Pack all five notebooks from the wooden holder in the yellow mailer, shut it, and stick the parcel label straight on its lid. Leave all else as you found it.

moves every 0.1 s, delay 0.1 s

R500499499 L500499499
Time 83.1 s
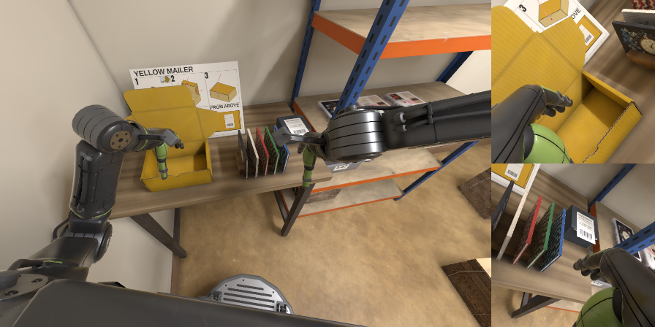C550 R543591325500600499514501599096t515488623i521606624m504606625r487607622l472604602e608511279 L451596339500600500486500401096t515512623i521394624m504394625r487393622l472396602e411607283

B500496504
B502487516
B504474532
B507462547
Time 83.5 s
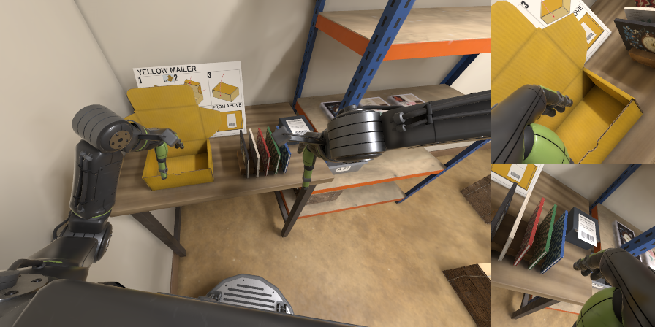C550 R544590325501600499514501599096t515488623i521606624m504606625r487607622l472604602e609511278 L451596339500600500486500401096t515512623i521394624m504394625r487393622l472396602e412607285

B509452558
B510446567
B511443571
B511442572
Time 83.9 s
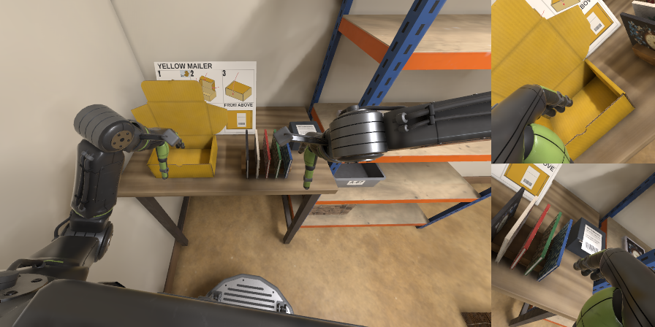C550 R544591325500600499514501599096t515488623i521606624m504606625r487607622l472604602e608512279 L451596339500600500486500401096t515512623i521394624m504394625r487393622l472396602e411607284

B511446567
B509452560
B507461548
B505472535
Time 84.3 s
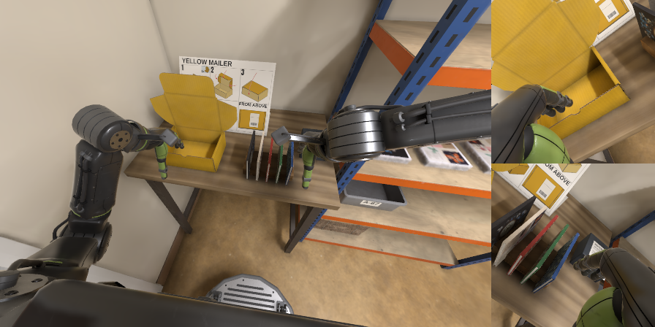C550 R543591325500600499514501599096t515488623i521606624m504606625r487607622l472604602e606511279 L450596339500600500486500401096t515512623i521394624m504394625r487393622l472396602e410607283

B503485519
B501496510
B500500517
B499501535
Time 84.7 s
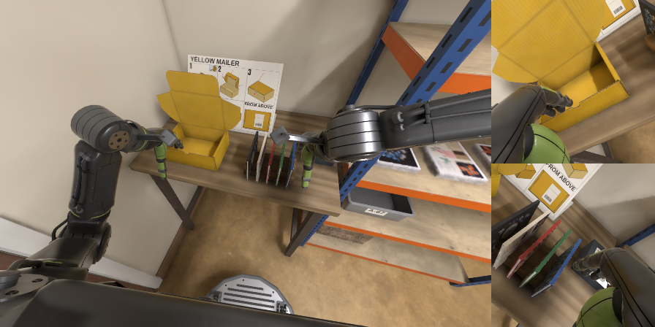C550 R543591325500600499514501599096t515488623i521606624m504606625r487607622l472604602e607511279 L450596339500600500486500401096t515512623i521394624m504394625r487393622l472396602e411607283

B499500551
B500500560
B500500564
B500500559
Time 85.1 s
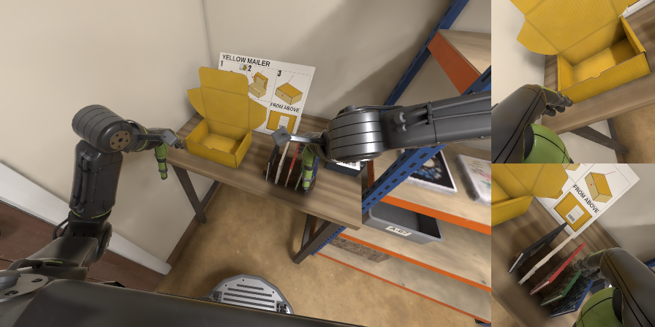C550 R543590325500600499514501599096t515488623i521606624m504606625r487607622l472604602e609511277 L451596339500600500486500401096t515512623i521394624m504394625r487393622l472396602e412607286

B500500547
B500500531
hold
hold
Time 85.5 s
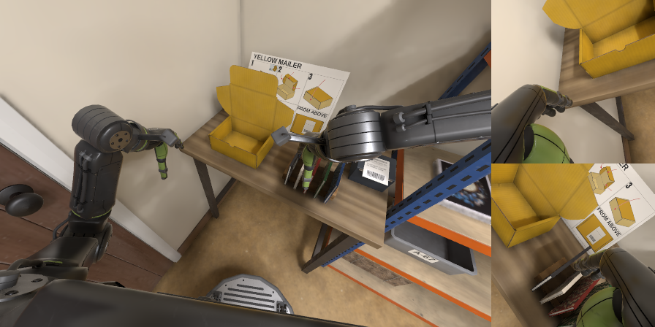C550 R543591325500600499514501599096t515488623i521606624m504606625r487607622l472604602e608511279 L451596339500600500486500401096t515512623i521394624m504394625r487393622l472396602e412607283

hold
hold
hold
hold
hold
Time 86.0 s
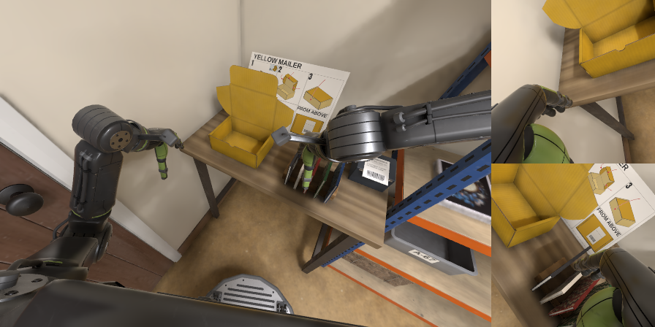C550 R543591325500600499514501599096t515488623i521606624m504606625r487607622l472604602e608511279 L451596339500600500486500401096t515512623i521394624m504394625r487393622l472396602e411607283

L502500499500501500500
L506504501501504499500
L511509503502508498500
L515514504502511496500
L520517505504514495500e508514484
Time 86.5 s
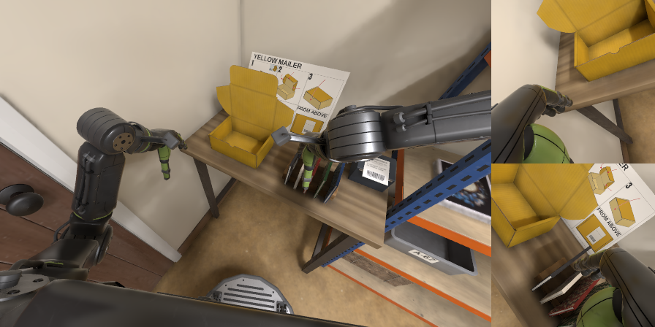C550 R543591325500600499514501599096t515488623i521606624m504606625r487607622l472604602e608511279 L453598340501600501480501402096t515512623i521394624m504394625r487393622l472396602e412608282

L524521506506516493500e510517479
L526524506507517492500e510518475
L526526505509517491500e510518471
L526526504511515490500
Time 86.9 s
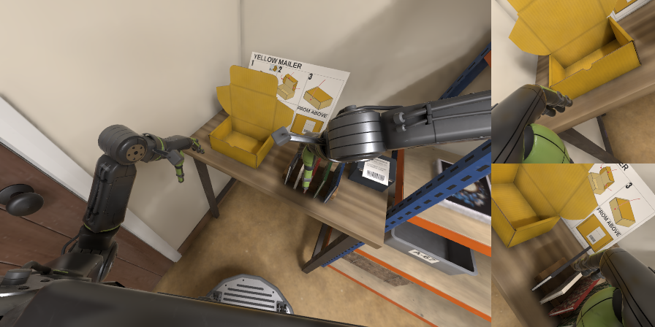C550 R543591325500600499514501599096t515488623i521606624m504606625r487607622l472604602e608511279 L465609343513599508456513411096t515512623i521394624m504394625r487393622l472396602e416616270

L524526503513512489500
L520526502515509489500
L514526501515505490500e513513459
L509526500515501491500e514511459
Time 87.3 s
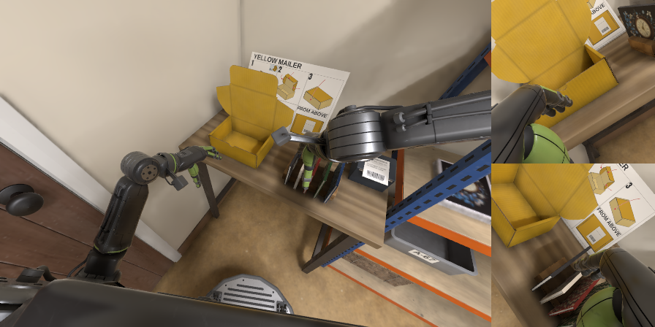C550 R543591325500600499514501599096t515488623i521606624m504606625r487607622l472604602e608511279 L475620345531592523446536424096t515512623i521394624m504394625r487393622l472396602e420623255

L503525499515498493500e512508460
L498523498514495495500e510505463
L493522497512493497500e510502466
L491520496510492498500e509500471
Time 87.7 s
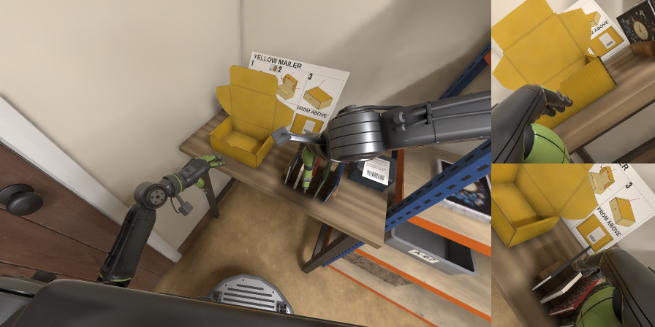C550 R543591325500600499514501599096t515488623i521606624m504606625r487607622l472604602e608511279 L476629346538584540452554431096t515512623i521394624m504394625r487393622l472396602e424625242

L490517495508492499500e507499475
L491514495505493501500e506499481
L493509496503495501500e505499487
L496505498502497501500e503500493
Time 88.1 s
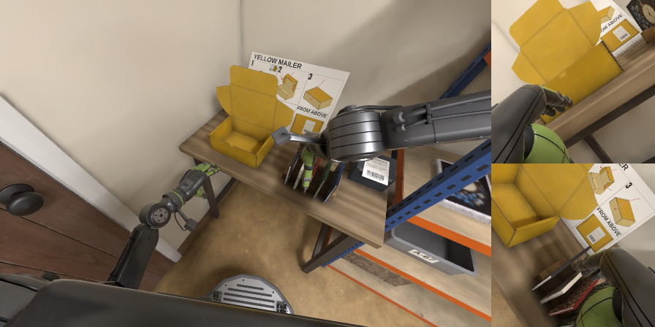C550 R543591325500600499514501599096t515488623i521606624m504606625r487607622l472604602e608511279 L472637345534578553461563433096t515512623i521394624m504394625r487393622l472396602e427625232

L498501499501499500500e501500497
hold
L500499499
hold
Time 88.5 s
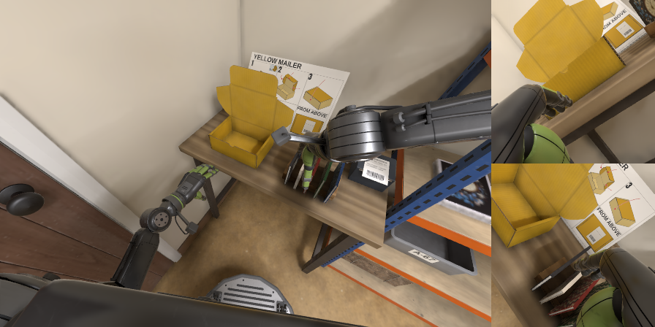C550 R543591325500600499514501599096t515488623i521606624m504606625r487607622l472604602e608511279 L471638345532577556462564433096t515512623i521394624m504394625r487393622l472396602e427624230

hold
hold
hold
L500498499
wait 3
B502505500
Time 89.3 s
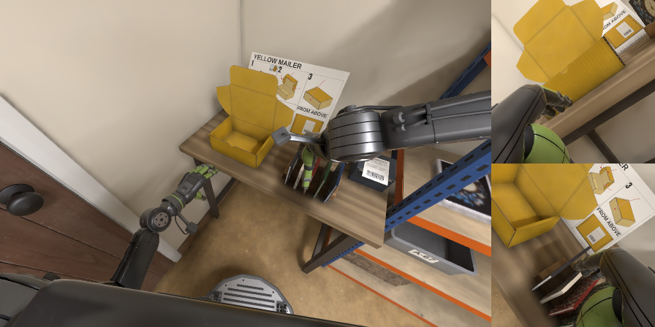C550 R543591325500600499514501599096t515488623i521606624m504606625r487607622l472604602e608511279 L471638345532577555462564433096t515512623i521394624m504394625r487393622l472396602e427624230

B507517499
B512529499
B514534499
B512530499
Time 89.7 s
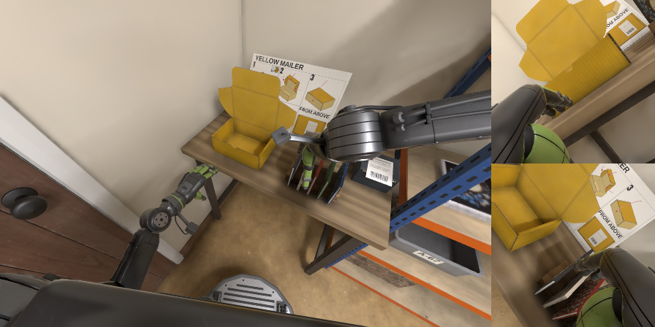C550 R542591325499600500514500599096t515488623i521606624m504606625r487607622l472604602e605511281 L469638345532577556462564434096t515512623i521394624m504394625r487393622l472396602e425624231

B507517499
hold
hold
hold
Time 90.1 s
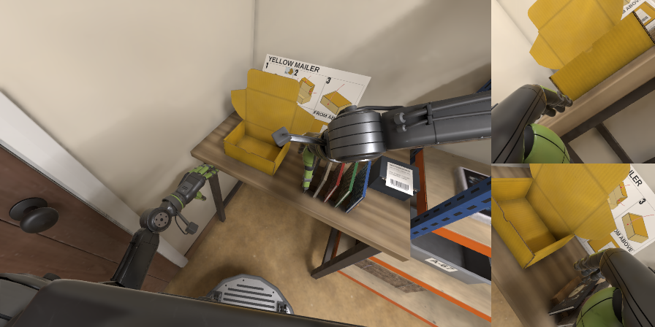C550 R545591324500600499514501599096t515488623i521606624m504606625r487607622l472604602e611512277 L472638344532577555462564433096t515512623i521394624m504394625r487393622l472396602e430624228

hold
hold
hold
hold
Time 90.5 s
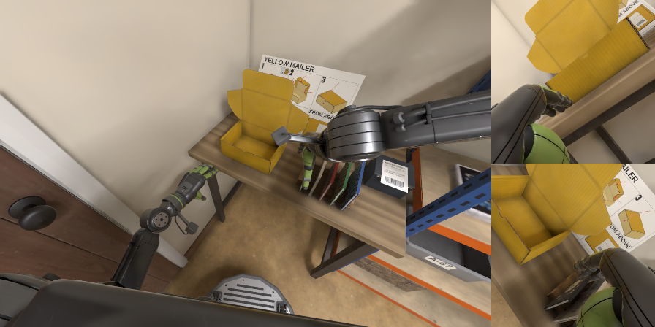C550 R543591325500600499514501599096t515488623i521606624m504606625r487607622l472604602e607511279 L470638345532577556462564433096t515512623i521394624m504394625r487393622l472396602e427624230

hold
hold
hold
hold
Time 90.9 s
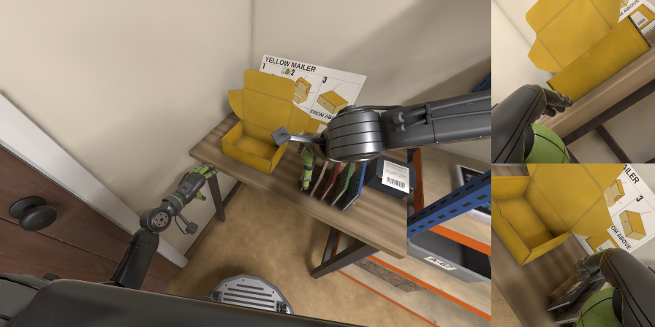C550 R543591325500600499514501599096t515488623i521606624m504606625r487607622l472604602e608511279 L471638345532577556462564433096t515512623i521394624m504394625r487393622l472396602e427624230

Ri501500500m501500500r500484501l500495502
Ri502500500r500456492l502471507
Rm502500500r502437465l506442492
Ri502500500r503451448l507441464
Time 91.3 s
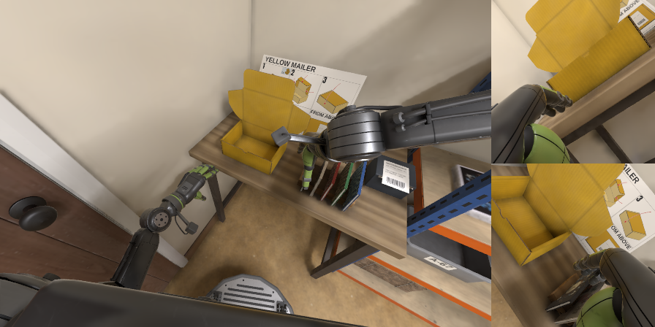C550 R543591325500600499514501599096t515488623i522605624m505606625r487576619l473587608e608511279 L471638345532577556462564433096t515512623i521394624m504394625r487393622l472396602e428624229

Rr502477456l505465455
Rl501491468
Rr500500495l500501486
Rr500500498
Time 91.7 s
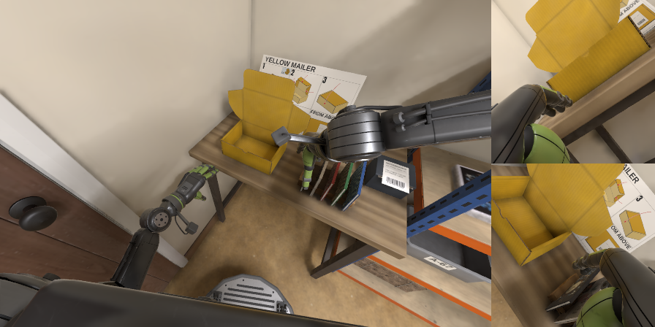C550 R543591325500600499514501599096t515488623i524605624m506606625r490540570l478538566e608511279 L471638345532577556462564433096t515512623i521394624m504394625r487393622l472396602e427624229

R499499499r500500498l501500496
R497499499499498500500
R495498498498495500500r500500498e503507502
R493498496498493500500e506513503
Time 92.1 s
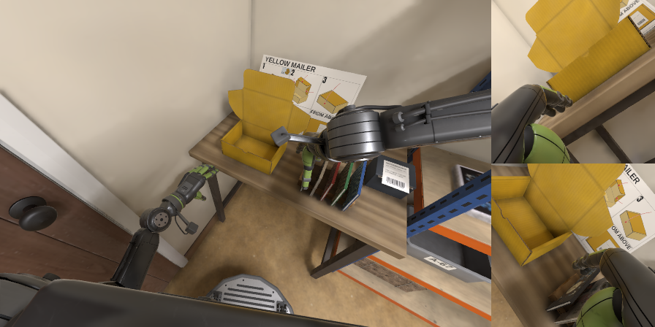C550 R543590325500600498512502599096t515488623i524605624m506606625r490539568l479539560e608512280 L471638345532577556462564433096t515512623i521394624m504394625r487393622l472396602e428624230

R491497496497491500500r500501499e507517505
R489495495496489500500e508520505
R489493495496486500500e509523504
R490492495496484500500e510527504
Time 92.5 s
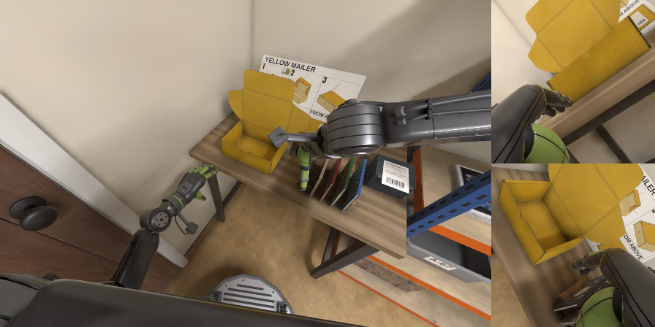C550 R538589323501600493497507600096t515488623i524605624m506606625r490540566l479539560e611521282 L471638345532577555462564433096t515512623i521394624m504394625r487393622l472396602e427624229

R492490495496483500500e512530503
R496489496497483501500e512532501
R500488496498482501500e513533498
R505486497498481502500e514535495
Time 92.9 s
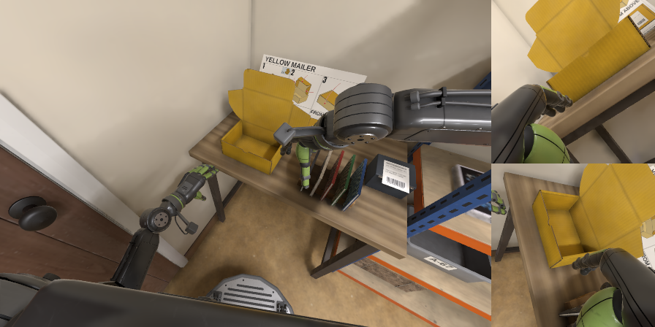C550 R535585321503599489472512595096t515488623i524605624m506606625r490540566l479539560e617534282 L471638345532577555462564433096t515512623i521394624m504394625r487393622l472396602e428624229

R509486498499480502500e513535493
R514486498501481502500e514532489
R518487499502482501500e513530488
R522488499502482501500e512530486
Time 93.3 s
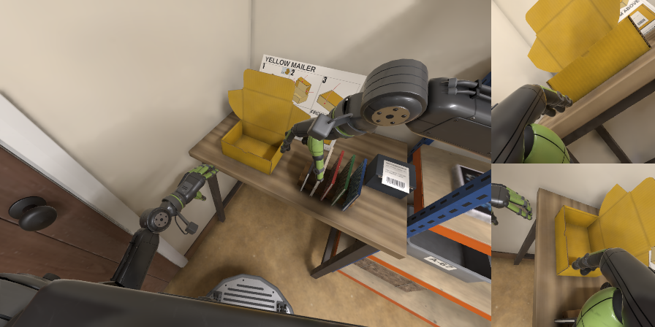C550 R539580321503599489449511585096t515488623i524605624m506606625r490540566l479539560e621545279 L471638345532577555462564433096t515512623i521394624m504394625r487393622l472396602e427624229

R525490499503483501500e509528486
R526491499504484501500e511525483
R526492498505485501500e508520484
R526493497505487500500e508518484
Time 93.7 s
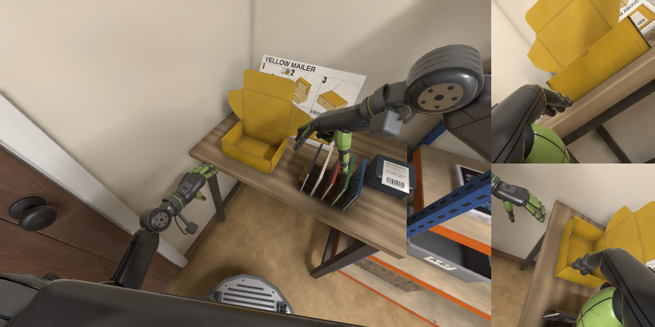C550 R551575321503600495427505568096t515488623i524605624m506606625r490540566l479539560e626558271 L471638345532577555462564433096t515512623i521394624m504394625r487393622l472396602e427624229

R524494497505489499500e506515486
R521495497505491499500e505512487
R517496498504492500500e504509489
R514498498503494500500e503507491
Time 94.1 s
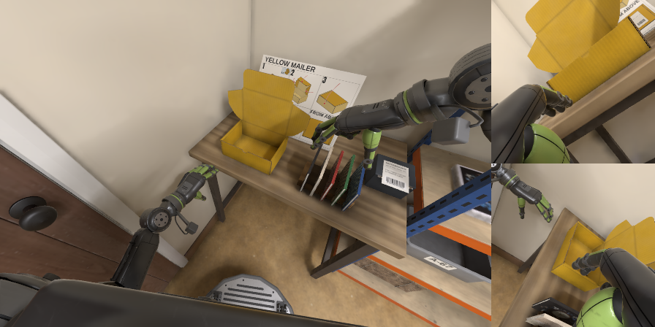C550 R559573320503600503418501557096t515488623i524605624m506606625r490540566l479539560e628563266 L471638345532577556462564433096t515512623i521394624m504394625r487393622l472396602e427624230

R509498498502496499500e502504495
R504498499
hold
hold
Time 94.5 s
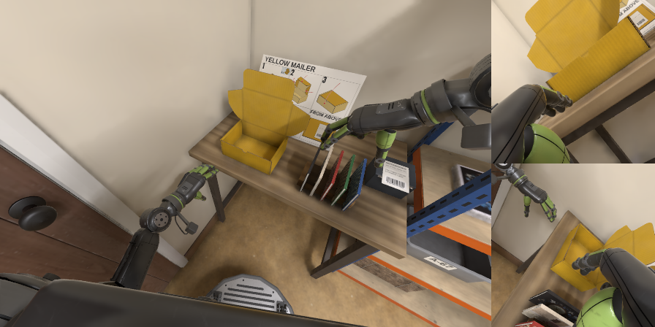C550 R564572320504600506414500552096t515488623i524605624m506606625r490540566l479539560e629565264 L471638345532577555462564433096t515512623i521394624m504394625r487393622l472396602e427624230

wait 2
R500499499
hold
R499502499 L499502500
R499510499e500511499 L499510500e499509500
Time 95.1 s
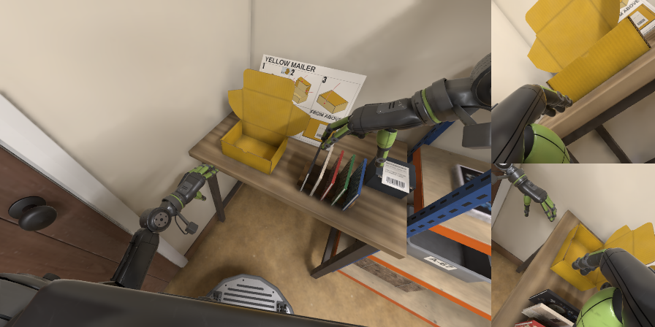C550 R564572320504600506415500552096t515488623i524605624m506606625r490540566l479539560e629565264 L471638345532577556462564433096t515512623i521394624m504394625r487393622l472396602e427624230

R499518499e500520500 L500518499e500518500
R499524499e500524499 L500524499e499523500
R499524499e500523498 L500524499e498522500
R500523499e500523499 L499523499e499521500
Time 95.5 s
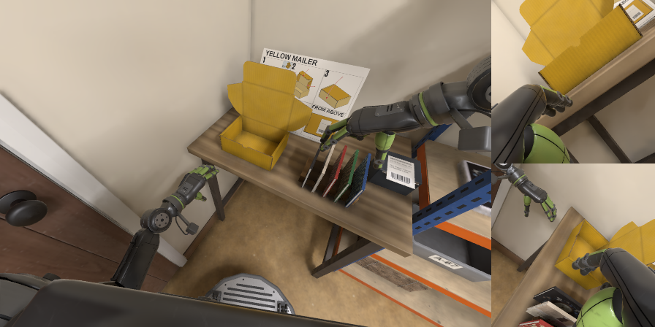C550 R564574320504600506415500552096t515488623i524605624m506606625r490540566l479539560e629564263 L471640345532577555462564433096t515512623i521394624m504394625r487393622l472396602e427623230

R499520500e500522500 L499520500e500521500
R499514500e499518503 L499515500e503522500
R499506500e499511503 Le503515500
hold
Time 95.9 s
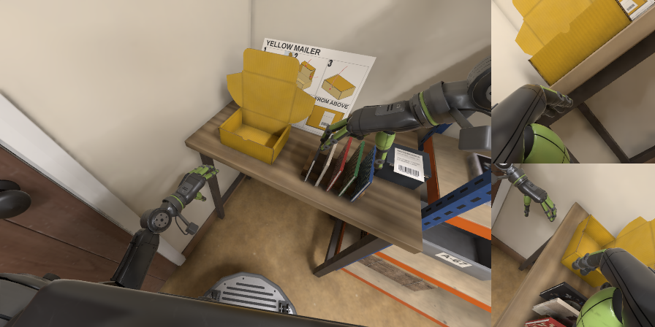C550 R564573320504600506415500552096t515488623i524605624m506606625r490540566l479539560e629564263 L470639345532577556462564433096t515512623i521394624m504394625r487393622l472396602e427623230

hold
hold
hold
B500501500
B498507498
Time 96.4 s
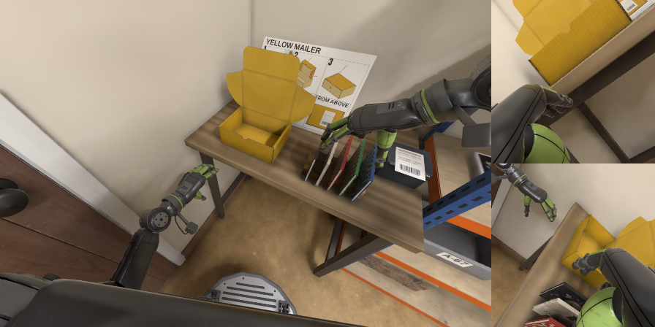C550 R564572320504600506415500552096t515488623i524605624m506606625r490540566l479539560e629565264 L470638345532577556462564433096t515512623i521394624m504394625r487393622l472396602e427624230

B495516495
B494520494
L496500499 B496514496
hold
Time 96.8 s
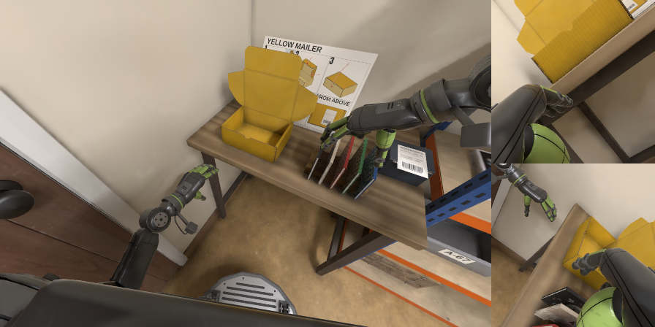C550 R563572320504600506415500552096t515488623i524605624m506606625r490540566l479539560e628565264 L470638345532577556462564433096t515512623i521394624m504394625r487393622l472396602e426624230

hold
hold
hold
hold
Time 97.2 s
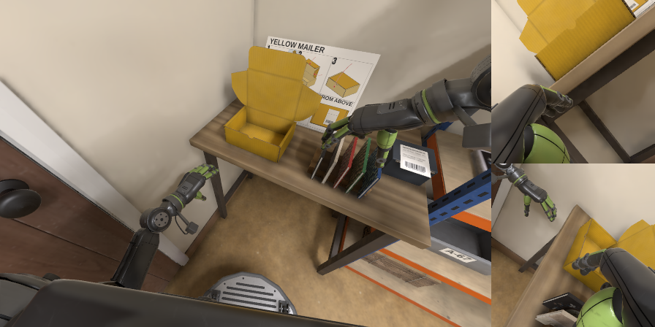C550 R564573320503600506415500552096t515488623i524605624m506606625r490540566l479539560e628565264 L470638345532577556462564433096t515512623i521394624m504394625r487393622l472396602e427624230

hold
hold
hold
hold
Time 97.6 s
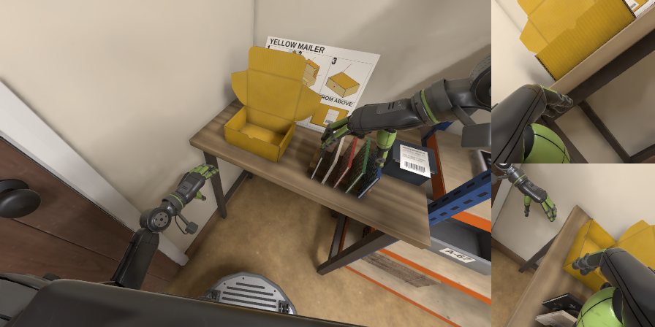C550 R564572320504600506415500552096t515488623i524605624m506606625r490540566l479539560e629565264 L471638345532577556462564433096t515512623i521394624m504394625r487393622l472396602e428624230

R500502505t500509501i500488501m500491500
R500504510t500512501i500485501m500488500
R501505513t500512501i500487500m500488500
R501504513t500512500i500489500m500488500
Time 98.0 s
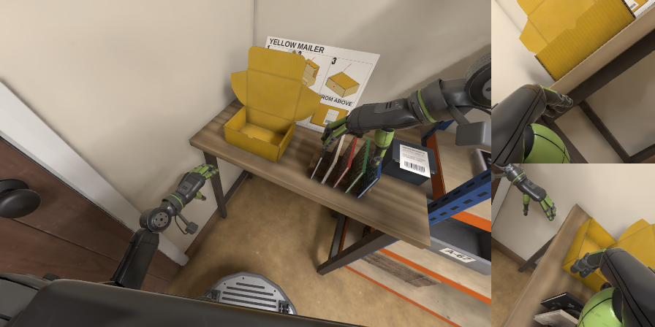C550 R564573322504600506415500552087t515495624i524595626m506599625r490540566l479539560e628566265 L471638345532577556462564433096t515512623i521394624m504394625r487393622l472396602e427624230

R501504513t500513500i500488500m500488500
R501505513t500513500i500487500m500488500
R500505513500499500500t500512500i500488500m500488500
R500505513t500511500i500488500m500488500
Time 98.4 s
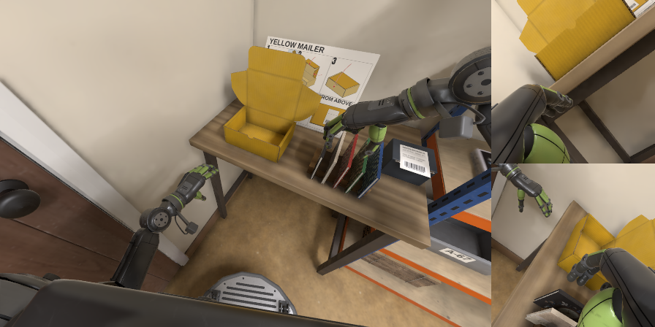C550 R565576328504600506414500552057t515510624i524580625m506584625r490540566l479539560e627567268 L471638345532577556462564433096t515512623i521394624m504394625r487393622l472396602e427624230

R501504513t500510500i500490500m500488500
R501504512t500509500i500495500m500489500
R501504512t500508500i500497500m500495500
R501505512t500503500m500497500
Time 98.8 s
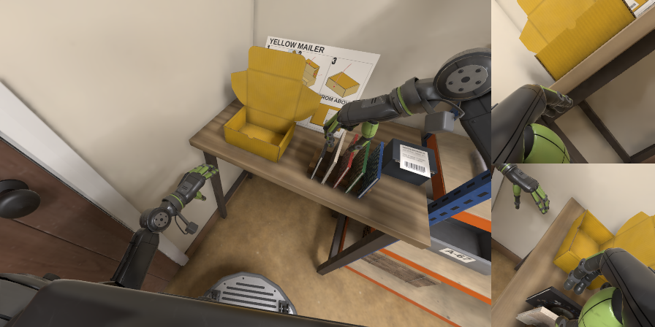C550 R565578334503600506414500551032t515522624i524568625m506570626r490540566l479539560e625568270 L471638345532577556462564433096t515512623i521394624m504394625r487393622l472396602e427624230

R501505513t500500499
R501504513t500505499i499496499m500496499r500500499l500500499
R501504512501499500500t500499500i500499500m500499500l500501500
R500505512t500505499i500497499m500498499l500500499
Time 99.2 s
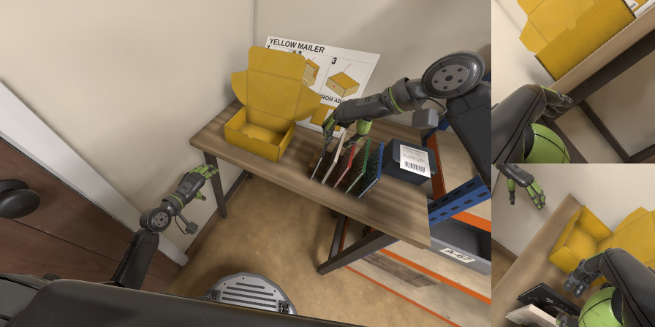C550 R566581340503600506414500551023t515527624i523565625m506566625r490540566l479539559e622569274 L471638345532577556462564433096t515512623i521394624m504394625r487393622l472396602e427624230

R501505512t500499500i500502500m500501500l500500501
R501505512
R501505512
R501505512t500499501
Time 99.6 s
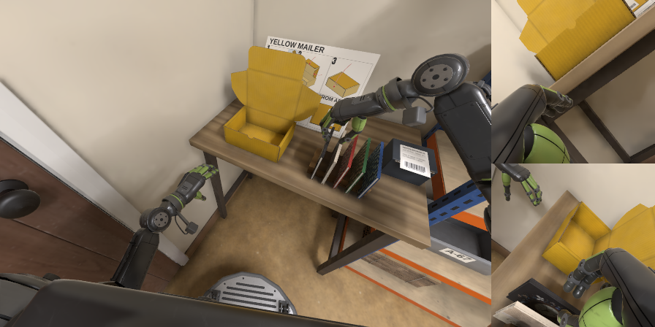C550 R567583345503600506414500550023t515528624i523566625m506566625r490540566l479539560e620570276 L471638345532577556462564433096t515512623i521394624m504394625r487393622l472396602e427624230

R501505512
R500505511
R500503506
hold
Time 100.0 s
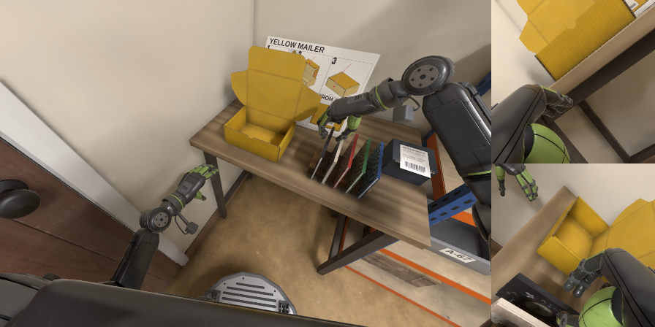C550 R567586350503600506414500550024t515527624i523567625m506566625r490540566l479539560e618571278 L471638345532577556462564433096t515512623i521394624m504394625r487393622l472396602e427624230

hold
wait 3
R499498499
hold
hold
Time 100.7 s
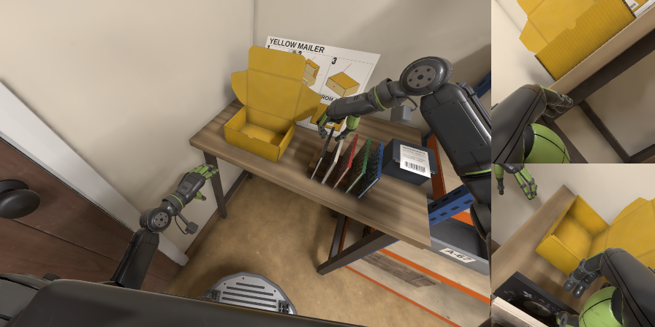C550 R567586351503600506414500550024t515527625i523567625m506566625r490540566l479539560e618571278 L471638345532577555462564433096t515512623i521394624m504394625r487393622l472396602e427624230

hold
R499509500t500506500i500496501m500496501
R499519502
R500520501t500506500i500495500m500495500
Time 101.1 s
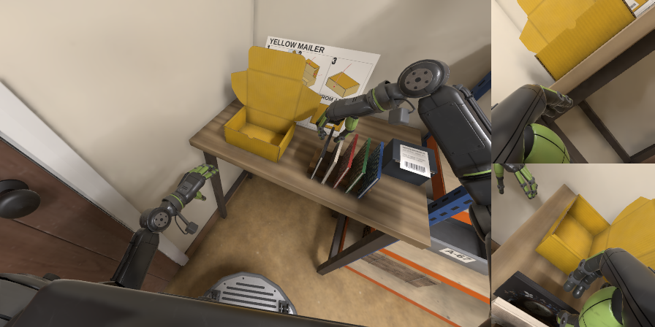C550 R567589351503600506414500550020t515529625i523565626m506564626r490540566l479539560e618571278 L471638345532577556462564433096t515512623i521394624m504394625r487393622l472396602e427624230

R500514500500499500500t500505500i500493500m500494500
R500507499t500505500i500493500m500494500
Rt500505500i500494500m500494500
Rt500505499i500493499m500494499
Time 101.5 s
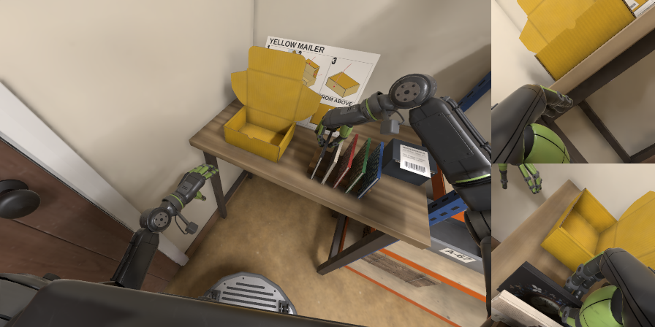C550 R567594351503600506413500549007t515536625i523558626m506558626r490540566l479539560e618574277 L471638345532577555462564433096t515512623i521394624m504394625r487393622l472396602e427624230

Rt500502499i500497499m500498499
Rt501508497i499496498m500497498l500500499
R499496499t501514495i499494497m500495497r500500497l501500497
R499483499t502518494i498492497m500493496
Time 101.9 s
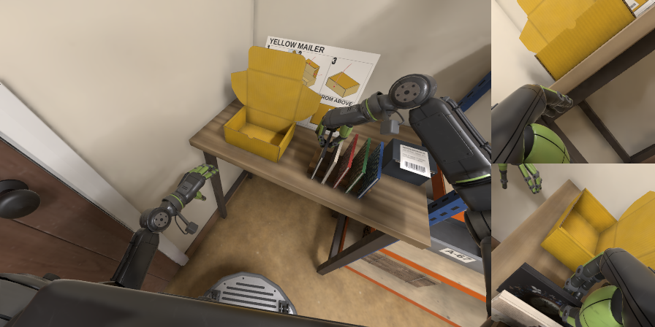C550 R567594351503600506413500550004t515536624i524555626m506556625r490540565l478539560e618574277 L471638345532577555462564433096t515512623i521394624m504394625r487393622l472396602e427624230

R499467498r500500497
R497453495r500500497l501500497
R494447492500501500500t501515495
R488454493503506501500r500500497
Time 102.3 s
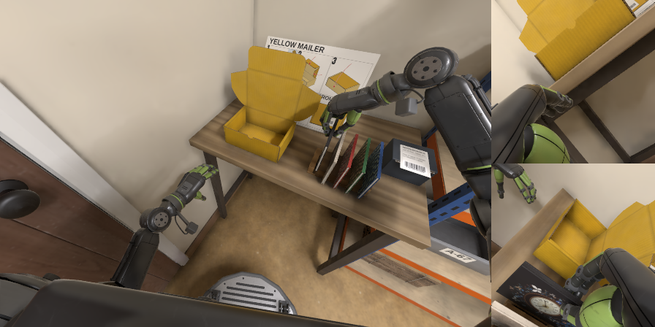C550 R566579350503600506413500550003t515538624i523556626m507556625r490540562l479539556e617569280 L471638345532577555462564433096t515512623i521394624m504394625r487393622l472396602e427624229

R482467496506511501500r500501497l500500498
R478483500508514502500
R476494503509516503500t502515494r500501497l500501498
R476499504509517503500e499504500
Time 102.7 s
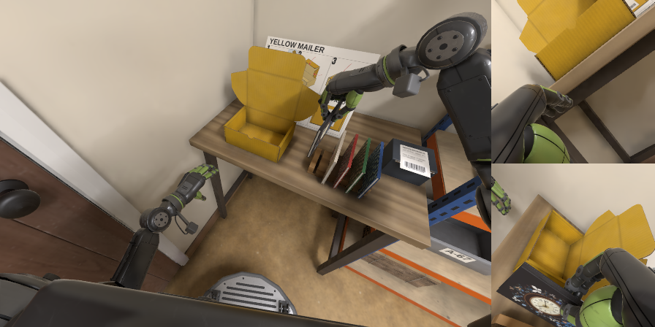C550 R559568350503599515423493563003t515537624i523555626m507556625r490541558l479539554e617564282 L471638345532577556462564433096t515512623i521394624m504394625r487393622l472396602e427624230

R476499504509517503500e498501502
R476499503510517502500r499501499l500501499e493504506
R476500503510517502500
R476500504509517502500
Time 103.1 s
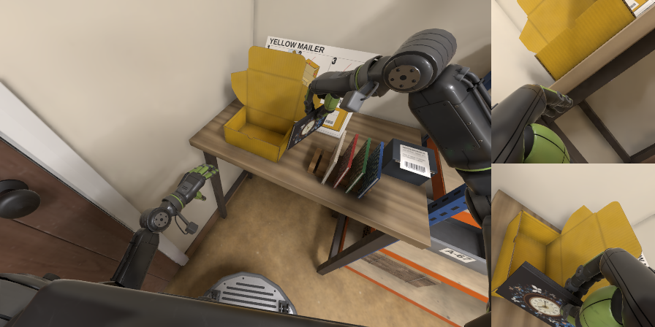C550 R549568352505596528442480579003t515538624i523555626m507556625r490541557l479541552e615566284 L471638345532577555462564433096t515512623i521394624m504394625r487393622l472396602e427624230

R476500504509516502500r500502499l500501499
R476499504510516502500
R477500505510517503500
R477501506510517503500
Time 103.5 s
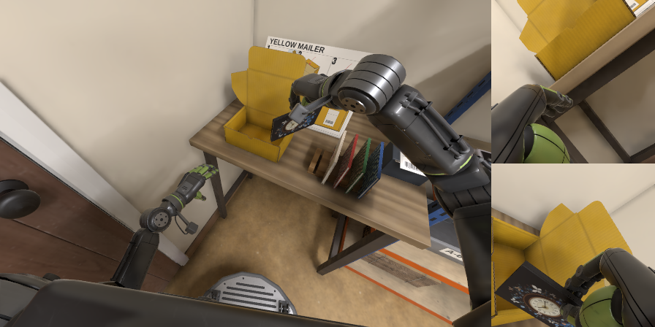C550 R538568355510591540466465587003t515538624i523556626m507556625r490543556l478542551e605569292 L471638345532577555462564433096t515512623i521394624m504394625r487393622l472396602e427624230

R478501507510517502500
R478501508510517502500
R479502509510517502500
R480503510510517502500
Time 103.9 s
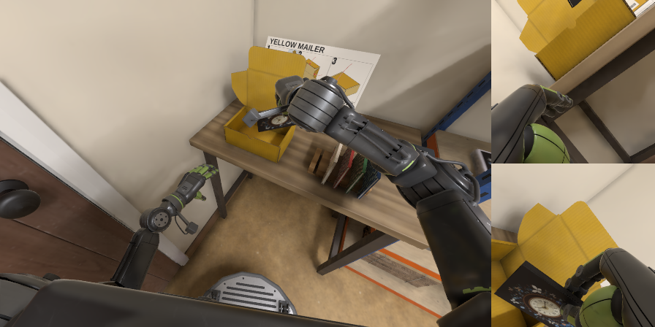C550 R530569359517586549487453587003t515538624i523556626m507556625r490543556l478542551e595571297 L471638345532577555462564433096t515512623i521394624m504394625r487393622l472396602e428624229

R481503511510517502500
R481504512510517502500
R481505513510517502500
R482505514510517502500e462498508
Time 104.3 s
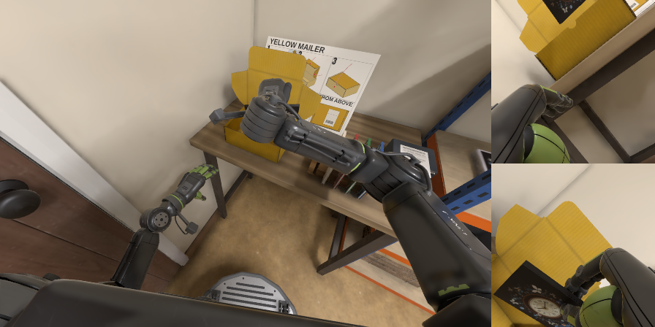C550 R522571365527579555510441580003t515538624i523556626m507556625r490543556l478542551e579573303 L471638345532577555462564433096t515512623i521394624m504394625r487393622l472396602e428624229

R483505514509517502500e461495507
R483504514509517503500e461491506
R483504513509515503500e463486505
R490501508506509501500e477488503
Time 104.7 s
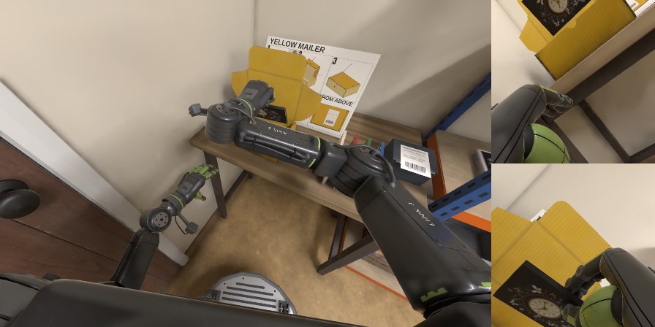C550 R513573372540572557533431564003t515538624i523556626m507556625r490543556l478542551e559569306 L471638345532577555462564433096t515512623i521394624m504394625r487393622l472396602e428624229

R498500502503503500500e492495501
R502499499
hold
hold
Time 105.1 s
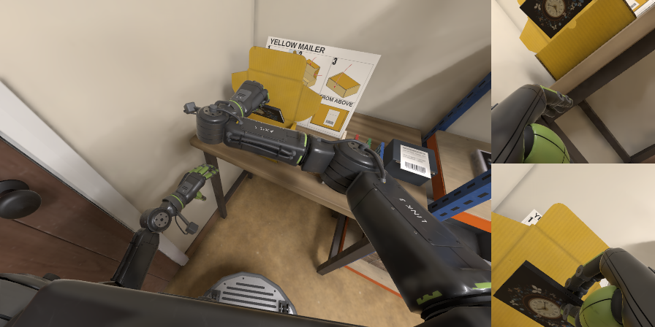C550 R513574373541570558535429561003t515538624i523556626m507556625r490543556l478542551e557568307 L471638345532577556462564433096t515512623i521394624m504394625r487393622l472396602e428624229

hold
hold
R501499498
hold
hold
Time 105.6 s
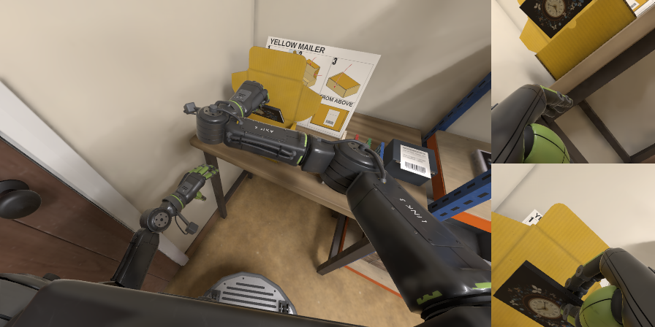C550 R513574373541570558535429561003t515538624i523556626m507556625r490543556l478542551e557568307 L471638345532577555462564433096t515512623i521394624m504394625r487393622l472396602e428624229

hold
R505520509501500500500e504501500
R509541519502499500500e506509498
R512549523502499500500e504519495
R511546521502499500500e500521494
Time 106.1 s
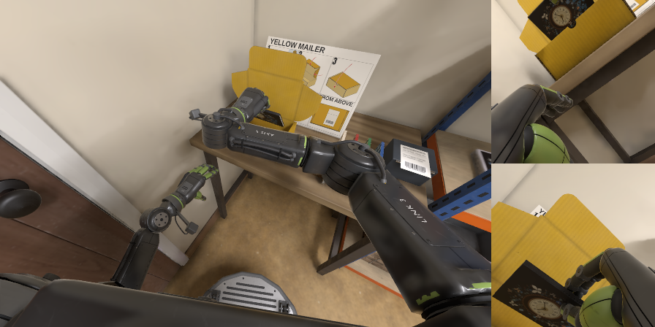C550 R515582377541570559535428561003t515538624i523556626m507556625r490543556l478542551e559570307 L471638345532577555462564433096t515512623i521394624m504394625r487393622l472396602e428624230

R508539514e498518494
R505529507e497513495
R502514502
R501504500
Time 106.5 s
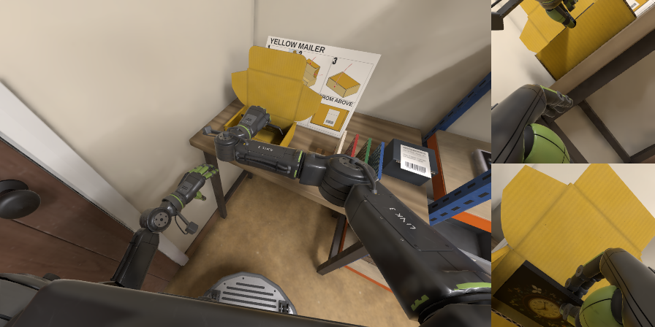C550 R518600384541569560534427560003t515538624i523556626m507556625r490543556l478542551e558577304 L471638345532577556462564433096t515512623i521394624m504394625r487393622l472396602e428624229

hold
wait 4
R502499500
hold
hold
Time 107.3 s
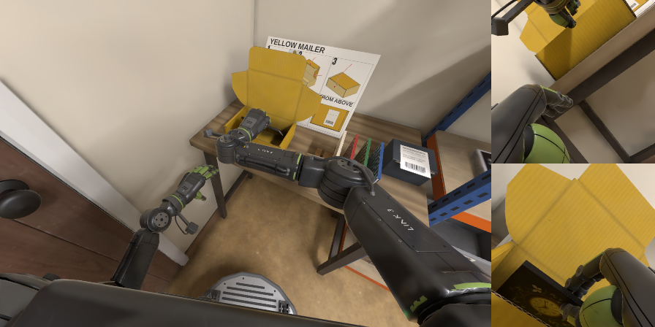C550 R518601384541569560534427560003t515538624i523556626m507556625r490543556l478542551e558578304 L471638345532577555462564433096t515512623i521394624m504394625r487393622l472396602e428624229

hold
R502500501494500503500t501507498i499496499m499496499
R503502503488500507500t501500500i500499500m500499500
R503504504485500509500t500498500i500502500m500502500e503490504
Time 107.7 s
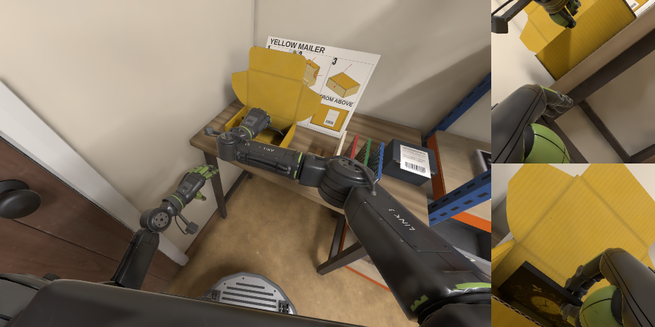C550 R518602385539573556536432564004t515537624i523556626m506556625r490543556l478542551e558578304 L471638345532577555462564433096t515512623i521394624m504394625r487393622l472396602e428624229

R503506503485500509500t500497500i500505500m501505500e503486505
R502508501485500508500t500491499i500512500m500512500r500499502l500499501e501486505
R501510499485500508500t500477499i500524499m500522500r500500504l501497503e501487504
R499512497485500509500t500474498i500519499r500499504l500499504e500489503
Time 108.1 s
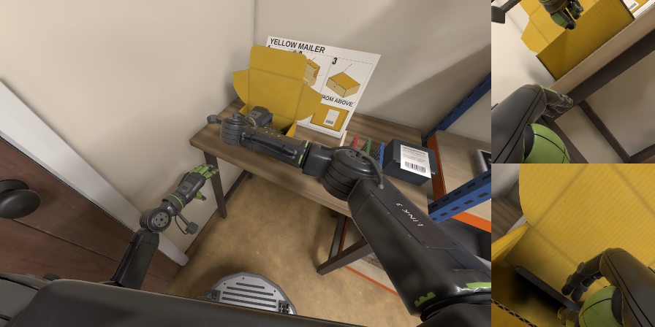C550 R518607385528589535544456578027t516526624i524568626m507567625r490543558l478541552e559571306 L471638345532577555462564433096t515512623i521394624m504394625r487393622l472396602e428624229

R499510497486501509500t499477498r500497504l501499503e499488503
R499509497488500507500t499486498i500503500r500497504l500501504e499489503
R500507497490500505500t500493499r500499503l501499504e499491502
R500507497491500505500t500503500r500500502l501499504e498495501
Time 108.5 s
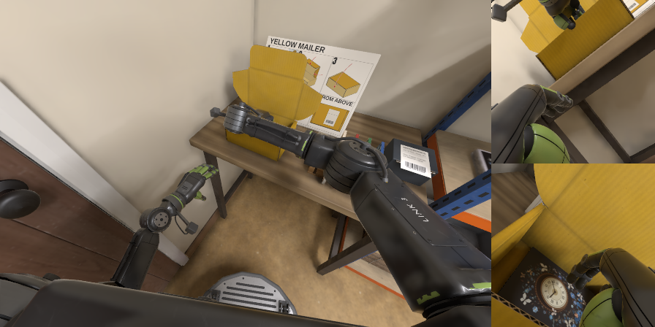C550 R518611384518597518548475584061t515503622i523580625m507579625r490540563l478540557e559567307 L471638345532577555462564433096t515512623i521394624m504394625r487393622l472396602e428624229

R499507496492500505500t500507501r500500502
R497506494493500504500t500509501r500500502
R496501493495500502500t500506501r500500502l500500501
R498483496497500501500t500504501e502484502
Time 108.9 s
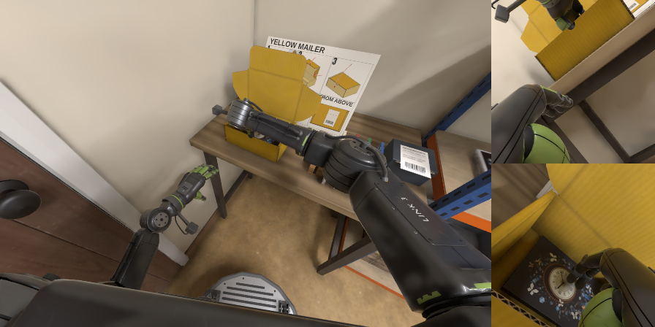C550 R516614381513599507549487586053t515511623i523580625m507579625r490540565l479539559e558567307 L471638345532577555462564433096t515512623i521394624m504394625r487393622l472396602e428624229

R501464499499500501500t500503501e504473505
R503454500499500501500e504466505
R502454499499500501500e501466504
R500454498e499469503
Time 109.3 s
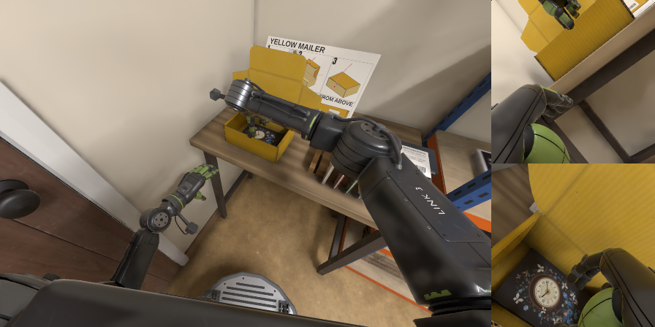C550 R516598381512599506549489586050t515514624i523580625m507579625r490540566l479539560e559554309 L471638345532577555462564433096t515512623i521394624m504394625r487393622l472396602e428624229

R498458496e498468500
R499473496
hold
R501498499
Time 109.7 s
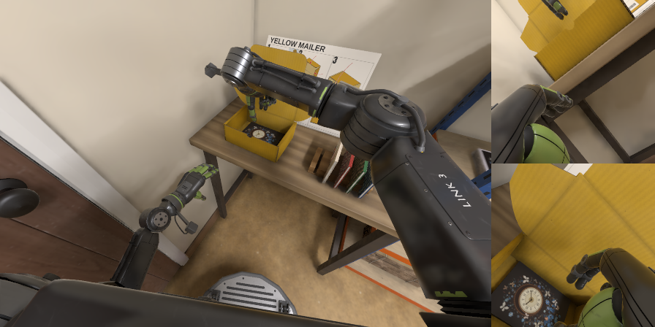C550 R516585381512599506549489586050t515514624i523580625m507579625r490540566l479539560e559545309 L471637345532577555462564433096t515512623i521394624m504394625r487393622l472396602e428624229

hold
R502499498500499500500t500506500i500494500m499494500
R511498493499492500500t500512500i500488500m499488500
R521497488499485500500i500488500m500488500
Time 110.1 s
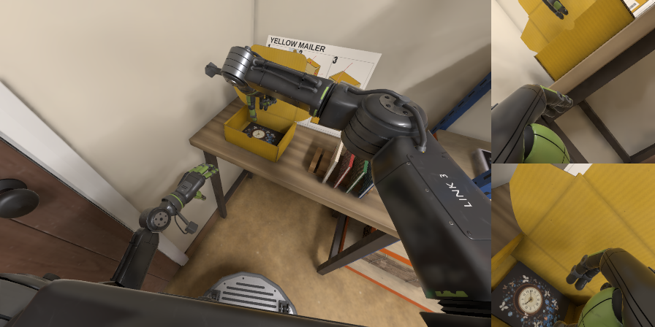C550 R517585379512599505545490589040t515519624i524574625m506574625r490540566l479539560e563544308 L471638345532577555462564433096t515512623i521394624m504394625r487393622l472396602e429624229

R527497485499482500500t500502500i500499500m500499500
R528497484499481500500t500507499i500497499m500497499r500500499l500501498
R526496485499481500500t500499500i500499500m500499500r500500501l500500499
R526496485498481500500t500506499i500494499m500494499r500500499e545499485
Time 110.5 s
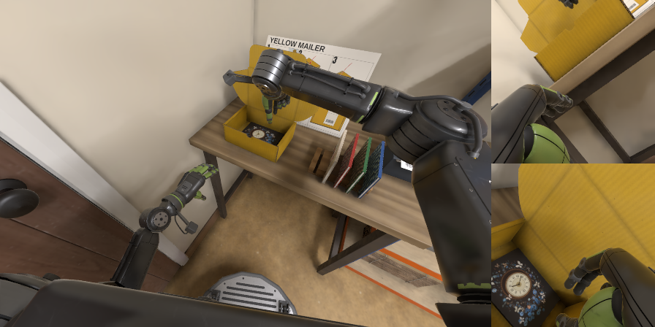C550 R527585374510599507523491597029t515526624i524569625m506569625r490540565l479539559e579545306 L471637345532577555462564433096t515512623i521394624m504394625r487393622l472396602e428624229

R526497485498481500500t500501500i500498500m500498500r500500501l500500501
R526497485499481500500t500504500r500501500
R526497485499481500500t500498501i500502501m500501501r500500501
R526496485498481500500t500504499i500499500m500498500r500500499l501500499
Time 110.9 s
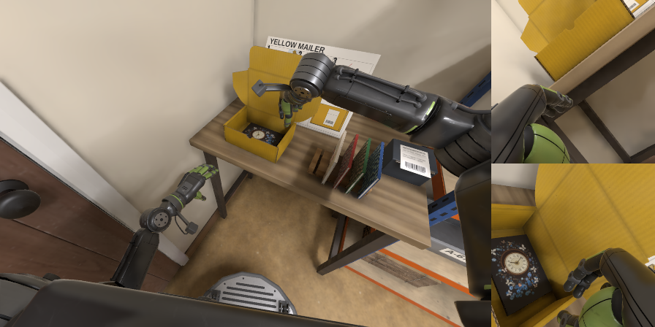C550 R538585368509599508494493600022t515529624i524566625m506566625r490540566l478539559e597547299 L471638345532577556462564433096t515512623i521394624m504394625r487393622l472396602e427624229

R526497485498481500500t500499500i500500501m500500501r500499500l501500500
R525497485499481500500i500499500r499500500
R526496485499481499500m500501500r500500501
R525496485498481499500
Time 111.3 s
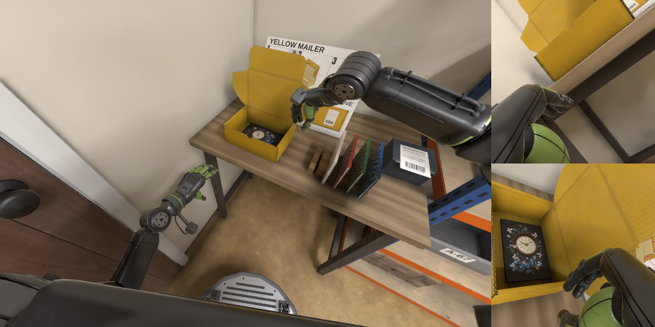C550 R550583361507599508463495593023t515528624i524566625m506566626r490540566l479539559e614549287 L471638345532577555462564433096t515512623i521394624m504394625r487393622l472396602e427624230

R525498485498480500500e521500477
R525498485499481500500
R526498486499481500500
R525500485498481499500
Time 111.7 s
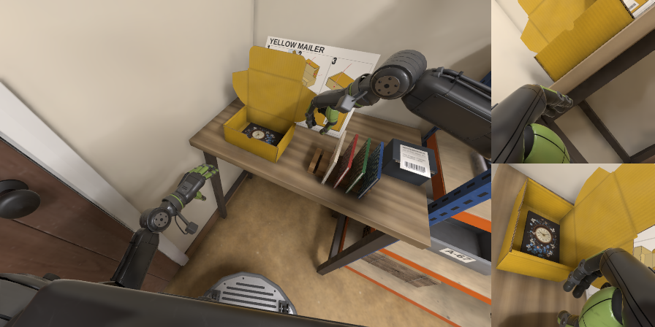C550 R560583355505600507439497579023t515528624i524566625m506566625r490540566l479539559e622550277 L471638345532577556462564433096t515512623i521394624m504394625r487393622l472396602e427624230

R526502485498481499500
R526504485499480500500
R525505486499480500500
R523505487499482499500
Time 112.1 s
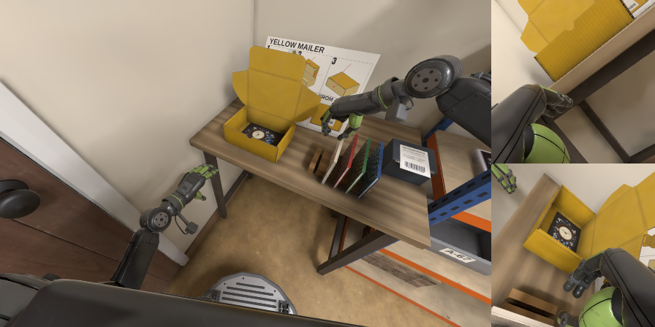C550 R571585349503600507419499558023t515528624i524566625m506566625r490540566l479539559e627552270 L471638345532577556462564433096t515512623i521394624m504394625r487393622l472396602e427624230

R514503491499489499500
hold
hold
hold
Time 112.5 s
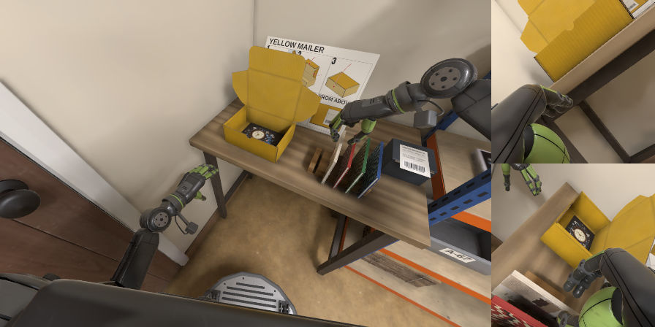C550 R575586347503600506413500550023t515528624i524566625m506566625r490540566l479539559e628553269 L470638345532577556462564433096t515512623i521394624m504394625r487393622l472396602e427624230

R499499500500500500500
R499501500t500504500i500495500m500495500
R499509499
R499518499t500504500i500495500
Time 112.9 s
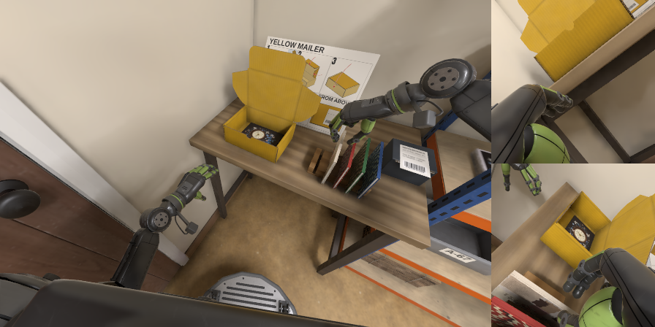C550 R575588347503600506413500550017t515530624i524563625m506562625r490540566l479539559e628554269 L471638345532577556462564433096t515512623i521394624m504394625r487393622l472396602e427624230

R499519499t500503500i500495500m500495500
R499515499t500503500i500495500m500495500
R499507499t500503500i500495500m500495500
Rt500504500i500494500m500495500
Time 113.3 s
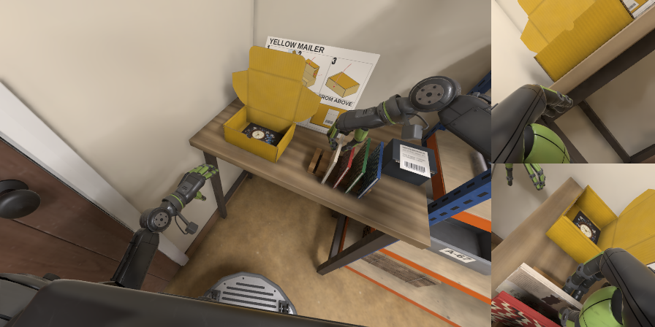C550 R575594347503600506413500550009t515533624i524558626m506558625r490540566l479539559e628556268 L470638345532577555462564433096t515512623i521394624m504394625r487393622l472396602e427624230

Ri500495500m500495500
Rt500499500m500495500
Rt500504499i499498499m500499499r500500499
R500497499t501511497i499496498m500497498r500500497l500500498
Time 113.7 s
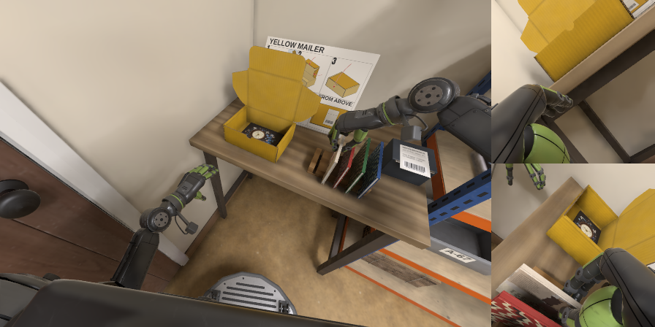C550 R575594347503600506413500550006t515533625i524553626m506553626r490540566l479539559e628556268 L471638345532577556462564433096t515512623i521394624m504394625r487393622l472396602e427624230

R499485499t502518494i498494497m499496496
R498469499m499494496r500500497l501500497e499485504
R496456496t501516495i498491497m499492497r500500497
R494450493t501515495m500492497r500500497l501501498
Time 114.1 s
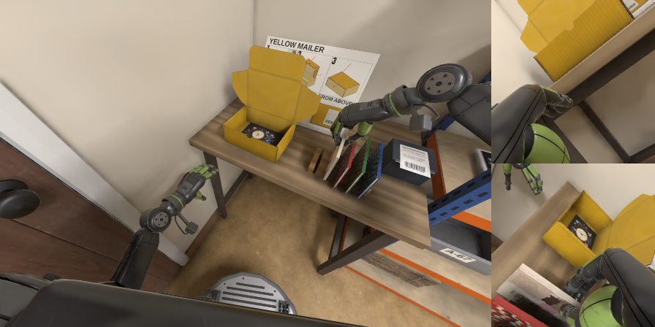C550 R575586346503600506413500550003t516536624i523554626m506554625r490540563l479539557e628554268 L470638345532577555462564433096t515512623i521394624m504394625r487393622l472396602e427624229

R488454493502504500500r500500497l500500498
R483463497505509501500r500500497l500500498
R478479501507513502500
R476492504508515502500r500501497l500501498
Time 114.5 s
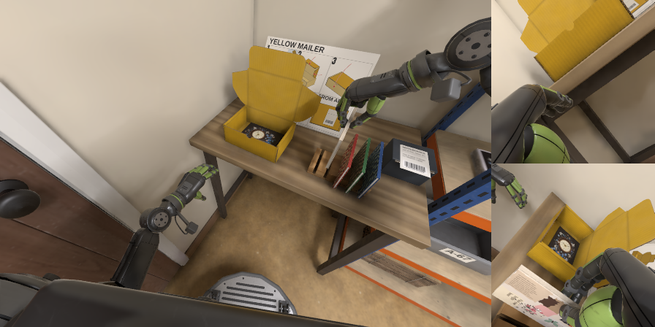C550 R569569345503599511418497557003t515536624i524554626m507554625r490540560l479540554e628547269 L471638345532577556462564433096t515512623i521394624m504394625r487393622l472396602e427624230

R475499505508516502500
R474499505509516502500
R474499505509516502500r499501499l500501498e496497507
R474499505509516503500e493494510
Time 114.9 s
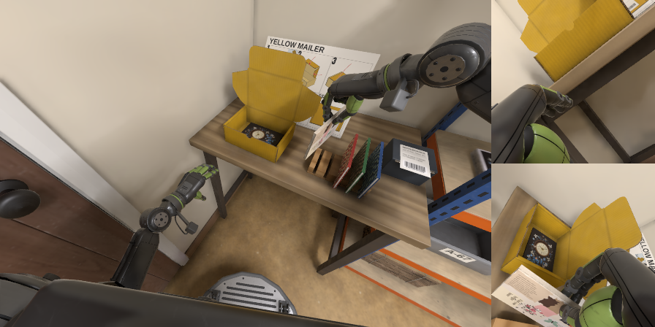C550 R559568348504597522434486574003t515536624i524554626m507554625r491541557l479541553e627546270 L471638345532577556462564433096t515512623i521394624m504394625r487393622l472396602e427624230

R474499505509516503500e490496514
R474500505509516502500r500501499
R474499505510516502500
R474499506510516502500
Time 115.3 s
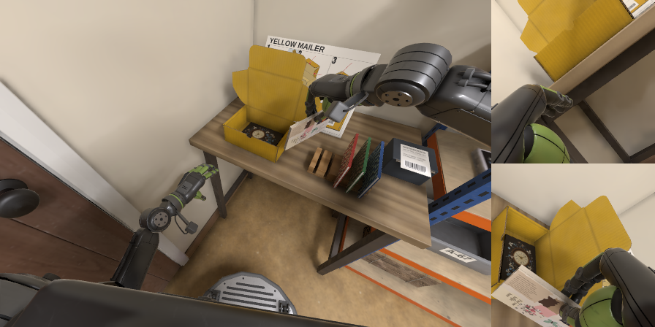C550 R547568351508593535456472585003t515536624i524554626m507554625r490542556l478541551e621544279 L471638345532577555462564433096t515512623i521394624m504394625r487393622l472396602e428624230

R475500507509516502500
R475501508509516503500
R476501509509516503500
R477502509509517502500
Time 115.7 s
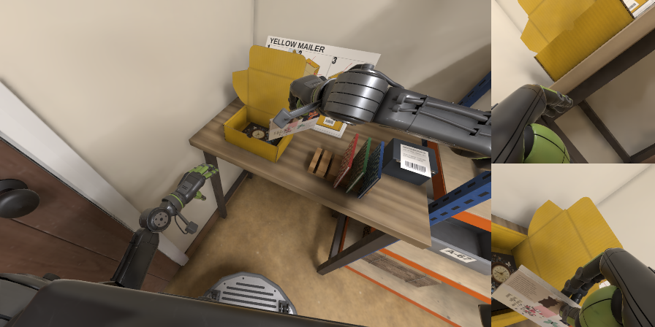C550 R537568355514588545478459588003t515536624i524554626m507554625r490542556l478541551e609546291 L471638345532577555462564433096t515512623i521394624m504394625r487393622l472396602e428624230

R477502510509517502500
R477502511509516502500
R479502513509516502500
R480503513509516501500e457503519
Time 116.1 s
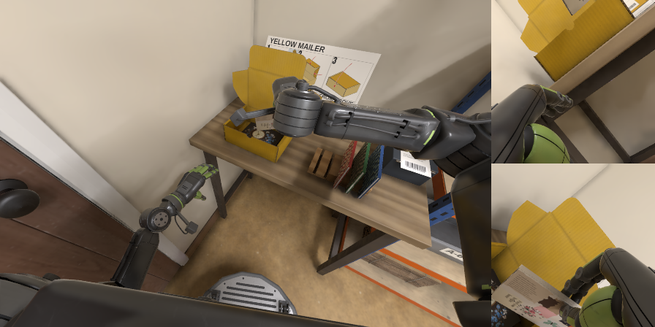C550 R528569361523583551501447585003t515536624i524554626m507554625r490542556l478541551e593548302 L471638345532577555462564433096t515512623i521394624m504394625r487393622l472396602e428624229

R480504514510516501500e456504517
R480504515510516502500e456505513
R480505515509516502500e455506510
R481503515509516502500
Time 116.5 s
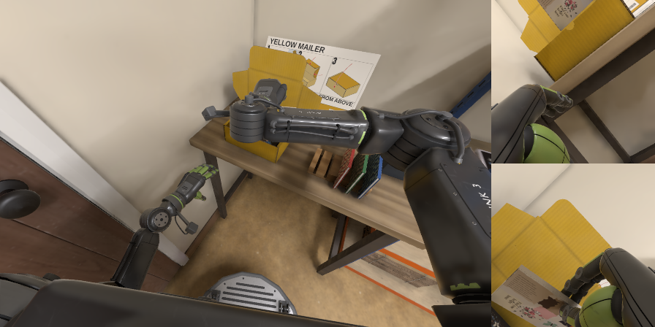C550 R520571367532577555519438576003t515536624i524554626m507554625r490542556l478541551e578550306 L471638345532577555462564433096t515512623i521394624m504394625r487393622l472396602e428624229

R481503515509516502500
R483504514509515502500
R490502508506509501500
R497499502
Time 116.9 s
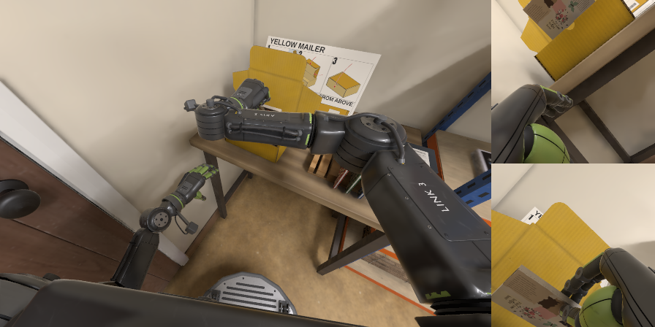C550 R513573374543571556537430561003t515536624i524554626m507554626r490542556l478541551e557554309 L471638345532577555462564433096t515512623i521394624m504394625r487393622l472396602e428624229

hold
hold
hold
hold
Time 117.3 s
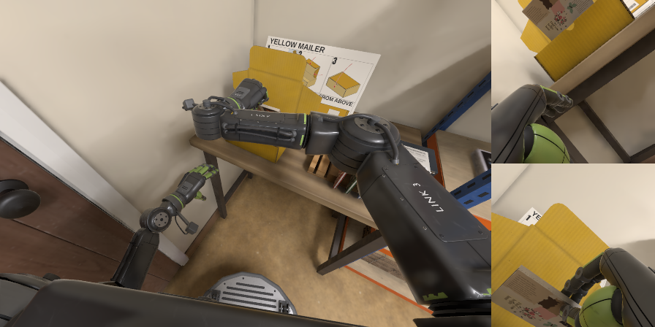C550 R513573374543571556537429560003t515536624i524554626m507554626r490542556l478541551e556554309 L471638345532577555462564433096t515512623i521394624m504394625r487393622l472396602e428624229

R505517508502500499500
R510536517504501498500e499528497
R512545521505501498500e496539495
R510542518505500498500e496538493
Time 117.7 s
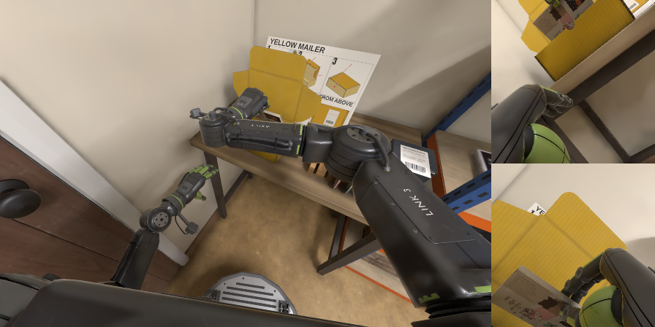C550 R515583379545568558536427558003t515536624i524554626m507554626r490542556l478541551e556559308 L471638345532577556462564433096t515512623i521394624m504394625r487393622l472396602e428625229

R507534512e496532493
R504524505e496524494
R502513501501500500500e497514496
hold
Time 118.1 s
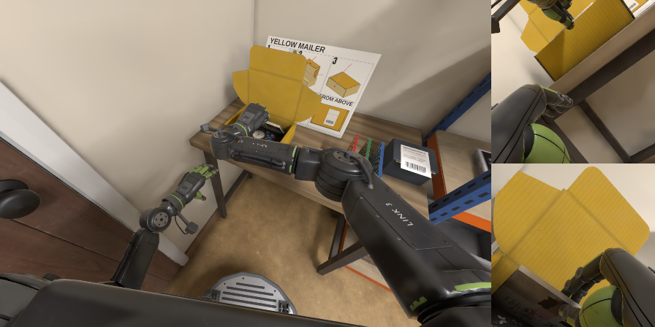C550 R518597384546565560535424555003t515536624i524554626m507554626r490542556l478541551e554574305 L471638345532577555462564433096t515512623i521394624m504394625r487393622l472396602e428624229

hold
hold
R503503503494500504500t501508498i499496499m499496498
R506508506487500508500t499500500i500499500m500499500
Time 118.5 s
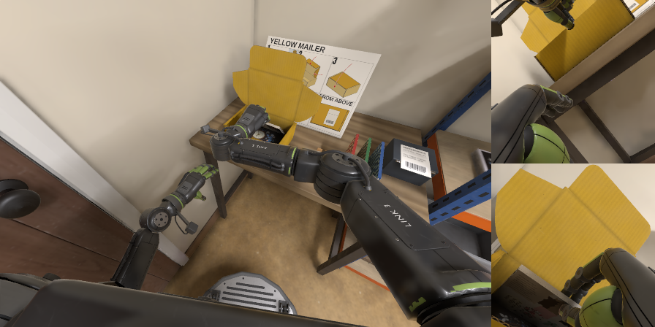C550 R517597384546566560536425555003t515536624i524554626m507554626r490542556l478541551e554574305 L471638345532577555462564433096t515512623i521394624m504394625r487393622l472396602e428624229

R507509506484500509500t500498500i500502500m500502500
R505508504484500510500t500497499i500505500m500505500
R502508501485500510500t500492499i500513500m500514500r500499502l500499501e502492502
R500510499485499510500t500478499i500525499m500522500l501497503e503489503
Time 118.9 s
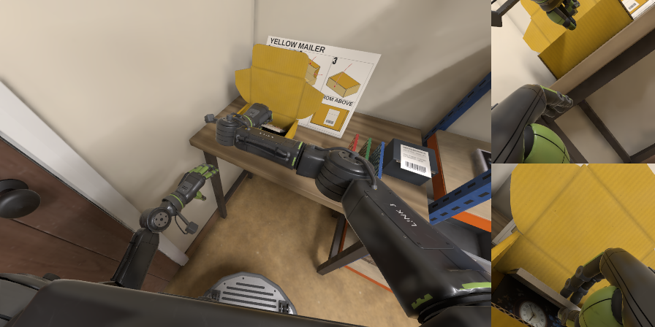C550 R519602386534585540546448572013t515530624i524559626m506559625r490542557l478541551e556572305 L471638345532577555462564433096t515512623i521394624m504394625r487393622l472396602e428624229

R499511498485499509500t500474499i499517499m500520500r500499506l500498505e502488503
R499511497486500509500t500477498i500514499e501489503
R499509497488500508500t500485498i500505500l500500502e501490502
R499509497490500507500t501492499r500500502l500501503e501489502
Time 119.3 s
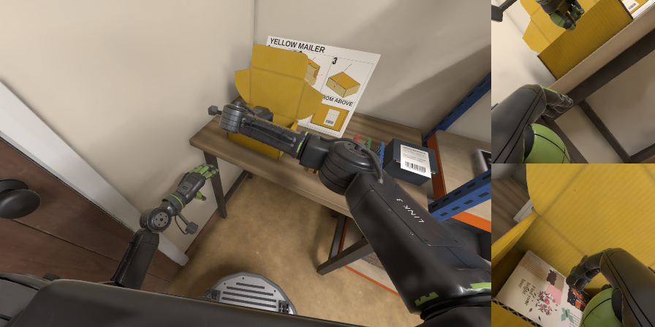C550 R518608384522595522551470581060t515504623i524579625m506579625r490541562l478539556e556568307 L471638345532577555462564433096t515512623i521394624m504394625r487393622l472396602e428624229

R500507497491500506500t502499500r500500502e501490502
R499506497491500506500t501503501r500500502e500491501
R498505495493499505500t500505501r500500502l501500501
R496501493495499503500t499506501r500500502
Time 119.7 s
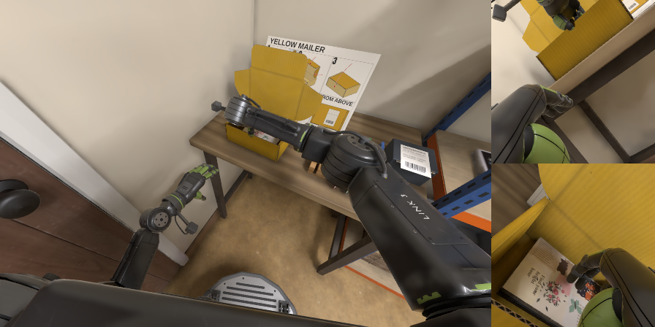C550 R517612383514599509552485584060t516505623i524580625m506579625r490541564l478540558e557564307 L471638345532577556462564433096t515512623i521394624m504394625r487393622l472396602e428624229

R498485495496500502500t499506500
R500467499t500505500l500499501e500476504
R501457501499500501500t500505500e501468504
R501457500t500505501e500473502
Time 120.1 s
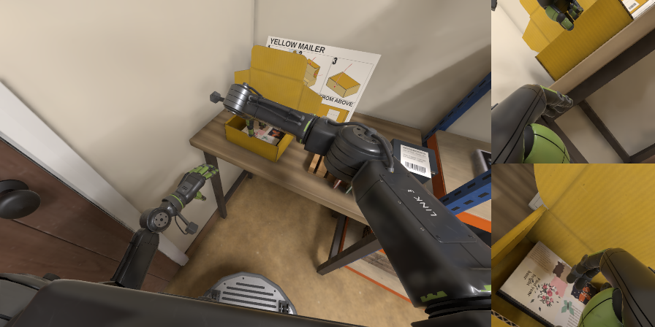C550 R516601382512599505552489585053t515511624i524580625m506579625r490541566l478539559e557556308 L471638345532577556462564433096t515512623i521394624m504394625r487393622l472396602e428624229

R499458498e499472502
R498461496e498472500
R499474496e500482499
hold
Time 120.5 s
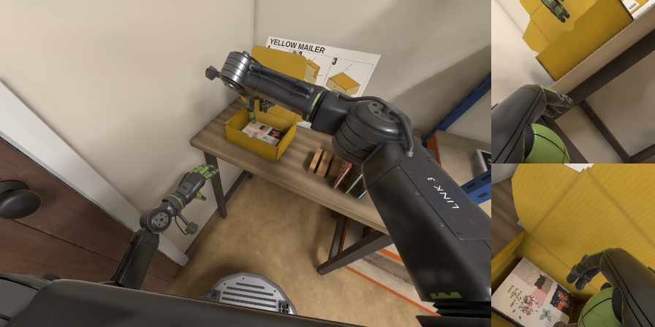C550 R515587381512599505552489585050t515515625i524580625m506579625r490541566l478539560e557547309 L471638345532577555462564433096t515512623i521394624m504394625r487393622l472396602e428624229

R502498499
hold
R503499498500499500500t500505500i500494500m500494500
R512498492500492500500t500511500i500488500m500488500
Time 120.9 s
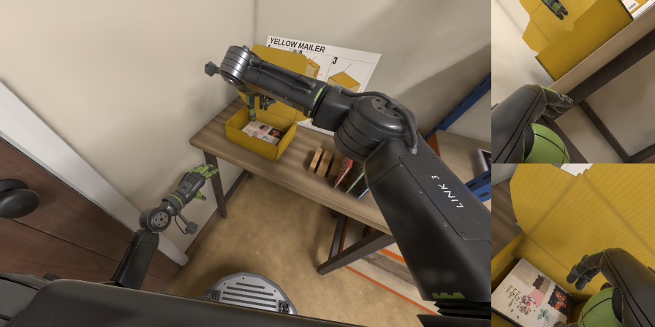C550 R516586381512599505552490585048t515515625i524579625m506578625r490541566l478539560e558546309 L471638345532577555462564433096t515512623i521394624m504394625r487393622l472396602e428624229

R524497486499485500500t500511500i500488500m500488500
R531497483499481500500t500503499i500498499m500498499
R531497482499480500500t500508498i500496499m500496499r500500498l501501499
R529497482498480500500t500501500i500498500m500498500r500499500l501500500e552499486
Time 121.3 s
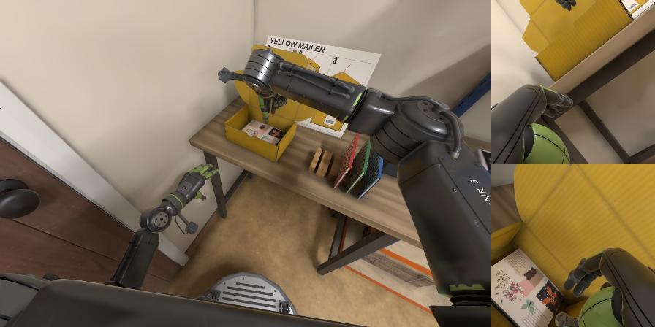C550 R525585376511599507532490594030t516524624i524570625m506569625r490541566l478539560e574547307 L471638345532577555462564433096t515512623i521394624m504394625r487393622l472396602e428624229

R528497483498480500500t500507499i500494500m500494499r500500499l500500499
R529497483498481500500t501510498i499494499m500494498r500500497l500500497
R530497483498481500500t500501500i500499500m500499500r500500501l500500501
R530497483499481500500t499497501i500502500m500503501
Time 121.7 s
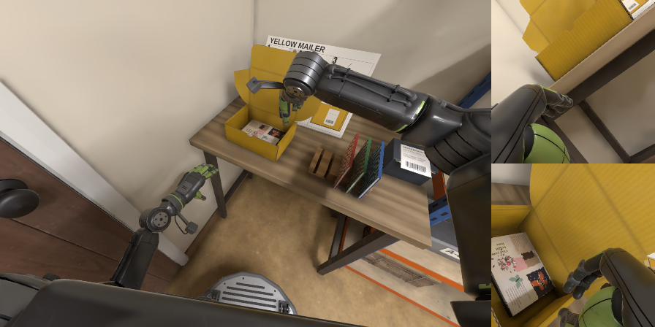C550 R537584369510599507504493600015t516533623i523563624m506563624r490540563l479539557e595547300 L471638345532577555462564433096t515512623i521394624m504394625r487393622l472396602e428624229

R529496483499480500500t499494502r500500502l500500502
R529497483498480500500i500502501r500500501
R529497483498481500500
R528497483499481500500e529501473
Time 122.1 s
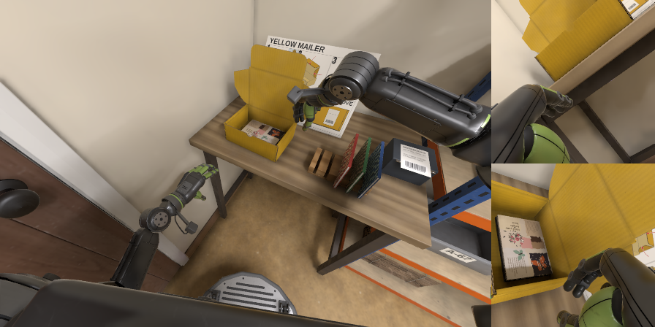C550 R549584362508599507474495597024t515528625i524567625m506566625r490540566l478539560e611549290 L471638345532577555462564433096t515512623i521394624m504394625r487393622l472396602e428624230

R529497483499480500500e527499473
R529498483498480499500
R529499483498481499500
R529498483499481500500
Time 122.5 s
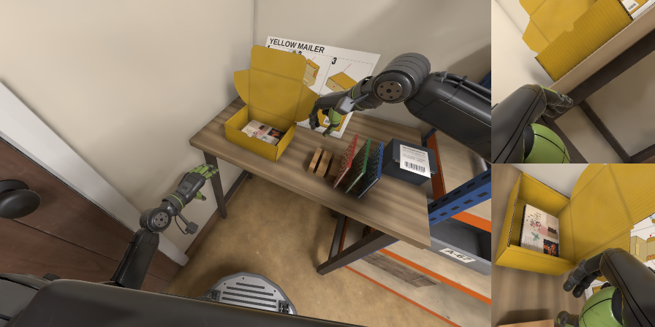C550 R561583355506600507448497585024t515527625i523567626m506566625r490540566l478539559e622550278 L471638345532577556462564433096t515512623i521394624m504394625r487393622l472396602e427624230

R529500483499480500500
R528502483498480499500
R528504483498480499500
R528504483499480500500
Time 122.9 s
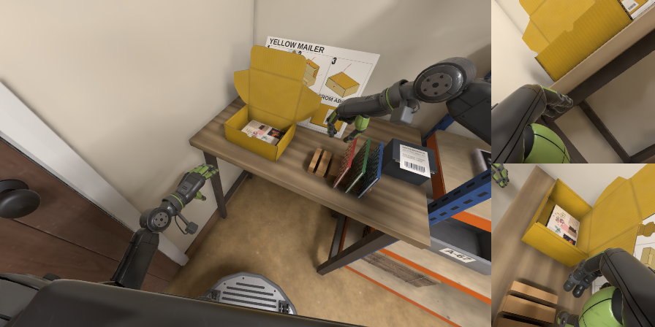C550 R575584347504600507423499564024t515527625i523567626m506566625r490540566l478539559e629553266 L470638345532577556462564433096t515512623i521394624m504394625r487393622l472396602e427624230

R526506484499482500500
R516503490499488499500
hold
R499499500
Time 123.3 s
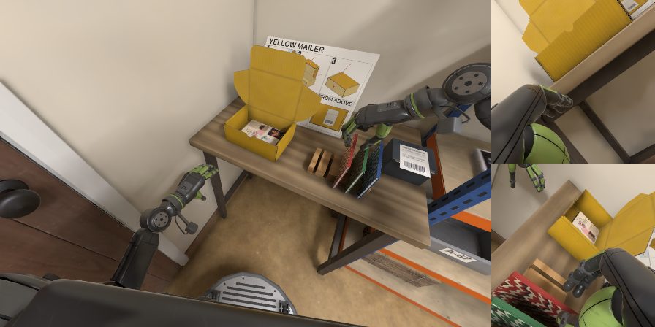C550 R583586342503600506413500549024t515527625i523567626m506566625r490540566l478539559e631554263 L470638345532577556462564433096t515512623i521394624m504394625r487393622l472396602e427624230

hold
hold
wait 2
R498499500
hold
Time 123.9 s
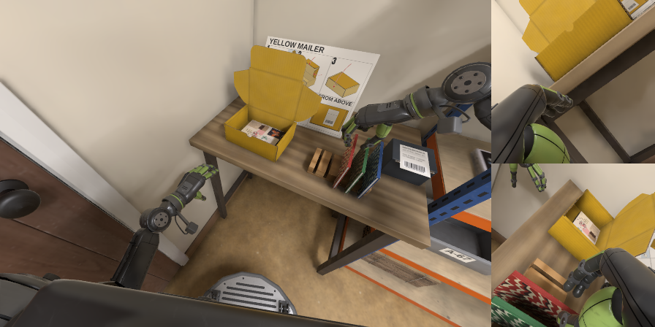C550 R583586342504600506413500549024t515527625i523567626m506566625r490540566l478539559e631554263 L470638345532577556462564433096t515512623i521394624m504394625r487393622l472396602e427624230

hold
R499499499
hold
R499504499t500506500i500494500m500496501
R499514499
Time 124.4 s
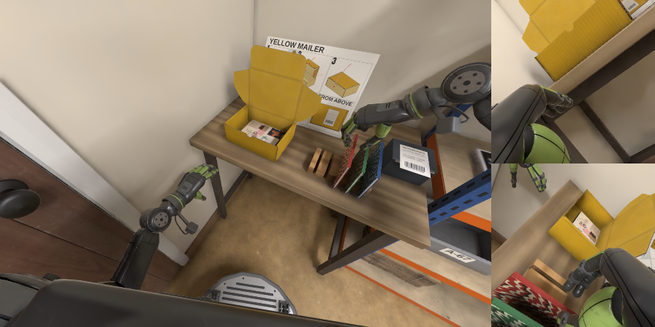C550 R582587342504600506413500549022t515528625i523566626m506566625r490540566l478539559e631554263 L471638345532577556462564433096t515512623i521394624m504394625r487393622l472396602e427624230

R500519499t500506500i500493500m500495500
R500517500t500505500i500493500m500494500
R500510500t500505500i500493500m500494500
R499504500t500505500i500493500m500494500
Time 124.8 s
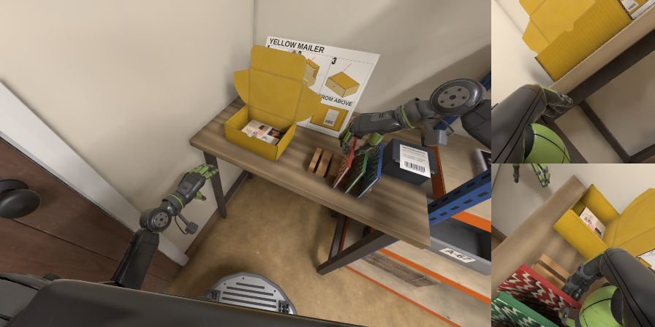C550 R582594342503600506413500549007t515535625i524557626m506559626r490540566l478539559e631557262 L470638345532577556462564433096t515512623i521394624m504394625r487393622l472396602e427624230

R499500499i500493499m500494499
Rt500500499i500498499m500494500
Rt500506498i499495498m500498499
Rt501514496i498494498m499497498r500501498l501500498
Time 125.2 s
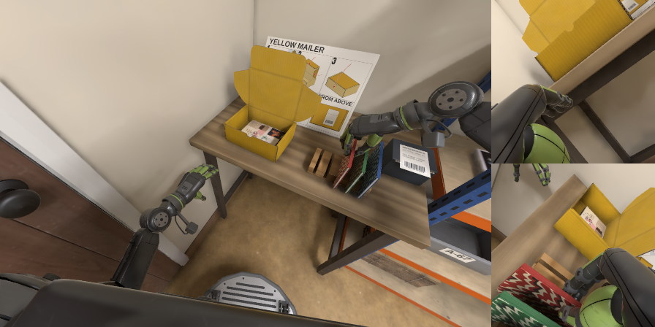C550 R582594342504600506413500549005t515534625i524554626m507554626r490540566l478539559e631557262 L471638345532577556462564433096t515512623i521394624m504394625r487393622l472396602e427624230

R499492500t502520493i498491497m499496496r500500497
R499477499t502520493i498490496m499494496l501500497e500489502
R497461497i498489496m500492496r500500497
R496451494t502517494r500500497l501500497
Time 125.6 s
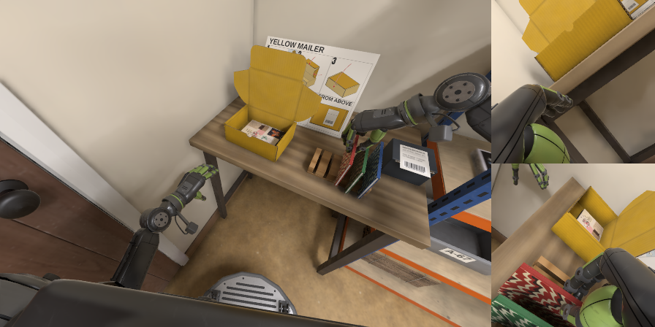C550 R582586342504600506413500549003t515537625i525554626m506555625r490540563l479539557e631553262 L470638345532577556462564433096t515512623i521394624m504394625r487393622l472396602e427624230

R490451493501503501500i497489496r500500497
R483457496504507501500
R478472500506511501500t502518494r500500497l500500498
R474486505508514502500
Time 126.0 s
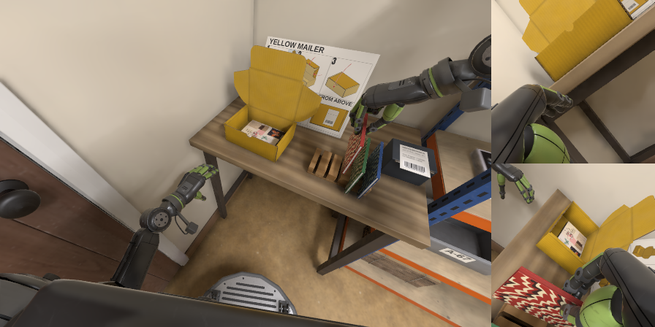C550 R576569341503599511418496557003t515537625i525554626m507556625r491540560l480539554e631548263 L471638345532577556462564433096t515512623i521394624m504394625r487393622l472396602e427624230

R472496507508516502500
R471499508509516502500r499501498l500501498e498497504
R471499508509516502500e497497507
R471500507509516502500e494496511
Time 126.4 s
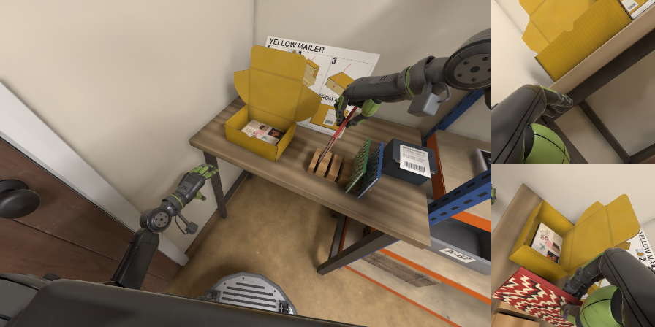C550 R566568344504598521432487572003t515537625i525554626m507556626r490540558l479540552e630547264 L470638345532577555462564433096t515512623i521394624m504394625r487393622l472396602e427624230

R471500507509517503500e492499515
R471500507509517503500t503518493r500502499l500501499e489502520
R472498507509516502500e484501525
R471500508509516502500e479500529
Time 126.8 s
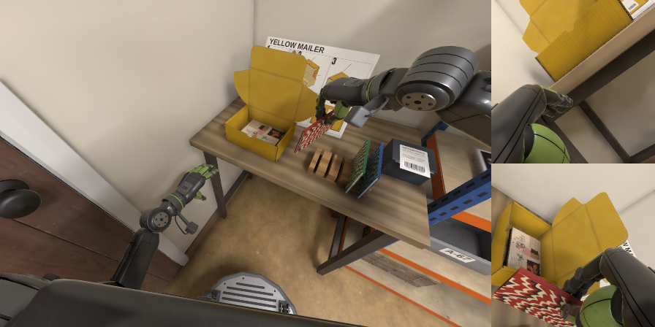C550 R554569348507594532452475584003t515537625i525554626m507556626r490541557l479541551e627547271 L471638345532577556462564433096t515512623i521394624m504394625r487393622l472396602e427625230

R471500508509517502500
R472499509510517502500
R473501510510516502500
R473502511509516502500
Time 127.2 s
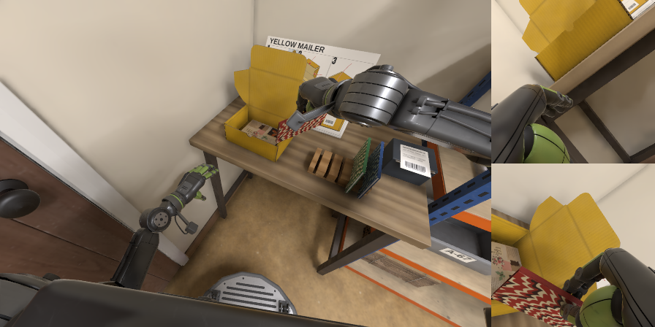C550 R541569353515589544476460589003t515537625i525554626m507556626r490542556l478541551e613548288 L471638345532577555462564433096t515512623i521394624m504394625r487393622l472396602e428624230

R474502512509517502500t504518494r500501500l500501500
R475501513509517502500
R476502514509516502500
R477503515509516502500e456501523
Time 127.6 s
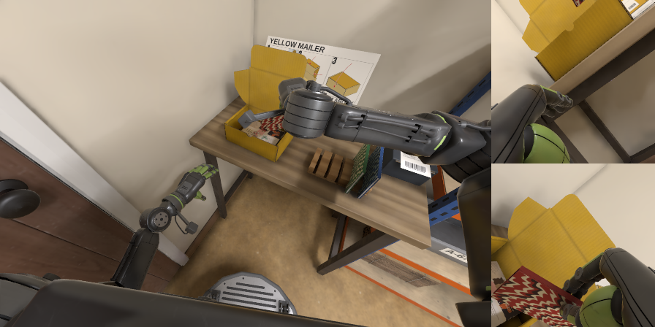C550 R532569358522584550497450586003t515537625i525554626m507556626r490543556l478542551e600549298 L471638345532577555462564433096t515512623i521394624m504394625r487393622l472396602e428624229

R477503516509516502500
R478503517510516501500
R478504517509516501500
R479504518509516502500
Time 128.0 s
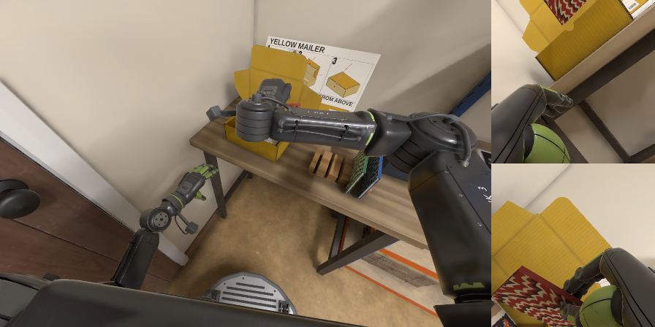C550 R522571367534577554520438575003t515537625i525554626m507556626r490543556l478542551e576552307 L471638345532577555462564433096t515512623i521394624m504394625r487393622l472396602e428624229

R479504518509516502500
R479504518510517502500
R483502512508513502500
R492500505
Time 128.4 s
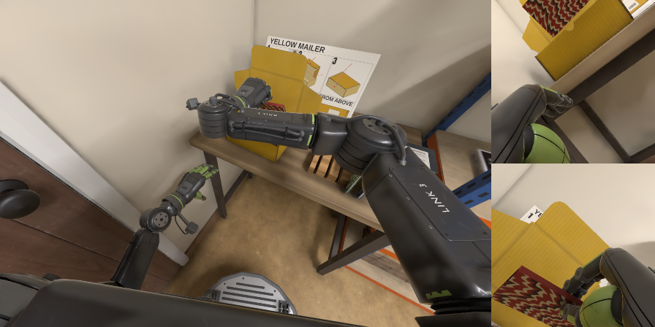C550 R514573374543572555537430562003t515537625i525554626m507556626r490543556l478542551e560555309 L471638345532577555462564433096t515512623i521394624m504394625r487393622l472396602e428624229

R501499500501501500500
hold
hold
hold
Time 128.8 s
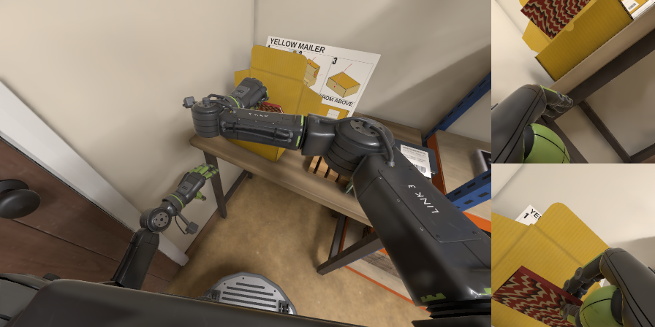C550 R513573375545571555539430559003t515537625i525554626m507556626r490543556l478542551e555555309 L471638345532577555462564433096t515512623i521394624m504394625r487393622l472396602e428624229

R504516509502502501500
R510534519503504503500t505518494e494517498
R513542523502504504500
R512538521502504503500
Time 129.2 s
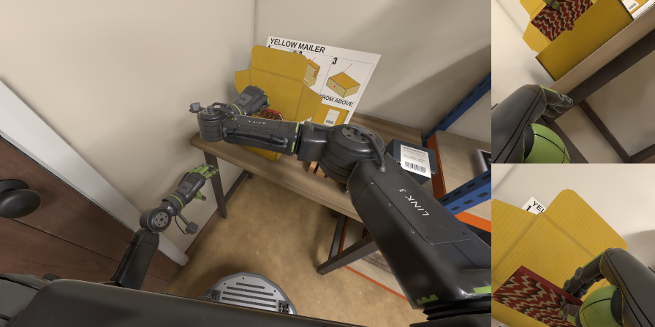C550 R516583381545571555543429556003t516537625i525554626m507556626r490543556l478542551e554559308 L471638345532577555462564433096t515512623i521394624m504394625r487393622l472396602e428624229

R508532513502502502500
R504524506
R502512501
R501504500
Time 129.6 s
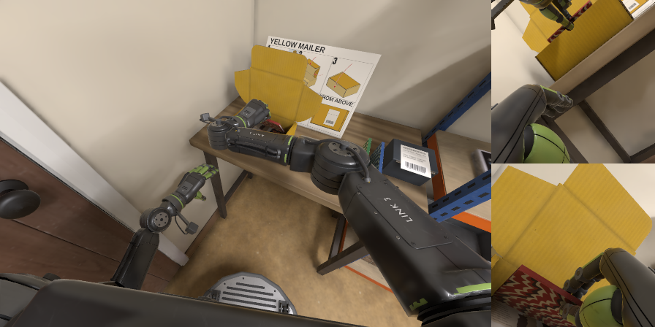C550 R518596386545571555546429554003t516537625i525554626m507556626r490543556l478542551e551568306 L471638345532577555462564433096t515512623i521394624m504394625r487393622l472396602e428624229

R501499499
hold
R502499499499501501500t503514495i497492497m499493497
R504501501494500504500t501505499i499497499m500498499
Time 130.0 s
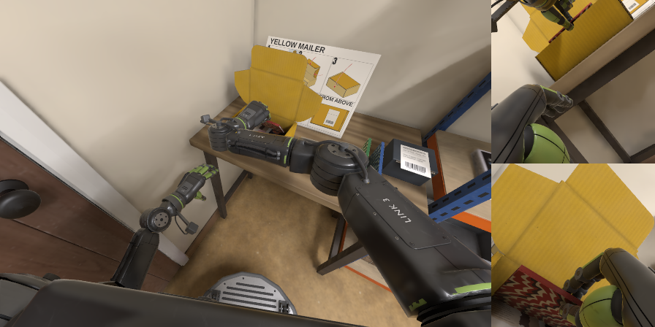C550 R518596386544571554547430554003t516537625i525554626m507556626r490543556l478542551e551568306 L471638345532577555462564433096t515512623i521394624m504394625r487393622l472396602e428624229

R505503503489499507500t500499500i500501500m500501500
R505505504486498508500t500497500i500503500m500503500
R504507503485498508500t501496500i500506500m500506500
R502509501486498508500t500485499i500520499m500516500r500498503l500498503
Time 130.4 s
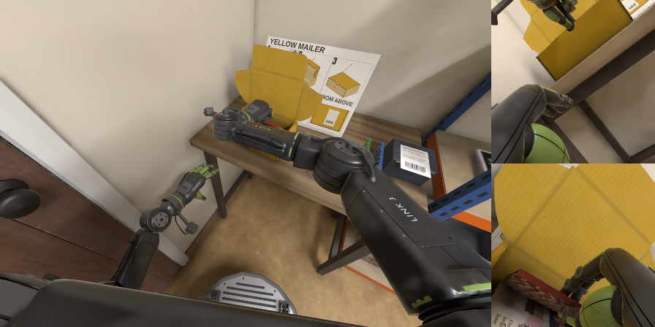C550 R520599387535585540552447567010t515533625i524557626m507558625r490543556l478542551e553567307 L471638345532577555462564433096t515512623i521394624m504394625r487393622l472396602e428624229

R500510499486499509500t500474498i500525499m500519500r500497504l500499503e501496501
R499512497486499509500t500474497i499519499m499517500r500498507l501498506e502493501
R499511497487498508500t500480497i499508500l501499503e502494501
R499510497489498507500i499501500r500500504l501498504e501495501
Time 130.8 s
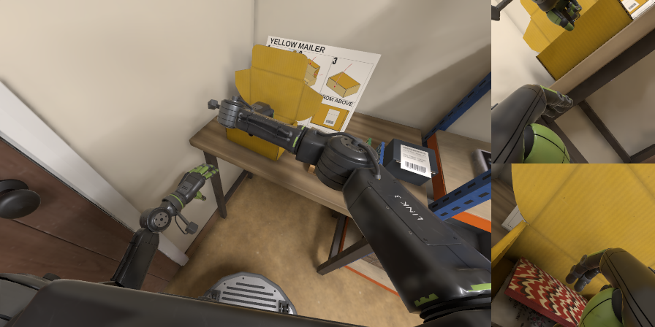C550 R519605386524595522555468577058t516506623i524580625m507578626r490540563l479540556e554565307 L471638345532577555462564433096t515512623i521394624m504394625r487393622l472396602e428624229

R499507497491498506500t500497499r500500502e502493501
R499506497492498505500t500509501r500500502l500499502
R499506497492498505500t500512502r500500502l500500502
R497506495494498504500t500511502
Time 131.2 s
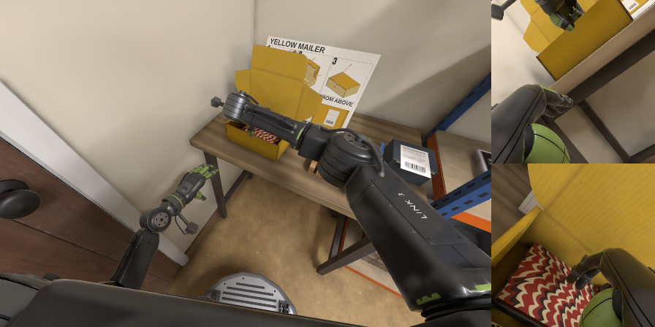C550 R518608385517598512555481581058t515506623i523579626m506579626r490540565l479539558e554563307 L471638345532577556462564433096t515512623i521394624m504394625r487393622l472396602e428624229

R496500493496498503500t500505501e503495501
R499478496497499502500e502480504
R501454500498500502500e501470504
R500442498e501462503
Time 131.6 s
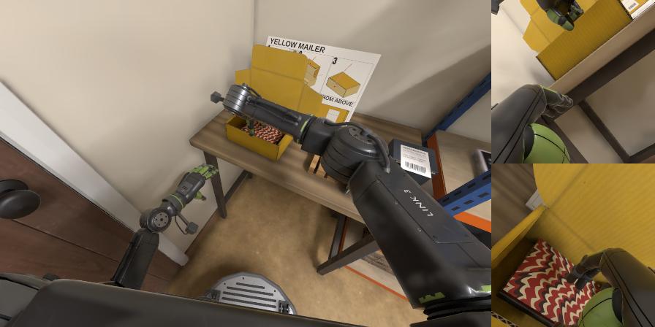C550 R516604383512599506554488583050t516514624i523579626m506579626r490540566l479539559e555560308 L471638345532577555462564433096t515512623i521394624m504394625r487393622l472396602e428624229

R499445495e500463501
R499465496
hold
R501498499
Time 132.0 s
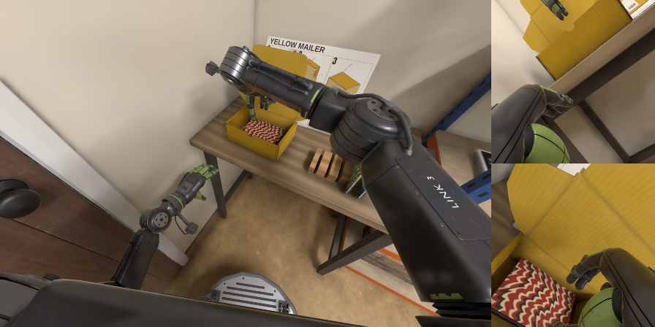C550 R516586383512599505555489583050t516514624i523579626m506579626r490540566l479539559e556547309 L471638345532577555462564433096t515512623i521394624m504394625r487393622l472396602e428624229

hold
R503499498500499500500t499505500i500494500m500494500
R513498492499492500500t499511500i500488500m500488500e527496500
R524497485499485500500t500511500i500488500m500488500
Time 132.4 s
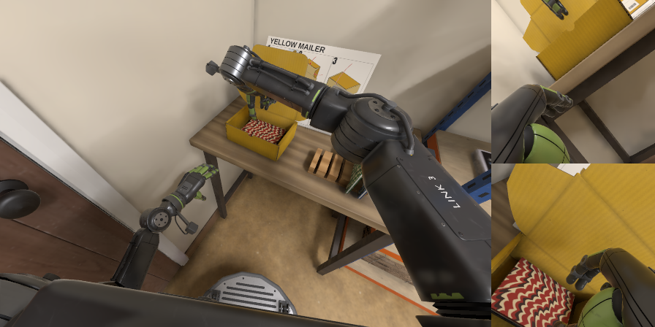C550 R518586381512599505551490586041t515518624i524574626m506574626r490540566l479539559e560546309 L471638345532577555462564433096t515512623i521394624m504394625r487393622l472396602e428624229

R531497482499483500500t500509500i500494500m500494500
R531497481499482500500t500503500i500497500m500497500
R530497482498482500500t500503500
R529497482498482500500i500497499m500497499
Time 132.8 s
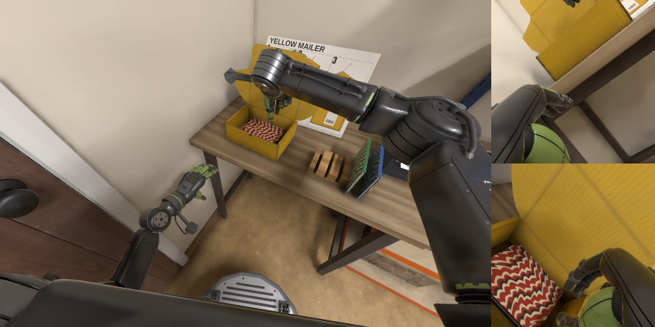C550 R530585374511599506527491596026t515526624i524567626m506567626r490540566l479539559e583546305 L471638345532577555462564433096t515512623i521394624m504394625r487393622l472396602e428624229

R529497482499481500500i500499500m500499500
R530498482499481500500e546502478
R530497482498482500500m500501500e541500477
R530497482498483500500e538500475
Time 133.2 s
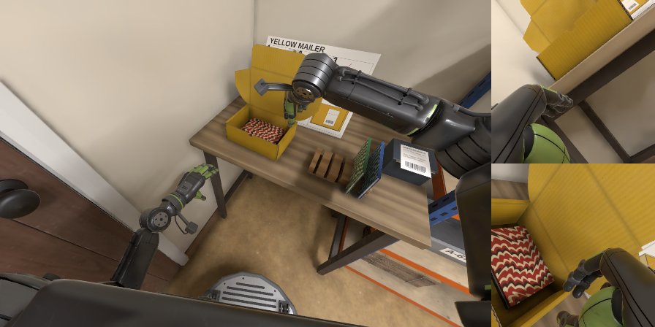C550 R542585367509599507499493600024t515527624i524566626m506566626r490540566l479539559e602548296 L471638345532577556462564433096t515512623i521394624m504394625r487393622l472396602e427624229

R530498482499482500500
R529497481499482500500
R529496482499482500500
R529497482498482500500
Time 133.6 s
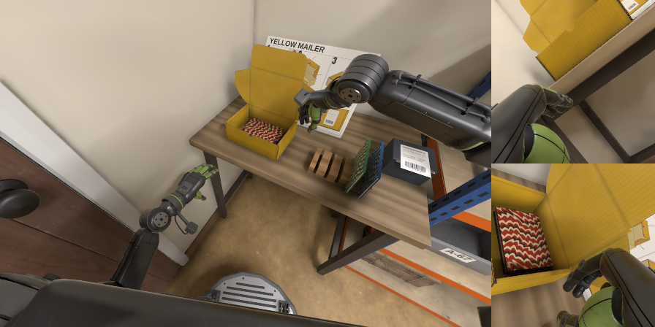C550 R553584360508599508476494597024t515527624i524566626m506566625r490540566l479539559e614549287 L471638345532577555462564433096t515512623i521394624m504394625r487393622l472396602e427624230

R529498482498482499500
R529498482499482499500
R529498482499482500500
R529498482498481500500
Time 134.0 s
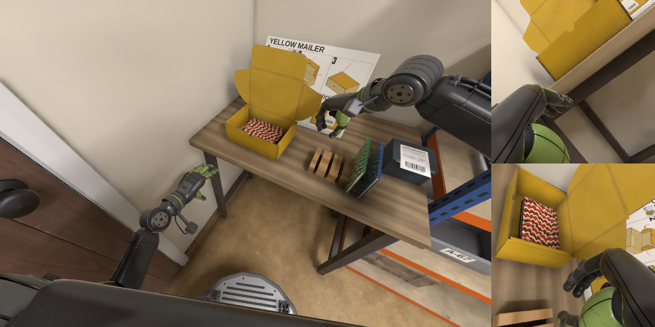C550 R566583352506599508451496587024t515527624i524566626m506566625r490540566l479539559e624550275 L471638345532577556462564433096t515512623i521394624m504394625r487393622l472396602e427624230

R529500482498481499500
R529501483499482499500
R529503483499482500500e510499480
R529503483499482500500e508499482
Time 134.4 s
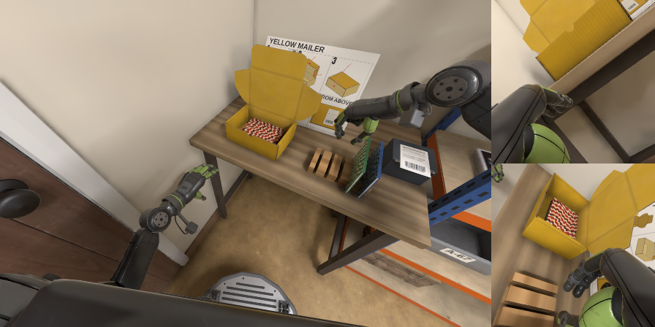C550 R580584344504600507427498568024t515527624i524566626m506566625r490540566l479539559e632551261 L470638345532577556462564433096t515512623i521394624m504394625r487393622l472396602e427624230

R528504482499482499500
R526506483498483499500
R516504490499489500500
hold
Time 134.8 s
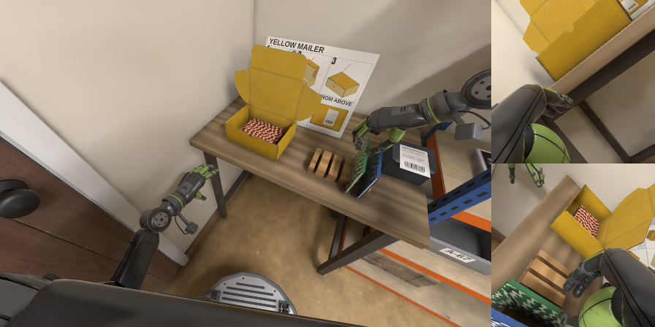C550 R590586338503600506414499550024t515527624i524566626m506566625r490540566l479539559e634553256 L470638345532577556462564433096t515512623i521394624m504394625r487393622l472396602e427624230

R499499499500499499500
hold
R499500500t500505500i500494500m500495500
R499509500
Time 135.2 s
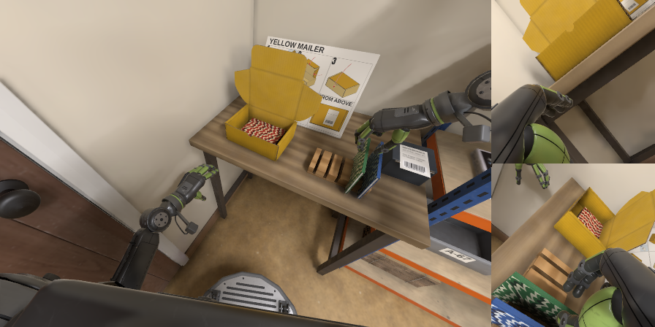C550 R590586338503600506413500550022t515528624i524565626m506566625r490540566l479539559e634553256 L470638345532577556462564433096t515512623i521394624m504394625r487393622l472396602e427624230

R500518500i500494500m500495500
R500519500t500504500i500494500m500495500
R499514500t500504500i500494500m500495500
R499507499t500504500i500494500m500495500
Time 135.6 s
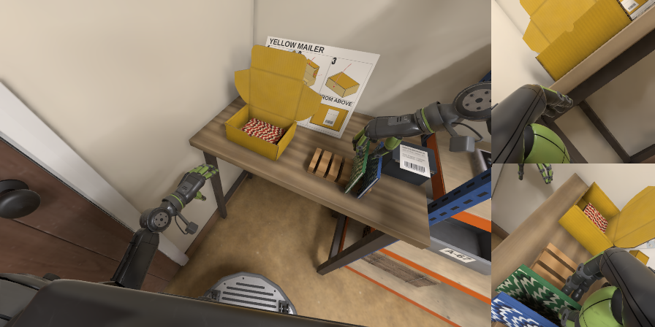C550 R590594338503600506413500550009t515534624i524557626m506559625r490540566l479539559e634555255 L470638345532577556462564433096t515512623i521394624m504394625r487393622l472396602e427624230

R499502499t500504500i500493499m500495500
Rt500499500i500498499m500495500
Rm500495500
Rt500506498i499496499m500499499
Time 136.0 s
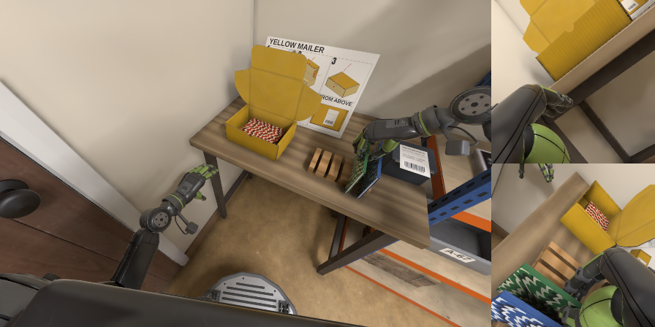C550 R590594338503600506413500550006t515533625i524554626m506554626r490540566l479539559e634555255 L470638345532577556462564433096t515512623i521394624m504394625r487393622l472396602e427624230

R499496500499500500500t501514496i499494498m500498498r500500498l500501498
R499484499t502519494i498491497m499496497r500500497l501500497
R498469499t502518494i498490496m499494496l501501497
R496456496i497490496r500500497l501501497
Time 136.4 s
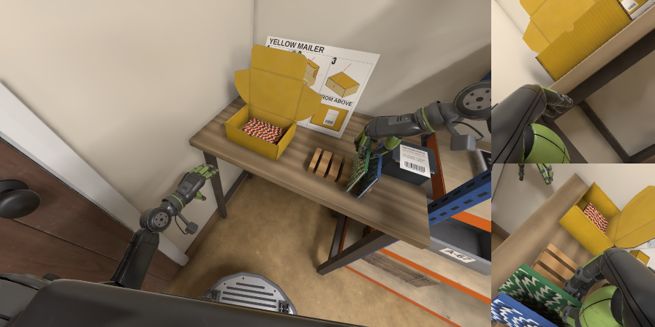C550 R590590337503600505413500550003t515536624i524554626m506554625r490540564l479539557e634555255 L470638345532577556462564433096t515512623i521394624m504394625r487393622l472396602e427624230

R493450493501501500500r500500497
R486453495503505500500m500493497l500500498e499484501
R479463499505509501500r500500497l500500498
R473479505507513502500
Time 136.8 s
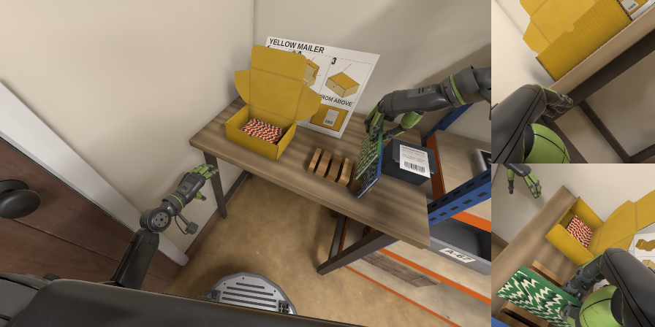C550 R585570336504599510417498556003t515536624i524553626m506555625r490540560l479540554e633548257 L470638345532577556462564433096t515512623i521394624m504394625r487393622l472396602e427624230

R471493508508515502500r500501497l500501498
R469499510508516502500
R469500510509516502500
R468500510509516502500r499501498l500501498
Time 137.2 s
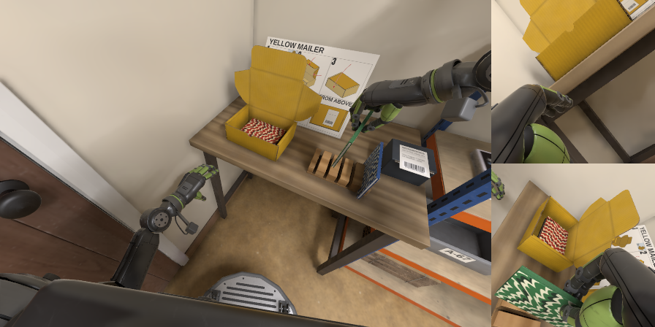C550 R573569341504598521432488572003t515536624i524553626m507555625r490541558l479541552e633548259 L470638345532577556462564433096t515512623i521394624m504394625r487393622l472396602e427624230

R468499509509516502500
R468499509509516502500
R469500509510516502500r500502499e488498523
R469500510510517503500
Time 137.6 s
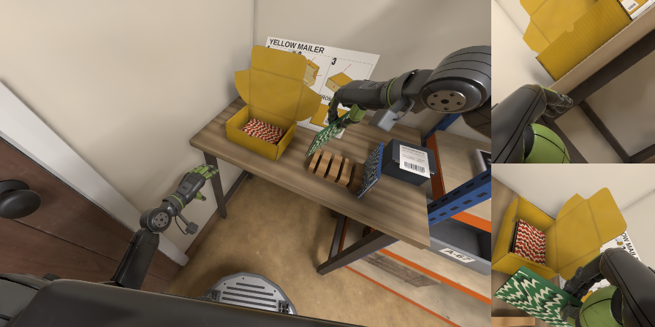C550 R559569345508594532451475584003t515536624i524553626m507555625r490542556l478542551e629547267 L471638345532577556462564433096t515512623i521394624m504394625r487393622l472396602e427624230

R469499511509517503500
R469500511509517502500
R469500512509516502500
R470501513509516502500
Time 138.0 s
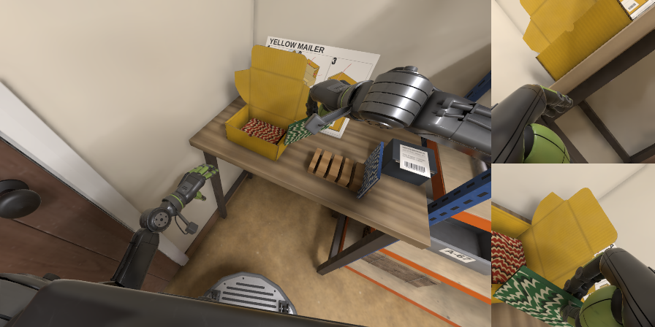C550 R547569351514590542474462589003t515536624i524553626m507555625r490543556l478542551e618548283 L471638345532577556462564433096t515512623i521394624m504394625r487393622l472396602e428624230

R471501513509517502500
R472502514510517502500e458502534
R472502515510516501500
R473502516509516501500
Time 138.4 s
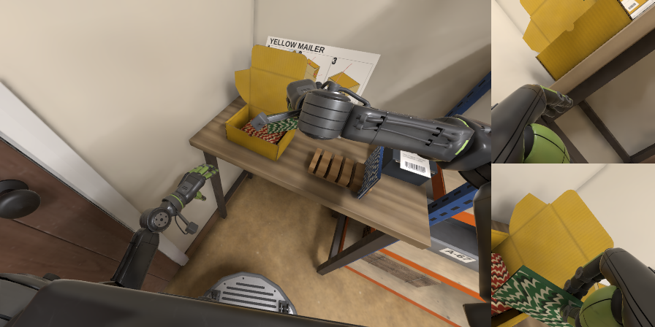C550 R535570358522584550496450586003t515536624i524553626m507555625r490543556l478542551e601550297 L471638345532577555462564433096t515512623i521394624m504394625r487393622l472396602e428624229

R474503517509516502500
R475504518509516502500
R475504519509516502500
R475504519509516502500t503515495i498489496e447505513
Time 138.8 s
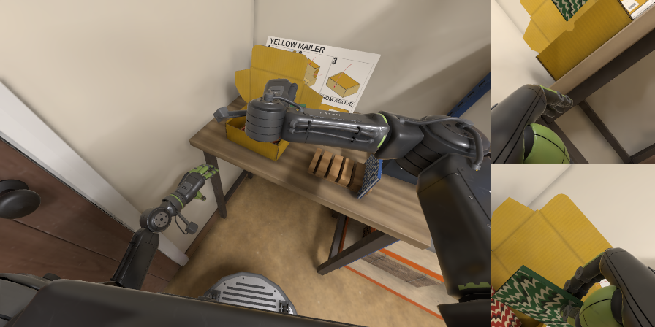C550 R524571366532578554518439577003t515536624i524553626m507555625r490543556l478542551e580553306 L471638345532577555462564433096t515512623i521394624m504394625r487393622l472396602e428624229

R475504518510516502500e448504509
R475504518510516501500e447504505
R478503517509515501500
R487501510506510501500
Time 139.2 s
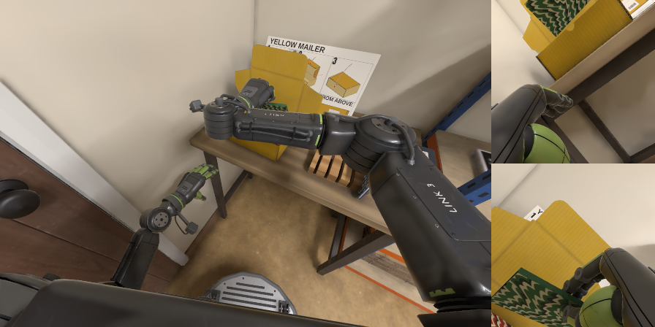C550 R514573375544571555536430562003t515536624i525552626m507555625r490543556l478542551e558555309 L471638345532577555462564433096t515512623i521394624m504394625r487393622l472396602e428624229

R496500503
hold
hold
hold
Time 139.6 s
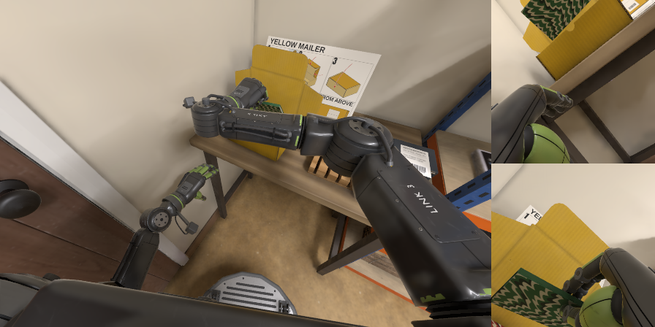C550 R513573376545570555539429559003t515536624i525552626m507555625r490543556l478542551e554555309 L471638345532577555462564433096t515512623i521394624m504394625r487393622l472396602e428624229

Rt504516495i496490496
R501498498
hold
hold
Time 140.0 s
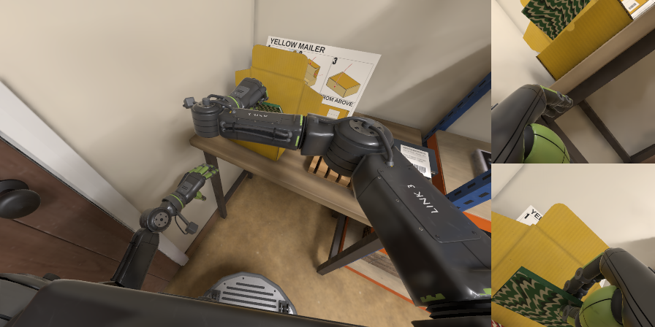C550 R513573376545570555538429559003t515536624i524553626m507555625r490543556l478542551e555555308 L471638345532577555462564433096t515512623i521394624m504394625r487393622l472396602e428624229

hold
hold
R506515509502501502500
R511531520504502503500
R513538523504503503500
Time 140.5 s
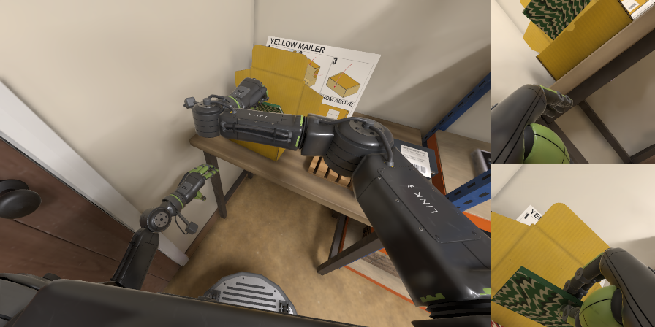C550 R515578379545570555540429558003t515536624i524553626m507555625r490543556l478542551e555560308 L471638345532577556462564433096t515512623i521394624m504394625r487393622l472396602e428624230

R511534520504502502500
R508529513
R505522506
R502511501e498512497
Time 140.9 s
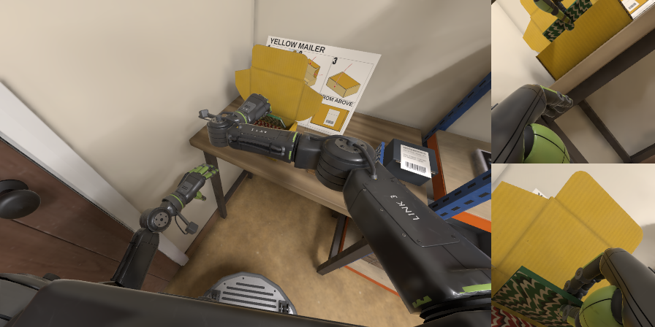C550 R519592386544569557543428554003t515536624i524553626m507555625r490543556l478542551e553567306 L471638345532577555462564433096t515512623i521394624m504394625r487393622l472396602e428624229

hold
hold
hold
R503501501494500504500t503512496i498491496m499495497
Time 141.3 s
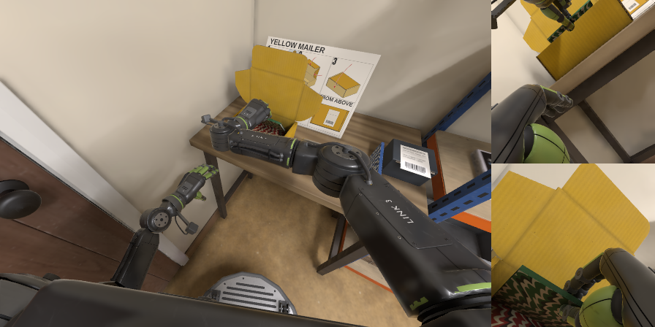C550 R519594387544569557543428554003t515536624i524553626m507555625r490543556l478542551e553569306 L471638345532577556462564433096t515512623i521394624m504394625r487393622l472396602e428624229

R505504503488500507500t501504499i499497499m500498499
R505505503485499509500t500499500i500501500m500501500
R504507502485499509500t500498499i500504500m500504500
R503510501485499509500t500496499i500506500m500506500e503493502
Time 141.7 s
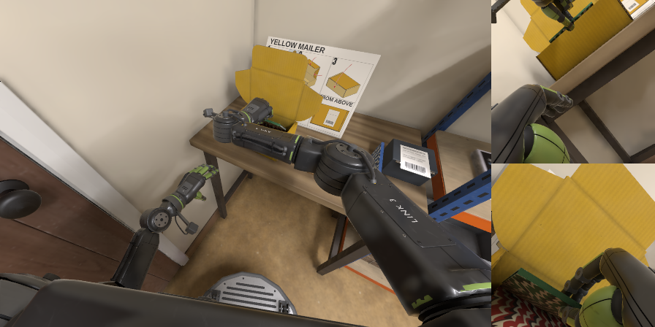C550 R519596387538580547548440563005t515534625i524553626m507554625r490543556l478542551e554568307 L471638345532577556462564433096t515512623i521394624m504394625r487393622l472396602e428624229

R501512500485499508500t500485499i500518500m500517500r500498504l500498504e502489502
R500511498486499508500t500475499i500525499m500520500r500499503l500499503e500489503
R499511497486499509500t501475498i499522498m500518500r500498507l501498506e500491502
R499509497488499508500t501481498i500511499r500499504l500499503e500493501
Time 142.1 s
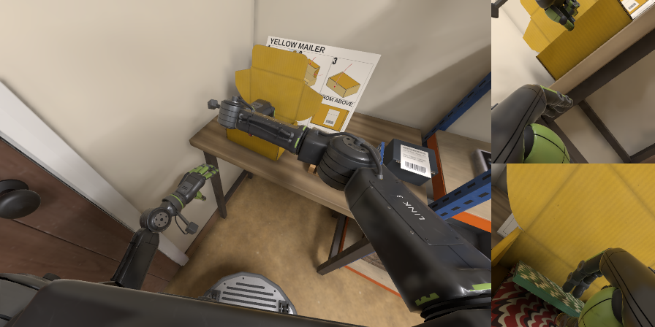C550 R519603387525593526554464576044t515515624i524574626m507573625r490542559l478540553e555564307 L471638345532577555462564433096t515512623i521394624m504394625r487393622l472396602e428624229

R499507497490498506500i500502500r500500504l500500502e500495501
R498507497492498505500t500499500r500500502l500500502e500494501
R498506497492499505500t499510502r500500502e497495501
R498504495493499504500t499512502r500500502
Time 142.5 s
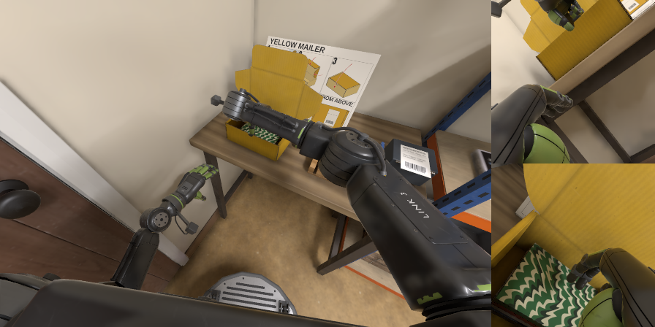C550 R518607385516598512555481581062t516503623i524580625m507579625r490541564l478540557e555562308 L471638345532577555462564433096t515512623i521394624m504394625r487393622l472396602e428624229

R497500493495499503500r500500502l500500502
R499481496497499502500r500499501e503484502
R501458500498499501500t500502500r500499501l501500501e500470504
R500446499499500501500e500465502
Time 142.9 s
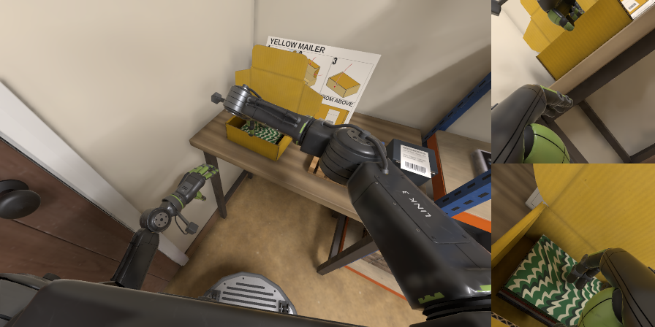C550 R517602384513599506554488583051t515513624i524580625m507579625r490541566l478539559e555555308 L471638344532577555462564433096t515512623i521394624m504394625r487393622l472396602e428625229

R498450495e498466501
R499468496e499476500
R501488498
R501498499
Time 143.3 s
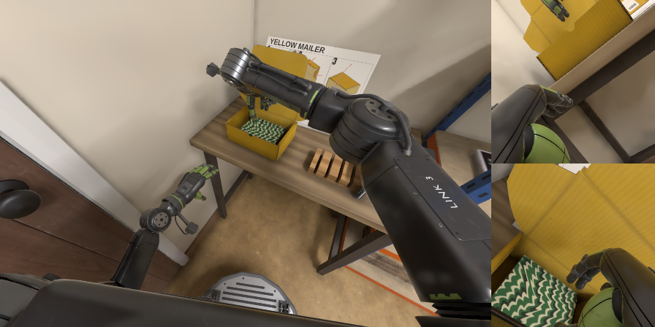C550 R516587383512599505555489583050t515514624i524580625m507579625r490540566l479539559e555546309 L471639345532577556462564433096t515512623i521394624m504394625r487393622l472396602e428624229

hold
R503499498500499500500t500506500i500494500m500495500
R514498491499492500500t500512500i500488500m500488500
R527497484499486500500i500488500
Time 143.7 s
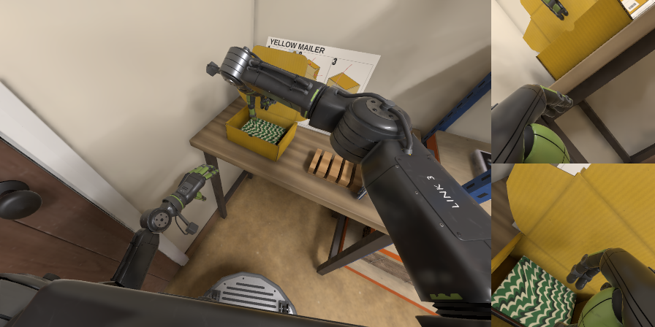C550 R517587382512599505553490584045t515517624i524577625m507577625r490540566l479539559e560546309 L471639345532577555462564433096t515512623i521394624m504394625r487393622l472396602e428624229

R534497480499483500500t500502500i500499500m500499500
R534497479499482500500t500507498i500498499m500498499r500500499l500500499
R533497479498481500500t500499500i500499500m500499500r500500501l500499500e554500486
R532497480498481500500t500506499i500495500m500495499r500500499l500500499e552499482
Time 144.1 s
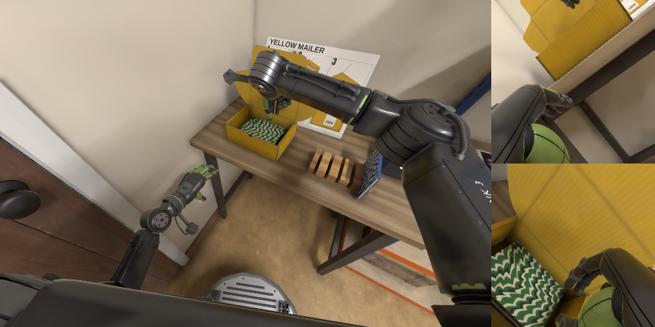C550 R530586374511599506530491595029t515526624i524570625m507570625r490540566l479539559e585547304 L471639345532577555462564433096t515512623i521394624m504394625r487393622l472396602e427625229

R532497480499482500500t501509498i499494499m499494499r500500497l500500498
R533497480499482500500t500501501i500498501m500498501r499500500l500500501
R533498480498482500500t500501500i500499500m500499500r500500501l500500501
R533497480498482500500t499494502i500503501m500502501
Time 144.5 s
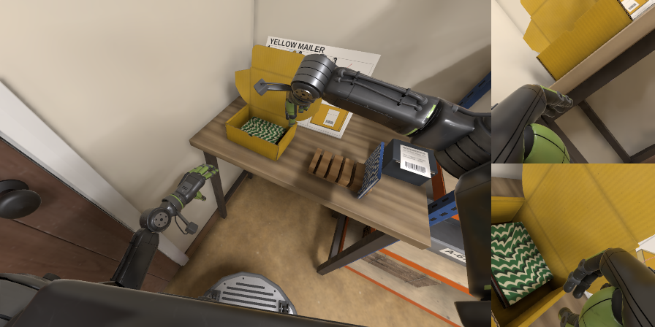C550 R542585367510599507506492599018t516532623i523564624m506565624r490540564l479539558e601548297 L471638345532577555462564433096t515512623i521394624m504394625r487393622l472396602e428624229

R533497480498482500500t500498500i500501500
R532497480498482500500t500498501
R531497480499482500500e531501468
R531497480499482500500e529499467
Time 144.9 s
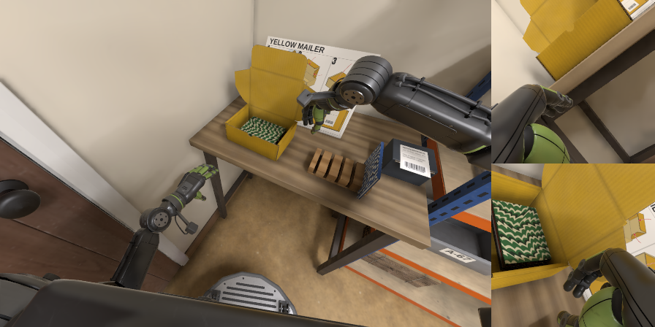C550 R556584359508599507479495598024t515527624i523566625m506566625r490540566l479539559e617550284 L471638345532577555462564433096t515512623i521394624m504394625r487393622l472396602e427624230

R532497480499482500500
R532498480498482500500
R532498480498482499500
R532498481499482499500
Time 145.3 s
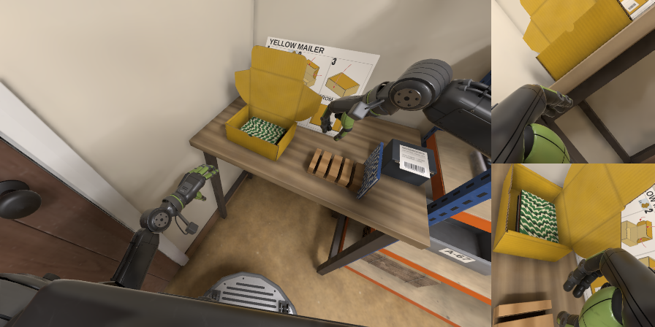C550 R569584350506600507454497589024t515527625i524566625m506566625r490540566l479539559e627550270 L471639345532577556462564433096t515512623i521394624m504394625r487393622l472396602e427624230

R532499481499482500500
R532501481498481500500
R532503480498481499500
R531504480499482499500
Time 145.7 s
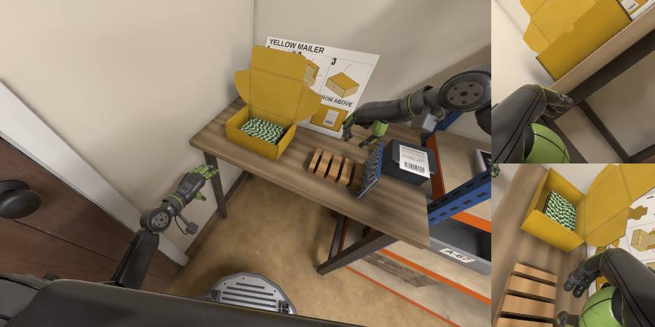C550 R583584342505600507432498573024t515527625i523566625m506566625r490540566l479539559e633552258 L470639345532577556462564433096t515512623i521394624m504394625r487393622l472396602e427624230

R531505481499482499500
R529505482499483500500
R517502489499489500500
R506501496
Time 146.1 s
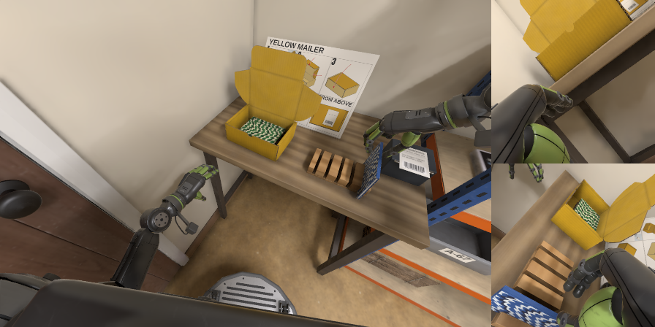C550 R597586334503600507414499552024t515527625i523566625m506566625r490540566l479539559e636553250 L470639345532577556462564433096t515512623i521394624m504394625r487393622l472396602e427624230

hold
R498499500
R499500500t500507500i500495500m500495500
R499508500
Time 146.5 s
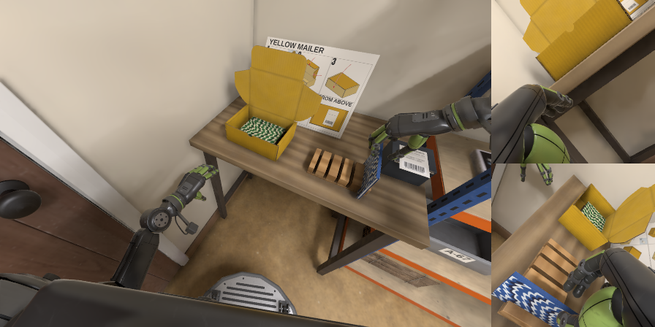C550 R598587333503600506413500550024t515527625i523566625m506566625r490540566l479539559e636553250 L470639345532577556462564433096t515512623i521394624m504394625r487393622l472396602e427624230

R499517500i500495500
R499519500t500506500i500495500m500495500
R499515500500500499500t500505500i500495500m500495500
R499507500t500506500i500495500m500495500
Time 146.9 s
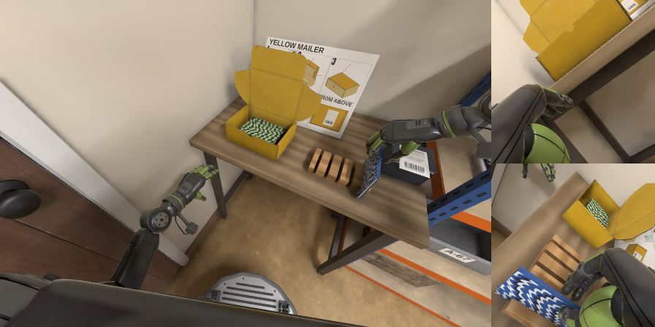C550 R598593333503600506413500550010t515535625i524560626m506560625r490540566l479539559e636555249 L470639345532577556462564433096t515512623i521394624m504394625r487393622l472396602e427624230

R499501499t500506500i500495500m500495500
Rt500504498i500499499m500499499
Rt501510496i499496498m500497498r500500499l500500499
Rt502516493i498494497m500495496r500500497l501500497
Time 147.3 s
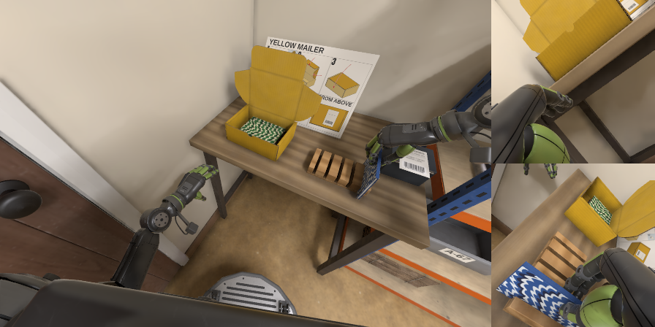C550 R598595333504600506413501550005t515537625i524557626m506557626r490540566l479539559e636555249 L470639345532577556462564433096t515512623i521394624m504394625r487393622l472396602e427624230

R499496500t502517493i498492497m500493496
R499484500t501515494r500500497
R498469499m499493497r500500497l501501498e500490504
R496455496l501500498e500486504
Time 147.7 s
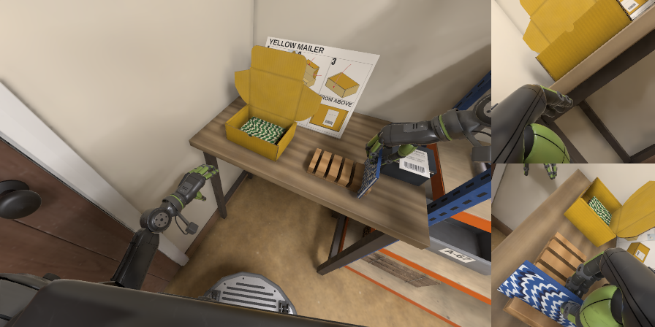C550 R598592333504600506413501550003t515539624i523557625m507557624r490540563l479539556e636555249 L470639345532577556462564433096t515512623i521394624m504394625r487393622l472396602e427624230

R493450493500501500500r500500497l500500498
R485454496502504501500r500500497l500500498
R477464501505509501500
R471480506507513502500t502514495r500501498l500501498
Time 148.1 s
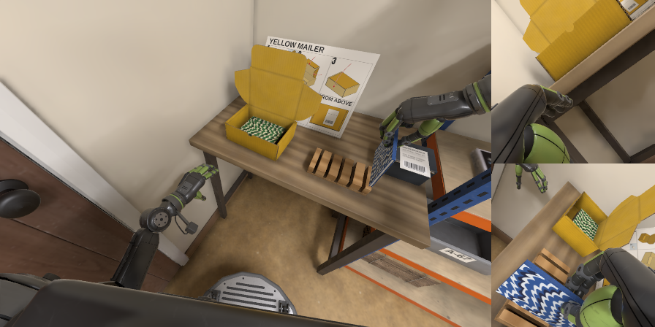C550 R594571332504600508416499554003t515539624i523557625m506557625r490540559l479540554e635548251 L470638345532577556462564433096t515512623i521394624m504394625r487393622l472396602e427624230

R468492510508515502500
R466499511509516502500
R465500511509516502500r499501498l500501499
R466500511509516502500
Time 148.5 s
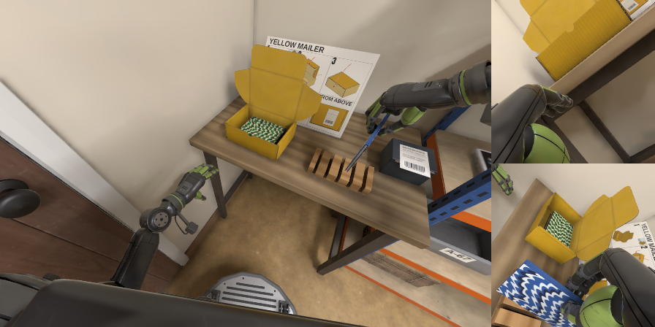C550 R582568336504598518428491569003t515539624i523557625m506557625r491541558l479540552e635548252 L470638345532577556462564433096t515512623i521394624m504394625r487393622l472396602e427624230

R465499512509516502500e495498516
R465499511509516503500r500502499e492497521
R465499511509517503500e489499527
R466500512509517502500e485501533
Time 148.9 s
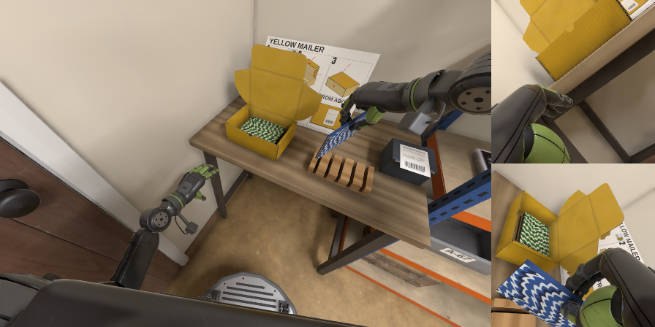C550 R566568342507595531449477583003t515539624i523557625m506557625r490542556l478541551e631547262 L471638345532577556462564433096t515512623i521394624m504394625r487393622l472396602e427624230

R465501512510516502500e480500537
R466500513510516502500e474502541
R466499513510517502500e469504544
R467501514509517502500e464505544
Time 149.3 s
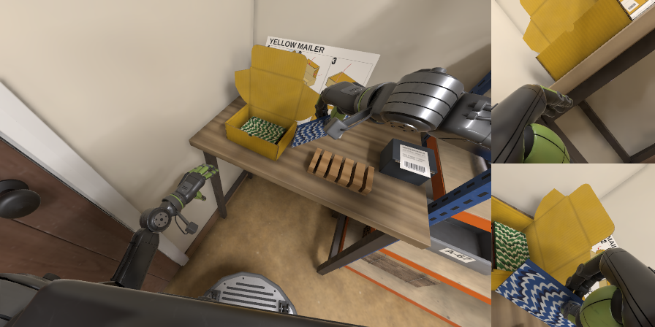C550 R554569347512591540468466588003t515539624i523557625m506557625r490543556l478541551e625548274 L471638345532577556462564433096t515512623i521394624m504394625r487393622l472396602e427624230

R468502515509516502500e461504541
R469502516509516502500e455503539
R469502517510517502500e453503537
R470503518509517501500
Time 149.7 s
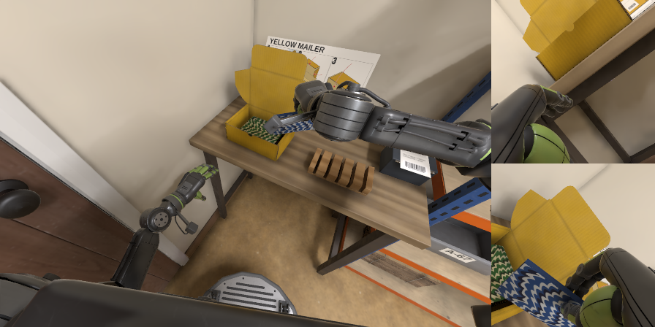C550 R539569355521585549494452587003t515539624i523557625m506557625r490543556l478541551e603550296 L471638345532577555462564433096t515512623i521394624m504394625r487393622l472396602e428625229

R471503519509516501500
R472503520509516502500
R473504521510516502500
R472505521510516502500
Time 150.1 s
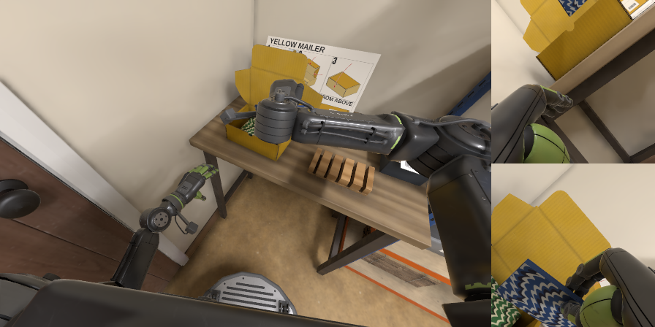C550 R529571363530579553513442580003t515539624i523557625m506557625r490543556l478541551e587552304 L471638345532577555462564433096t515512623i521394624m504394625r487393622l472396602e428624229

R473504521510516502500
R473504521509516502500e443503506
R475504519508515501500
R484501511506509501500
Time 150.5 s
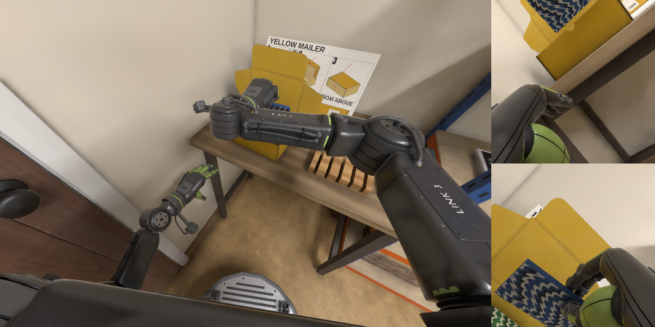C550 R517573373541573555533432566003t515539624i523557625m506557625r490543556l478541551e563555309 L471638345532577555462564433096t515512623i521394624m504394625r487393622l472396602e428624229

hold
R503498499501500500500
hold
R502501501
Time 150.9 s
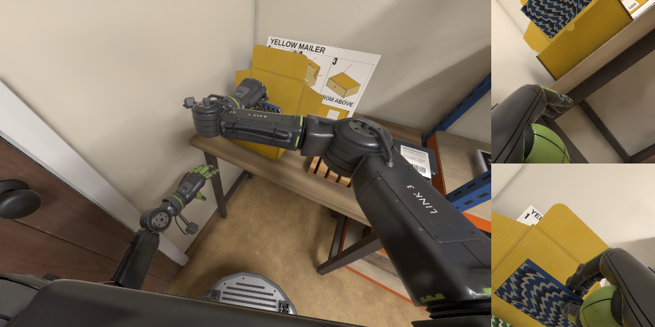C550 R513574376545570555539429559003t515539624i523557625m506557625r490543556l478541551e555556308 L471638345532577556462564433096t515512623i521394624m504394625r487393622l472396602e428624229

R505514510501499499500
R510528520501499498500
R514535523501499498500
R513533521502499499500
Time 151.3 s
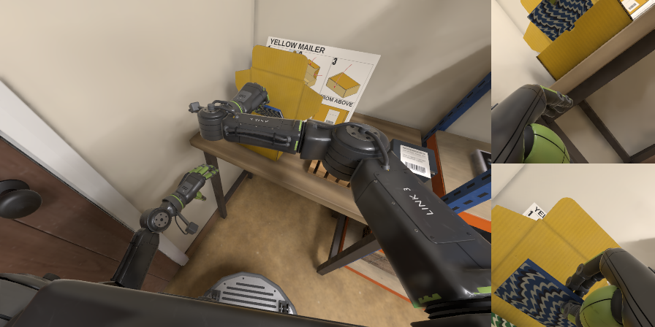C550 R516582382546569556537428559003t515539624i523557625m506557625r490543556l478541551e555561308 L471638345532577555462564433096t515512623i521394624m504394625r487393622l472396602e428624229

R509528513e499522496
R505521505501499500500t501514495i499491497
R502511501
hold
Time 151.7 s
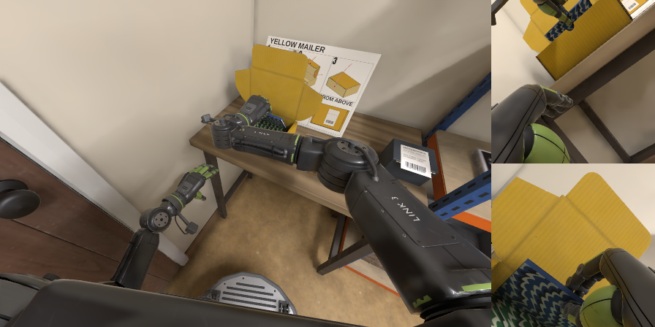C550 R519593387546568557536427558003t515539624i524557625m506557625r490543556l478541551e555568307 L471638345532577555462564433096t515512623i521394624m504394625r487393622l472396602e428624229

hold
hold
R501500500494500504500t500507498i499496499m500496499
R502501502488500508500t500501500i499500500m500500501
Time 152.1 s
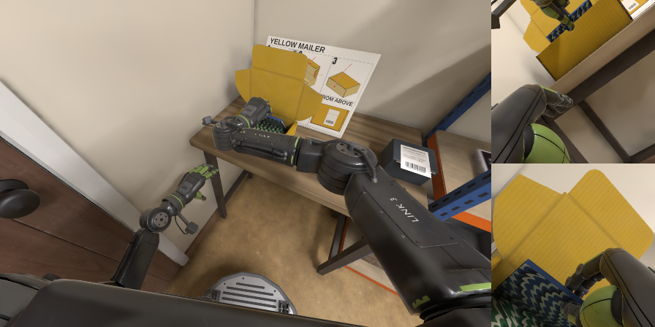C550 R519593387544571555537430561003t515539624i524557625m506557625r490543556l478541551e555568307 L471638345532577555462564433096t515512623i521394624m504394625r487393622l472396602e428624229

R503502503486501509500t500498500i500502500m500503500
R504506502486501510500t500497500i500504500m500505500
R503509501486500510500t500489500i501511500m500511500r500499502l500499502e501494502
R501511499486500510500t500475499i500522499m500520500r500497503l500499504e502489502
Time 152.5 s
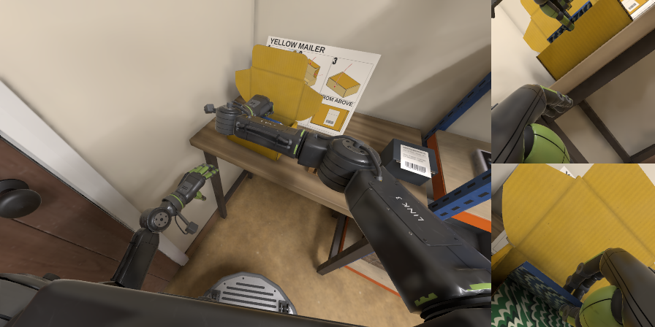C550 R519597388534586538546450573013t515534625i524562625m506562625r490543556l478541551e556566307 L471638345532577555462564433096t515512623i521394624m504394625r487393622l472396602e428624229

R499511497486500510500t500473498i500518500r500499505l500499503e499488503
R499511496486501509500t500477497r500499503l501499505e499490501
R500509497488500508500t500486497r500501505l501499504e499494501
R500507497491500506500r500499505l501499504e498496501
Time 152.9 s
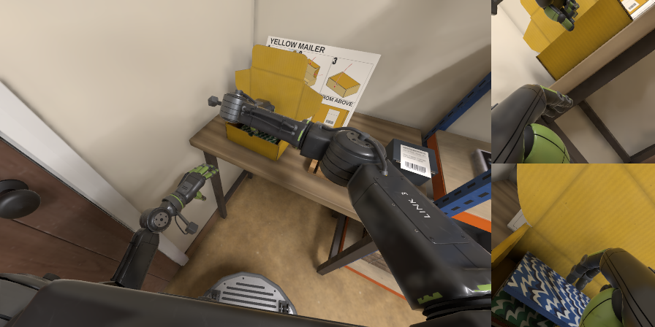C550 R519602386523595521552469580057t515507623i524579625m506579625r490541561l478540556e555562308 L471638345532577555462564433096t515512623i521394624m504394625r487393622l472396602e428624229

R500507497492501506500t500502500l500500502e498493501
R499507497492501506500t500510502r500499503l500500501
R498505495493500505500t500511502l500500501
R496500493495500503500t500508502
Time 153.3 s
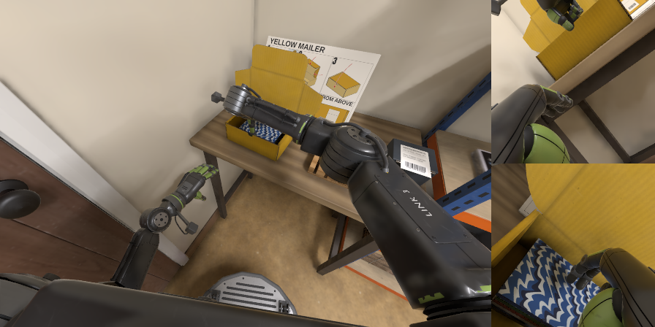C550 R517606385514599508554485583054t515511623i524579625m506579625r490540566l479539559e555560308 L471638345532577555462564433096t515512623i521394624m504394625r487393622l472396602e428624229

R499481496497500502500e500485502
R500462499498500502500e500471503
R501451499e500468502
R499454496e499469500
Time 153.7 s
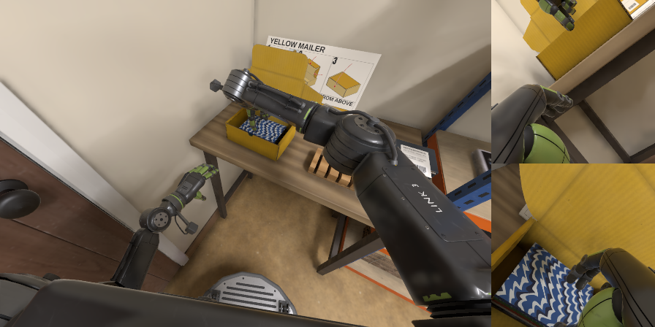C550 R517596384512599505555489583050t515514624i524579625m506579625r490540566l479539560e555554308 L471638345532577555462564433096t515512623i521394624m504394625r487393622l472396602e428624229

R499471496e498479500
R500489498e498491500
hold
hold
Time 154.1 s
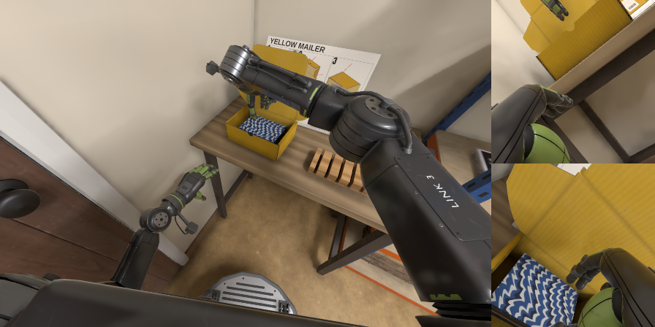C550 R516586383512599505555489583050t515514624i524579625m506579625r490540566l479539560e555546309 L471638345532577556462564433096t515512623i521394624m504394625r487393622l472396602e428624229

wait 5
Rt500499500i500501500
Rt500494501i499508501m500504501r500499505l501499501
Rt500484501i498516501m500513501r499501524l501497513
Rt500478499i498523499m499522501r496526550l499509537
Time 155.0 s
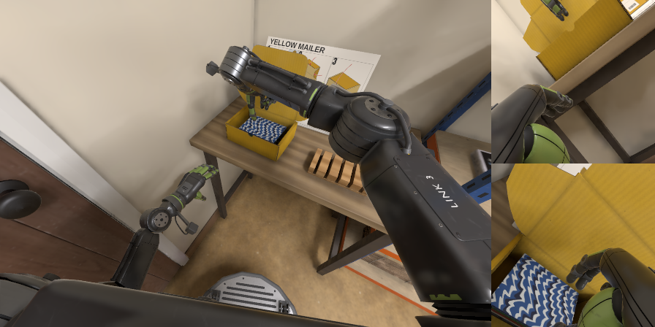C550 R516587383512599505555489583057t515511625i523584626m506581625r490539569l479538561e555546309 L471638345532577555462564433096t515512623i521394624m504394625r487393622l472396602e428624229

Rt500480498i498516499m498522500r496553550l493541547
Ri499510498m498515499r498564530l491563531
Rl494553508
Ri500503499r501520498
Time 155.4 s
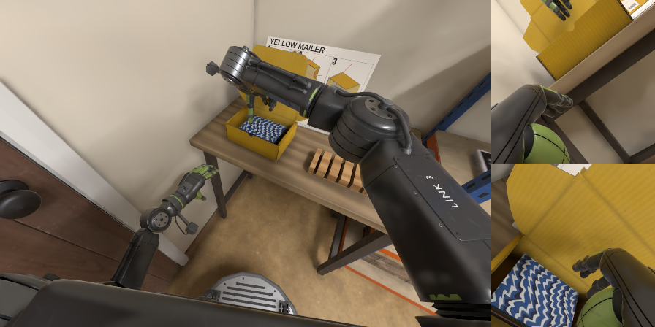C550 R516587383512599505555489583096t515489623i521604625m504605626r487594624l472585609e555546309 L471638345532577555462564433096t515512623i521394624m504394625r487393622l472396602e428624229

Rr501507499l501510496
Rt500511501i500488501m500488500r500490499l501491503 Lt500489501i500511501m500512500r500512500l500509504
Rt500516501i500488501l501491504
Ri500487501m500488500l500489504 Lt500487501i500513501m500512500r500512500l500507504
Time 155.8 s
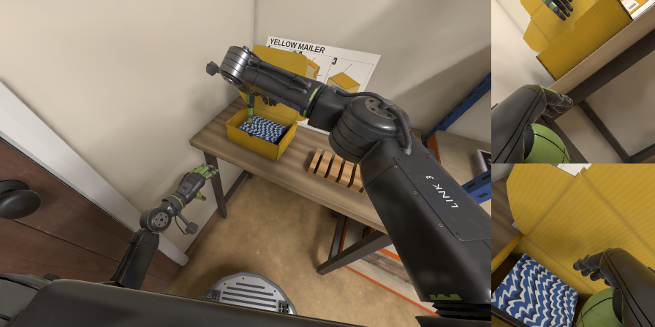C550 R516587383512599505555489583091t515494624i521599626m504600625r488600622l473594607e555546309 L471638345532577555462564433091t515507624i521401626m504400625r488399622l472400605e428624229

Rt500511500i500490500m500488500r500488500l500495501 Lt500495501i500501500m500501500l500504502
Rt500511500i500489500m500488500r500487500 Lt500483501i500508501m500504500r500504500l501504502
Rt500507500i500490500m500489500l500496500 Lt500495500i500502500m500502500
Rt500505500i500497500m500495500r500495500l500497500 Lt501482499i500509500m500506500
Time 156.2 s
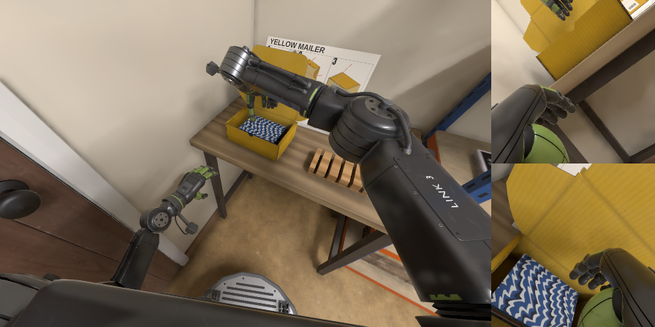C550 R516587383512599505555489583064t515508624i521586626m504587625r487586622l473586610e555546309 L471638345532577555462564433075t515496625i521407626m504406625r488407622l472406607e428624229

Rt500502500i500499500m500499500r500498500 Lt500507499i500499499m500502500
Rt501513499i500494499m500497499
Rt500504500i500497500m500498500
Rt501513498i500492499m500495499
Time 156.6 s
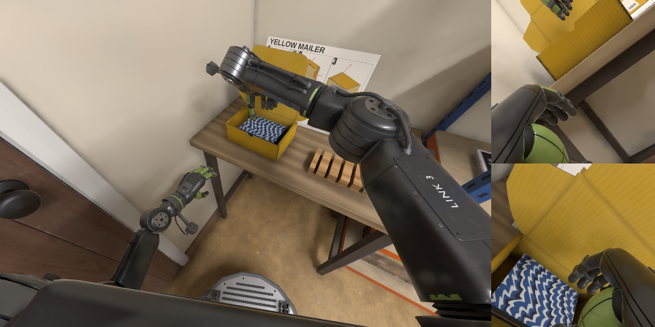C550 R516587383512599505555489583047t516518624i521579625m504581625r487581621l473583610e555546309 L471638345532577555462564433069t515494625i521411625m504410625r488409622l473408608e428624229

Rt499494500i500502500m500500501 Lt500501500
Rm500501500
hold
hold
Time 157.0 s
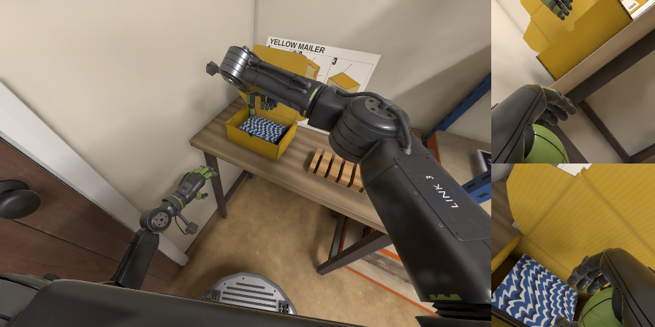C550 R516587383512599505555489583047t515517624i521578625m504579625r487581621l473583610e555546309 L471638345532577555462564433072t515497625i521410625m504410625r488409622l473408608e428624229

hold
hold
hold
R502491499504500498500 L498489503501501500500
R503478500510499494500 L494471511502502499500
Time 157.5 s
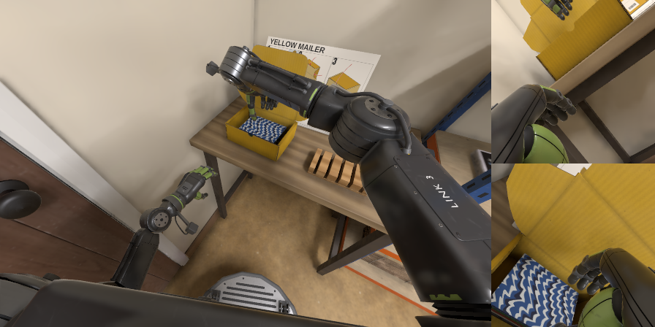C550 R516586383513599505555489583051t515514624i521580625m504580625r487581621l473583610e555546309 L471638345532577555462564433072t515497625i521410625m504410625r488409622l473408608e428624229

R503469501515499492500 L492458517503502498500
R502468501517499491500 L491455519504503498500
R503468501518500490500 L491455519504503498500e487499530
R503468501517500490500 L491454518504503498500e489498532
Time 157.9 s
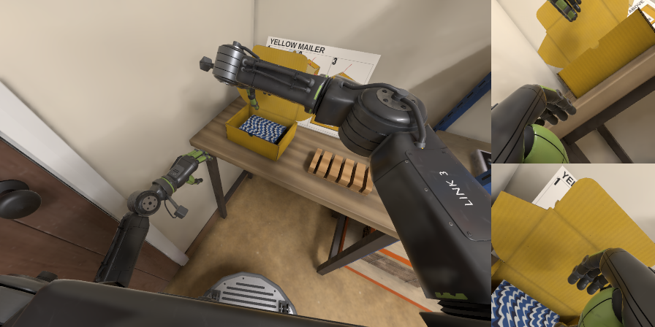C550 R518574385524593527551464579051t515514624i521580625m504580625r487581621l473583610e557542308 L467621352536573558461568438072t515497625i521410625m504410625r488409622l473408608e423624238

R503467501517499491500 L493464513
R503467501517499491500 L497482506501501500500
R503469501517499490500
R503469502518499490500e500498500
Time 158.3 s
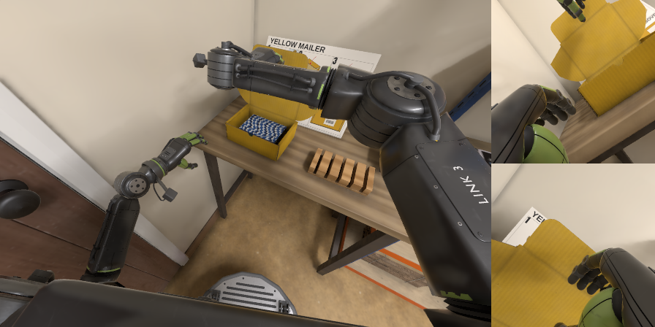C550 R519558387537577552542436565051t515514624i521580625m504580625r487581621l473583610e558535307 L465609357539571558461570441072t515497625i521410625m504410625r488409622l473408608e420623248

R507472508516499491500e503506501
R514478518514500492500e503513502 L501499499
R522486528510500494500e504513502
R526495534506500497500
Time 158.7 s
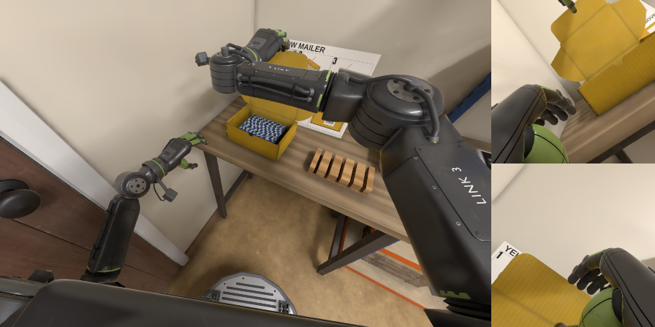C550 R524548395545560566533420551052t515513624i521580625m504580625r487581621l473583610e560539308 L465609357539571559461570441072t515497625i521410625m504410625r488409622l473408608e420623248

R522499529503500498500
hold
R502500502
hold
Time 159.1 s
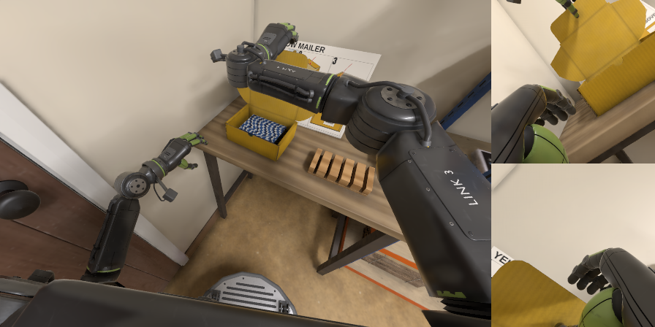C550 R529548403546558567531418549052t515513624i521580625m504580625r487581621l473583610e559541308 L465610357539571559461570441072t515497625i521410625m504410625r488409622l473408608e420623248

hold
hold
hold
L502498500
hold
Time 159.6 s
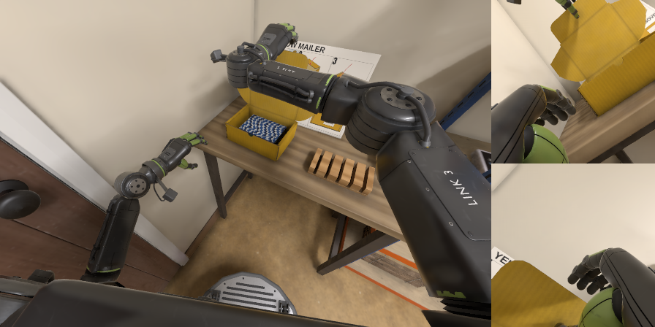C550 R529548403546558568531418549052t515513624i521580625m504580625r487581621l473583610e559541308 L465609357539571559461570441072t515497625i521410625m504410625r488409622l473408608e420623248

hold
hold
R503511501501500501500
R505523503502500500500e502520501
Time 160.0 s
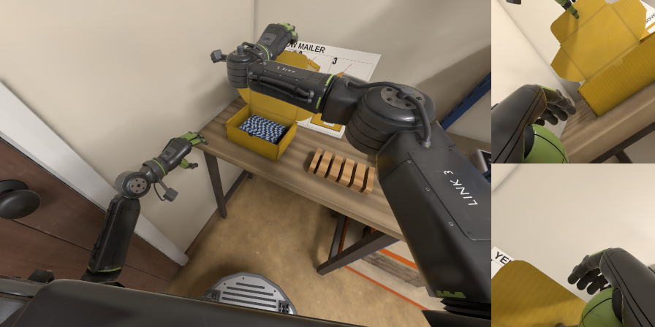C550 R530550403546558568532418548052t515513624i521580625m504580625r487581621l473583610e560542308 L465609357539571559461570441072t515497625i521410625m504410625r488409622l473408608e420623248

R504523501504500497500e502524501
R502514498508500495500e501522501 L501499499
R499506496512500492500e499521500 Le500501501
R498503494514500491500e497523500
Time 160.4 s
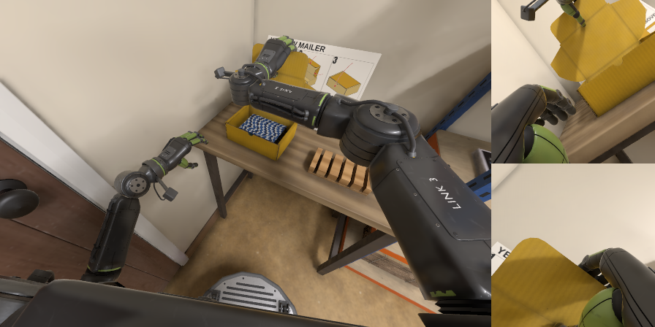C550 R530555404548549572527413541052t515514624i521580625m504580625r487581621l473585609e560548309 L465609357539571559461570441072t515497625i521410625m504410625r488409622l473408608e420623248

R498503494515500490500l499498500e497522499
R498503495516500490500l499497500e495522498
R499504495516500490500t501500501l499497500e494522498
R499504494516500490500l500496500e492521498
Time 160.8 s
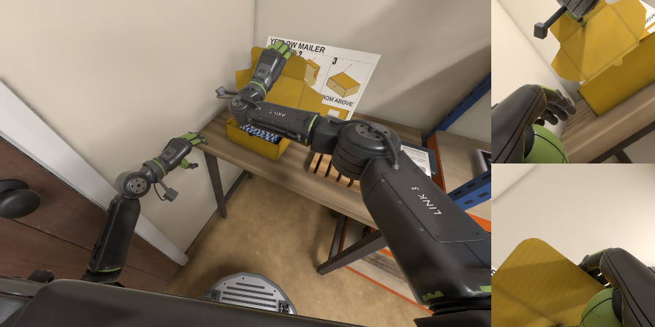C550 R529556402553525581514403521052t514513624i521580625m504580625r487581621l472585609e560558308 L465609357539571559461570441072t515497625i521410625m504410625r488409622l473408608e420623248

R497508493514501491500e490522496
R496512491511501493500l500496501e491523495
R494518487505500497500e495522496
R492524485499500501500l500494501
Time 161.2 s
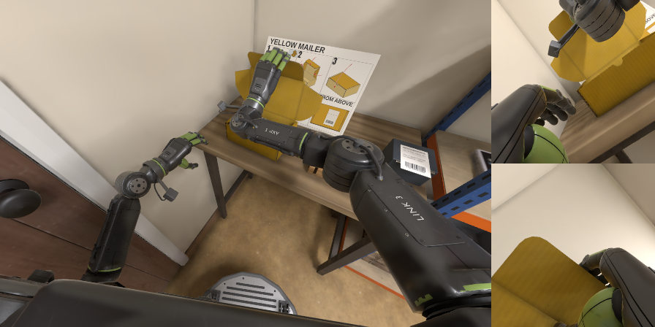C550 R527558399555505583502400504052t515514625i521582625m504580625r487581621l472587608e557566307 L465609357539571559461570441072t515497625i521410625m504410625r488409622l473408608e420623249

R493527485494501505500l500492501
R493525487491501507500l500492501
R494523489488500509500
R496521491485500510500l500495501
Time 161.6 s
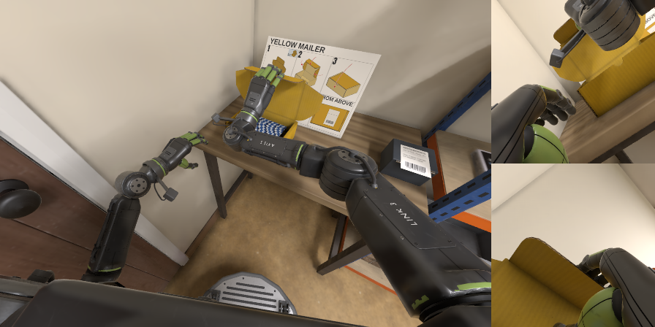C550 R523569392554520582511402517054t515513625i521582625m504582625r487582621l472580609e557573305 L465609357539571559461570441072t515497625i521410625m504410625r488409622l473408608e420623249

R499520495484500511500i500497500l501499501
R500515498485500511500m500497500l500503500e501498501
R496494492486500509500i500495500m500495500l500505499e502487504
R492470486488500508500m500493499l500504499e502479506
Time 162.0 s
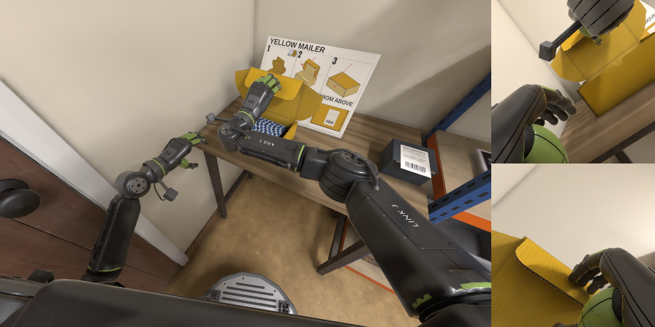C550 R521574389550544575524410536054t516513625i521581625m504583626r487581621l472581610e558572306 L465609357539571559461570441072t515497625i521410625m504410625r488409622l473408608e420623249

R494458488487500509500i500496500m500494499e501467508
R498458495486500509500m500498500e499460508
R502459501485500510500i500499500m500501500e499456506
R505463505485500510500i500502500e499455504
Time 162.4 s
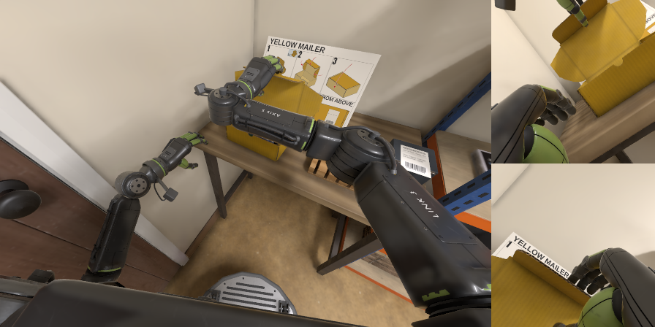C550 R519558387543564564535423553050t516513625i521578625m504579625r487581621l473583609e559557308 L465609357539571559461570441072t515497625i521410625m504410625r488409622l473408608e420623248

R506464506485500510500m500502500e497454501
R507466507485500510500e496457498
R509473512486500510500t499500499e493464496
R513483518486500510500e490472495
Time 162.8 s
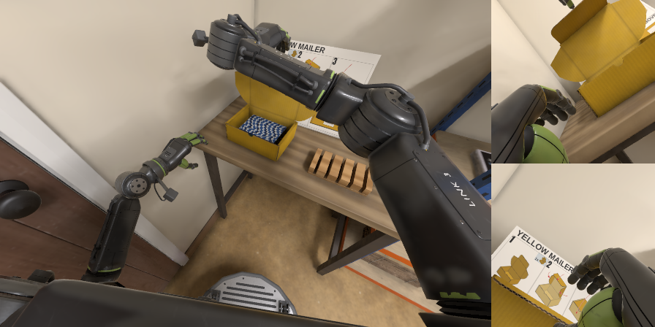C550 R521547390534580550544440567052t516513625i521580625m504580625r487581621l473583609e558543308 L465609357539571559461570441072t515497625i521410625m504410625r488409622l473408608e420623248

R517497523487499510500e489479497
R519508524488499509500e488485497
R513518516492500506500e492495498
R506523506497500503500e501503501
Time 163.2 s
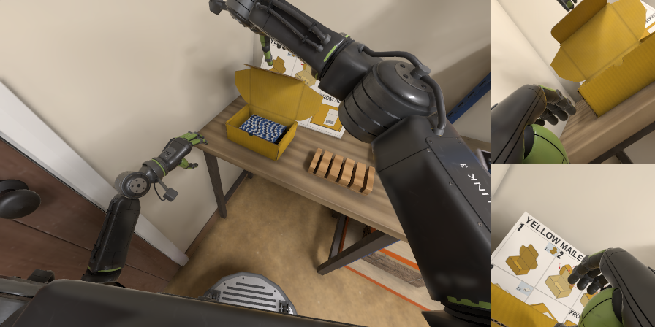C550 R527547399522592533551460577052t515513624i521580625m504580625r487581621l473583609e553532306 L465609357539571559461570441072t515497625i521410625m504410625r488409622l473408608e420623248

R500526498499500501500e508507502
R499526495e508510503
R501526497e507513503
R502527500t500499501e504514503
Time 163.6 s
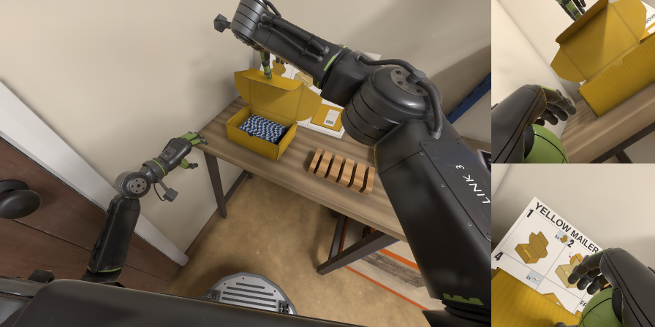C550 R527558399521593531551463577051t515514624i521580625m504580625r487581621l473583609e555534307 L465609357539571559461570441072t515497625i521410625m504410625r488409622l473408608e420623248

R503517501
hold
hold
Rt500498500
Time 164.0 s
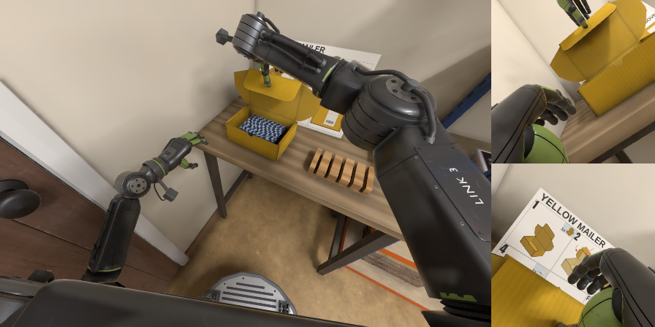C550 R527564399521593531551463577051t515514625i521580625m504580625r487581621l473583609e557538308 L465609357539571559461570441072t515497625i521410625m504410625r488409622l473408608e420623248

R502502500t500505500i500494500m500494500r500494500l500494500
R502507500t500512500i500488500m500488500r500488500l500487500
R502512500i500488500m500488500r500488500
R502513500t500511500i500488500m500488500r500488500l500488500
R502511499t501503499i500498500m500500499r500499500l500496500
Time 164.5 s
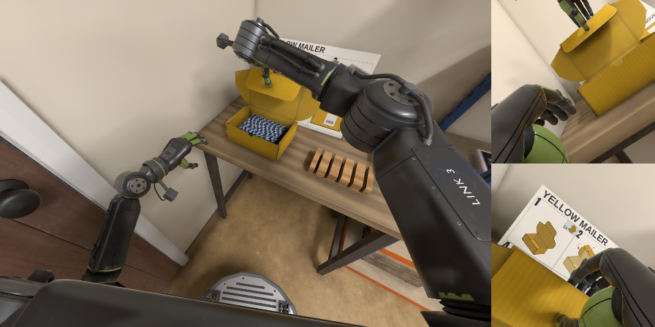C550 R527567399521593531551463577030t515524625i521569626m504569625r487570622l473571609e557539308 L465609357539571559461570441072t515497625i521410625m504410625r488409622l473408608e420623249

R501511499t502516495i499493498m500499499r500497499l500499500
R502511499t501509497i500498498m500502499r500498499l500499500
R502509501t500505499i500497499m500498500r500499500l500499500
R503507502i500496499l500498500
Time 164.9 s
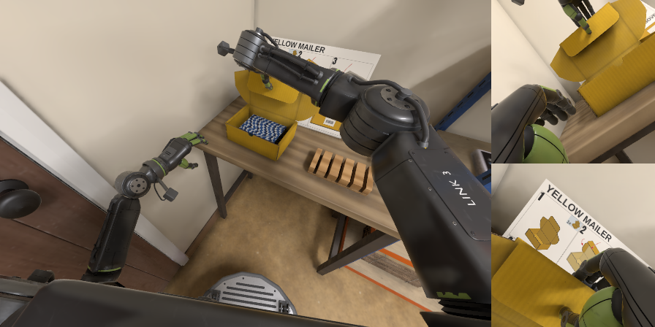C550 R527571399521593531551463577018t515533622i521565624m504568624r487567621l473569609e558542308 L465609357539571559461570441072t515497625i521410625m504410625r488409622l473408608e420623248

R503506502t500501500m500497500r500499500
R503505502t500502500i500495499l500498500
R503504502t501503500m500498500
R503504502t501504500i500495499m500498500l500498500
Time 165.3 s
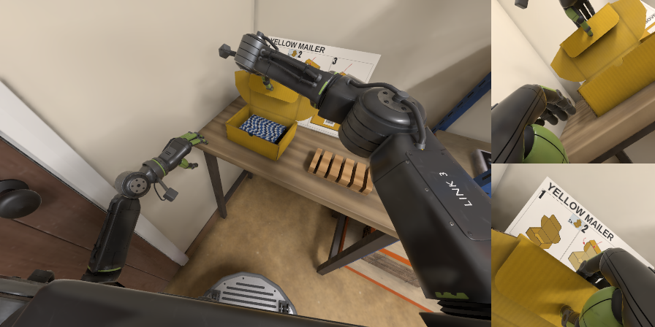C550 R528572400521593531551463577014t515535622i521563624m504565624r487566621l473568609e558542309 L465609357539571559461570441072t515497625i521410625m504410625r488409622l473408608e420623249

Rt501505499i500495499m500498500l500498500
Rt501505499i499494499m500497500r500499500l500497500
Rt500506499i499493499
Rt501507498i499492498m500497499l500497499
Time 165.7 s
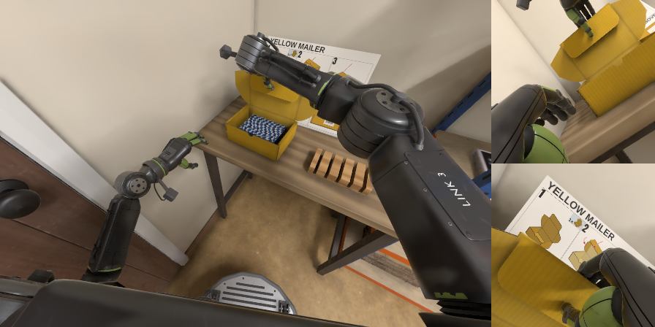C550 R528573401521593531551463577008t516538622i520560624m504562624r487565621l473566609e557543308 L465609357539571559461570441072t515497625i521410625m504410625r488409622l473408608e420623248

Rt501508498i500492498m500497499r500499500l500497499
Rt501509497i500491497m500496499
Rt501507498i500493498 L501496501
Rt500502499i500498499m500499500l500499500 L504481512501500500500
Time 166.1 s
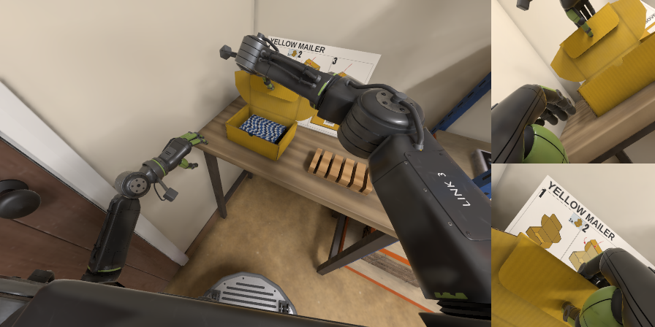C550 R528573401521593531551463577005t515539622i521559624m504560624r487564621l473565609e557543308 L465609357539571559461570441072t515497625i521410625m504410625r488409622l473408608e420623248

R501497499t500499500i500502500m500502500r500502500l500502500 L507466523502500501500
R501483499t500497500i500504500m500505500r500504500l500504500 L509458529502499502500
R501466499t500495500i499505500m500506500r500506500l500505500 L509458530501499502500
R502455496501500500500t500480501i500519500m500516500r500515500l499513501 L510459531502499502500
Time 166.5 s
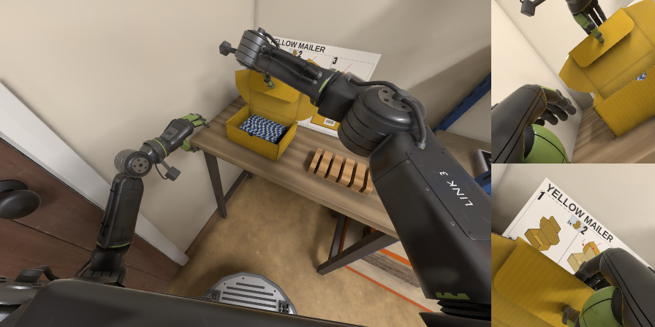C550 R528566401521593531551463578015t515534623i521564625m504565624r487568621l473569609e556540307 L468593369537571560460571442072t515497625i521410625m504410625r488409622l473408608e423620267

R506457493502499499500t500465501i500531500m500521501r500523501l499526499 L511463532502499503500e514484548
R517470487504498498500t500470501i501526500r500519501l500521499 L513469534502499502500
R529484481506497497500t500484500i500512500m500514500r500511500l501511498e550493496 L515475535502499502500
R538493476508495496500l501501499e563498492 L517481537502499502500
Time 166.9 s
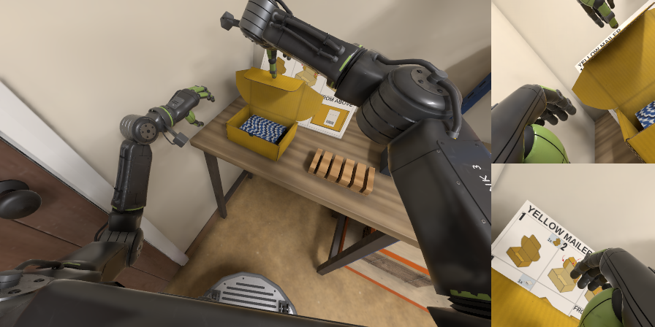C550 R535553396522590537548457577071t515503624i521592625m504586625r487590622l472592608e568534306 L473580384534570562458571443072t515497625i521410625m504410625r488409622l473408608e429613286

R542497471509494496500m500505500e566503487 L518484542502499502500
R543500469509494496500i500499500e565506481 L519487545502499502500
R544503469509494495500e561507476 L520489546502499502500
R541510472510494494500 L520490546503499502500
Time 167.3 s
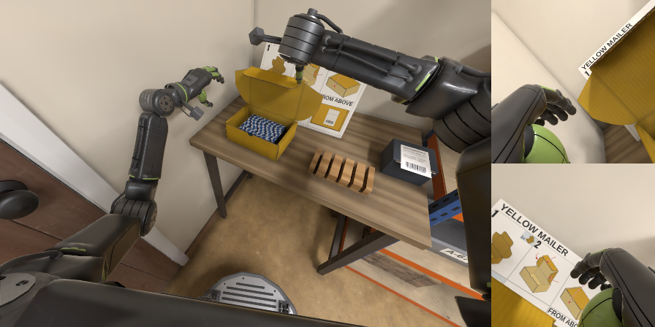C550 R550552386524584549539445574072t515503624i521590625m504590625r487590622l473589609e589534301 L479575401531570564457570444072t515497625i521410625m504410625r488409622l473408608e434606298

R538522475511493494500 L520491546503499503500
R528536482511493494500 L521492546e518463528
R517545491510493495500 L521492546502499502500e517458527
R506537497507495497500 L514494534502499502500e514466520
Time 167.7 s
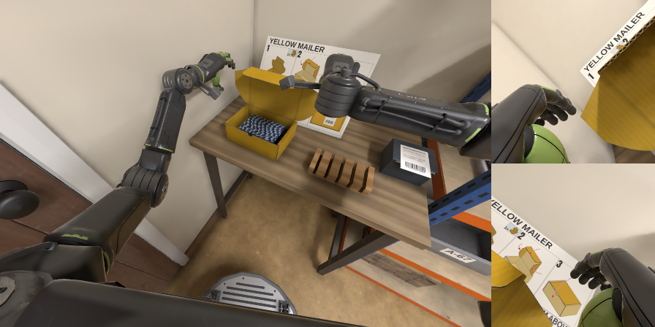C550 R563563378525572564527431567072t515503624i521590625m504590625r487590622l473589609e609542290 L488571421528570566455570445072t515497625i521410625m504410625r488409622l473408608e443592311

R501518498 L505497515
hold
hold
hold
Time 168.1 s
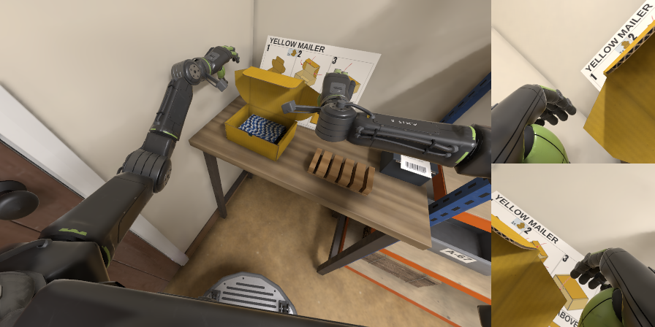C550 R564570377524569568523428565072t515503624i521590625m504590625r487590622l473589609e613548287 L490570427527569567454570445072t515497625i521410625m504410625r488409622l473408608e446583316

hold
hold
R500499500 L500500499
hold
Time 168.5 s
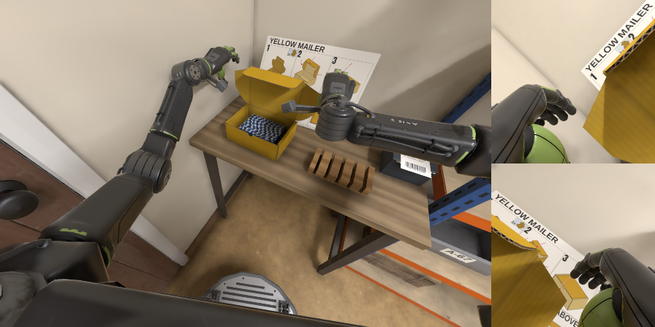C550 R564570377524569568524428565072t515503624i521590625m504590625r487590622l473589609e613548287 L490570428527569567455570445072t515497625i521410625m504410625r488409622l473408608e446583316

hold
R499499499
R496499499 L496498497 B501500498
R491499498500499499500 L489498493501498500500 B504500494
R486499496500498499500 L482499490500497500500 B508499489
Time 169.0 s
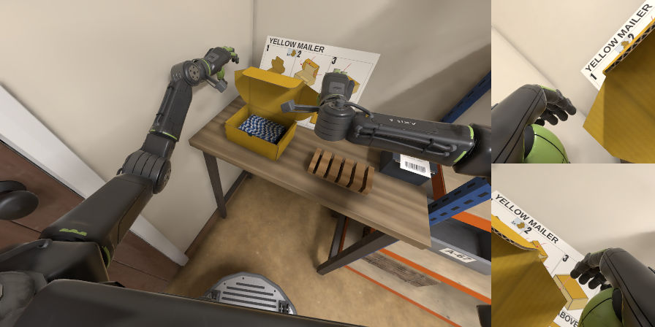C550 R563570377524569568523428565072t515503624i521590625m504590625r487590622l473589609e612548289 L488570427526569568455571445072t515497625i521410625m504410625r488409622l473408608e445585315

R485499496500497500500 L479500490500497500500 B509499487
R487499497500497500500 L482500491500498500500 B508500488
R491499497 L489499492500499500500 B506500491
L494497495
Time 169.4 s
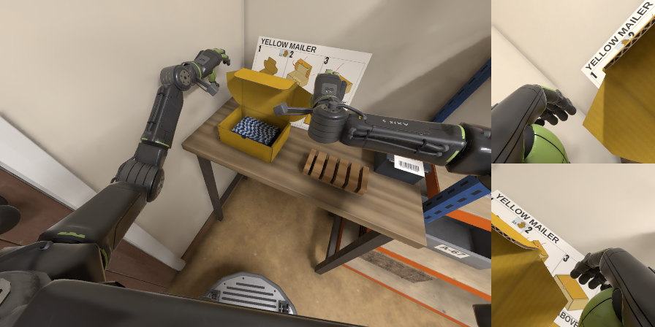C550 R558571376522569569520428566072t515503624i521590625m504590625r487590622l473589609e610549289 L481571423524569568457571444072t515497625i521410625m504410625r488409622l473408608e440588312

R499498497
L500498498
hold
hold
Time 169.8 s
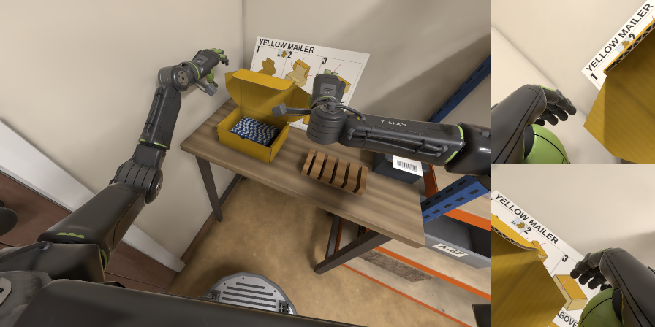C550 R557570376522569569520428566072t515503624i521590625m504590625r487590622l473589609e610549290 L480570423524569568457571444072t515497625i521410625m504410625r488409622l473408608e440589312

hold
hold
hold
R509498513 L509496514
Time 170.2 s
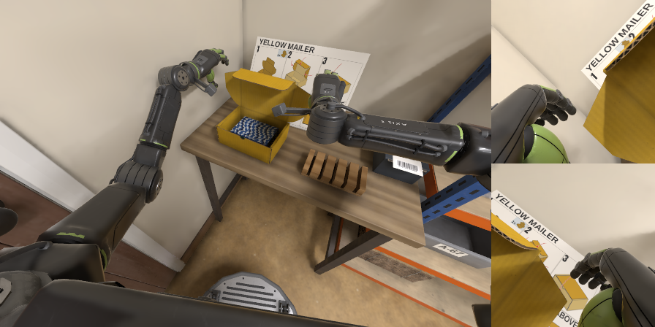C550 R557570376522569569520428566072t515503624i521590625m504590625r487590622l473589609e610549290 L481570423524569568457571444072t515497625i521410625m504410625r488409622l473408608e440589312

R518498527 L518494530499500500500
R522499532499500501500 L521493535
R519499528e499499501 L519494530499501499500
R507497514e496496503 L512495512499501497500
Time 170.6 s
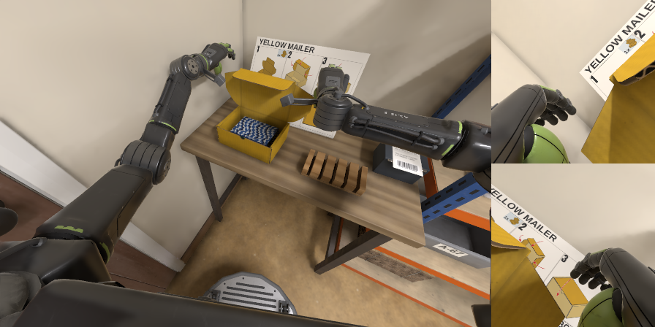C550 R565571388521570568521429567072t515503624i521590625m504590625r487590622l473589609e610549290 L488569436525570567457570443072t515497625i521410625m504410625r488409622l473408608e450572320

R491497497 L503495490498502495500
R480497486500500500500 L496498476497502494500
R477499483499500500500 L494498472496503493500
R477500486498499500500 L499500472495505496500
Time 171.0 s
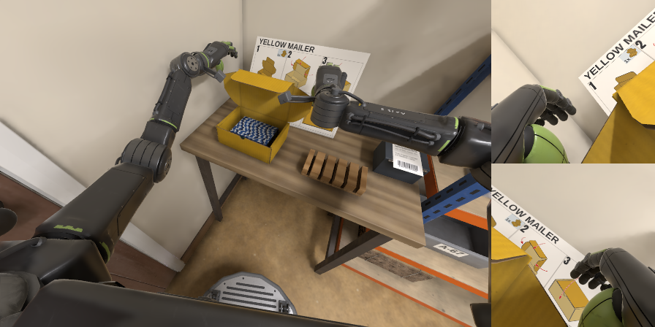C550 R560570385522570568521429567073t511502624i521590625m504590625r487590622l473589609e608548291 L488568430533570563461571441071t512496624i521410625m504410625r488409622l473408608e446579317

R475501490496497501500t504501501 L506500473495507499500
R474501494495496501500t507501501 L512500473496510502500t506500500
R475501498495496499500t509502501e487495509 L514501475497513504500t506500500
R475502501495494498500t508502501e488494508 L516502478498515506500t506500500
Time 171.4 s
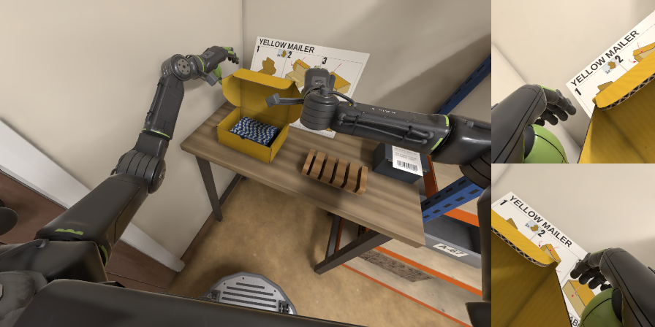C550 R550571382518575564516434573073t512502624i521590625m504590625r487590622l473589609e604547294 L491568419540574554451567444071t514497624i521410625m504410625r488409622l473408608e442583316

R477502504495493498500t507502501e489495507 L517502480500516506500
R478502506495491497500t505502501e490495506 L519502481500516507500
R478501506494489496500 L520503481500515509500
R480501502495490496500 L514501480501511508500
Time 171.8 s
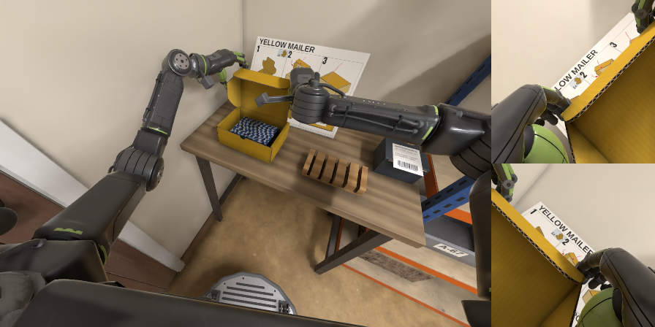C550 R540572384513579559503440580072t517503625i521590625m504590625r487590622l473589609e600544297 L499570410542579544432560457072t516497624i521410625m504410625r488409622l473408608e443581317

R481500495498492497500t502502500 L506500479503507505500
R483501487501495498500 L496501478503504501500
R484501480503498498500t502503500 L489501476503501498500
R485503476503500498500t502503500 L486503475503500498500t503498501
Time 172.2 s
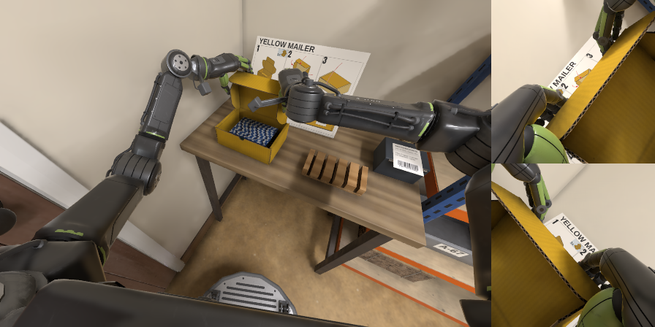C550 R534573381512580560494441580072t516503625i521590625m504590625r487590622l473589609e599544297 L499571402542579544427558465073t515498624i521410625m504410625r488409622l473408608e440584314

R486506476503500498500e495502503 L486505475503500498500
R487509477504500498500t502502500 L486508477503500498500
R489511477504501497500 L485511479504500499500
R491513476502501495500t502500500 L484513482505499500500
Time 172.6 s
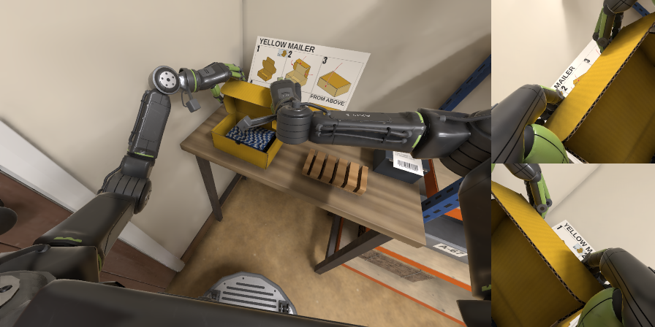C550 R528576370515575564491436577071t516505624i521591625m504590625r487590622l473589609e597546299 L493574392544575549428562469072t515497625i521409625m504410625r488409622l473408608e431596306

R494515476501501493500 L483514484506499502500t502499500
R496516477501502492500t501500500i501499501e491503505 L482515486507499504500
R498517478500502492500t501500500 L483515487506499505500
R498518480498501494500 L484517488504499504500t500500499i500502501
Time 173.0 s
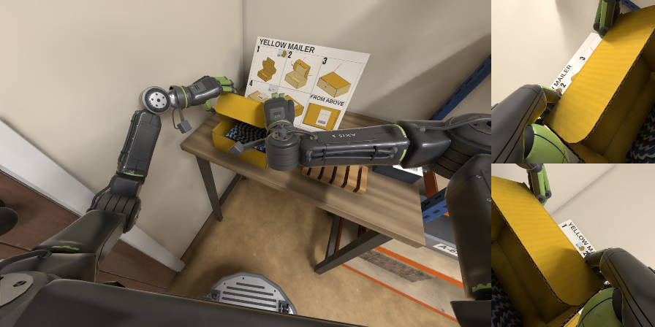C550 R526584361524572565486436576072t516504624i521592625m504590625r487590622l473589609e594549301 L485582386539572557426562473071t517496625i521409625m504410625r488409622l473408608e424603297

R498521482498501496500t499499500 L487519489502500503500t498501500
R504507493498501497500 L495505498501500502500
R511486508i500497500 L504486511
R519471519499500501500e516481491 L510473522498500501500t499500500
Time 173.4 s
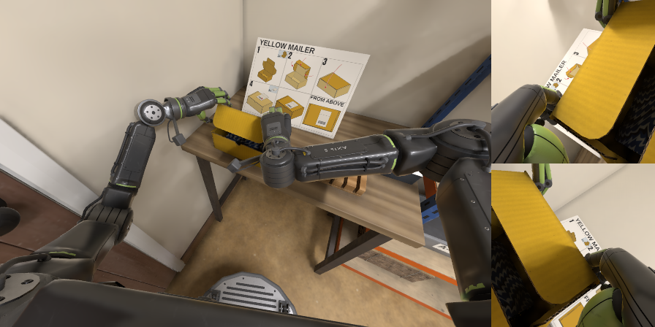C550 R527586359528573563483439578072t516504624i522591626m504590625r487590622l473589609e594550301 L482584387537572559424560474072t515497625i521411626m504410625r488409622l473408608e422603295

R524470522498500503500i499498500e519481489 L513471527496500502500i500499500
R533477515499502504500i499500500e527487484 L509469526494496501500
R543489503503504504500i500501500e533497479 L503467522491492500500
R551498493506505504500e536506474 L499468513489489499500
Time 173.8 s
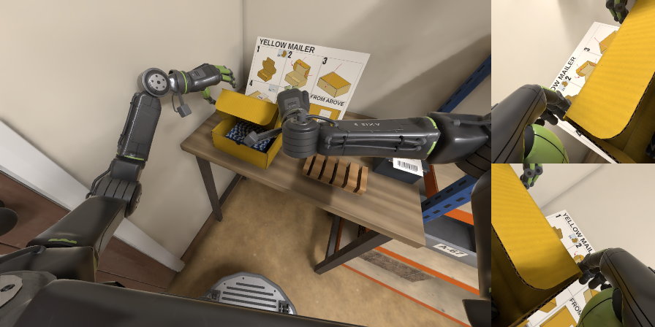C550 R538577365526575561487440579071t516503624i521589626m504590625r487590622l473589609e601544296 L485573396534577554425557467072t515497625i521410626m504410625r488409622l473408608e427594305

R553501489507506503500e539508470 L497467505489487499500
R553503486507506503500e535509468 L499469498489487499500
R552504486507507503500e533509466 L501470494489487498500
R551506484507507503500e531512464 L510475488490487498500
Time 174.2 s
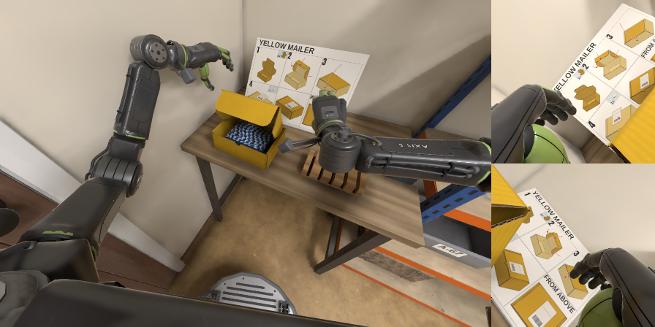C550 R560579361528570566497432573072t516503624i521590626m504590625r487590622l473589609e617548284 L484561398527585546433550445072t515497625i521410626m504410625r488409622l473408608e430583313

R550507481507506503500e529511460 L522480482490487499500
R548507477507506503500e526510458 L534486477491489499500
R547508473507507503500e523509457 L541494474493492499500
R544509471506507503500e520508456 L543499474494493499500
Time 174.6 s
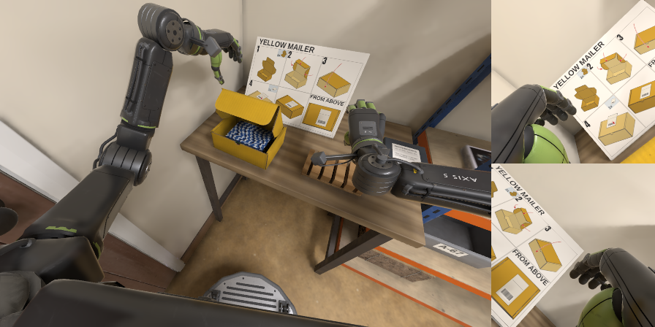C550 R584581351531563571509424564072t516503624i521590626m504590625r487590622l473589609e631552262 L497554389521591537446542427072t515497625i521410626m504410625r488409622l473408608e438577318

R542510469506506502500e516506455 L542500474494493499500
R540511467507506502500 L529499481496495499500e516494503
R538511465506506503500 L512499491
R525507475504504502500
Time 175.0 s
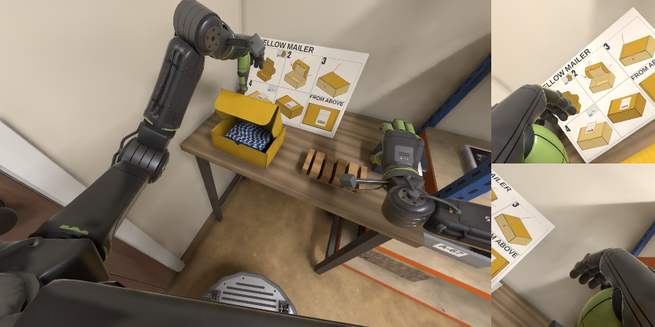C550 R599586339535558573516419556072t516503624i521590626m504590625r487590622l473589609e636554247 L509554381519593533452538421072t515497625i521410626m504410625r488409622l473408608e445576319

R510503489
L498500500
hold
hold
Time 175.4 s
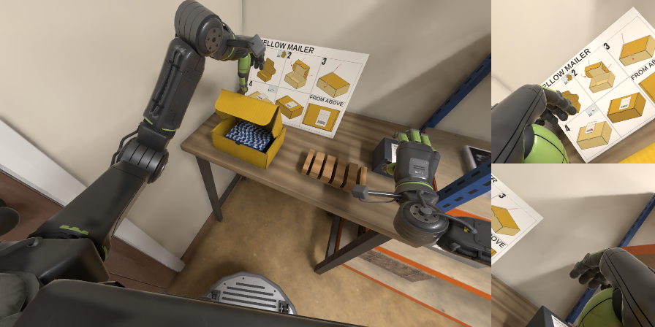C550 R604587335536557574519418554072t515503624i521590626m504590625r487590622l473589609e638554238 L509555381519593533452538421072t515497625i521410626m504410625r488409622l473408608e445576319

hold
L499498498
R497497498 L498498498
L498498498
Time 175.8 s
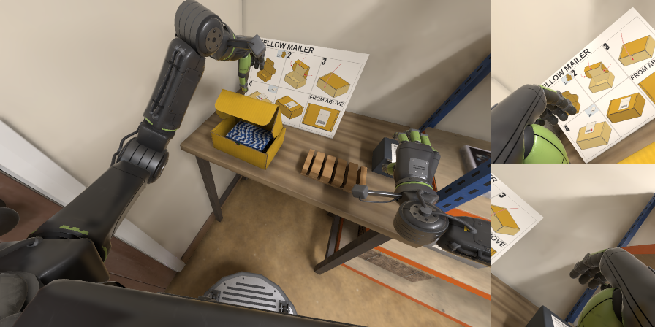C550 R604587335536557574519418554072t515503624i521590626m504590625r487590622l473589609e637554238 L509554381519593533452538421072t515497625i521410626m504410625r488409622l473408608e445576319

hold
hold
R501500496
R511506481502502501500
R521512464504504502500
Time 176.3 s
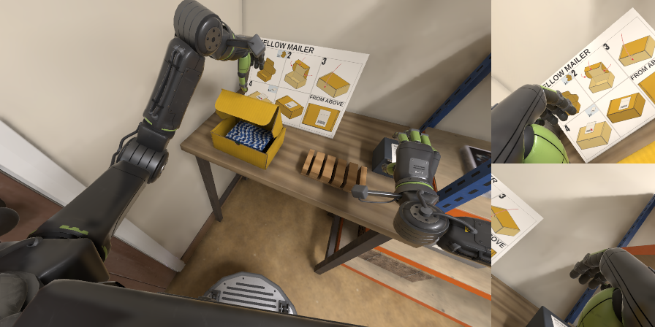C550 R604587334536557574519418554072t515503624i521590626m504590625r487590622l473589609e638554238 L509554381519593533452538421072t515497625i521410626m504410625r488409622l473408608e445576319

R524516455505504502500
R520515457504503501500
R511509473502502500500
R503503491501501500500
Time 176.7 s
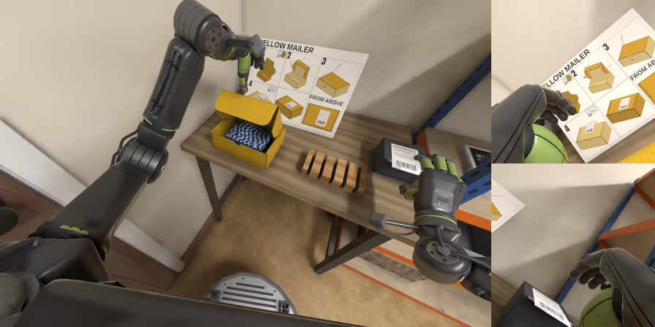C550 R614594316539553575524415548072t515503624i521590626m504590625r487590622l473589609e637553221 L509554381519593533452538421072t515497625i521410626m504410625r488409622l473408608e445576320

hold
hold
hold
hold
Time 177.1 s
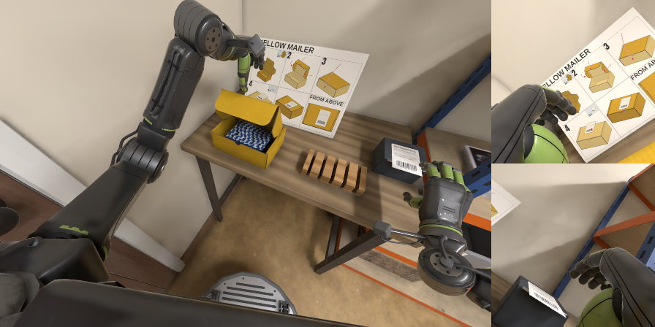C550 R615594316539553575524415547072t515503624i521590626m504590625r487590622l473589609e637553220 L509554381519593532452538421072t515497625i521410626m504410625r488409622l473408608e445576319

Rt500512500i500489500m500488500r500488500l499490500 Lt500490500i500509500m500512500r500512500l500507501
hold
Rt500511500i500489500m500488500r500488500l500491500 Lt500490500i500509500m500511500r500511500l500507501
Rt500510500i500494500 Lt500497500i500503500l500505500
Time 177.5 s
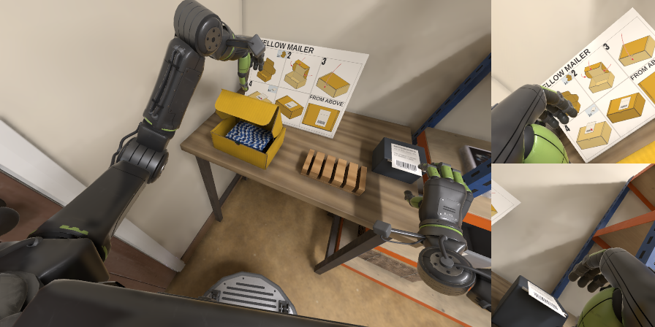C550 R615594316539553575524415547055t515511625i521582626m504582625r487582622l473581610e637553221 L509554381519593533452538421058t515490625i521416626m504419625r488418622l473414609e445576319

Rt499503500i500495500m500495500r500495500l500496500 Lt500498500i500504500l500505500
Rt499503500i500494500m500495500r500496500 Lt500498500
Rt500499500i500498500m500499500 Li500502499
Rt501510498i500494499m500498499 Lt501489498i500506498m500503499
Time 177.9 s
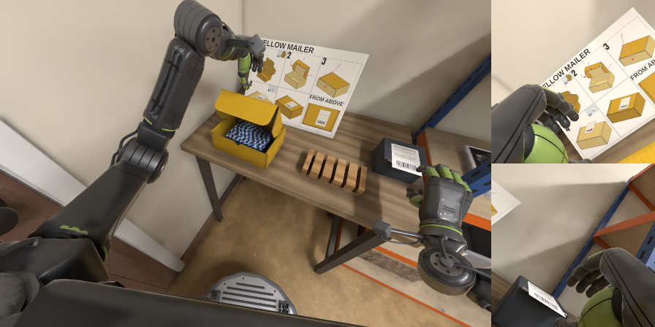C550 R615594316539553575524415547040t515518625i521574626m504574625r487574622l473576609e637553221 L509554381519593533452538421048t515485625i521422626m504423625r488422622l473420609e445576319

Rt500503500i500499500m500499500r500499500 Lt500499500i500501500m500499500
Rt500508499i500495499m500497500 Lm500499500
Rt499497500i500501500m500499500 L497502496
Rt500498500 L493508490t500502500i500499500
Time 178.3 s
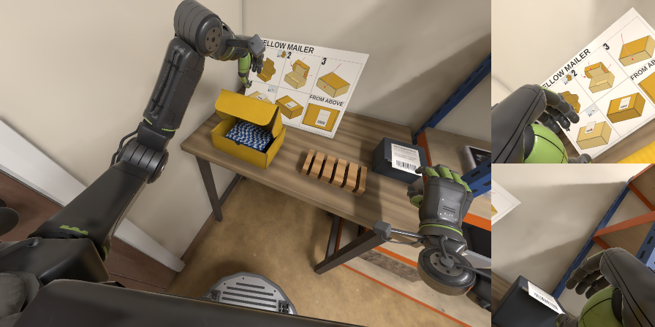C550 R615594316539553575524415547031t515525624i521570625m504572625r487573622l473575609e637553220 L509554381519593533452538421045t515483625i521423626m504423625r488422622l473420609e445577319

Rm500501500 L490513486
R499498499 L490514485499499500500
Ri500501500 L490514485
L491514485
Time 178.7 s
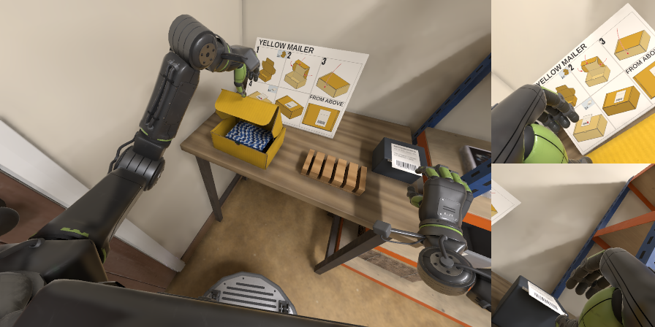C550 R615594316539553575524415547035t515522624i521572625m504572625r487573622l473575609e638553220 L506559376519593532453538420046t515484624i521423626m504422625r488422622l473420609e442581317

L493516489500500500500
L497519496501500499500
L500522501502500499500
L501523504502500499500
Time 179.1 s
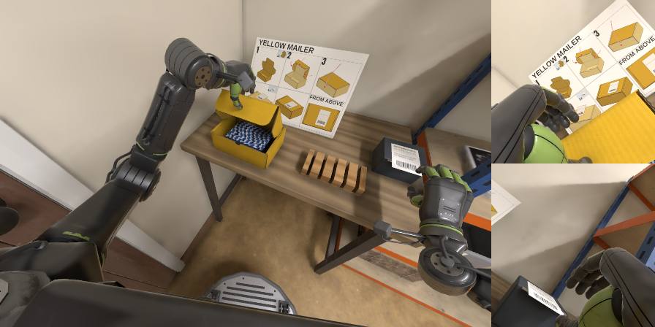C550 R615594316539553575524415547036t515522624i521572625m504573625r487573622l473575609e638553220 L504567372519592533453538420046t515484624i521423626m504422625r488422622l473420609e438588313

L500522501502500499500
L497523496502500499500
L495523492502500498500
L494523491503500497500
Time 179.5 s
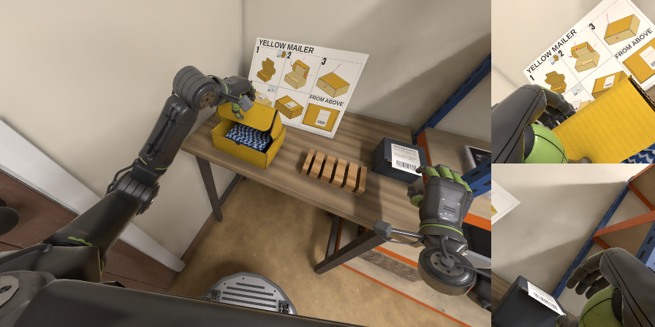C550 R615594316539553575524415547036t515522624i521572625m504573625r487573622l473575609e637553220 L504577373521591536454541422046t515484624i521422626m504422625r488422622l473420609e435595308

L494523491505500497500m500501500
L493524490508499496500i500501500
L492520487
L490512483497500501500t500499500i500502500
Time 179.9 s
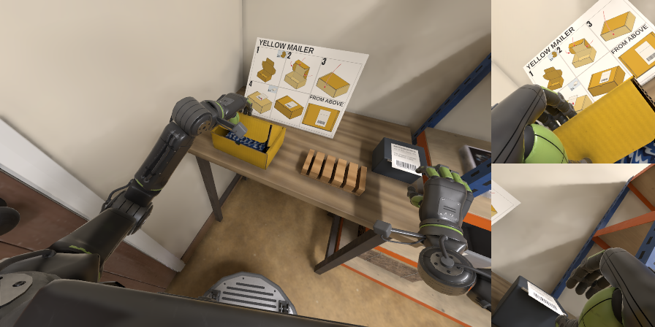C550 R615594316539553575524415547036t515522624i521572625m504573625r487573622l473575609e638553221 L502586370525587543456549425048t515485624i521422626m504422625r488422622l473420609e430605298

L489507483493500504500m500502500
L490510484493500503500t500496500r500505500l500505500
L491516487496500502500t500499500i500502500r500501500l499500500
L493520490l500499500
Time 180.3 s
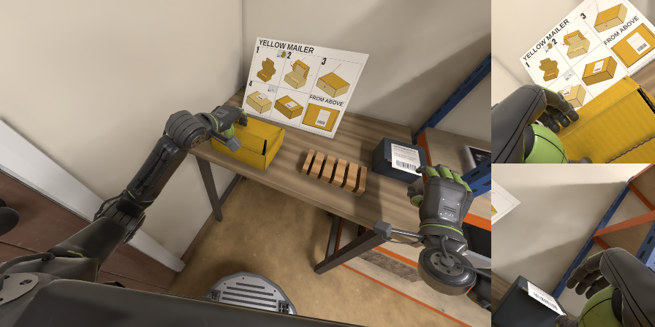C550 R615594316539553575524415547036t515522624i521572625m504573625r487573622l473575609e637553220 L498591363522590538455544422048t515484624i521421626m504421626r488423622l473421609e426607294

L495521493m500503499r500498500
L497518495t500501500i500502499m500504499
L498512497i500501500r500499500
hold
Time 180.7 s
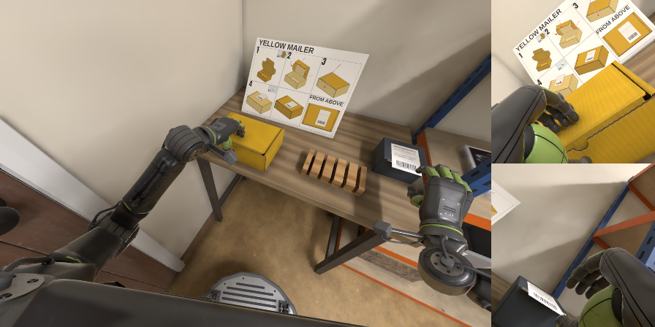C550 R615594316539553575524415547036t515522624i521572625m504573625r487573622l473575609e638553221 L496600360521590537454543422046t515483624i521423625m504421625r488423622l473420609e422611288

L499492500499500500500i500499500m500504499
L499474501m500504500
L499463507499503501500m500501500
L498464517497508503500m500498501
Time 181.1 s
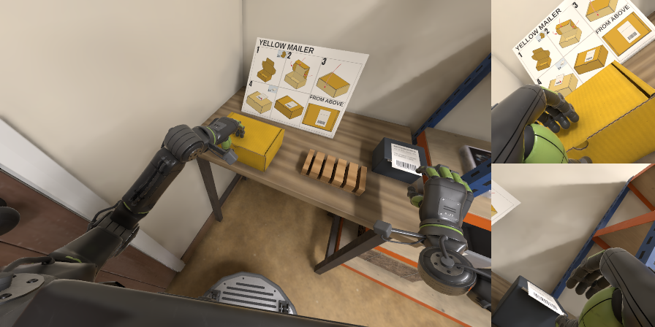C550 R615594316539553575524415547036t515522624i521572625m504573625r487573622l473575609e638553221 L496594360521591536454542422045t515483624i521423625m504425625r488422622l473420609e424607294

L496472526495512505500
L495481531495515505500
L495487532495515506500
L496488532494515506500
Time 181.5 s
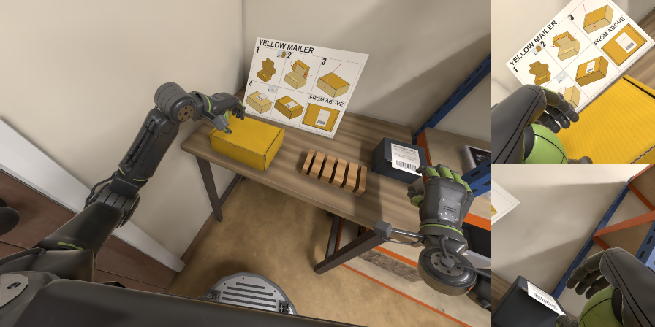C550 R615594316539553575524415547036t515522624i521572625m504573625r487573622l473575609e638553220 L495584370520595526437533429046t515483624i521422625m504423626r488422622l473420609e425593306

L497488532494516506500
L496489532495516505500
L496489533495515505500
L496489533495515506500
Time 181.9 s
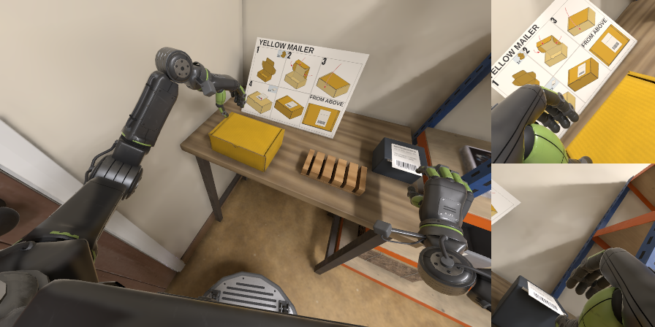C550 R615594316539553575524415547036t515522624i521572625m504573625r487573622l473575609e638553220 L494579384516598513420521443046t515483624i521422625m504423626r488422622l473420609e432578316

L497491524496512505500
L497495510
L497499501500501501500
hold
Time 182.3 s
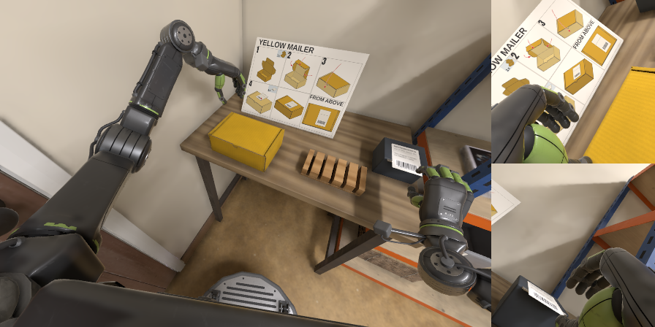C550 R615594315539553575524415547036t515522624i521572625m504573625r487573622l473575609e637553220 L493576392512599506412514454046t515483624i521422625m504423626r488422622l473420609e438568320

hold
R507509514502499499500t500504500i500496500m500496500r500495500l500496500 Lt500495500i500505500m500506500r500505500l500504500
R515518528503498499500
R516517532504498498500i500496500m500496500r500495500l500496500 Lt500495500m500506500r500505500l500504500
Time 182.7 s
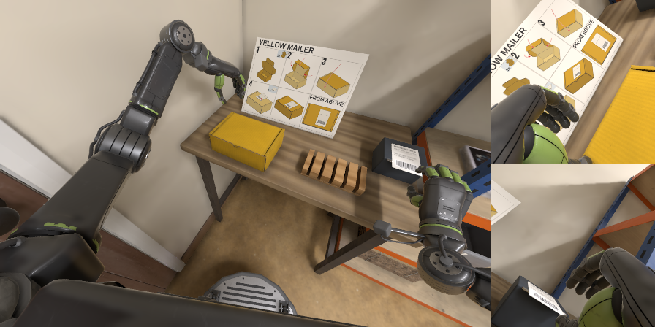C550 R616596318539552576524414546034t515522624i521572625m504572625r487572622l473575609e638553222 L493576392512599506412514454044t515483624i521423625m504424626r488423622l473421609e438568321

R512510527504499498500t500503500i500496500m500496500r500495500l500495500 Lt500496500i500504500m500506500r500505500l500504500
R508504519t500503500i500496500m500496500r500495500l500495500 Lt500496500i500504500m500506500r500505500l500505500
R505500512t500503500i500496500m500496500r500495500l500495500 Lt500496500i500504500m500506500r500505500
R502498505t500503500i500496500m500496500r500494500l500495500 Lt500495500i500504500m500506500r500505500l500505500
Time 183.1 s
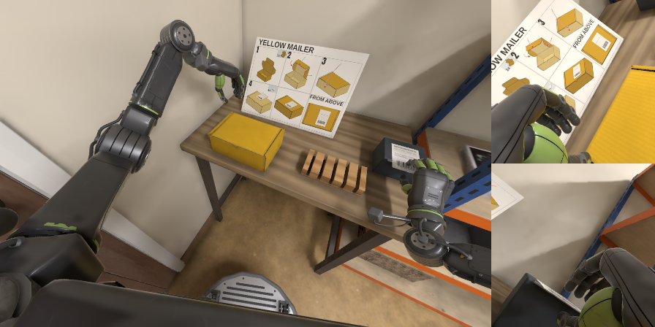C550 R622601330538547579521412543023t515527624i521566625m504566625r487564622l473568609e638557232 L493576392512599506412513454030t515476625i521430625m504433626r488431622l473428609e438568320

Rt500503500i500496500m500496500r500495500l500495500 Lt500495500i500504500m500506500r500505500l500505500
Rt500504500i500496500m500496500r500494500l500495500 L499499500t500495500i500504500m500506500r500505500l500505500
Ri500495500m500495500r500494500l500495500 Lt500495500i500504500m500506500r500505500l500505500
Rt500504500i500495500m500495500r500494500l500494500 Lt500495500i500504500m500506500r500505500l500505500
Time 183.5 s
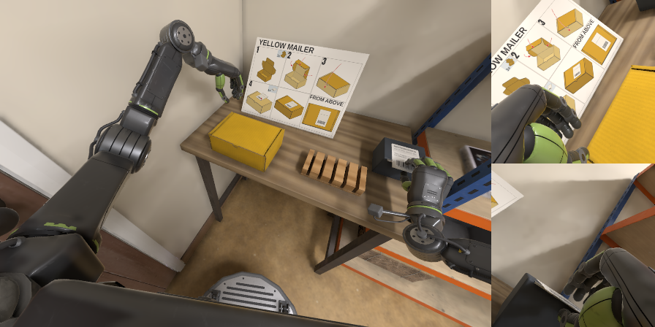C550 R623601331538548579521412543016t515530624i521561625m504562625r487559622l473563609e638557233 L493576392512599506412514454020t515471625i521434625m504439626r488436622l472433609e438568321

Rt499504500i500495500m500495500r500494500l500494500 Lt500495500i500504500m500506500r500505500l500505500
Rt499504500i500495500m500495500l500494500 Lt500495500i500505500m500506499r500506500l500505500
Rt500504500i500495500m500495500 Lt500495500i500505500m500505499r500506500l500505500
Rt500504500i500495500m500495500 Lt500495500i500505500r500506500l500506500
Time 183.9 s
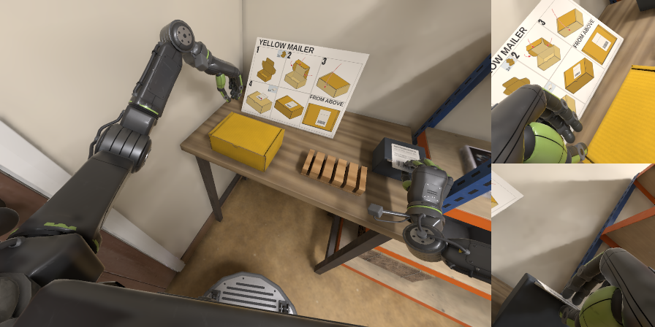C550 R623601331539548579521412543006t515535624i521556625m504556625r487552622l473556610e638557233 L493576392512599506412514454008t515466625i521439625m504447626r488442622l472439609e438568321

R500497500t500505500 Lt500495500i500505500r500505500l500506500
R501487502t500504499i499498499m500500499r500497500l500496500 Lt499495500i500505500l500505500
R502475504t501509497i499496498m500499499 Lt499495500i500505500
R501467502t501512495i499494497m500498498 Lt500497499i500501499
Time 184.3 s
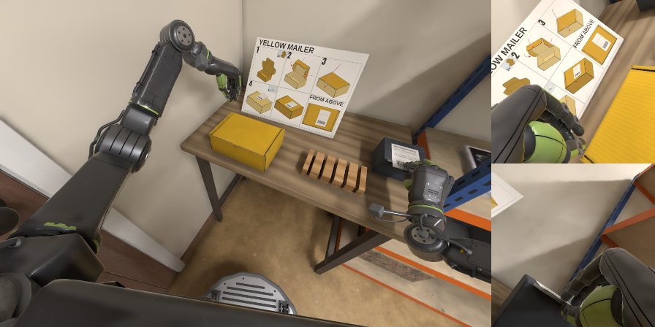C550 R623599331538548579521412543000t515538625i521552626m504552625r487551622l473553610e638556232 L493576392512599506412514454000t515460625i521445626m504450625r487449622l472446609e438568321

R497463497t501510496r501497499 Lt501493498i500503499m500502500
R491459488t501510497i500494498m501496499r501497499l500499500 Lt501488496i500505498m500503499
R484460484501501500500i500493498 Lt500495499i500503500m500501500
R470468489 Lt500497499
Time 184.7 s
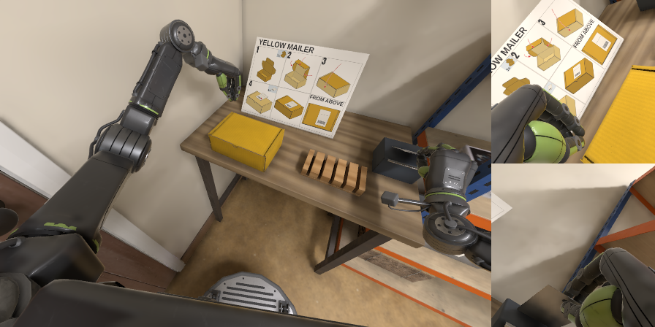C550 R622585330539548579521412543000t515540623i521551625m504552625r488547622l473550610e638553223 L493576392512599506412513454000t515456624i521446625m504450625r488449622l472447609e438568320

R457476499501501499500
R448487508502502499500e501508555
R444494512502502499500e493509574
R443495513502502499500e484508581
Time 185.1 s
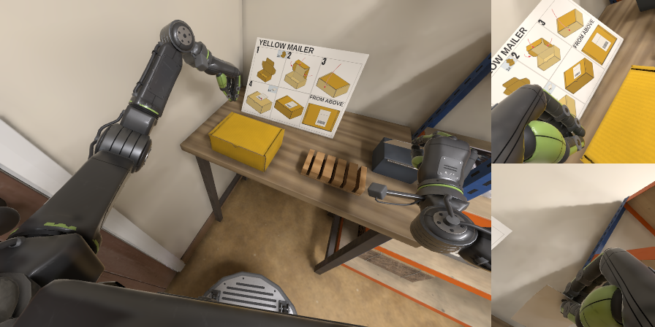C550 R603574330541546579521411540000t516540624i521551625m505551625r488546621l473549610e637554242 L493576392512599506412514454000t515457624i521447626m504450625r488449622l472447609e438568321

R443496513501502499500
R443497513501502499500
R444498514501502499500e460529564 L499499498
R443498516501501499500e455548549
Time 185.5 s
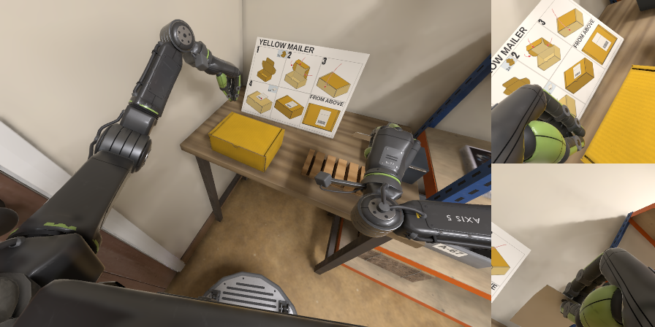C550 R582573335543544579521410539000t516540624i521551625m505551625r488546621l473549610e628559266 L493576392512599506412513454000t515457624i521447626m504450625r488449622l472447609e438568320

R445500517501501500500e451556537
R447501518501501500500e447550530
R447502520t500511496i499493497m500496498e445542525
R446503521e443538518
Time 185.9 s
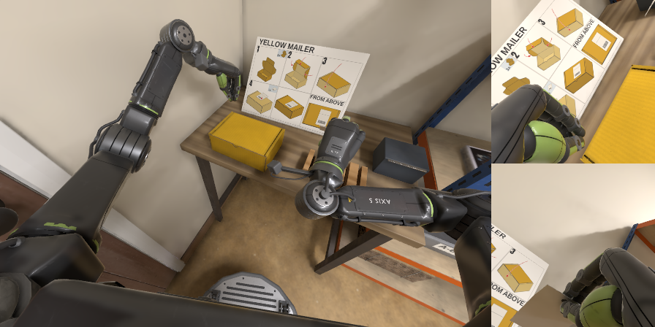C550 R557573344545543578522410537000t516540624i521551625m505551625r488546621l473549610e602583287 L493576392512599506412514454000t515457624i521447626m504450625r488449622l472447609e438568320

R446504521e442536512
R448504521e441532506
R448505521e440529501
R449504521e442518500
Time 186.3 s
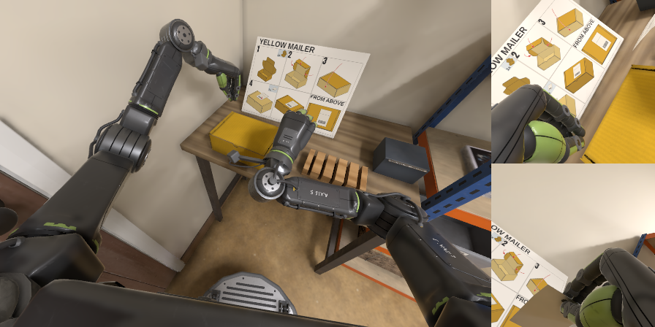C550 R537575352546543578522410537000t516540624i521551625m504551625r488546621l473549610e583594290 L493576392512599506412514454000t515457624i521447626m504450625r488449622l472447609e438568320

R448504521e448499509
R448503521e455478519
R452503520e460470521
R472500512e476479512
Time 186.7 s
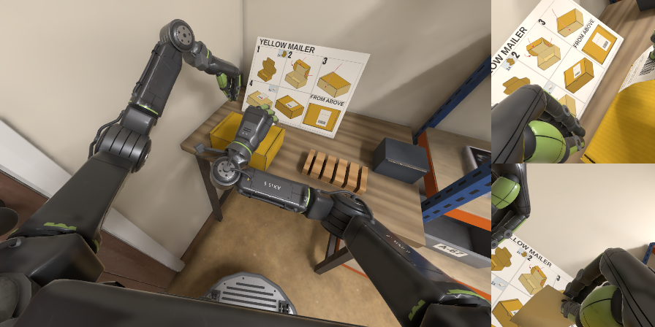C550 R514577362546542578521409537000t516540624i521551625m504551625r488546621l473549610e560595294 L493576392512599506412514454000t515457624i521447626m504450625r488449622l472447609e439568320

R491499504e492492504
hold
hold
hold
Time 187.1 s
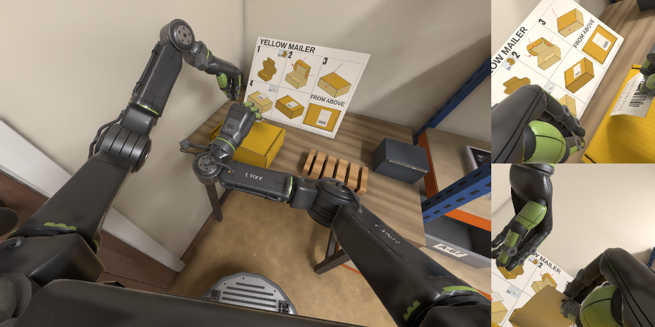C550 R507578365545542578521409536000t516540624i521551625m504551625r488546621l473549610e554590297 L493576392512599506412514454000t515457624i521447626m504450625r488449622l472447609e439568320

hold
R501499499m500495497
L501499500
R502499499
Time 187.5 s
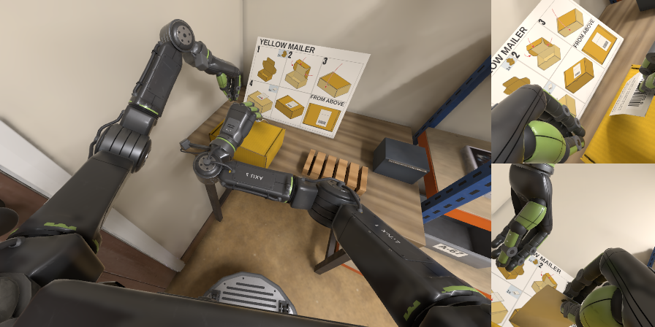C550 R507578365545542579521409537000t516540624i521551625m504551625r488546621l473549610e554590297 L493576392512599506412514454000t515457624i521447626m504450625r488449622l472447609e439568320

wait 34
Rt500510497
hold
hold
hold
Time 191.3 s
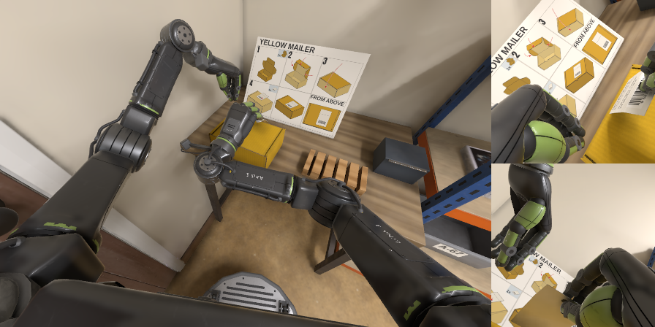C550 R507578365545542579521409537000t515540624i521551625m504551625r488546621l473549610e554590297 L493576392512599506412514454000t515457624i521447626m504450625r488449622l472447609e439568320

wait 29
R502501497500499500500
R502505496500497500500
R501514495
R500522494
R497526492
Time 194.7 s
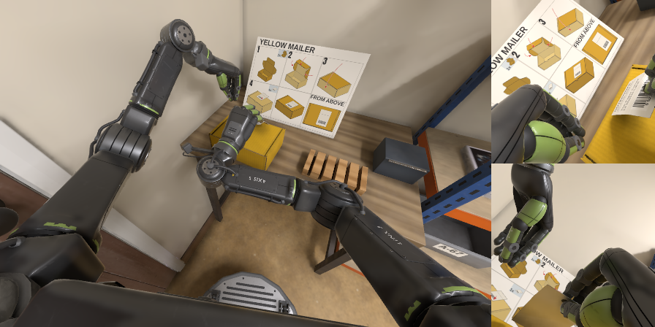C550 R507581364543542580520409537000t515540624i521551625m504551625r488546621l473549610e556592296 L493576392512599506412514454000t515457624i521447626m504450625r488449622l472447609e439568320

R496525490
R496522490e496508494
R497518492
R499510495
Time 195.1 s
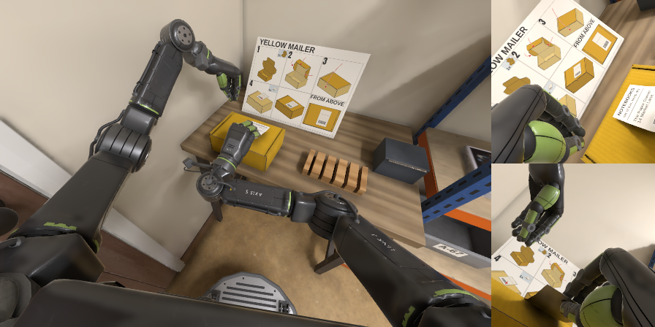C550 R505592361543542580520409537000t515540624i521551625m504551625r488546621l473549610e554597293 L493576392512599506412514454000t515457624i521447626m504450625r488449622l472447609e439568320

hold
R501499499
hold
hold
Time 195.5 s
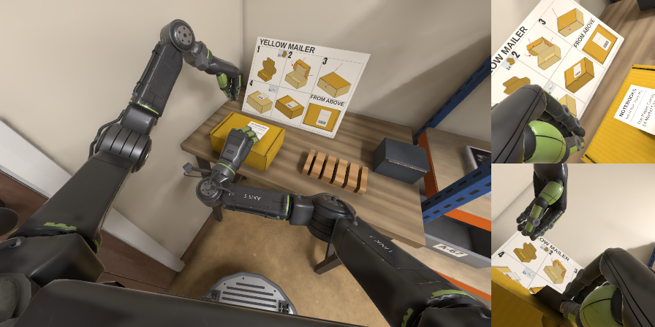C550 R505595360543542580520409537000t515540624i521551625m504551625r488546621l473549610e554598292 L493576392512599506412514454000t515457624i521447626m504450625r488449622l472447609e439568320

hold
hold
hold
hold
hold
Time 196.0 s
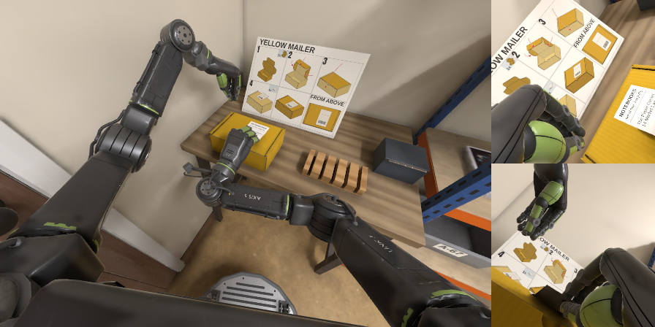C550 R505594360543542580520409537000t515540624i521551625m504551625r488546621l473549610e554598292 L493576392512599506412514454000t515457624i521447626m504450625r488449622l472447609e439568320

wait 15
L518509489500493500500
L535520479500486500500
L543525475500483500500
L541523477501483499500
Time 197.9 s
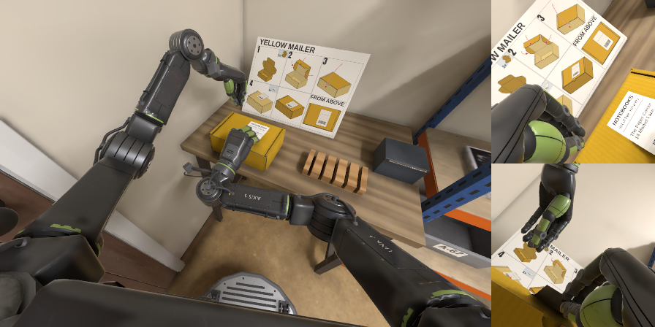C550 R505594360543542580520409537000t515540624i521551625m504551625r488546621l473549610e554598292 L500581388511599507417513445000t515457624i521447626m504450625r488449622l472447609e439574319

L532524482501487499500
L521523487500492500500
L511521492500496500500
L506517495
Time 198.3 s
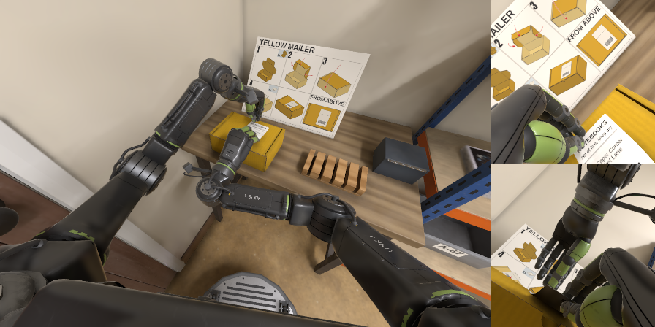C550 R505594360543542580520409537000t515540624i521551625m504551625r488546621l473549610e554598292 L514593381510599510430514430000t515457624i521447626m504450625r488449622l472447609e443586314

L503510498
Rt499510496i499494498m500495497 L502504499t501495498i499503498m500501499
Lt501491497i499505498m500502499
Lt502488495i499507497m500503498
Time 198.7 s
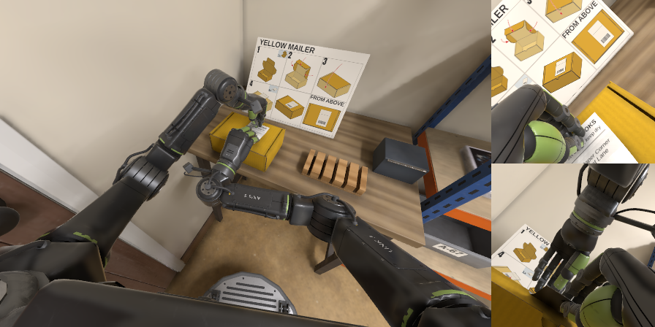C550 R505594361543542580520409537000t515540624i521551625m504551624r488546621l473549610e554598293 L515596380510599510430515430000t514457624i521447626m504450625r488449622l472447609e444587314

Rt500508497i500496498m501496498 Lt502487495
Rt500503499i500499499m500499499
R500498498t500499500i500501500m500501500r500501500l500501500 Lm501503499
R500497498t500497500i500503500m500504500r500504500l500504500 Lt502489496
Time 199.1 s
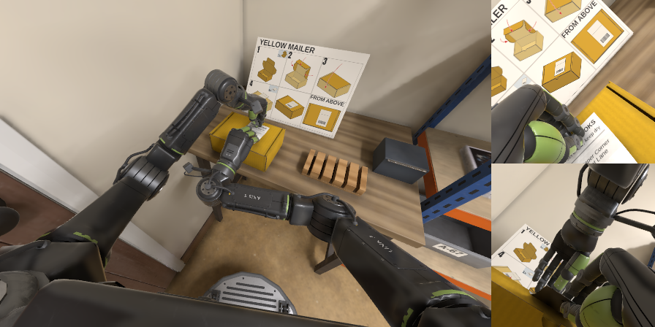C550 R505594360543542580520409537000t515539624i521551625m504551624r488546621l473549610e554598293 L515596380510599510430515430000t514455623i521447626m503450625r488449622l472447609e444587314

R500496498t500495500i500505500m500505500r500506500l499505500 Lt502490496i500506498
Rt500492500i500510500m500509501r500514500l500513500
R500497498t500493500r500512501
R500497497t499494500r500509500l500508500
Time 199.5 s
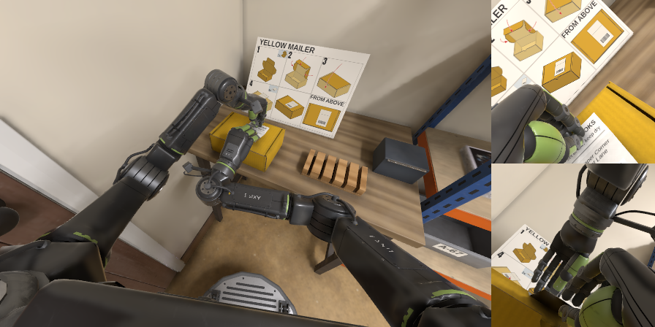C550 R505594360543542580520409537011t516532624i521558625m504558625r488555621l472558610e554597293 L515596380510599510430515430000t514455623i521447626m504450625r488449622l472447609e443587314

R499497497m500502500r500504500l500504500 Li500506498
R499497496 Lt501491496i500505498
Rt499500499
R499498495
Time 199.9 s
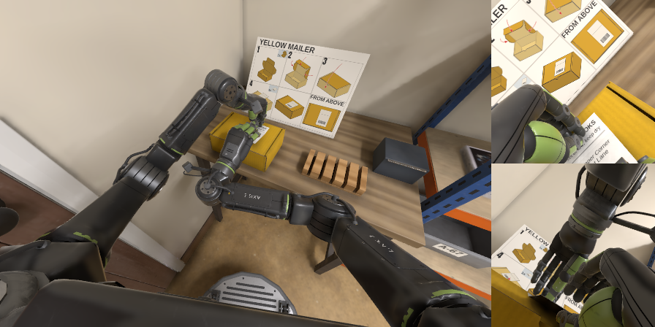C550 R505593360543542580520409537019t516528625i521562625m504561625r488561621l473564610e554597293 L515596380510599510430515430000t515455623i522447626m504450625r488449622l472447609e443587314

R498498495t499502499 Li499505498
R498498496 L500502499t501491496m500502499
Rt499502500 Li499506498
R499499496t499502500 Lt501490497
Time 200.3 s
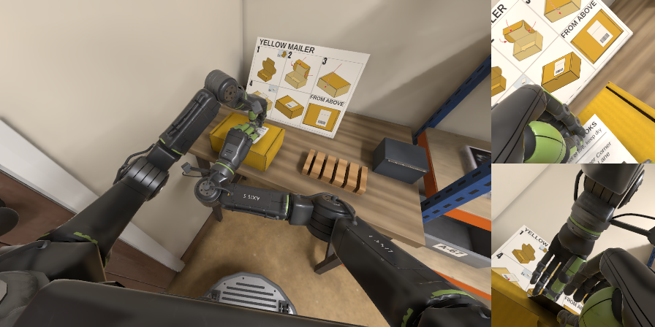C550 R504593359543542580520409537018t515529624i521562625m504561625r488562621l473564610e553597292 L515596380510599510430515430000t515455623i522447625m504451625r488449622l472447609e443587314

R499499496t499502500
R499498496t500502500
R498498496t500502500 Lt501489496i498507497
R498498496
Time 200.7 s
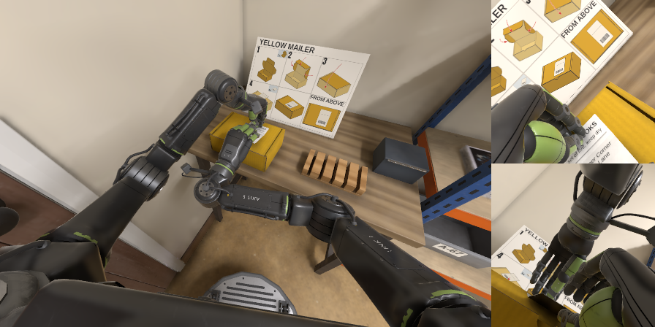C550 R504593359543542580520409537016t515530624i521562625m504561625r488562621l473564610e553598292 L515596380510599510430515430000t515455623i522447626m504450625r488449622l472447609e443587314

R498498496
R498498495t500502499
hold
R498498495
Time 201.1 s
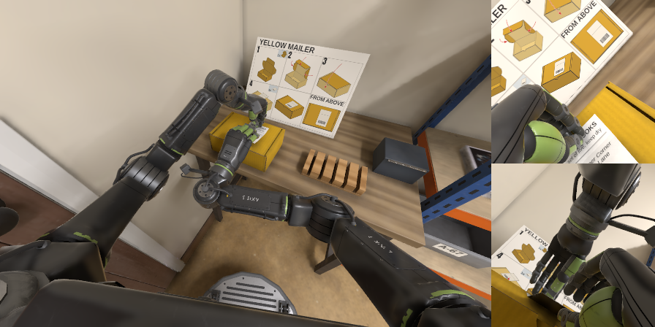C550 R504593358543542580520409537016t515531625i521562625m504561625r488562621l473564610e553598292 L515596380510599510430515430000t515455623i521446626m504450625r488449622l472447609e443587314

hold
R497498495
Rt499501500
R498498496
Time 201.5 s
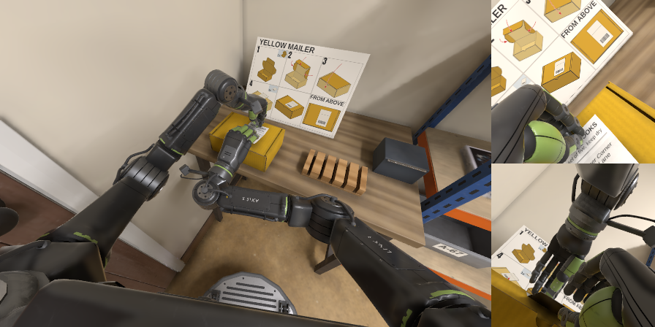C550 R503593357543542580520409537015t515531624i521562625m504561625r488562621l473564610e553598292 L515596380510599510430515430000t515454623i521446626m504450625r488449622l472447609e443587314

R499498496
R499498496t500501500
R500499498
R500499498
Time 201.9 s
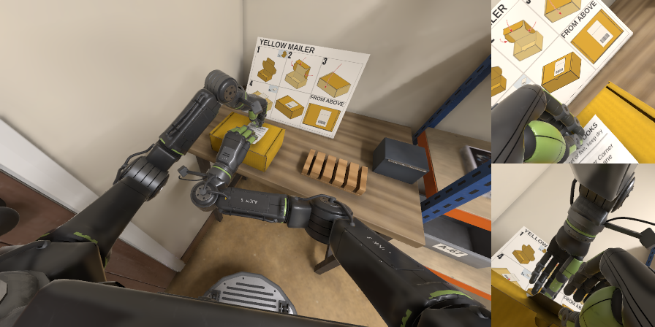C550 R502593356543542580520409537014t514532624i521562625m504561625r488562621l473564610e552598292 L515596380511599510430515430000t515454623i521446626m504450625r488449622l472447609e443587314

R500499498
R499498496
R498498495
R498499494
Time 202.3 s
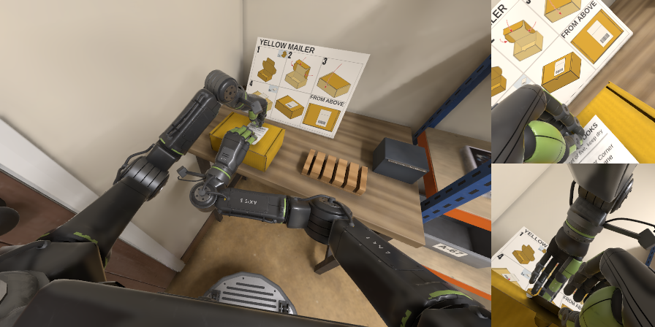C550 R502593355543542580520409537014t515532624i521562625m504561625r488562621l473564610e551598292 L515596380511599510430515430000t515454623i521446626m504450625r488449622l472447609e443587314

R498499495
hold
hold
R501499499
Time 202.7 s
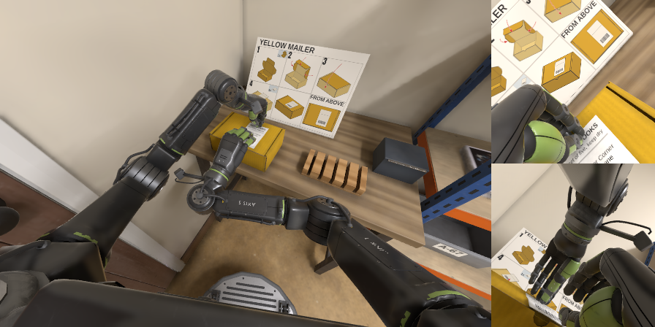C550 R501593354543542580520409537014t515532624i521562625m504561625r488562621l473564610e551599292 L515596380511599510430515430000t515454623i521446626m504450625r488449622l472447609e443587314

hold
R503497497t500494500i500506500m500507500r499507500l500506500 L499502501
R516487487t500482500i500518500m501514500r500514500l501514500e515506497 L494502507
R530476478t500478500i500522500m500520500r500520501l499519500e528509496 L488501510
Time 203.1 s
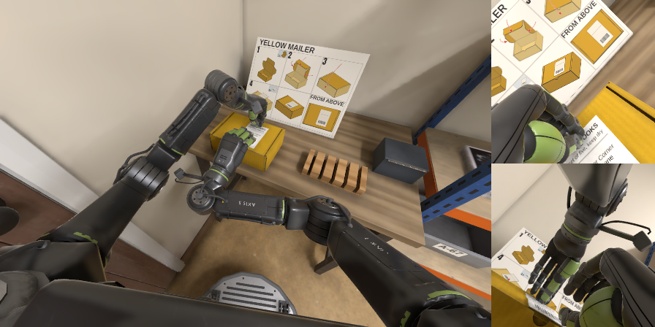C550 R501592353543542580520409537016t515531624i521563625m504562625r488563621l473565610e551599292 L515596381511599510430515430000t515454623i521446626m504450625r488449622l472447609e444587314

R541474476m500516500l500516500e536514489 L483501496
R546477479m500511500r500510500l500509499e536520480 L481501478
R549481482l500504499e536524472 L479502467
R552484483m500502500e536524469 L479501465
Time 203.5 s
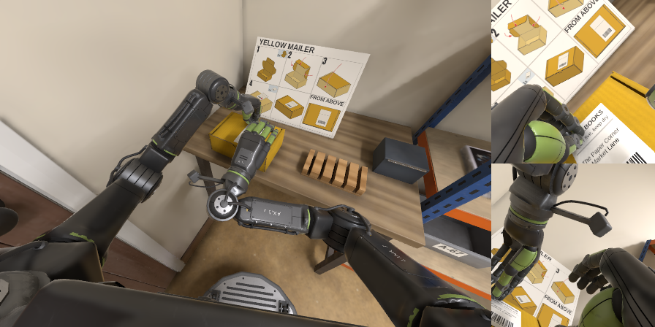C550 R516583344542543580521410538058t515510624i521584625m504583625r488582622l473585610e564605286 L509596379510599511430515430000t514454623i521446626m504450625r488449622l472447609e438589312

R553485485r500501500e539515472 L480501465
R553486486e537512470 L484501467m500504498
R552486486e533513466 L498500475
R549487486e533507470 L513500485
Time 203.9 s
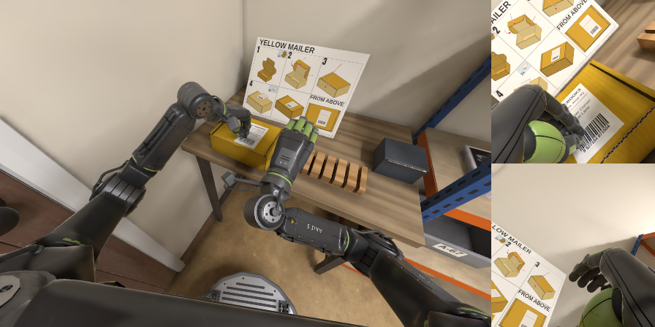C550 R539577338542543580521410538060t515509624i521584625m504584625r488584622l472587609e580612274 L501597365510599511430515430000t514454623i521446626m504450625r488449622l472447609e427594306

R531491491 L521499504
R511496496 L521499523
L519499532i500508497
L518499533
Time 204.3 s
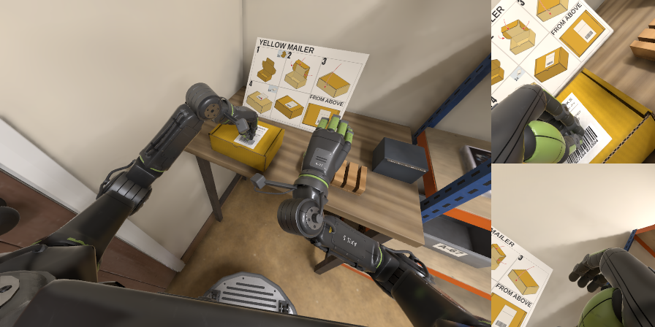C550 R552573335543543580521410537060t515509624i521584625m504584625r488585622l472587609e589614266 L508597368510599510430514430000t514454623i521446626m504450625r488449622l472447609e435592310

L518499532
R500499499 L519500529
L521500514
L519501495
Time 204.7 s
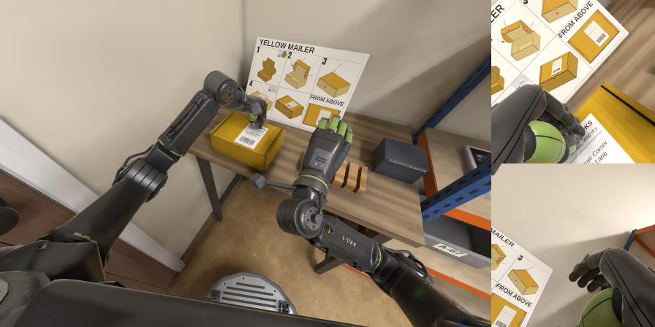C550 R552573334543542580521409537060t515509624i521584625m504584625r488585622l472587609e589614266 L516596380510599509430514430000t515454623i522446626m504450625r488449622l472447609e444587314

L505501479
L489500469
L480501465
L479501465
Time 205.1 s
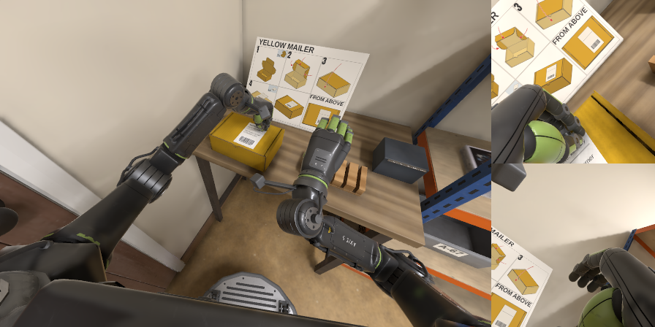C550 R552573334543542580521409537060t515509624i521584625m504584625r488585622l472587609e589614266 L518596373510599510430514430000t514454623i522446626m504450625r488449622l472447609e443589313

L479500466
L480499468
L486491480
L491482493
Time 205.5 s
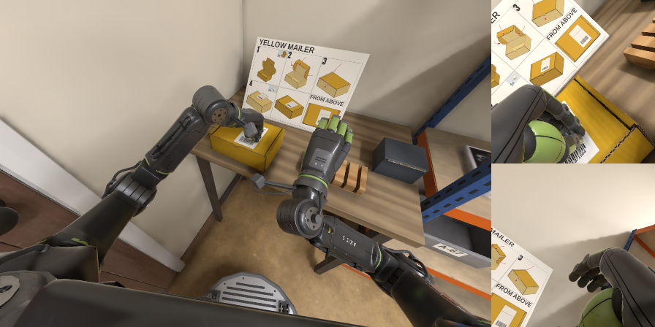C550 R552573334543542580521409537060t515509624i521584625m504584625r488585622l472587609e589614266 L510597359510599511430515430000t515454623i522446626m504450625r488449622l472447609e433595307

L494477500
L494479501
L496486500
hold
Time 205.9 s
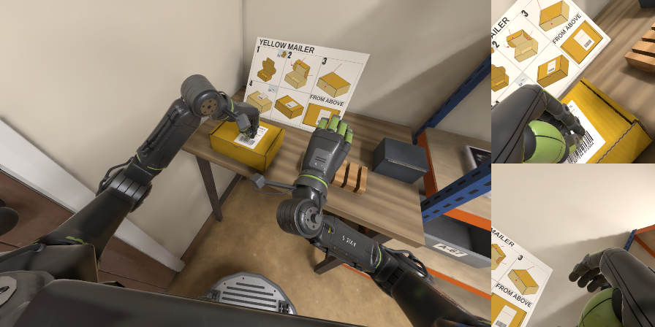C550 R552573334543542580521409537060t515509624i521584625m504584625r488585622l472587609e589614266 L507588358510599510430514430000t515454623i522446626m504450625r488449622l472447609e432591309

Lt501498500i499504499m501501500
Lt501499500i499503499
L500497501t501500499i500502499m501500500r500499500
L495487511t500508501i500495501m499492501r499492501l499492501
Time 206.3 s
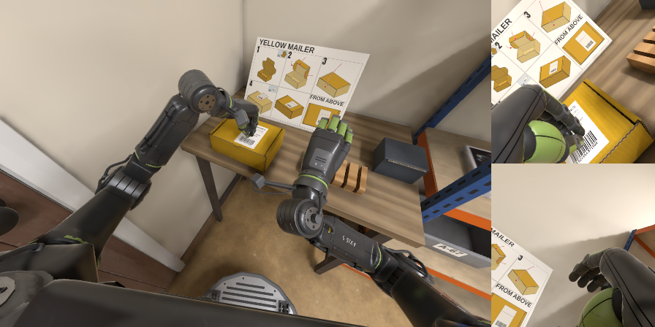C550 R552573334543542580521409537060t515509624i521584625m504584625r488585622l472587609e589614266 L506588358510599510430514430000t515455624i521446626m504450625r488449622l472447609e432591310

L489477521t500524502i501480502m499480502r499479501l498480502
L485472526t500531502i501472501m499467502r500468500l500472500
L485471527t500528499i500480499m500478499r501475499l501479500
L486470527i499486498m501487498l500487499
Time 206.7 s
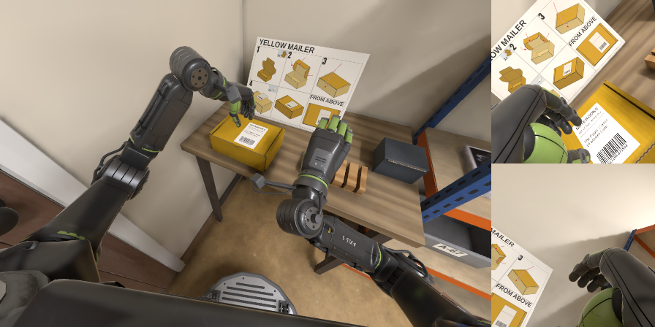C550 R552573334543542580521409537060t515509624i521584625m504584625r488585622l472587609e589614266 L501577369510599510430514430047t515483626i522422627m503422627r487420623l471421611e433582314

L487472524t500507499m501494498r500495499l501492499
L492482514
L497493504r500499500
hold
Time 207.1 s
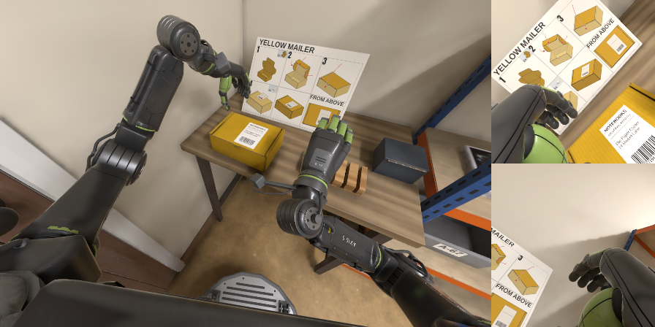C550 R552573334543542580521409537060t515509624i521584625m504584625r488585622l472587609e589614266 L497569376510599510430514430060t515490624i521415626m504416625r487415622l472414610e433576317

L500499499
hold
hold
hold
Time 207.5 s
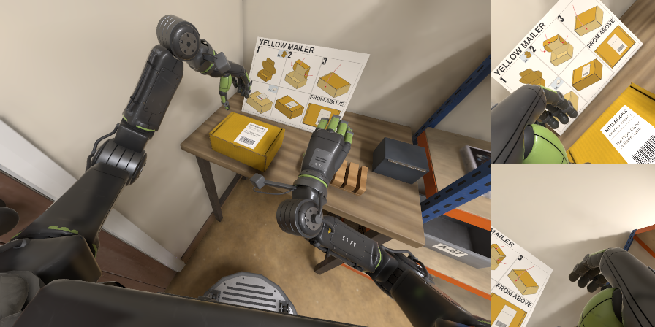C550 R552573334543542580521409537060t515509624i521584625m504584625r488585622l472587609e589614266 L497569376510599510430514430060t515490625i521415626m504416625r487415622l472413610e433576317

hold
hold
hold
hold
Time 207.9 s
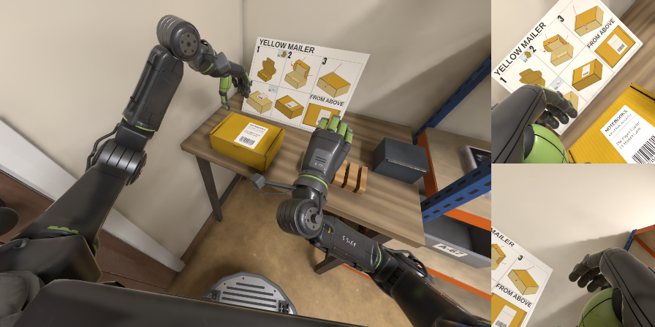C550 R552573334543542580521409537060t515509624i521584625m504584625r488585622l472587609e589614266 L497569376510599510430514430060t515490625i521415626m504416625r487415622l472413610e433576317

done
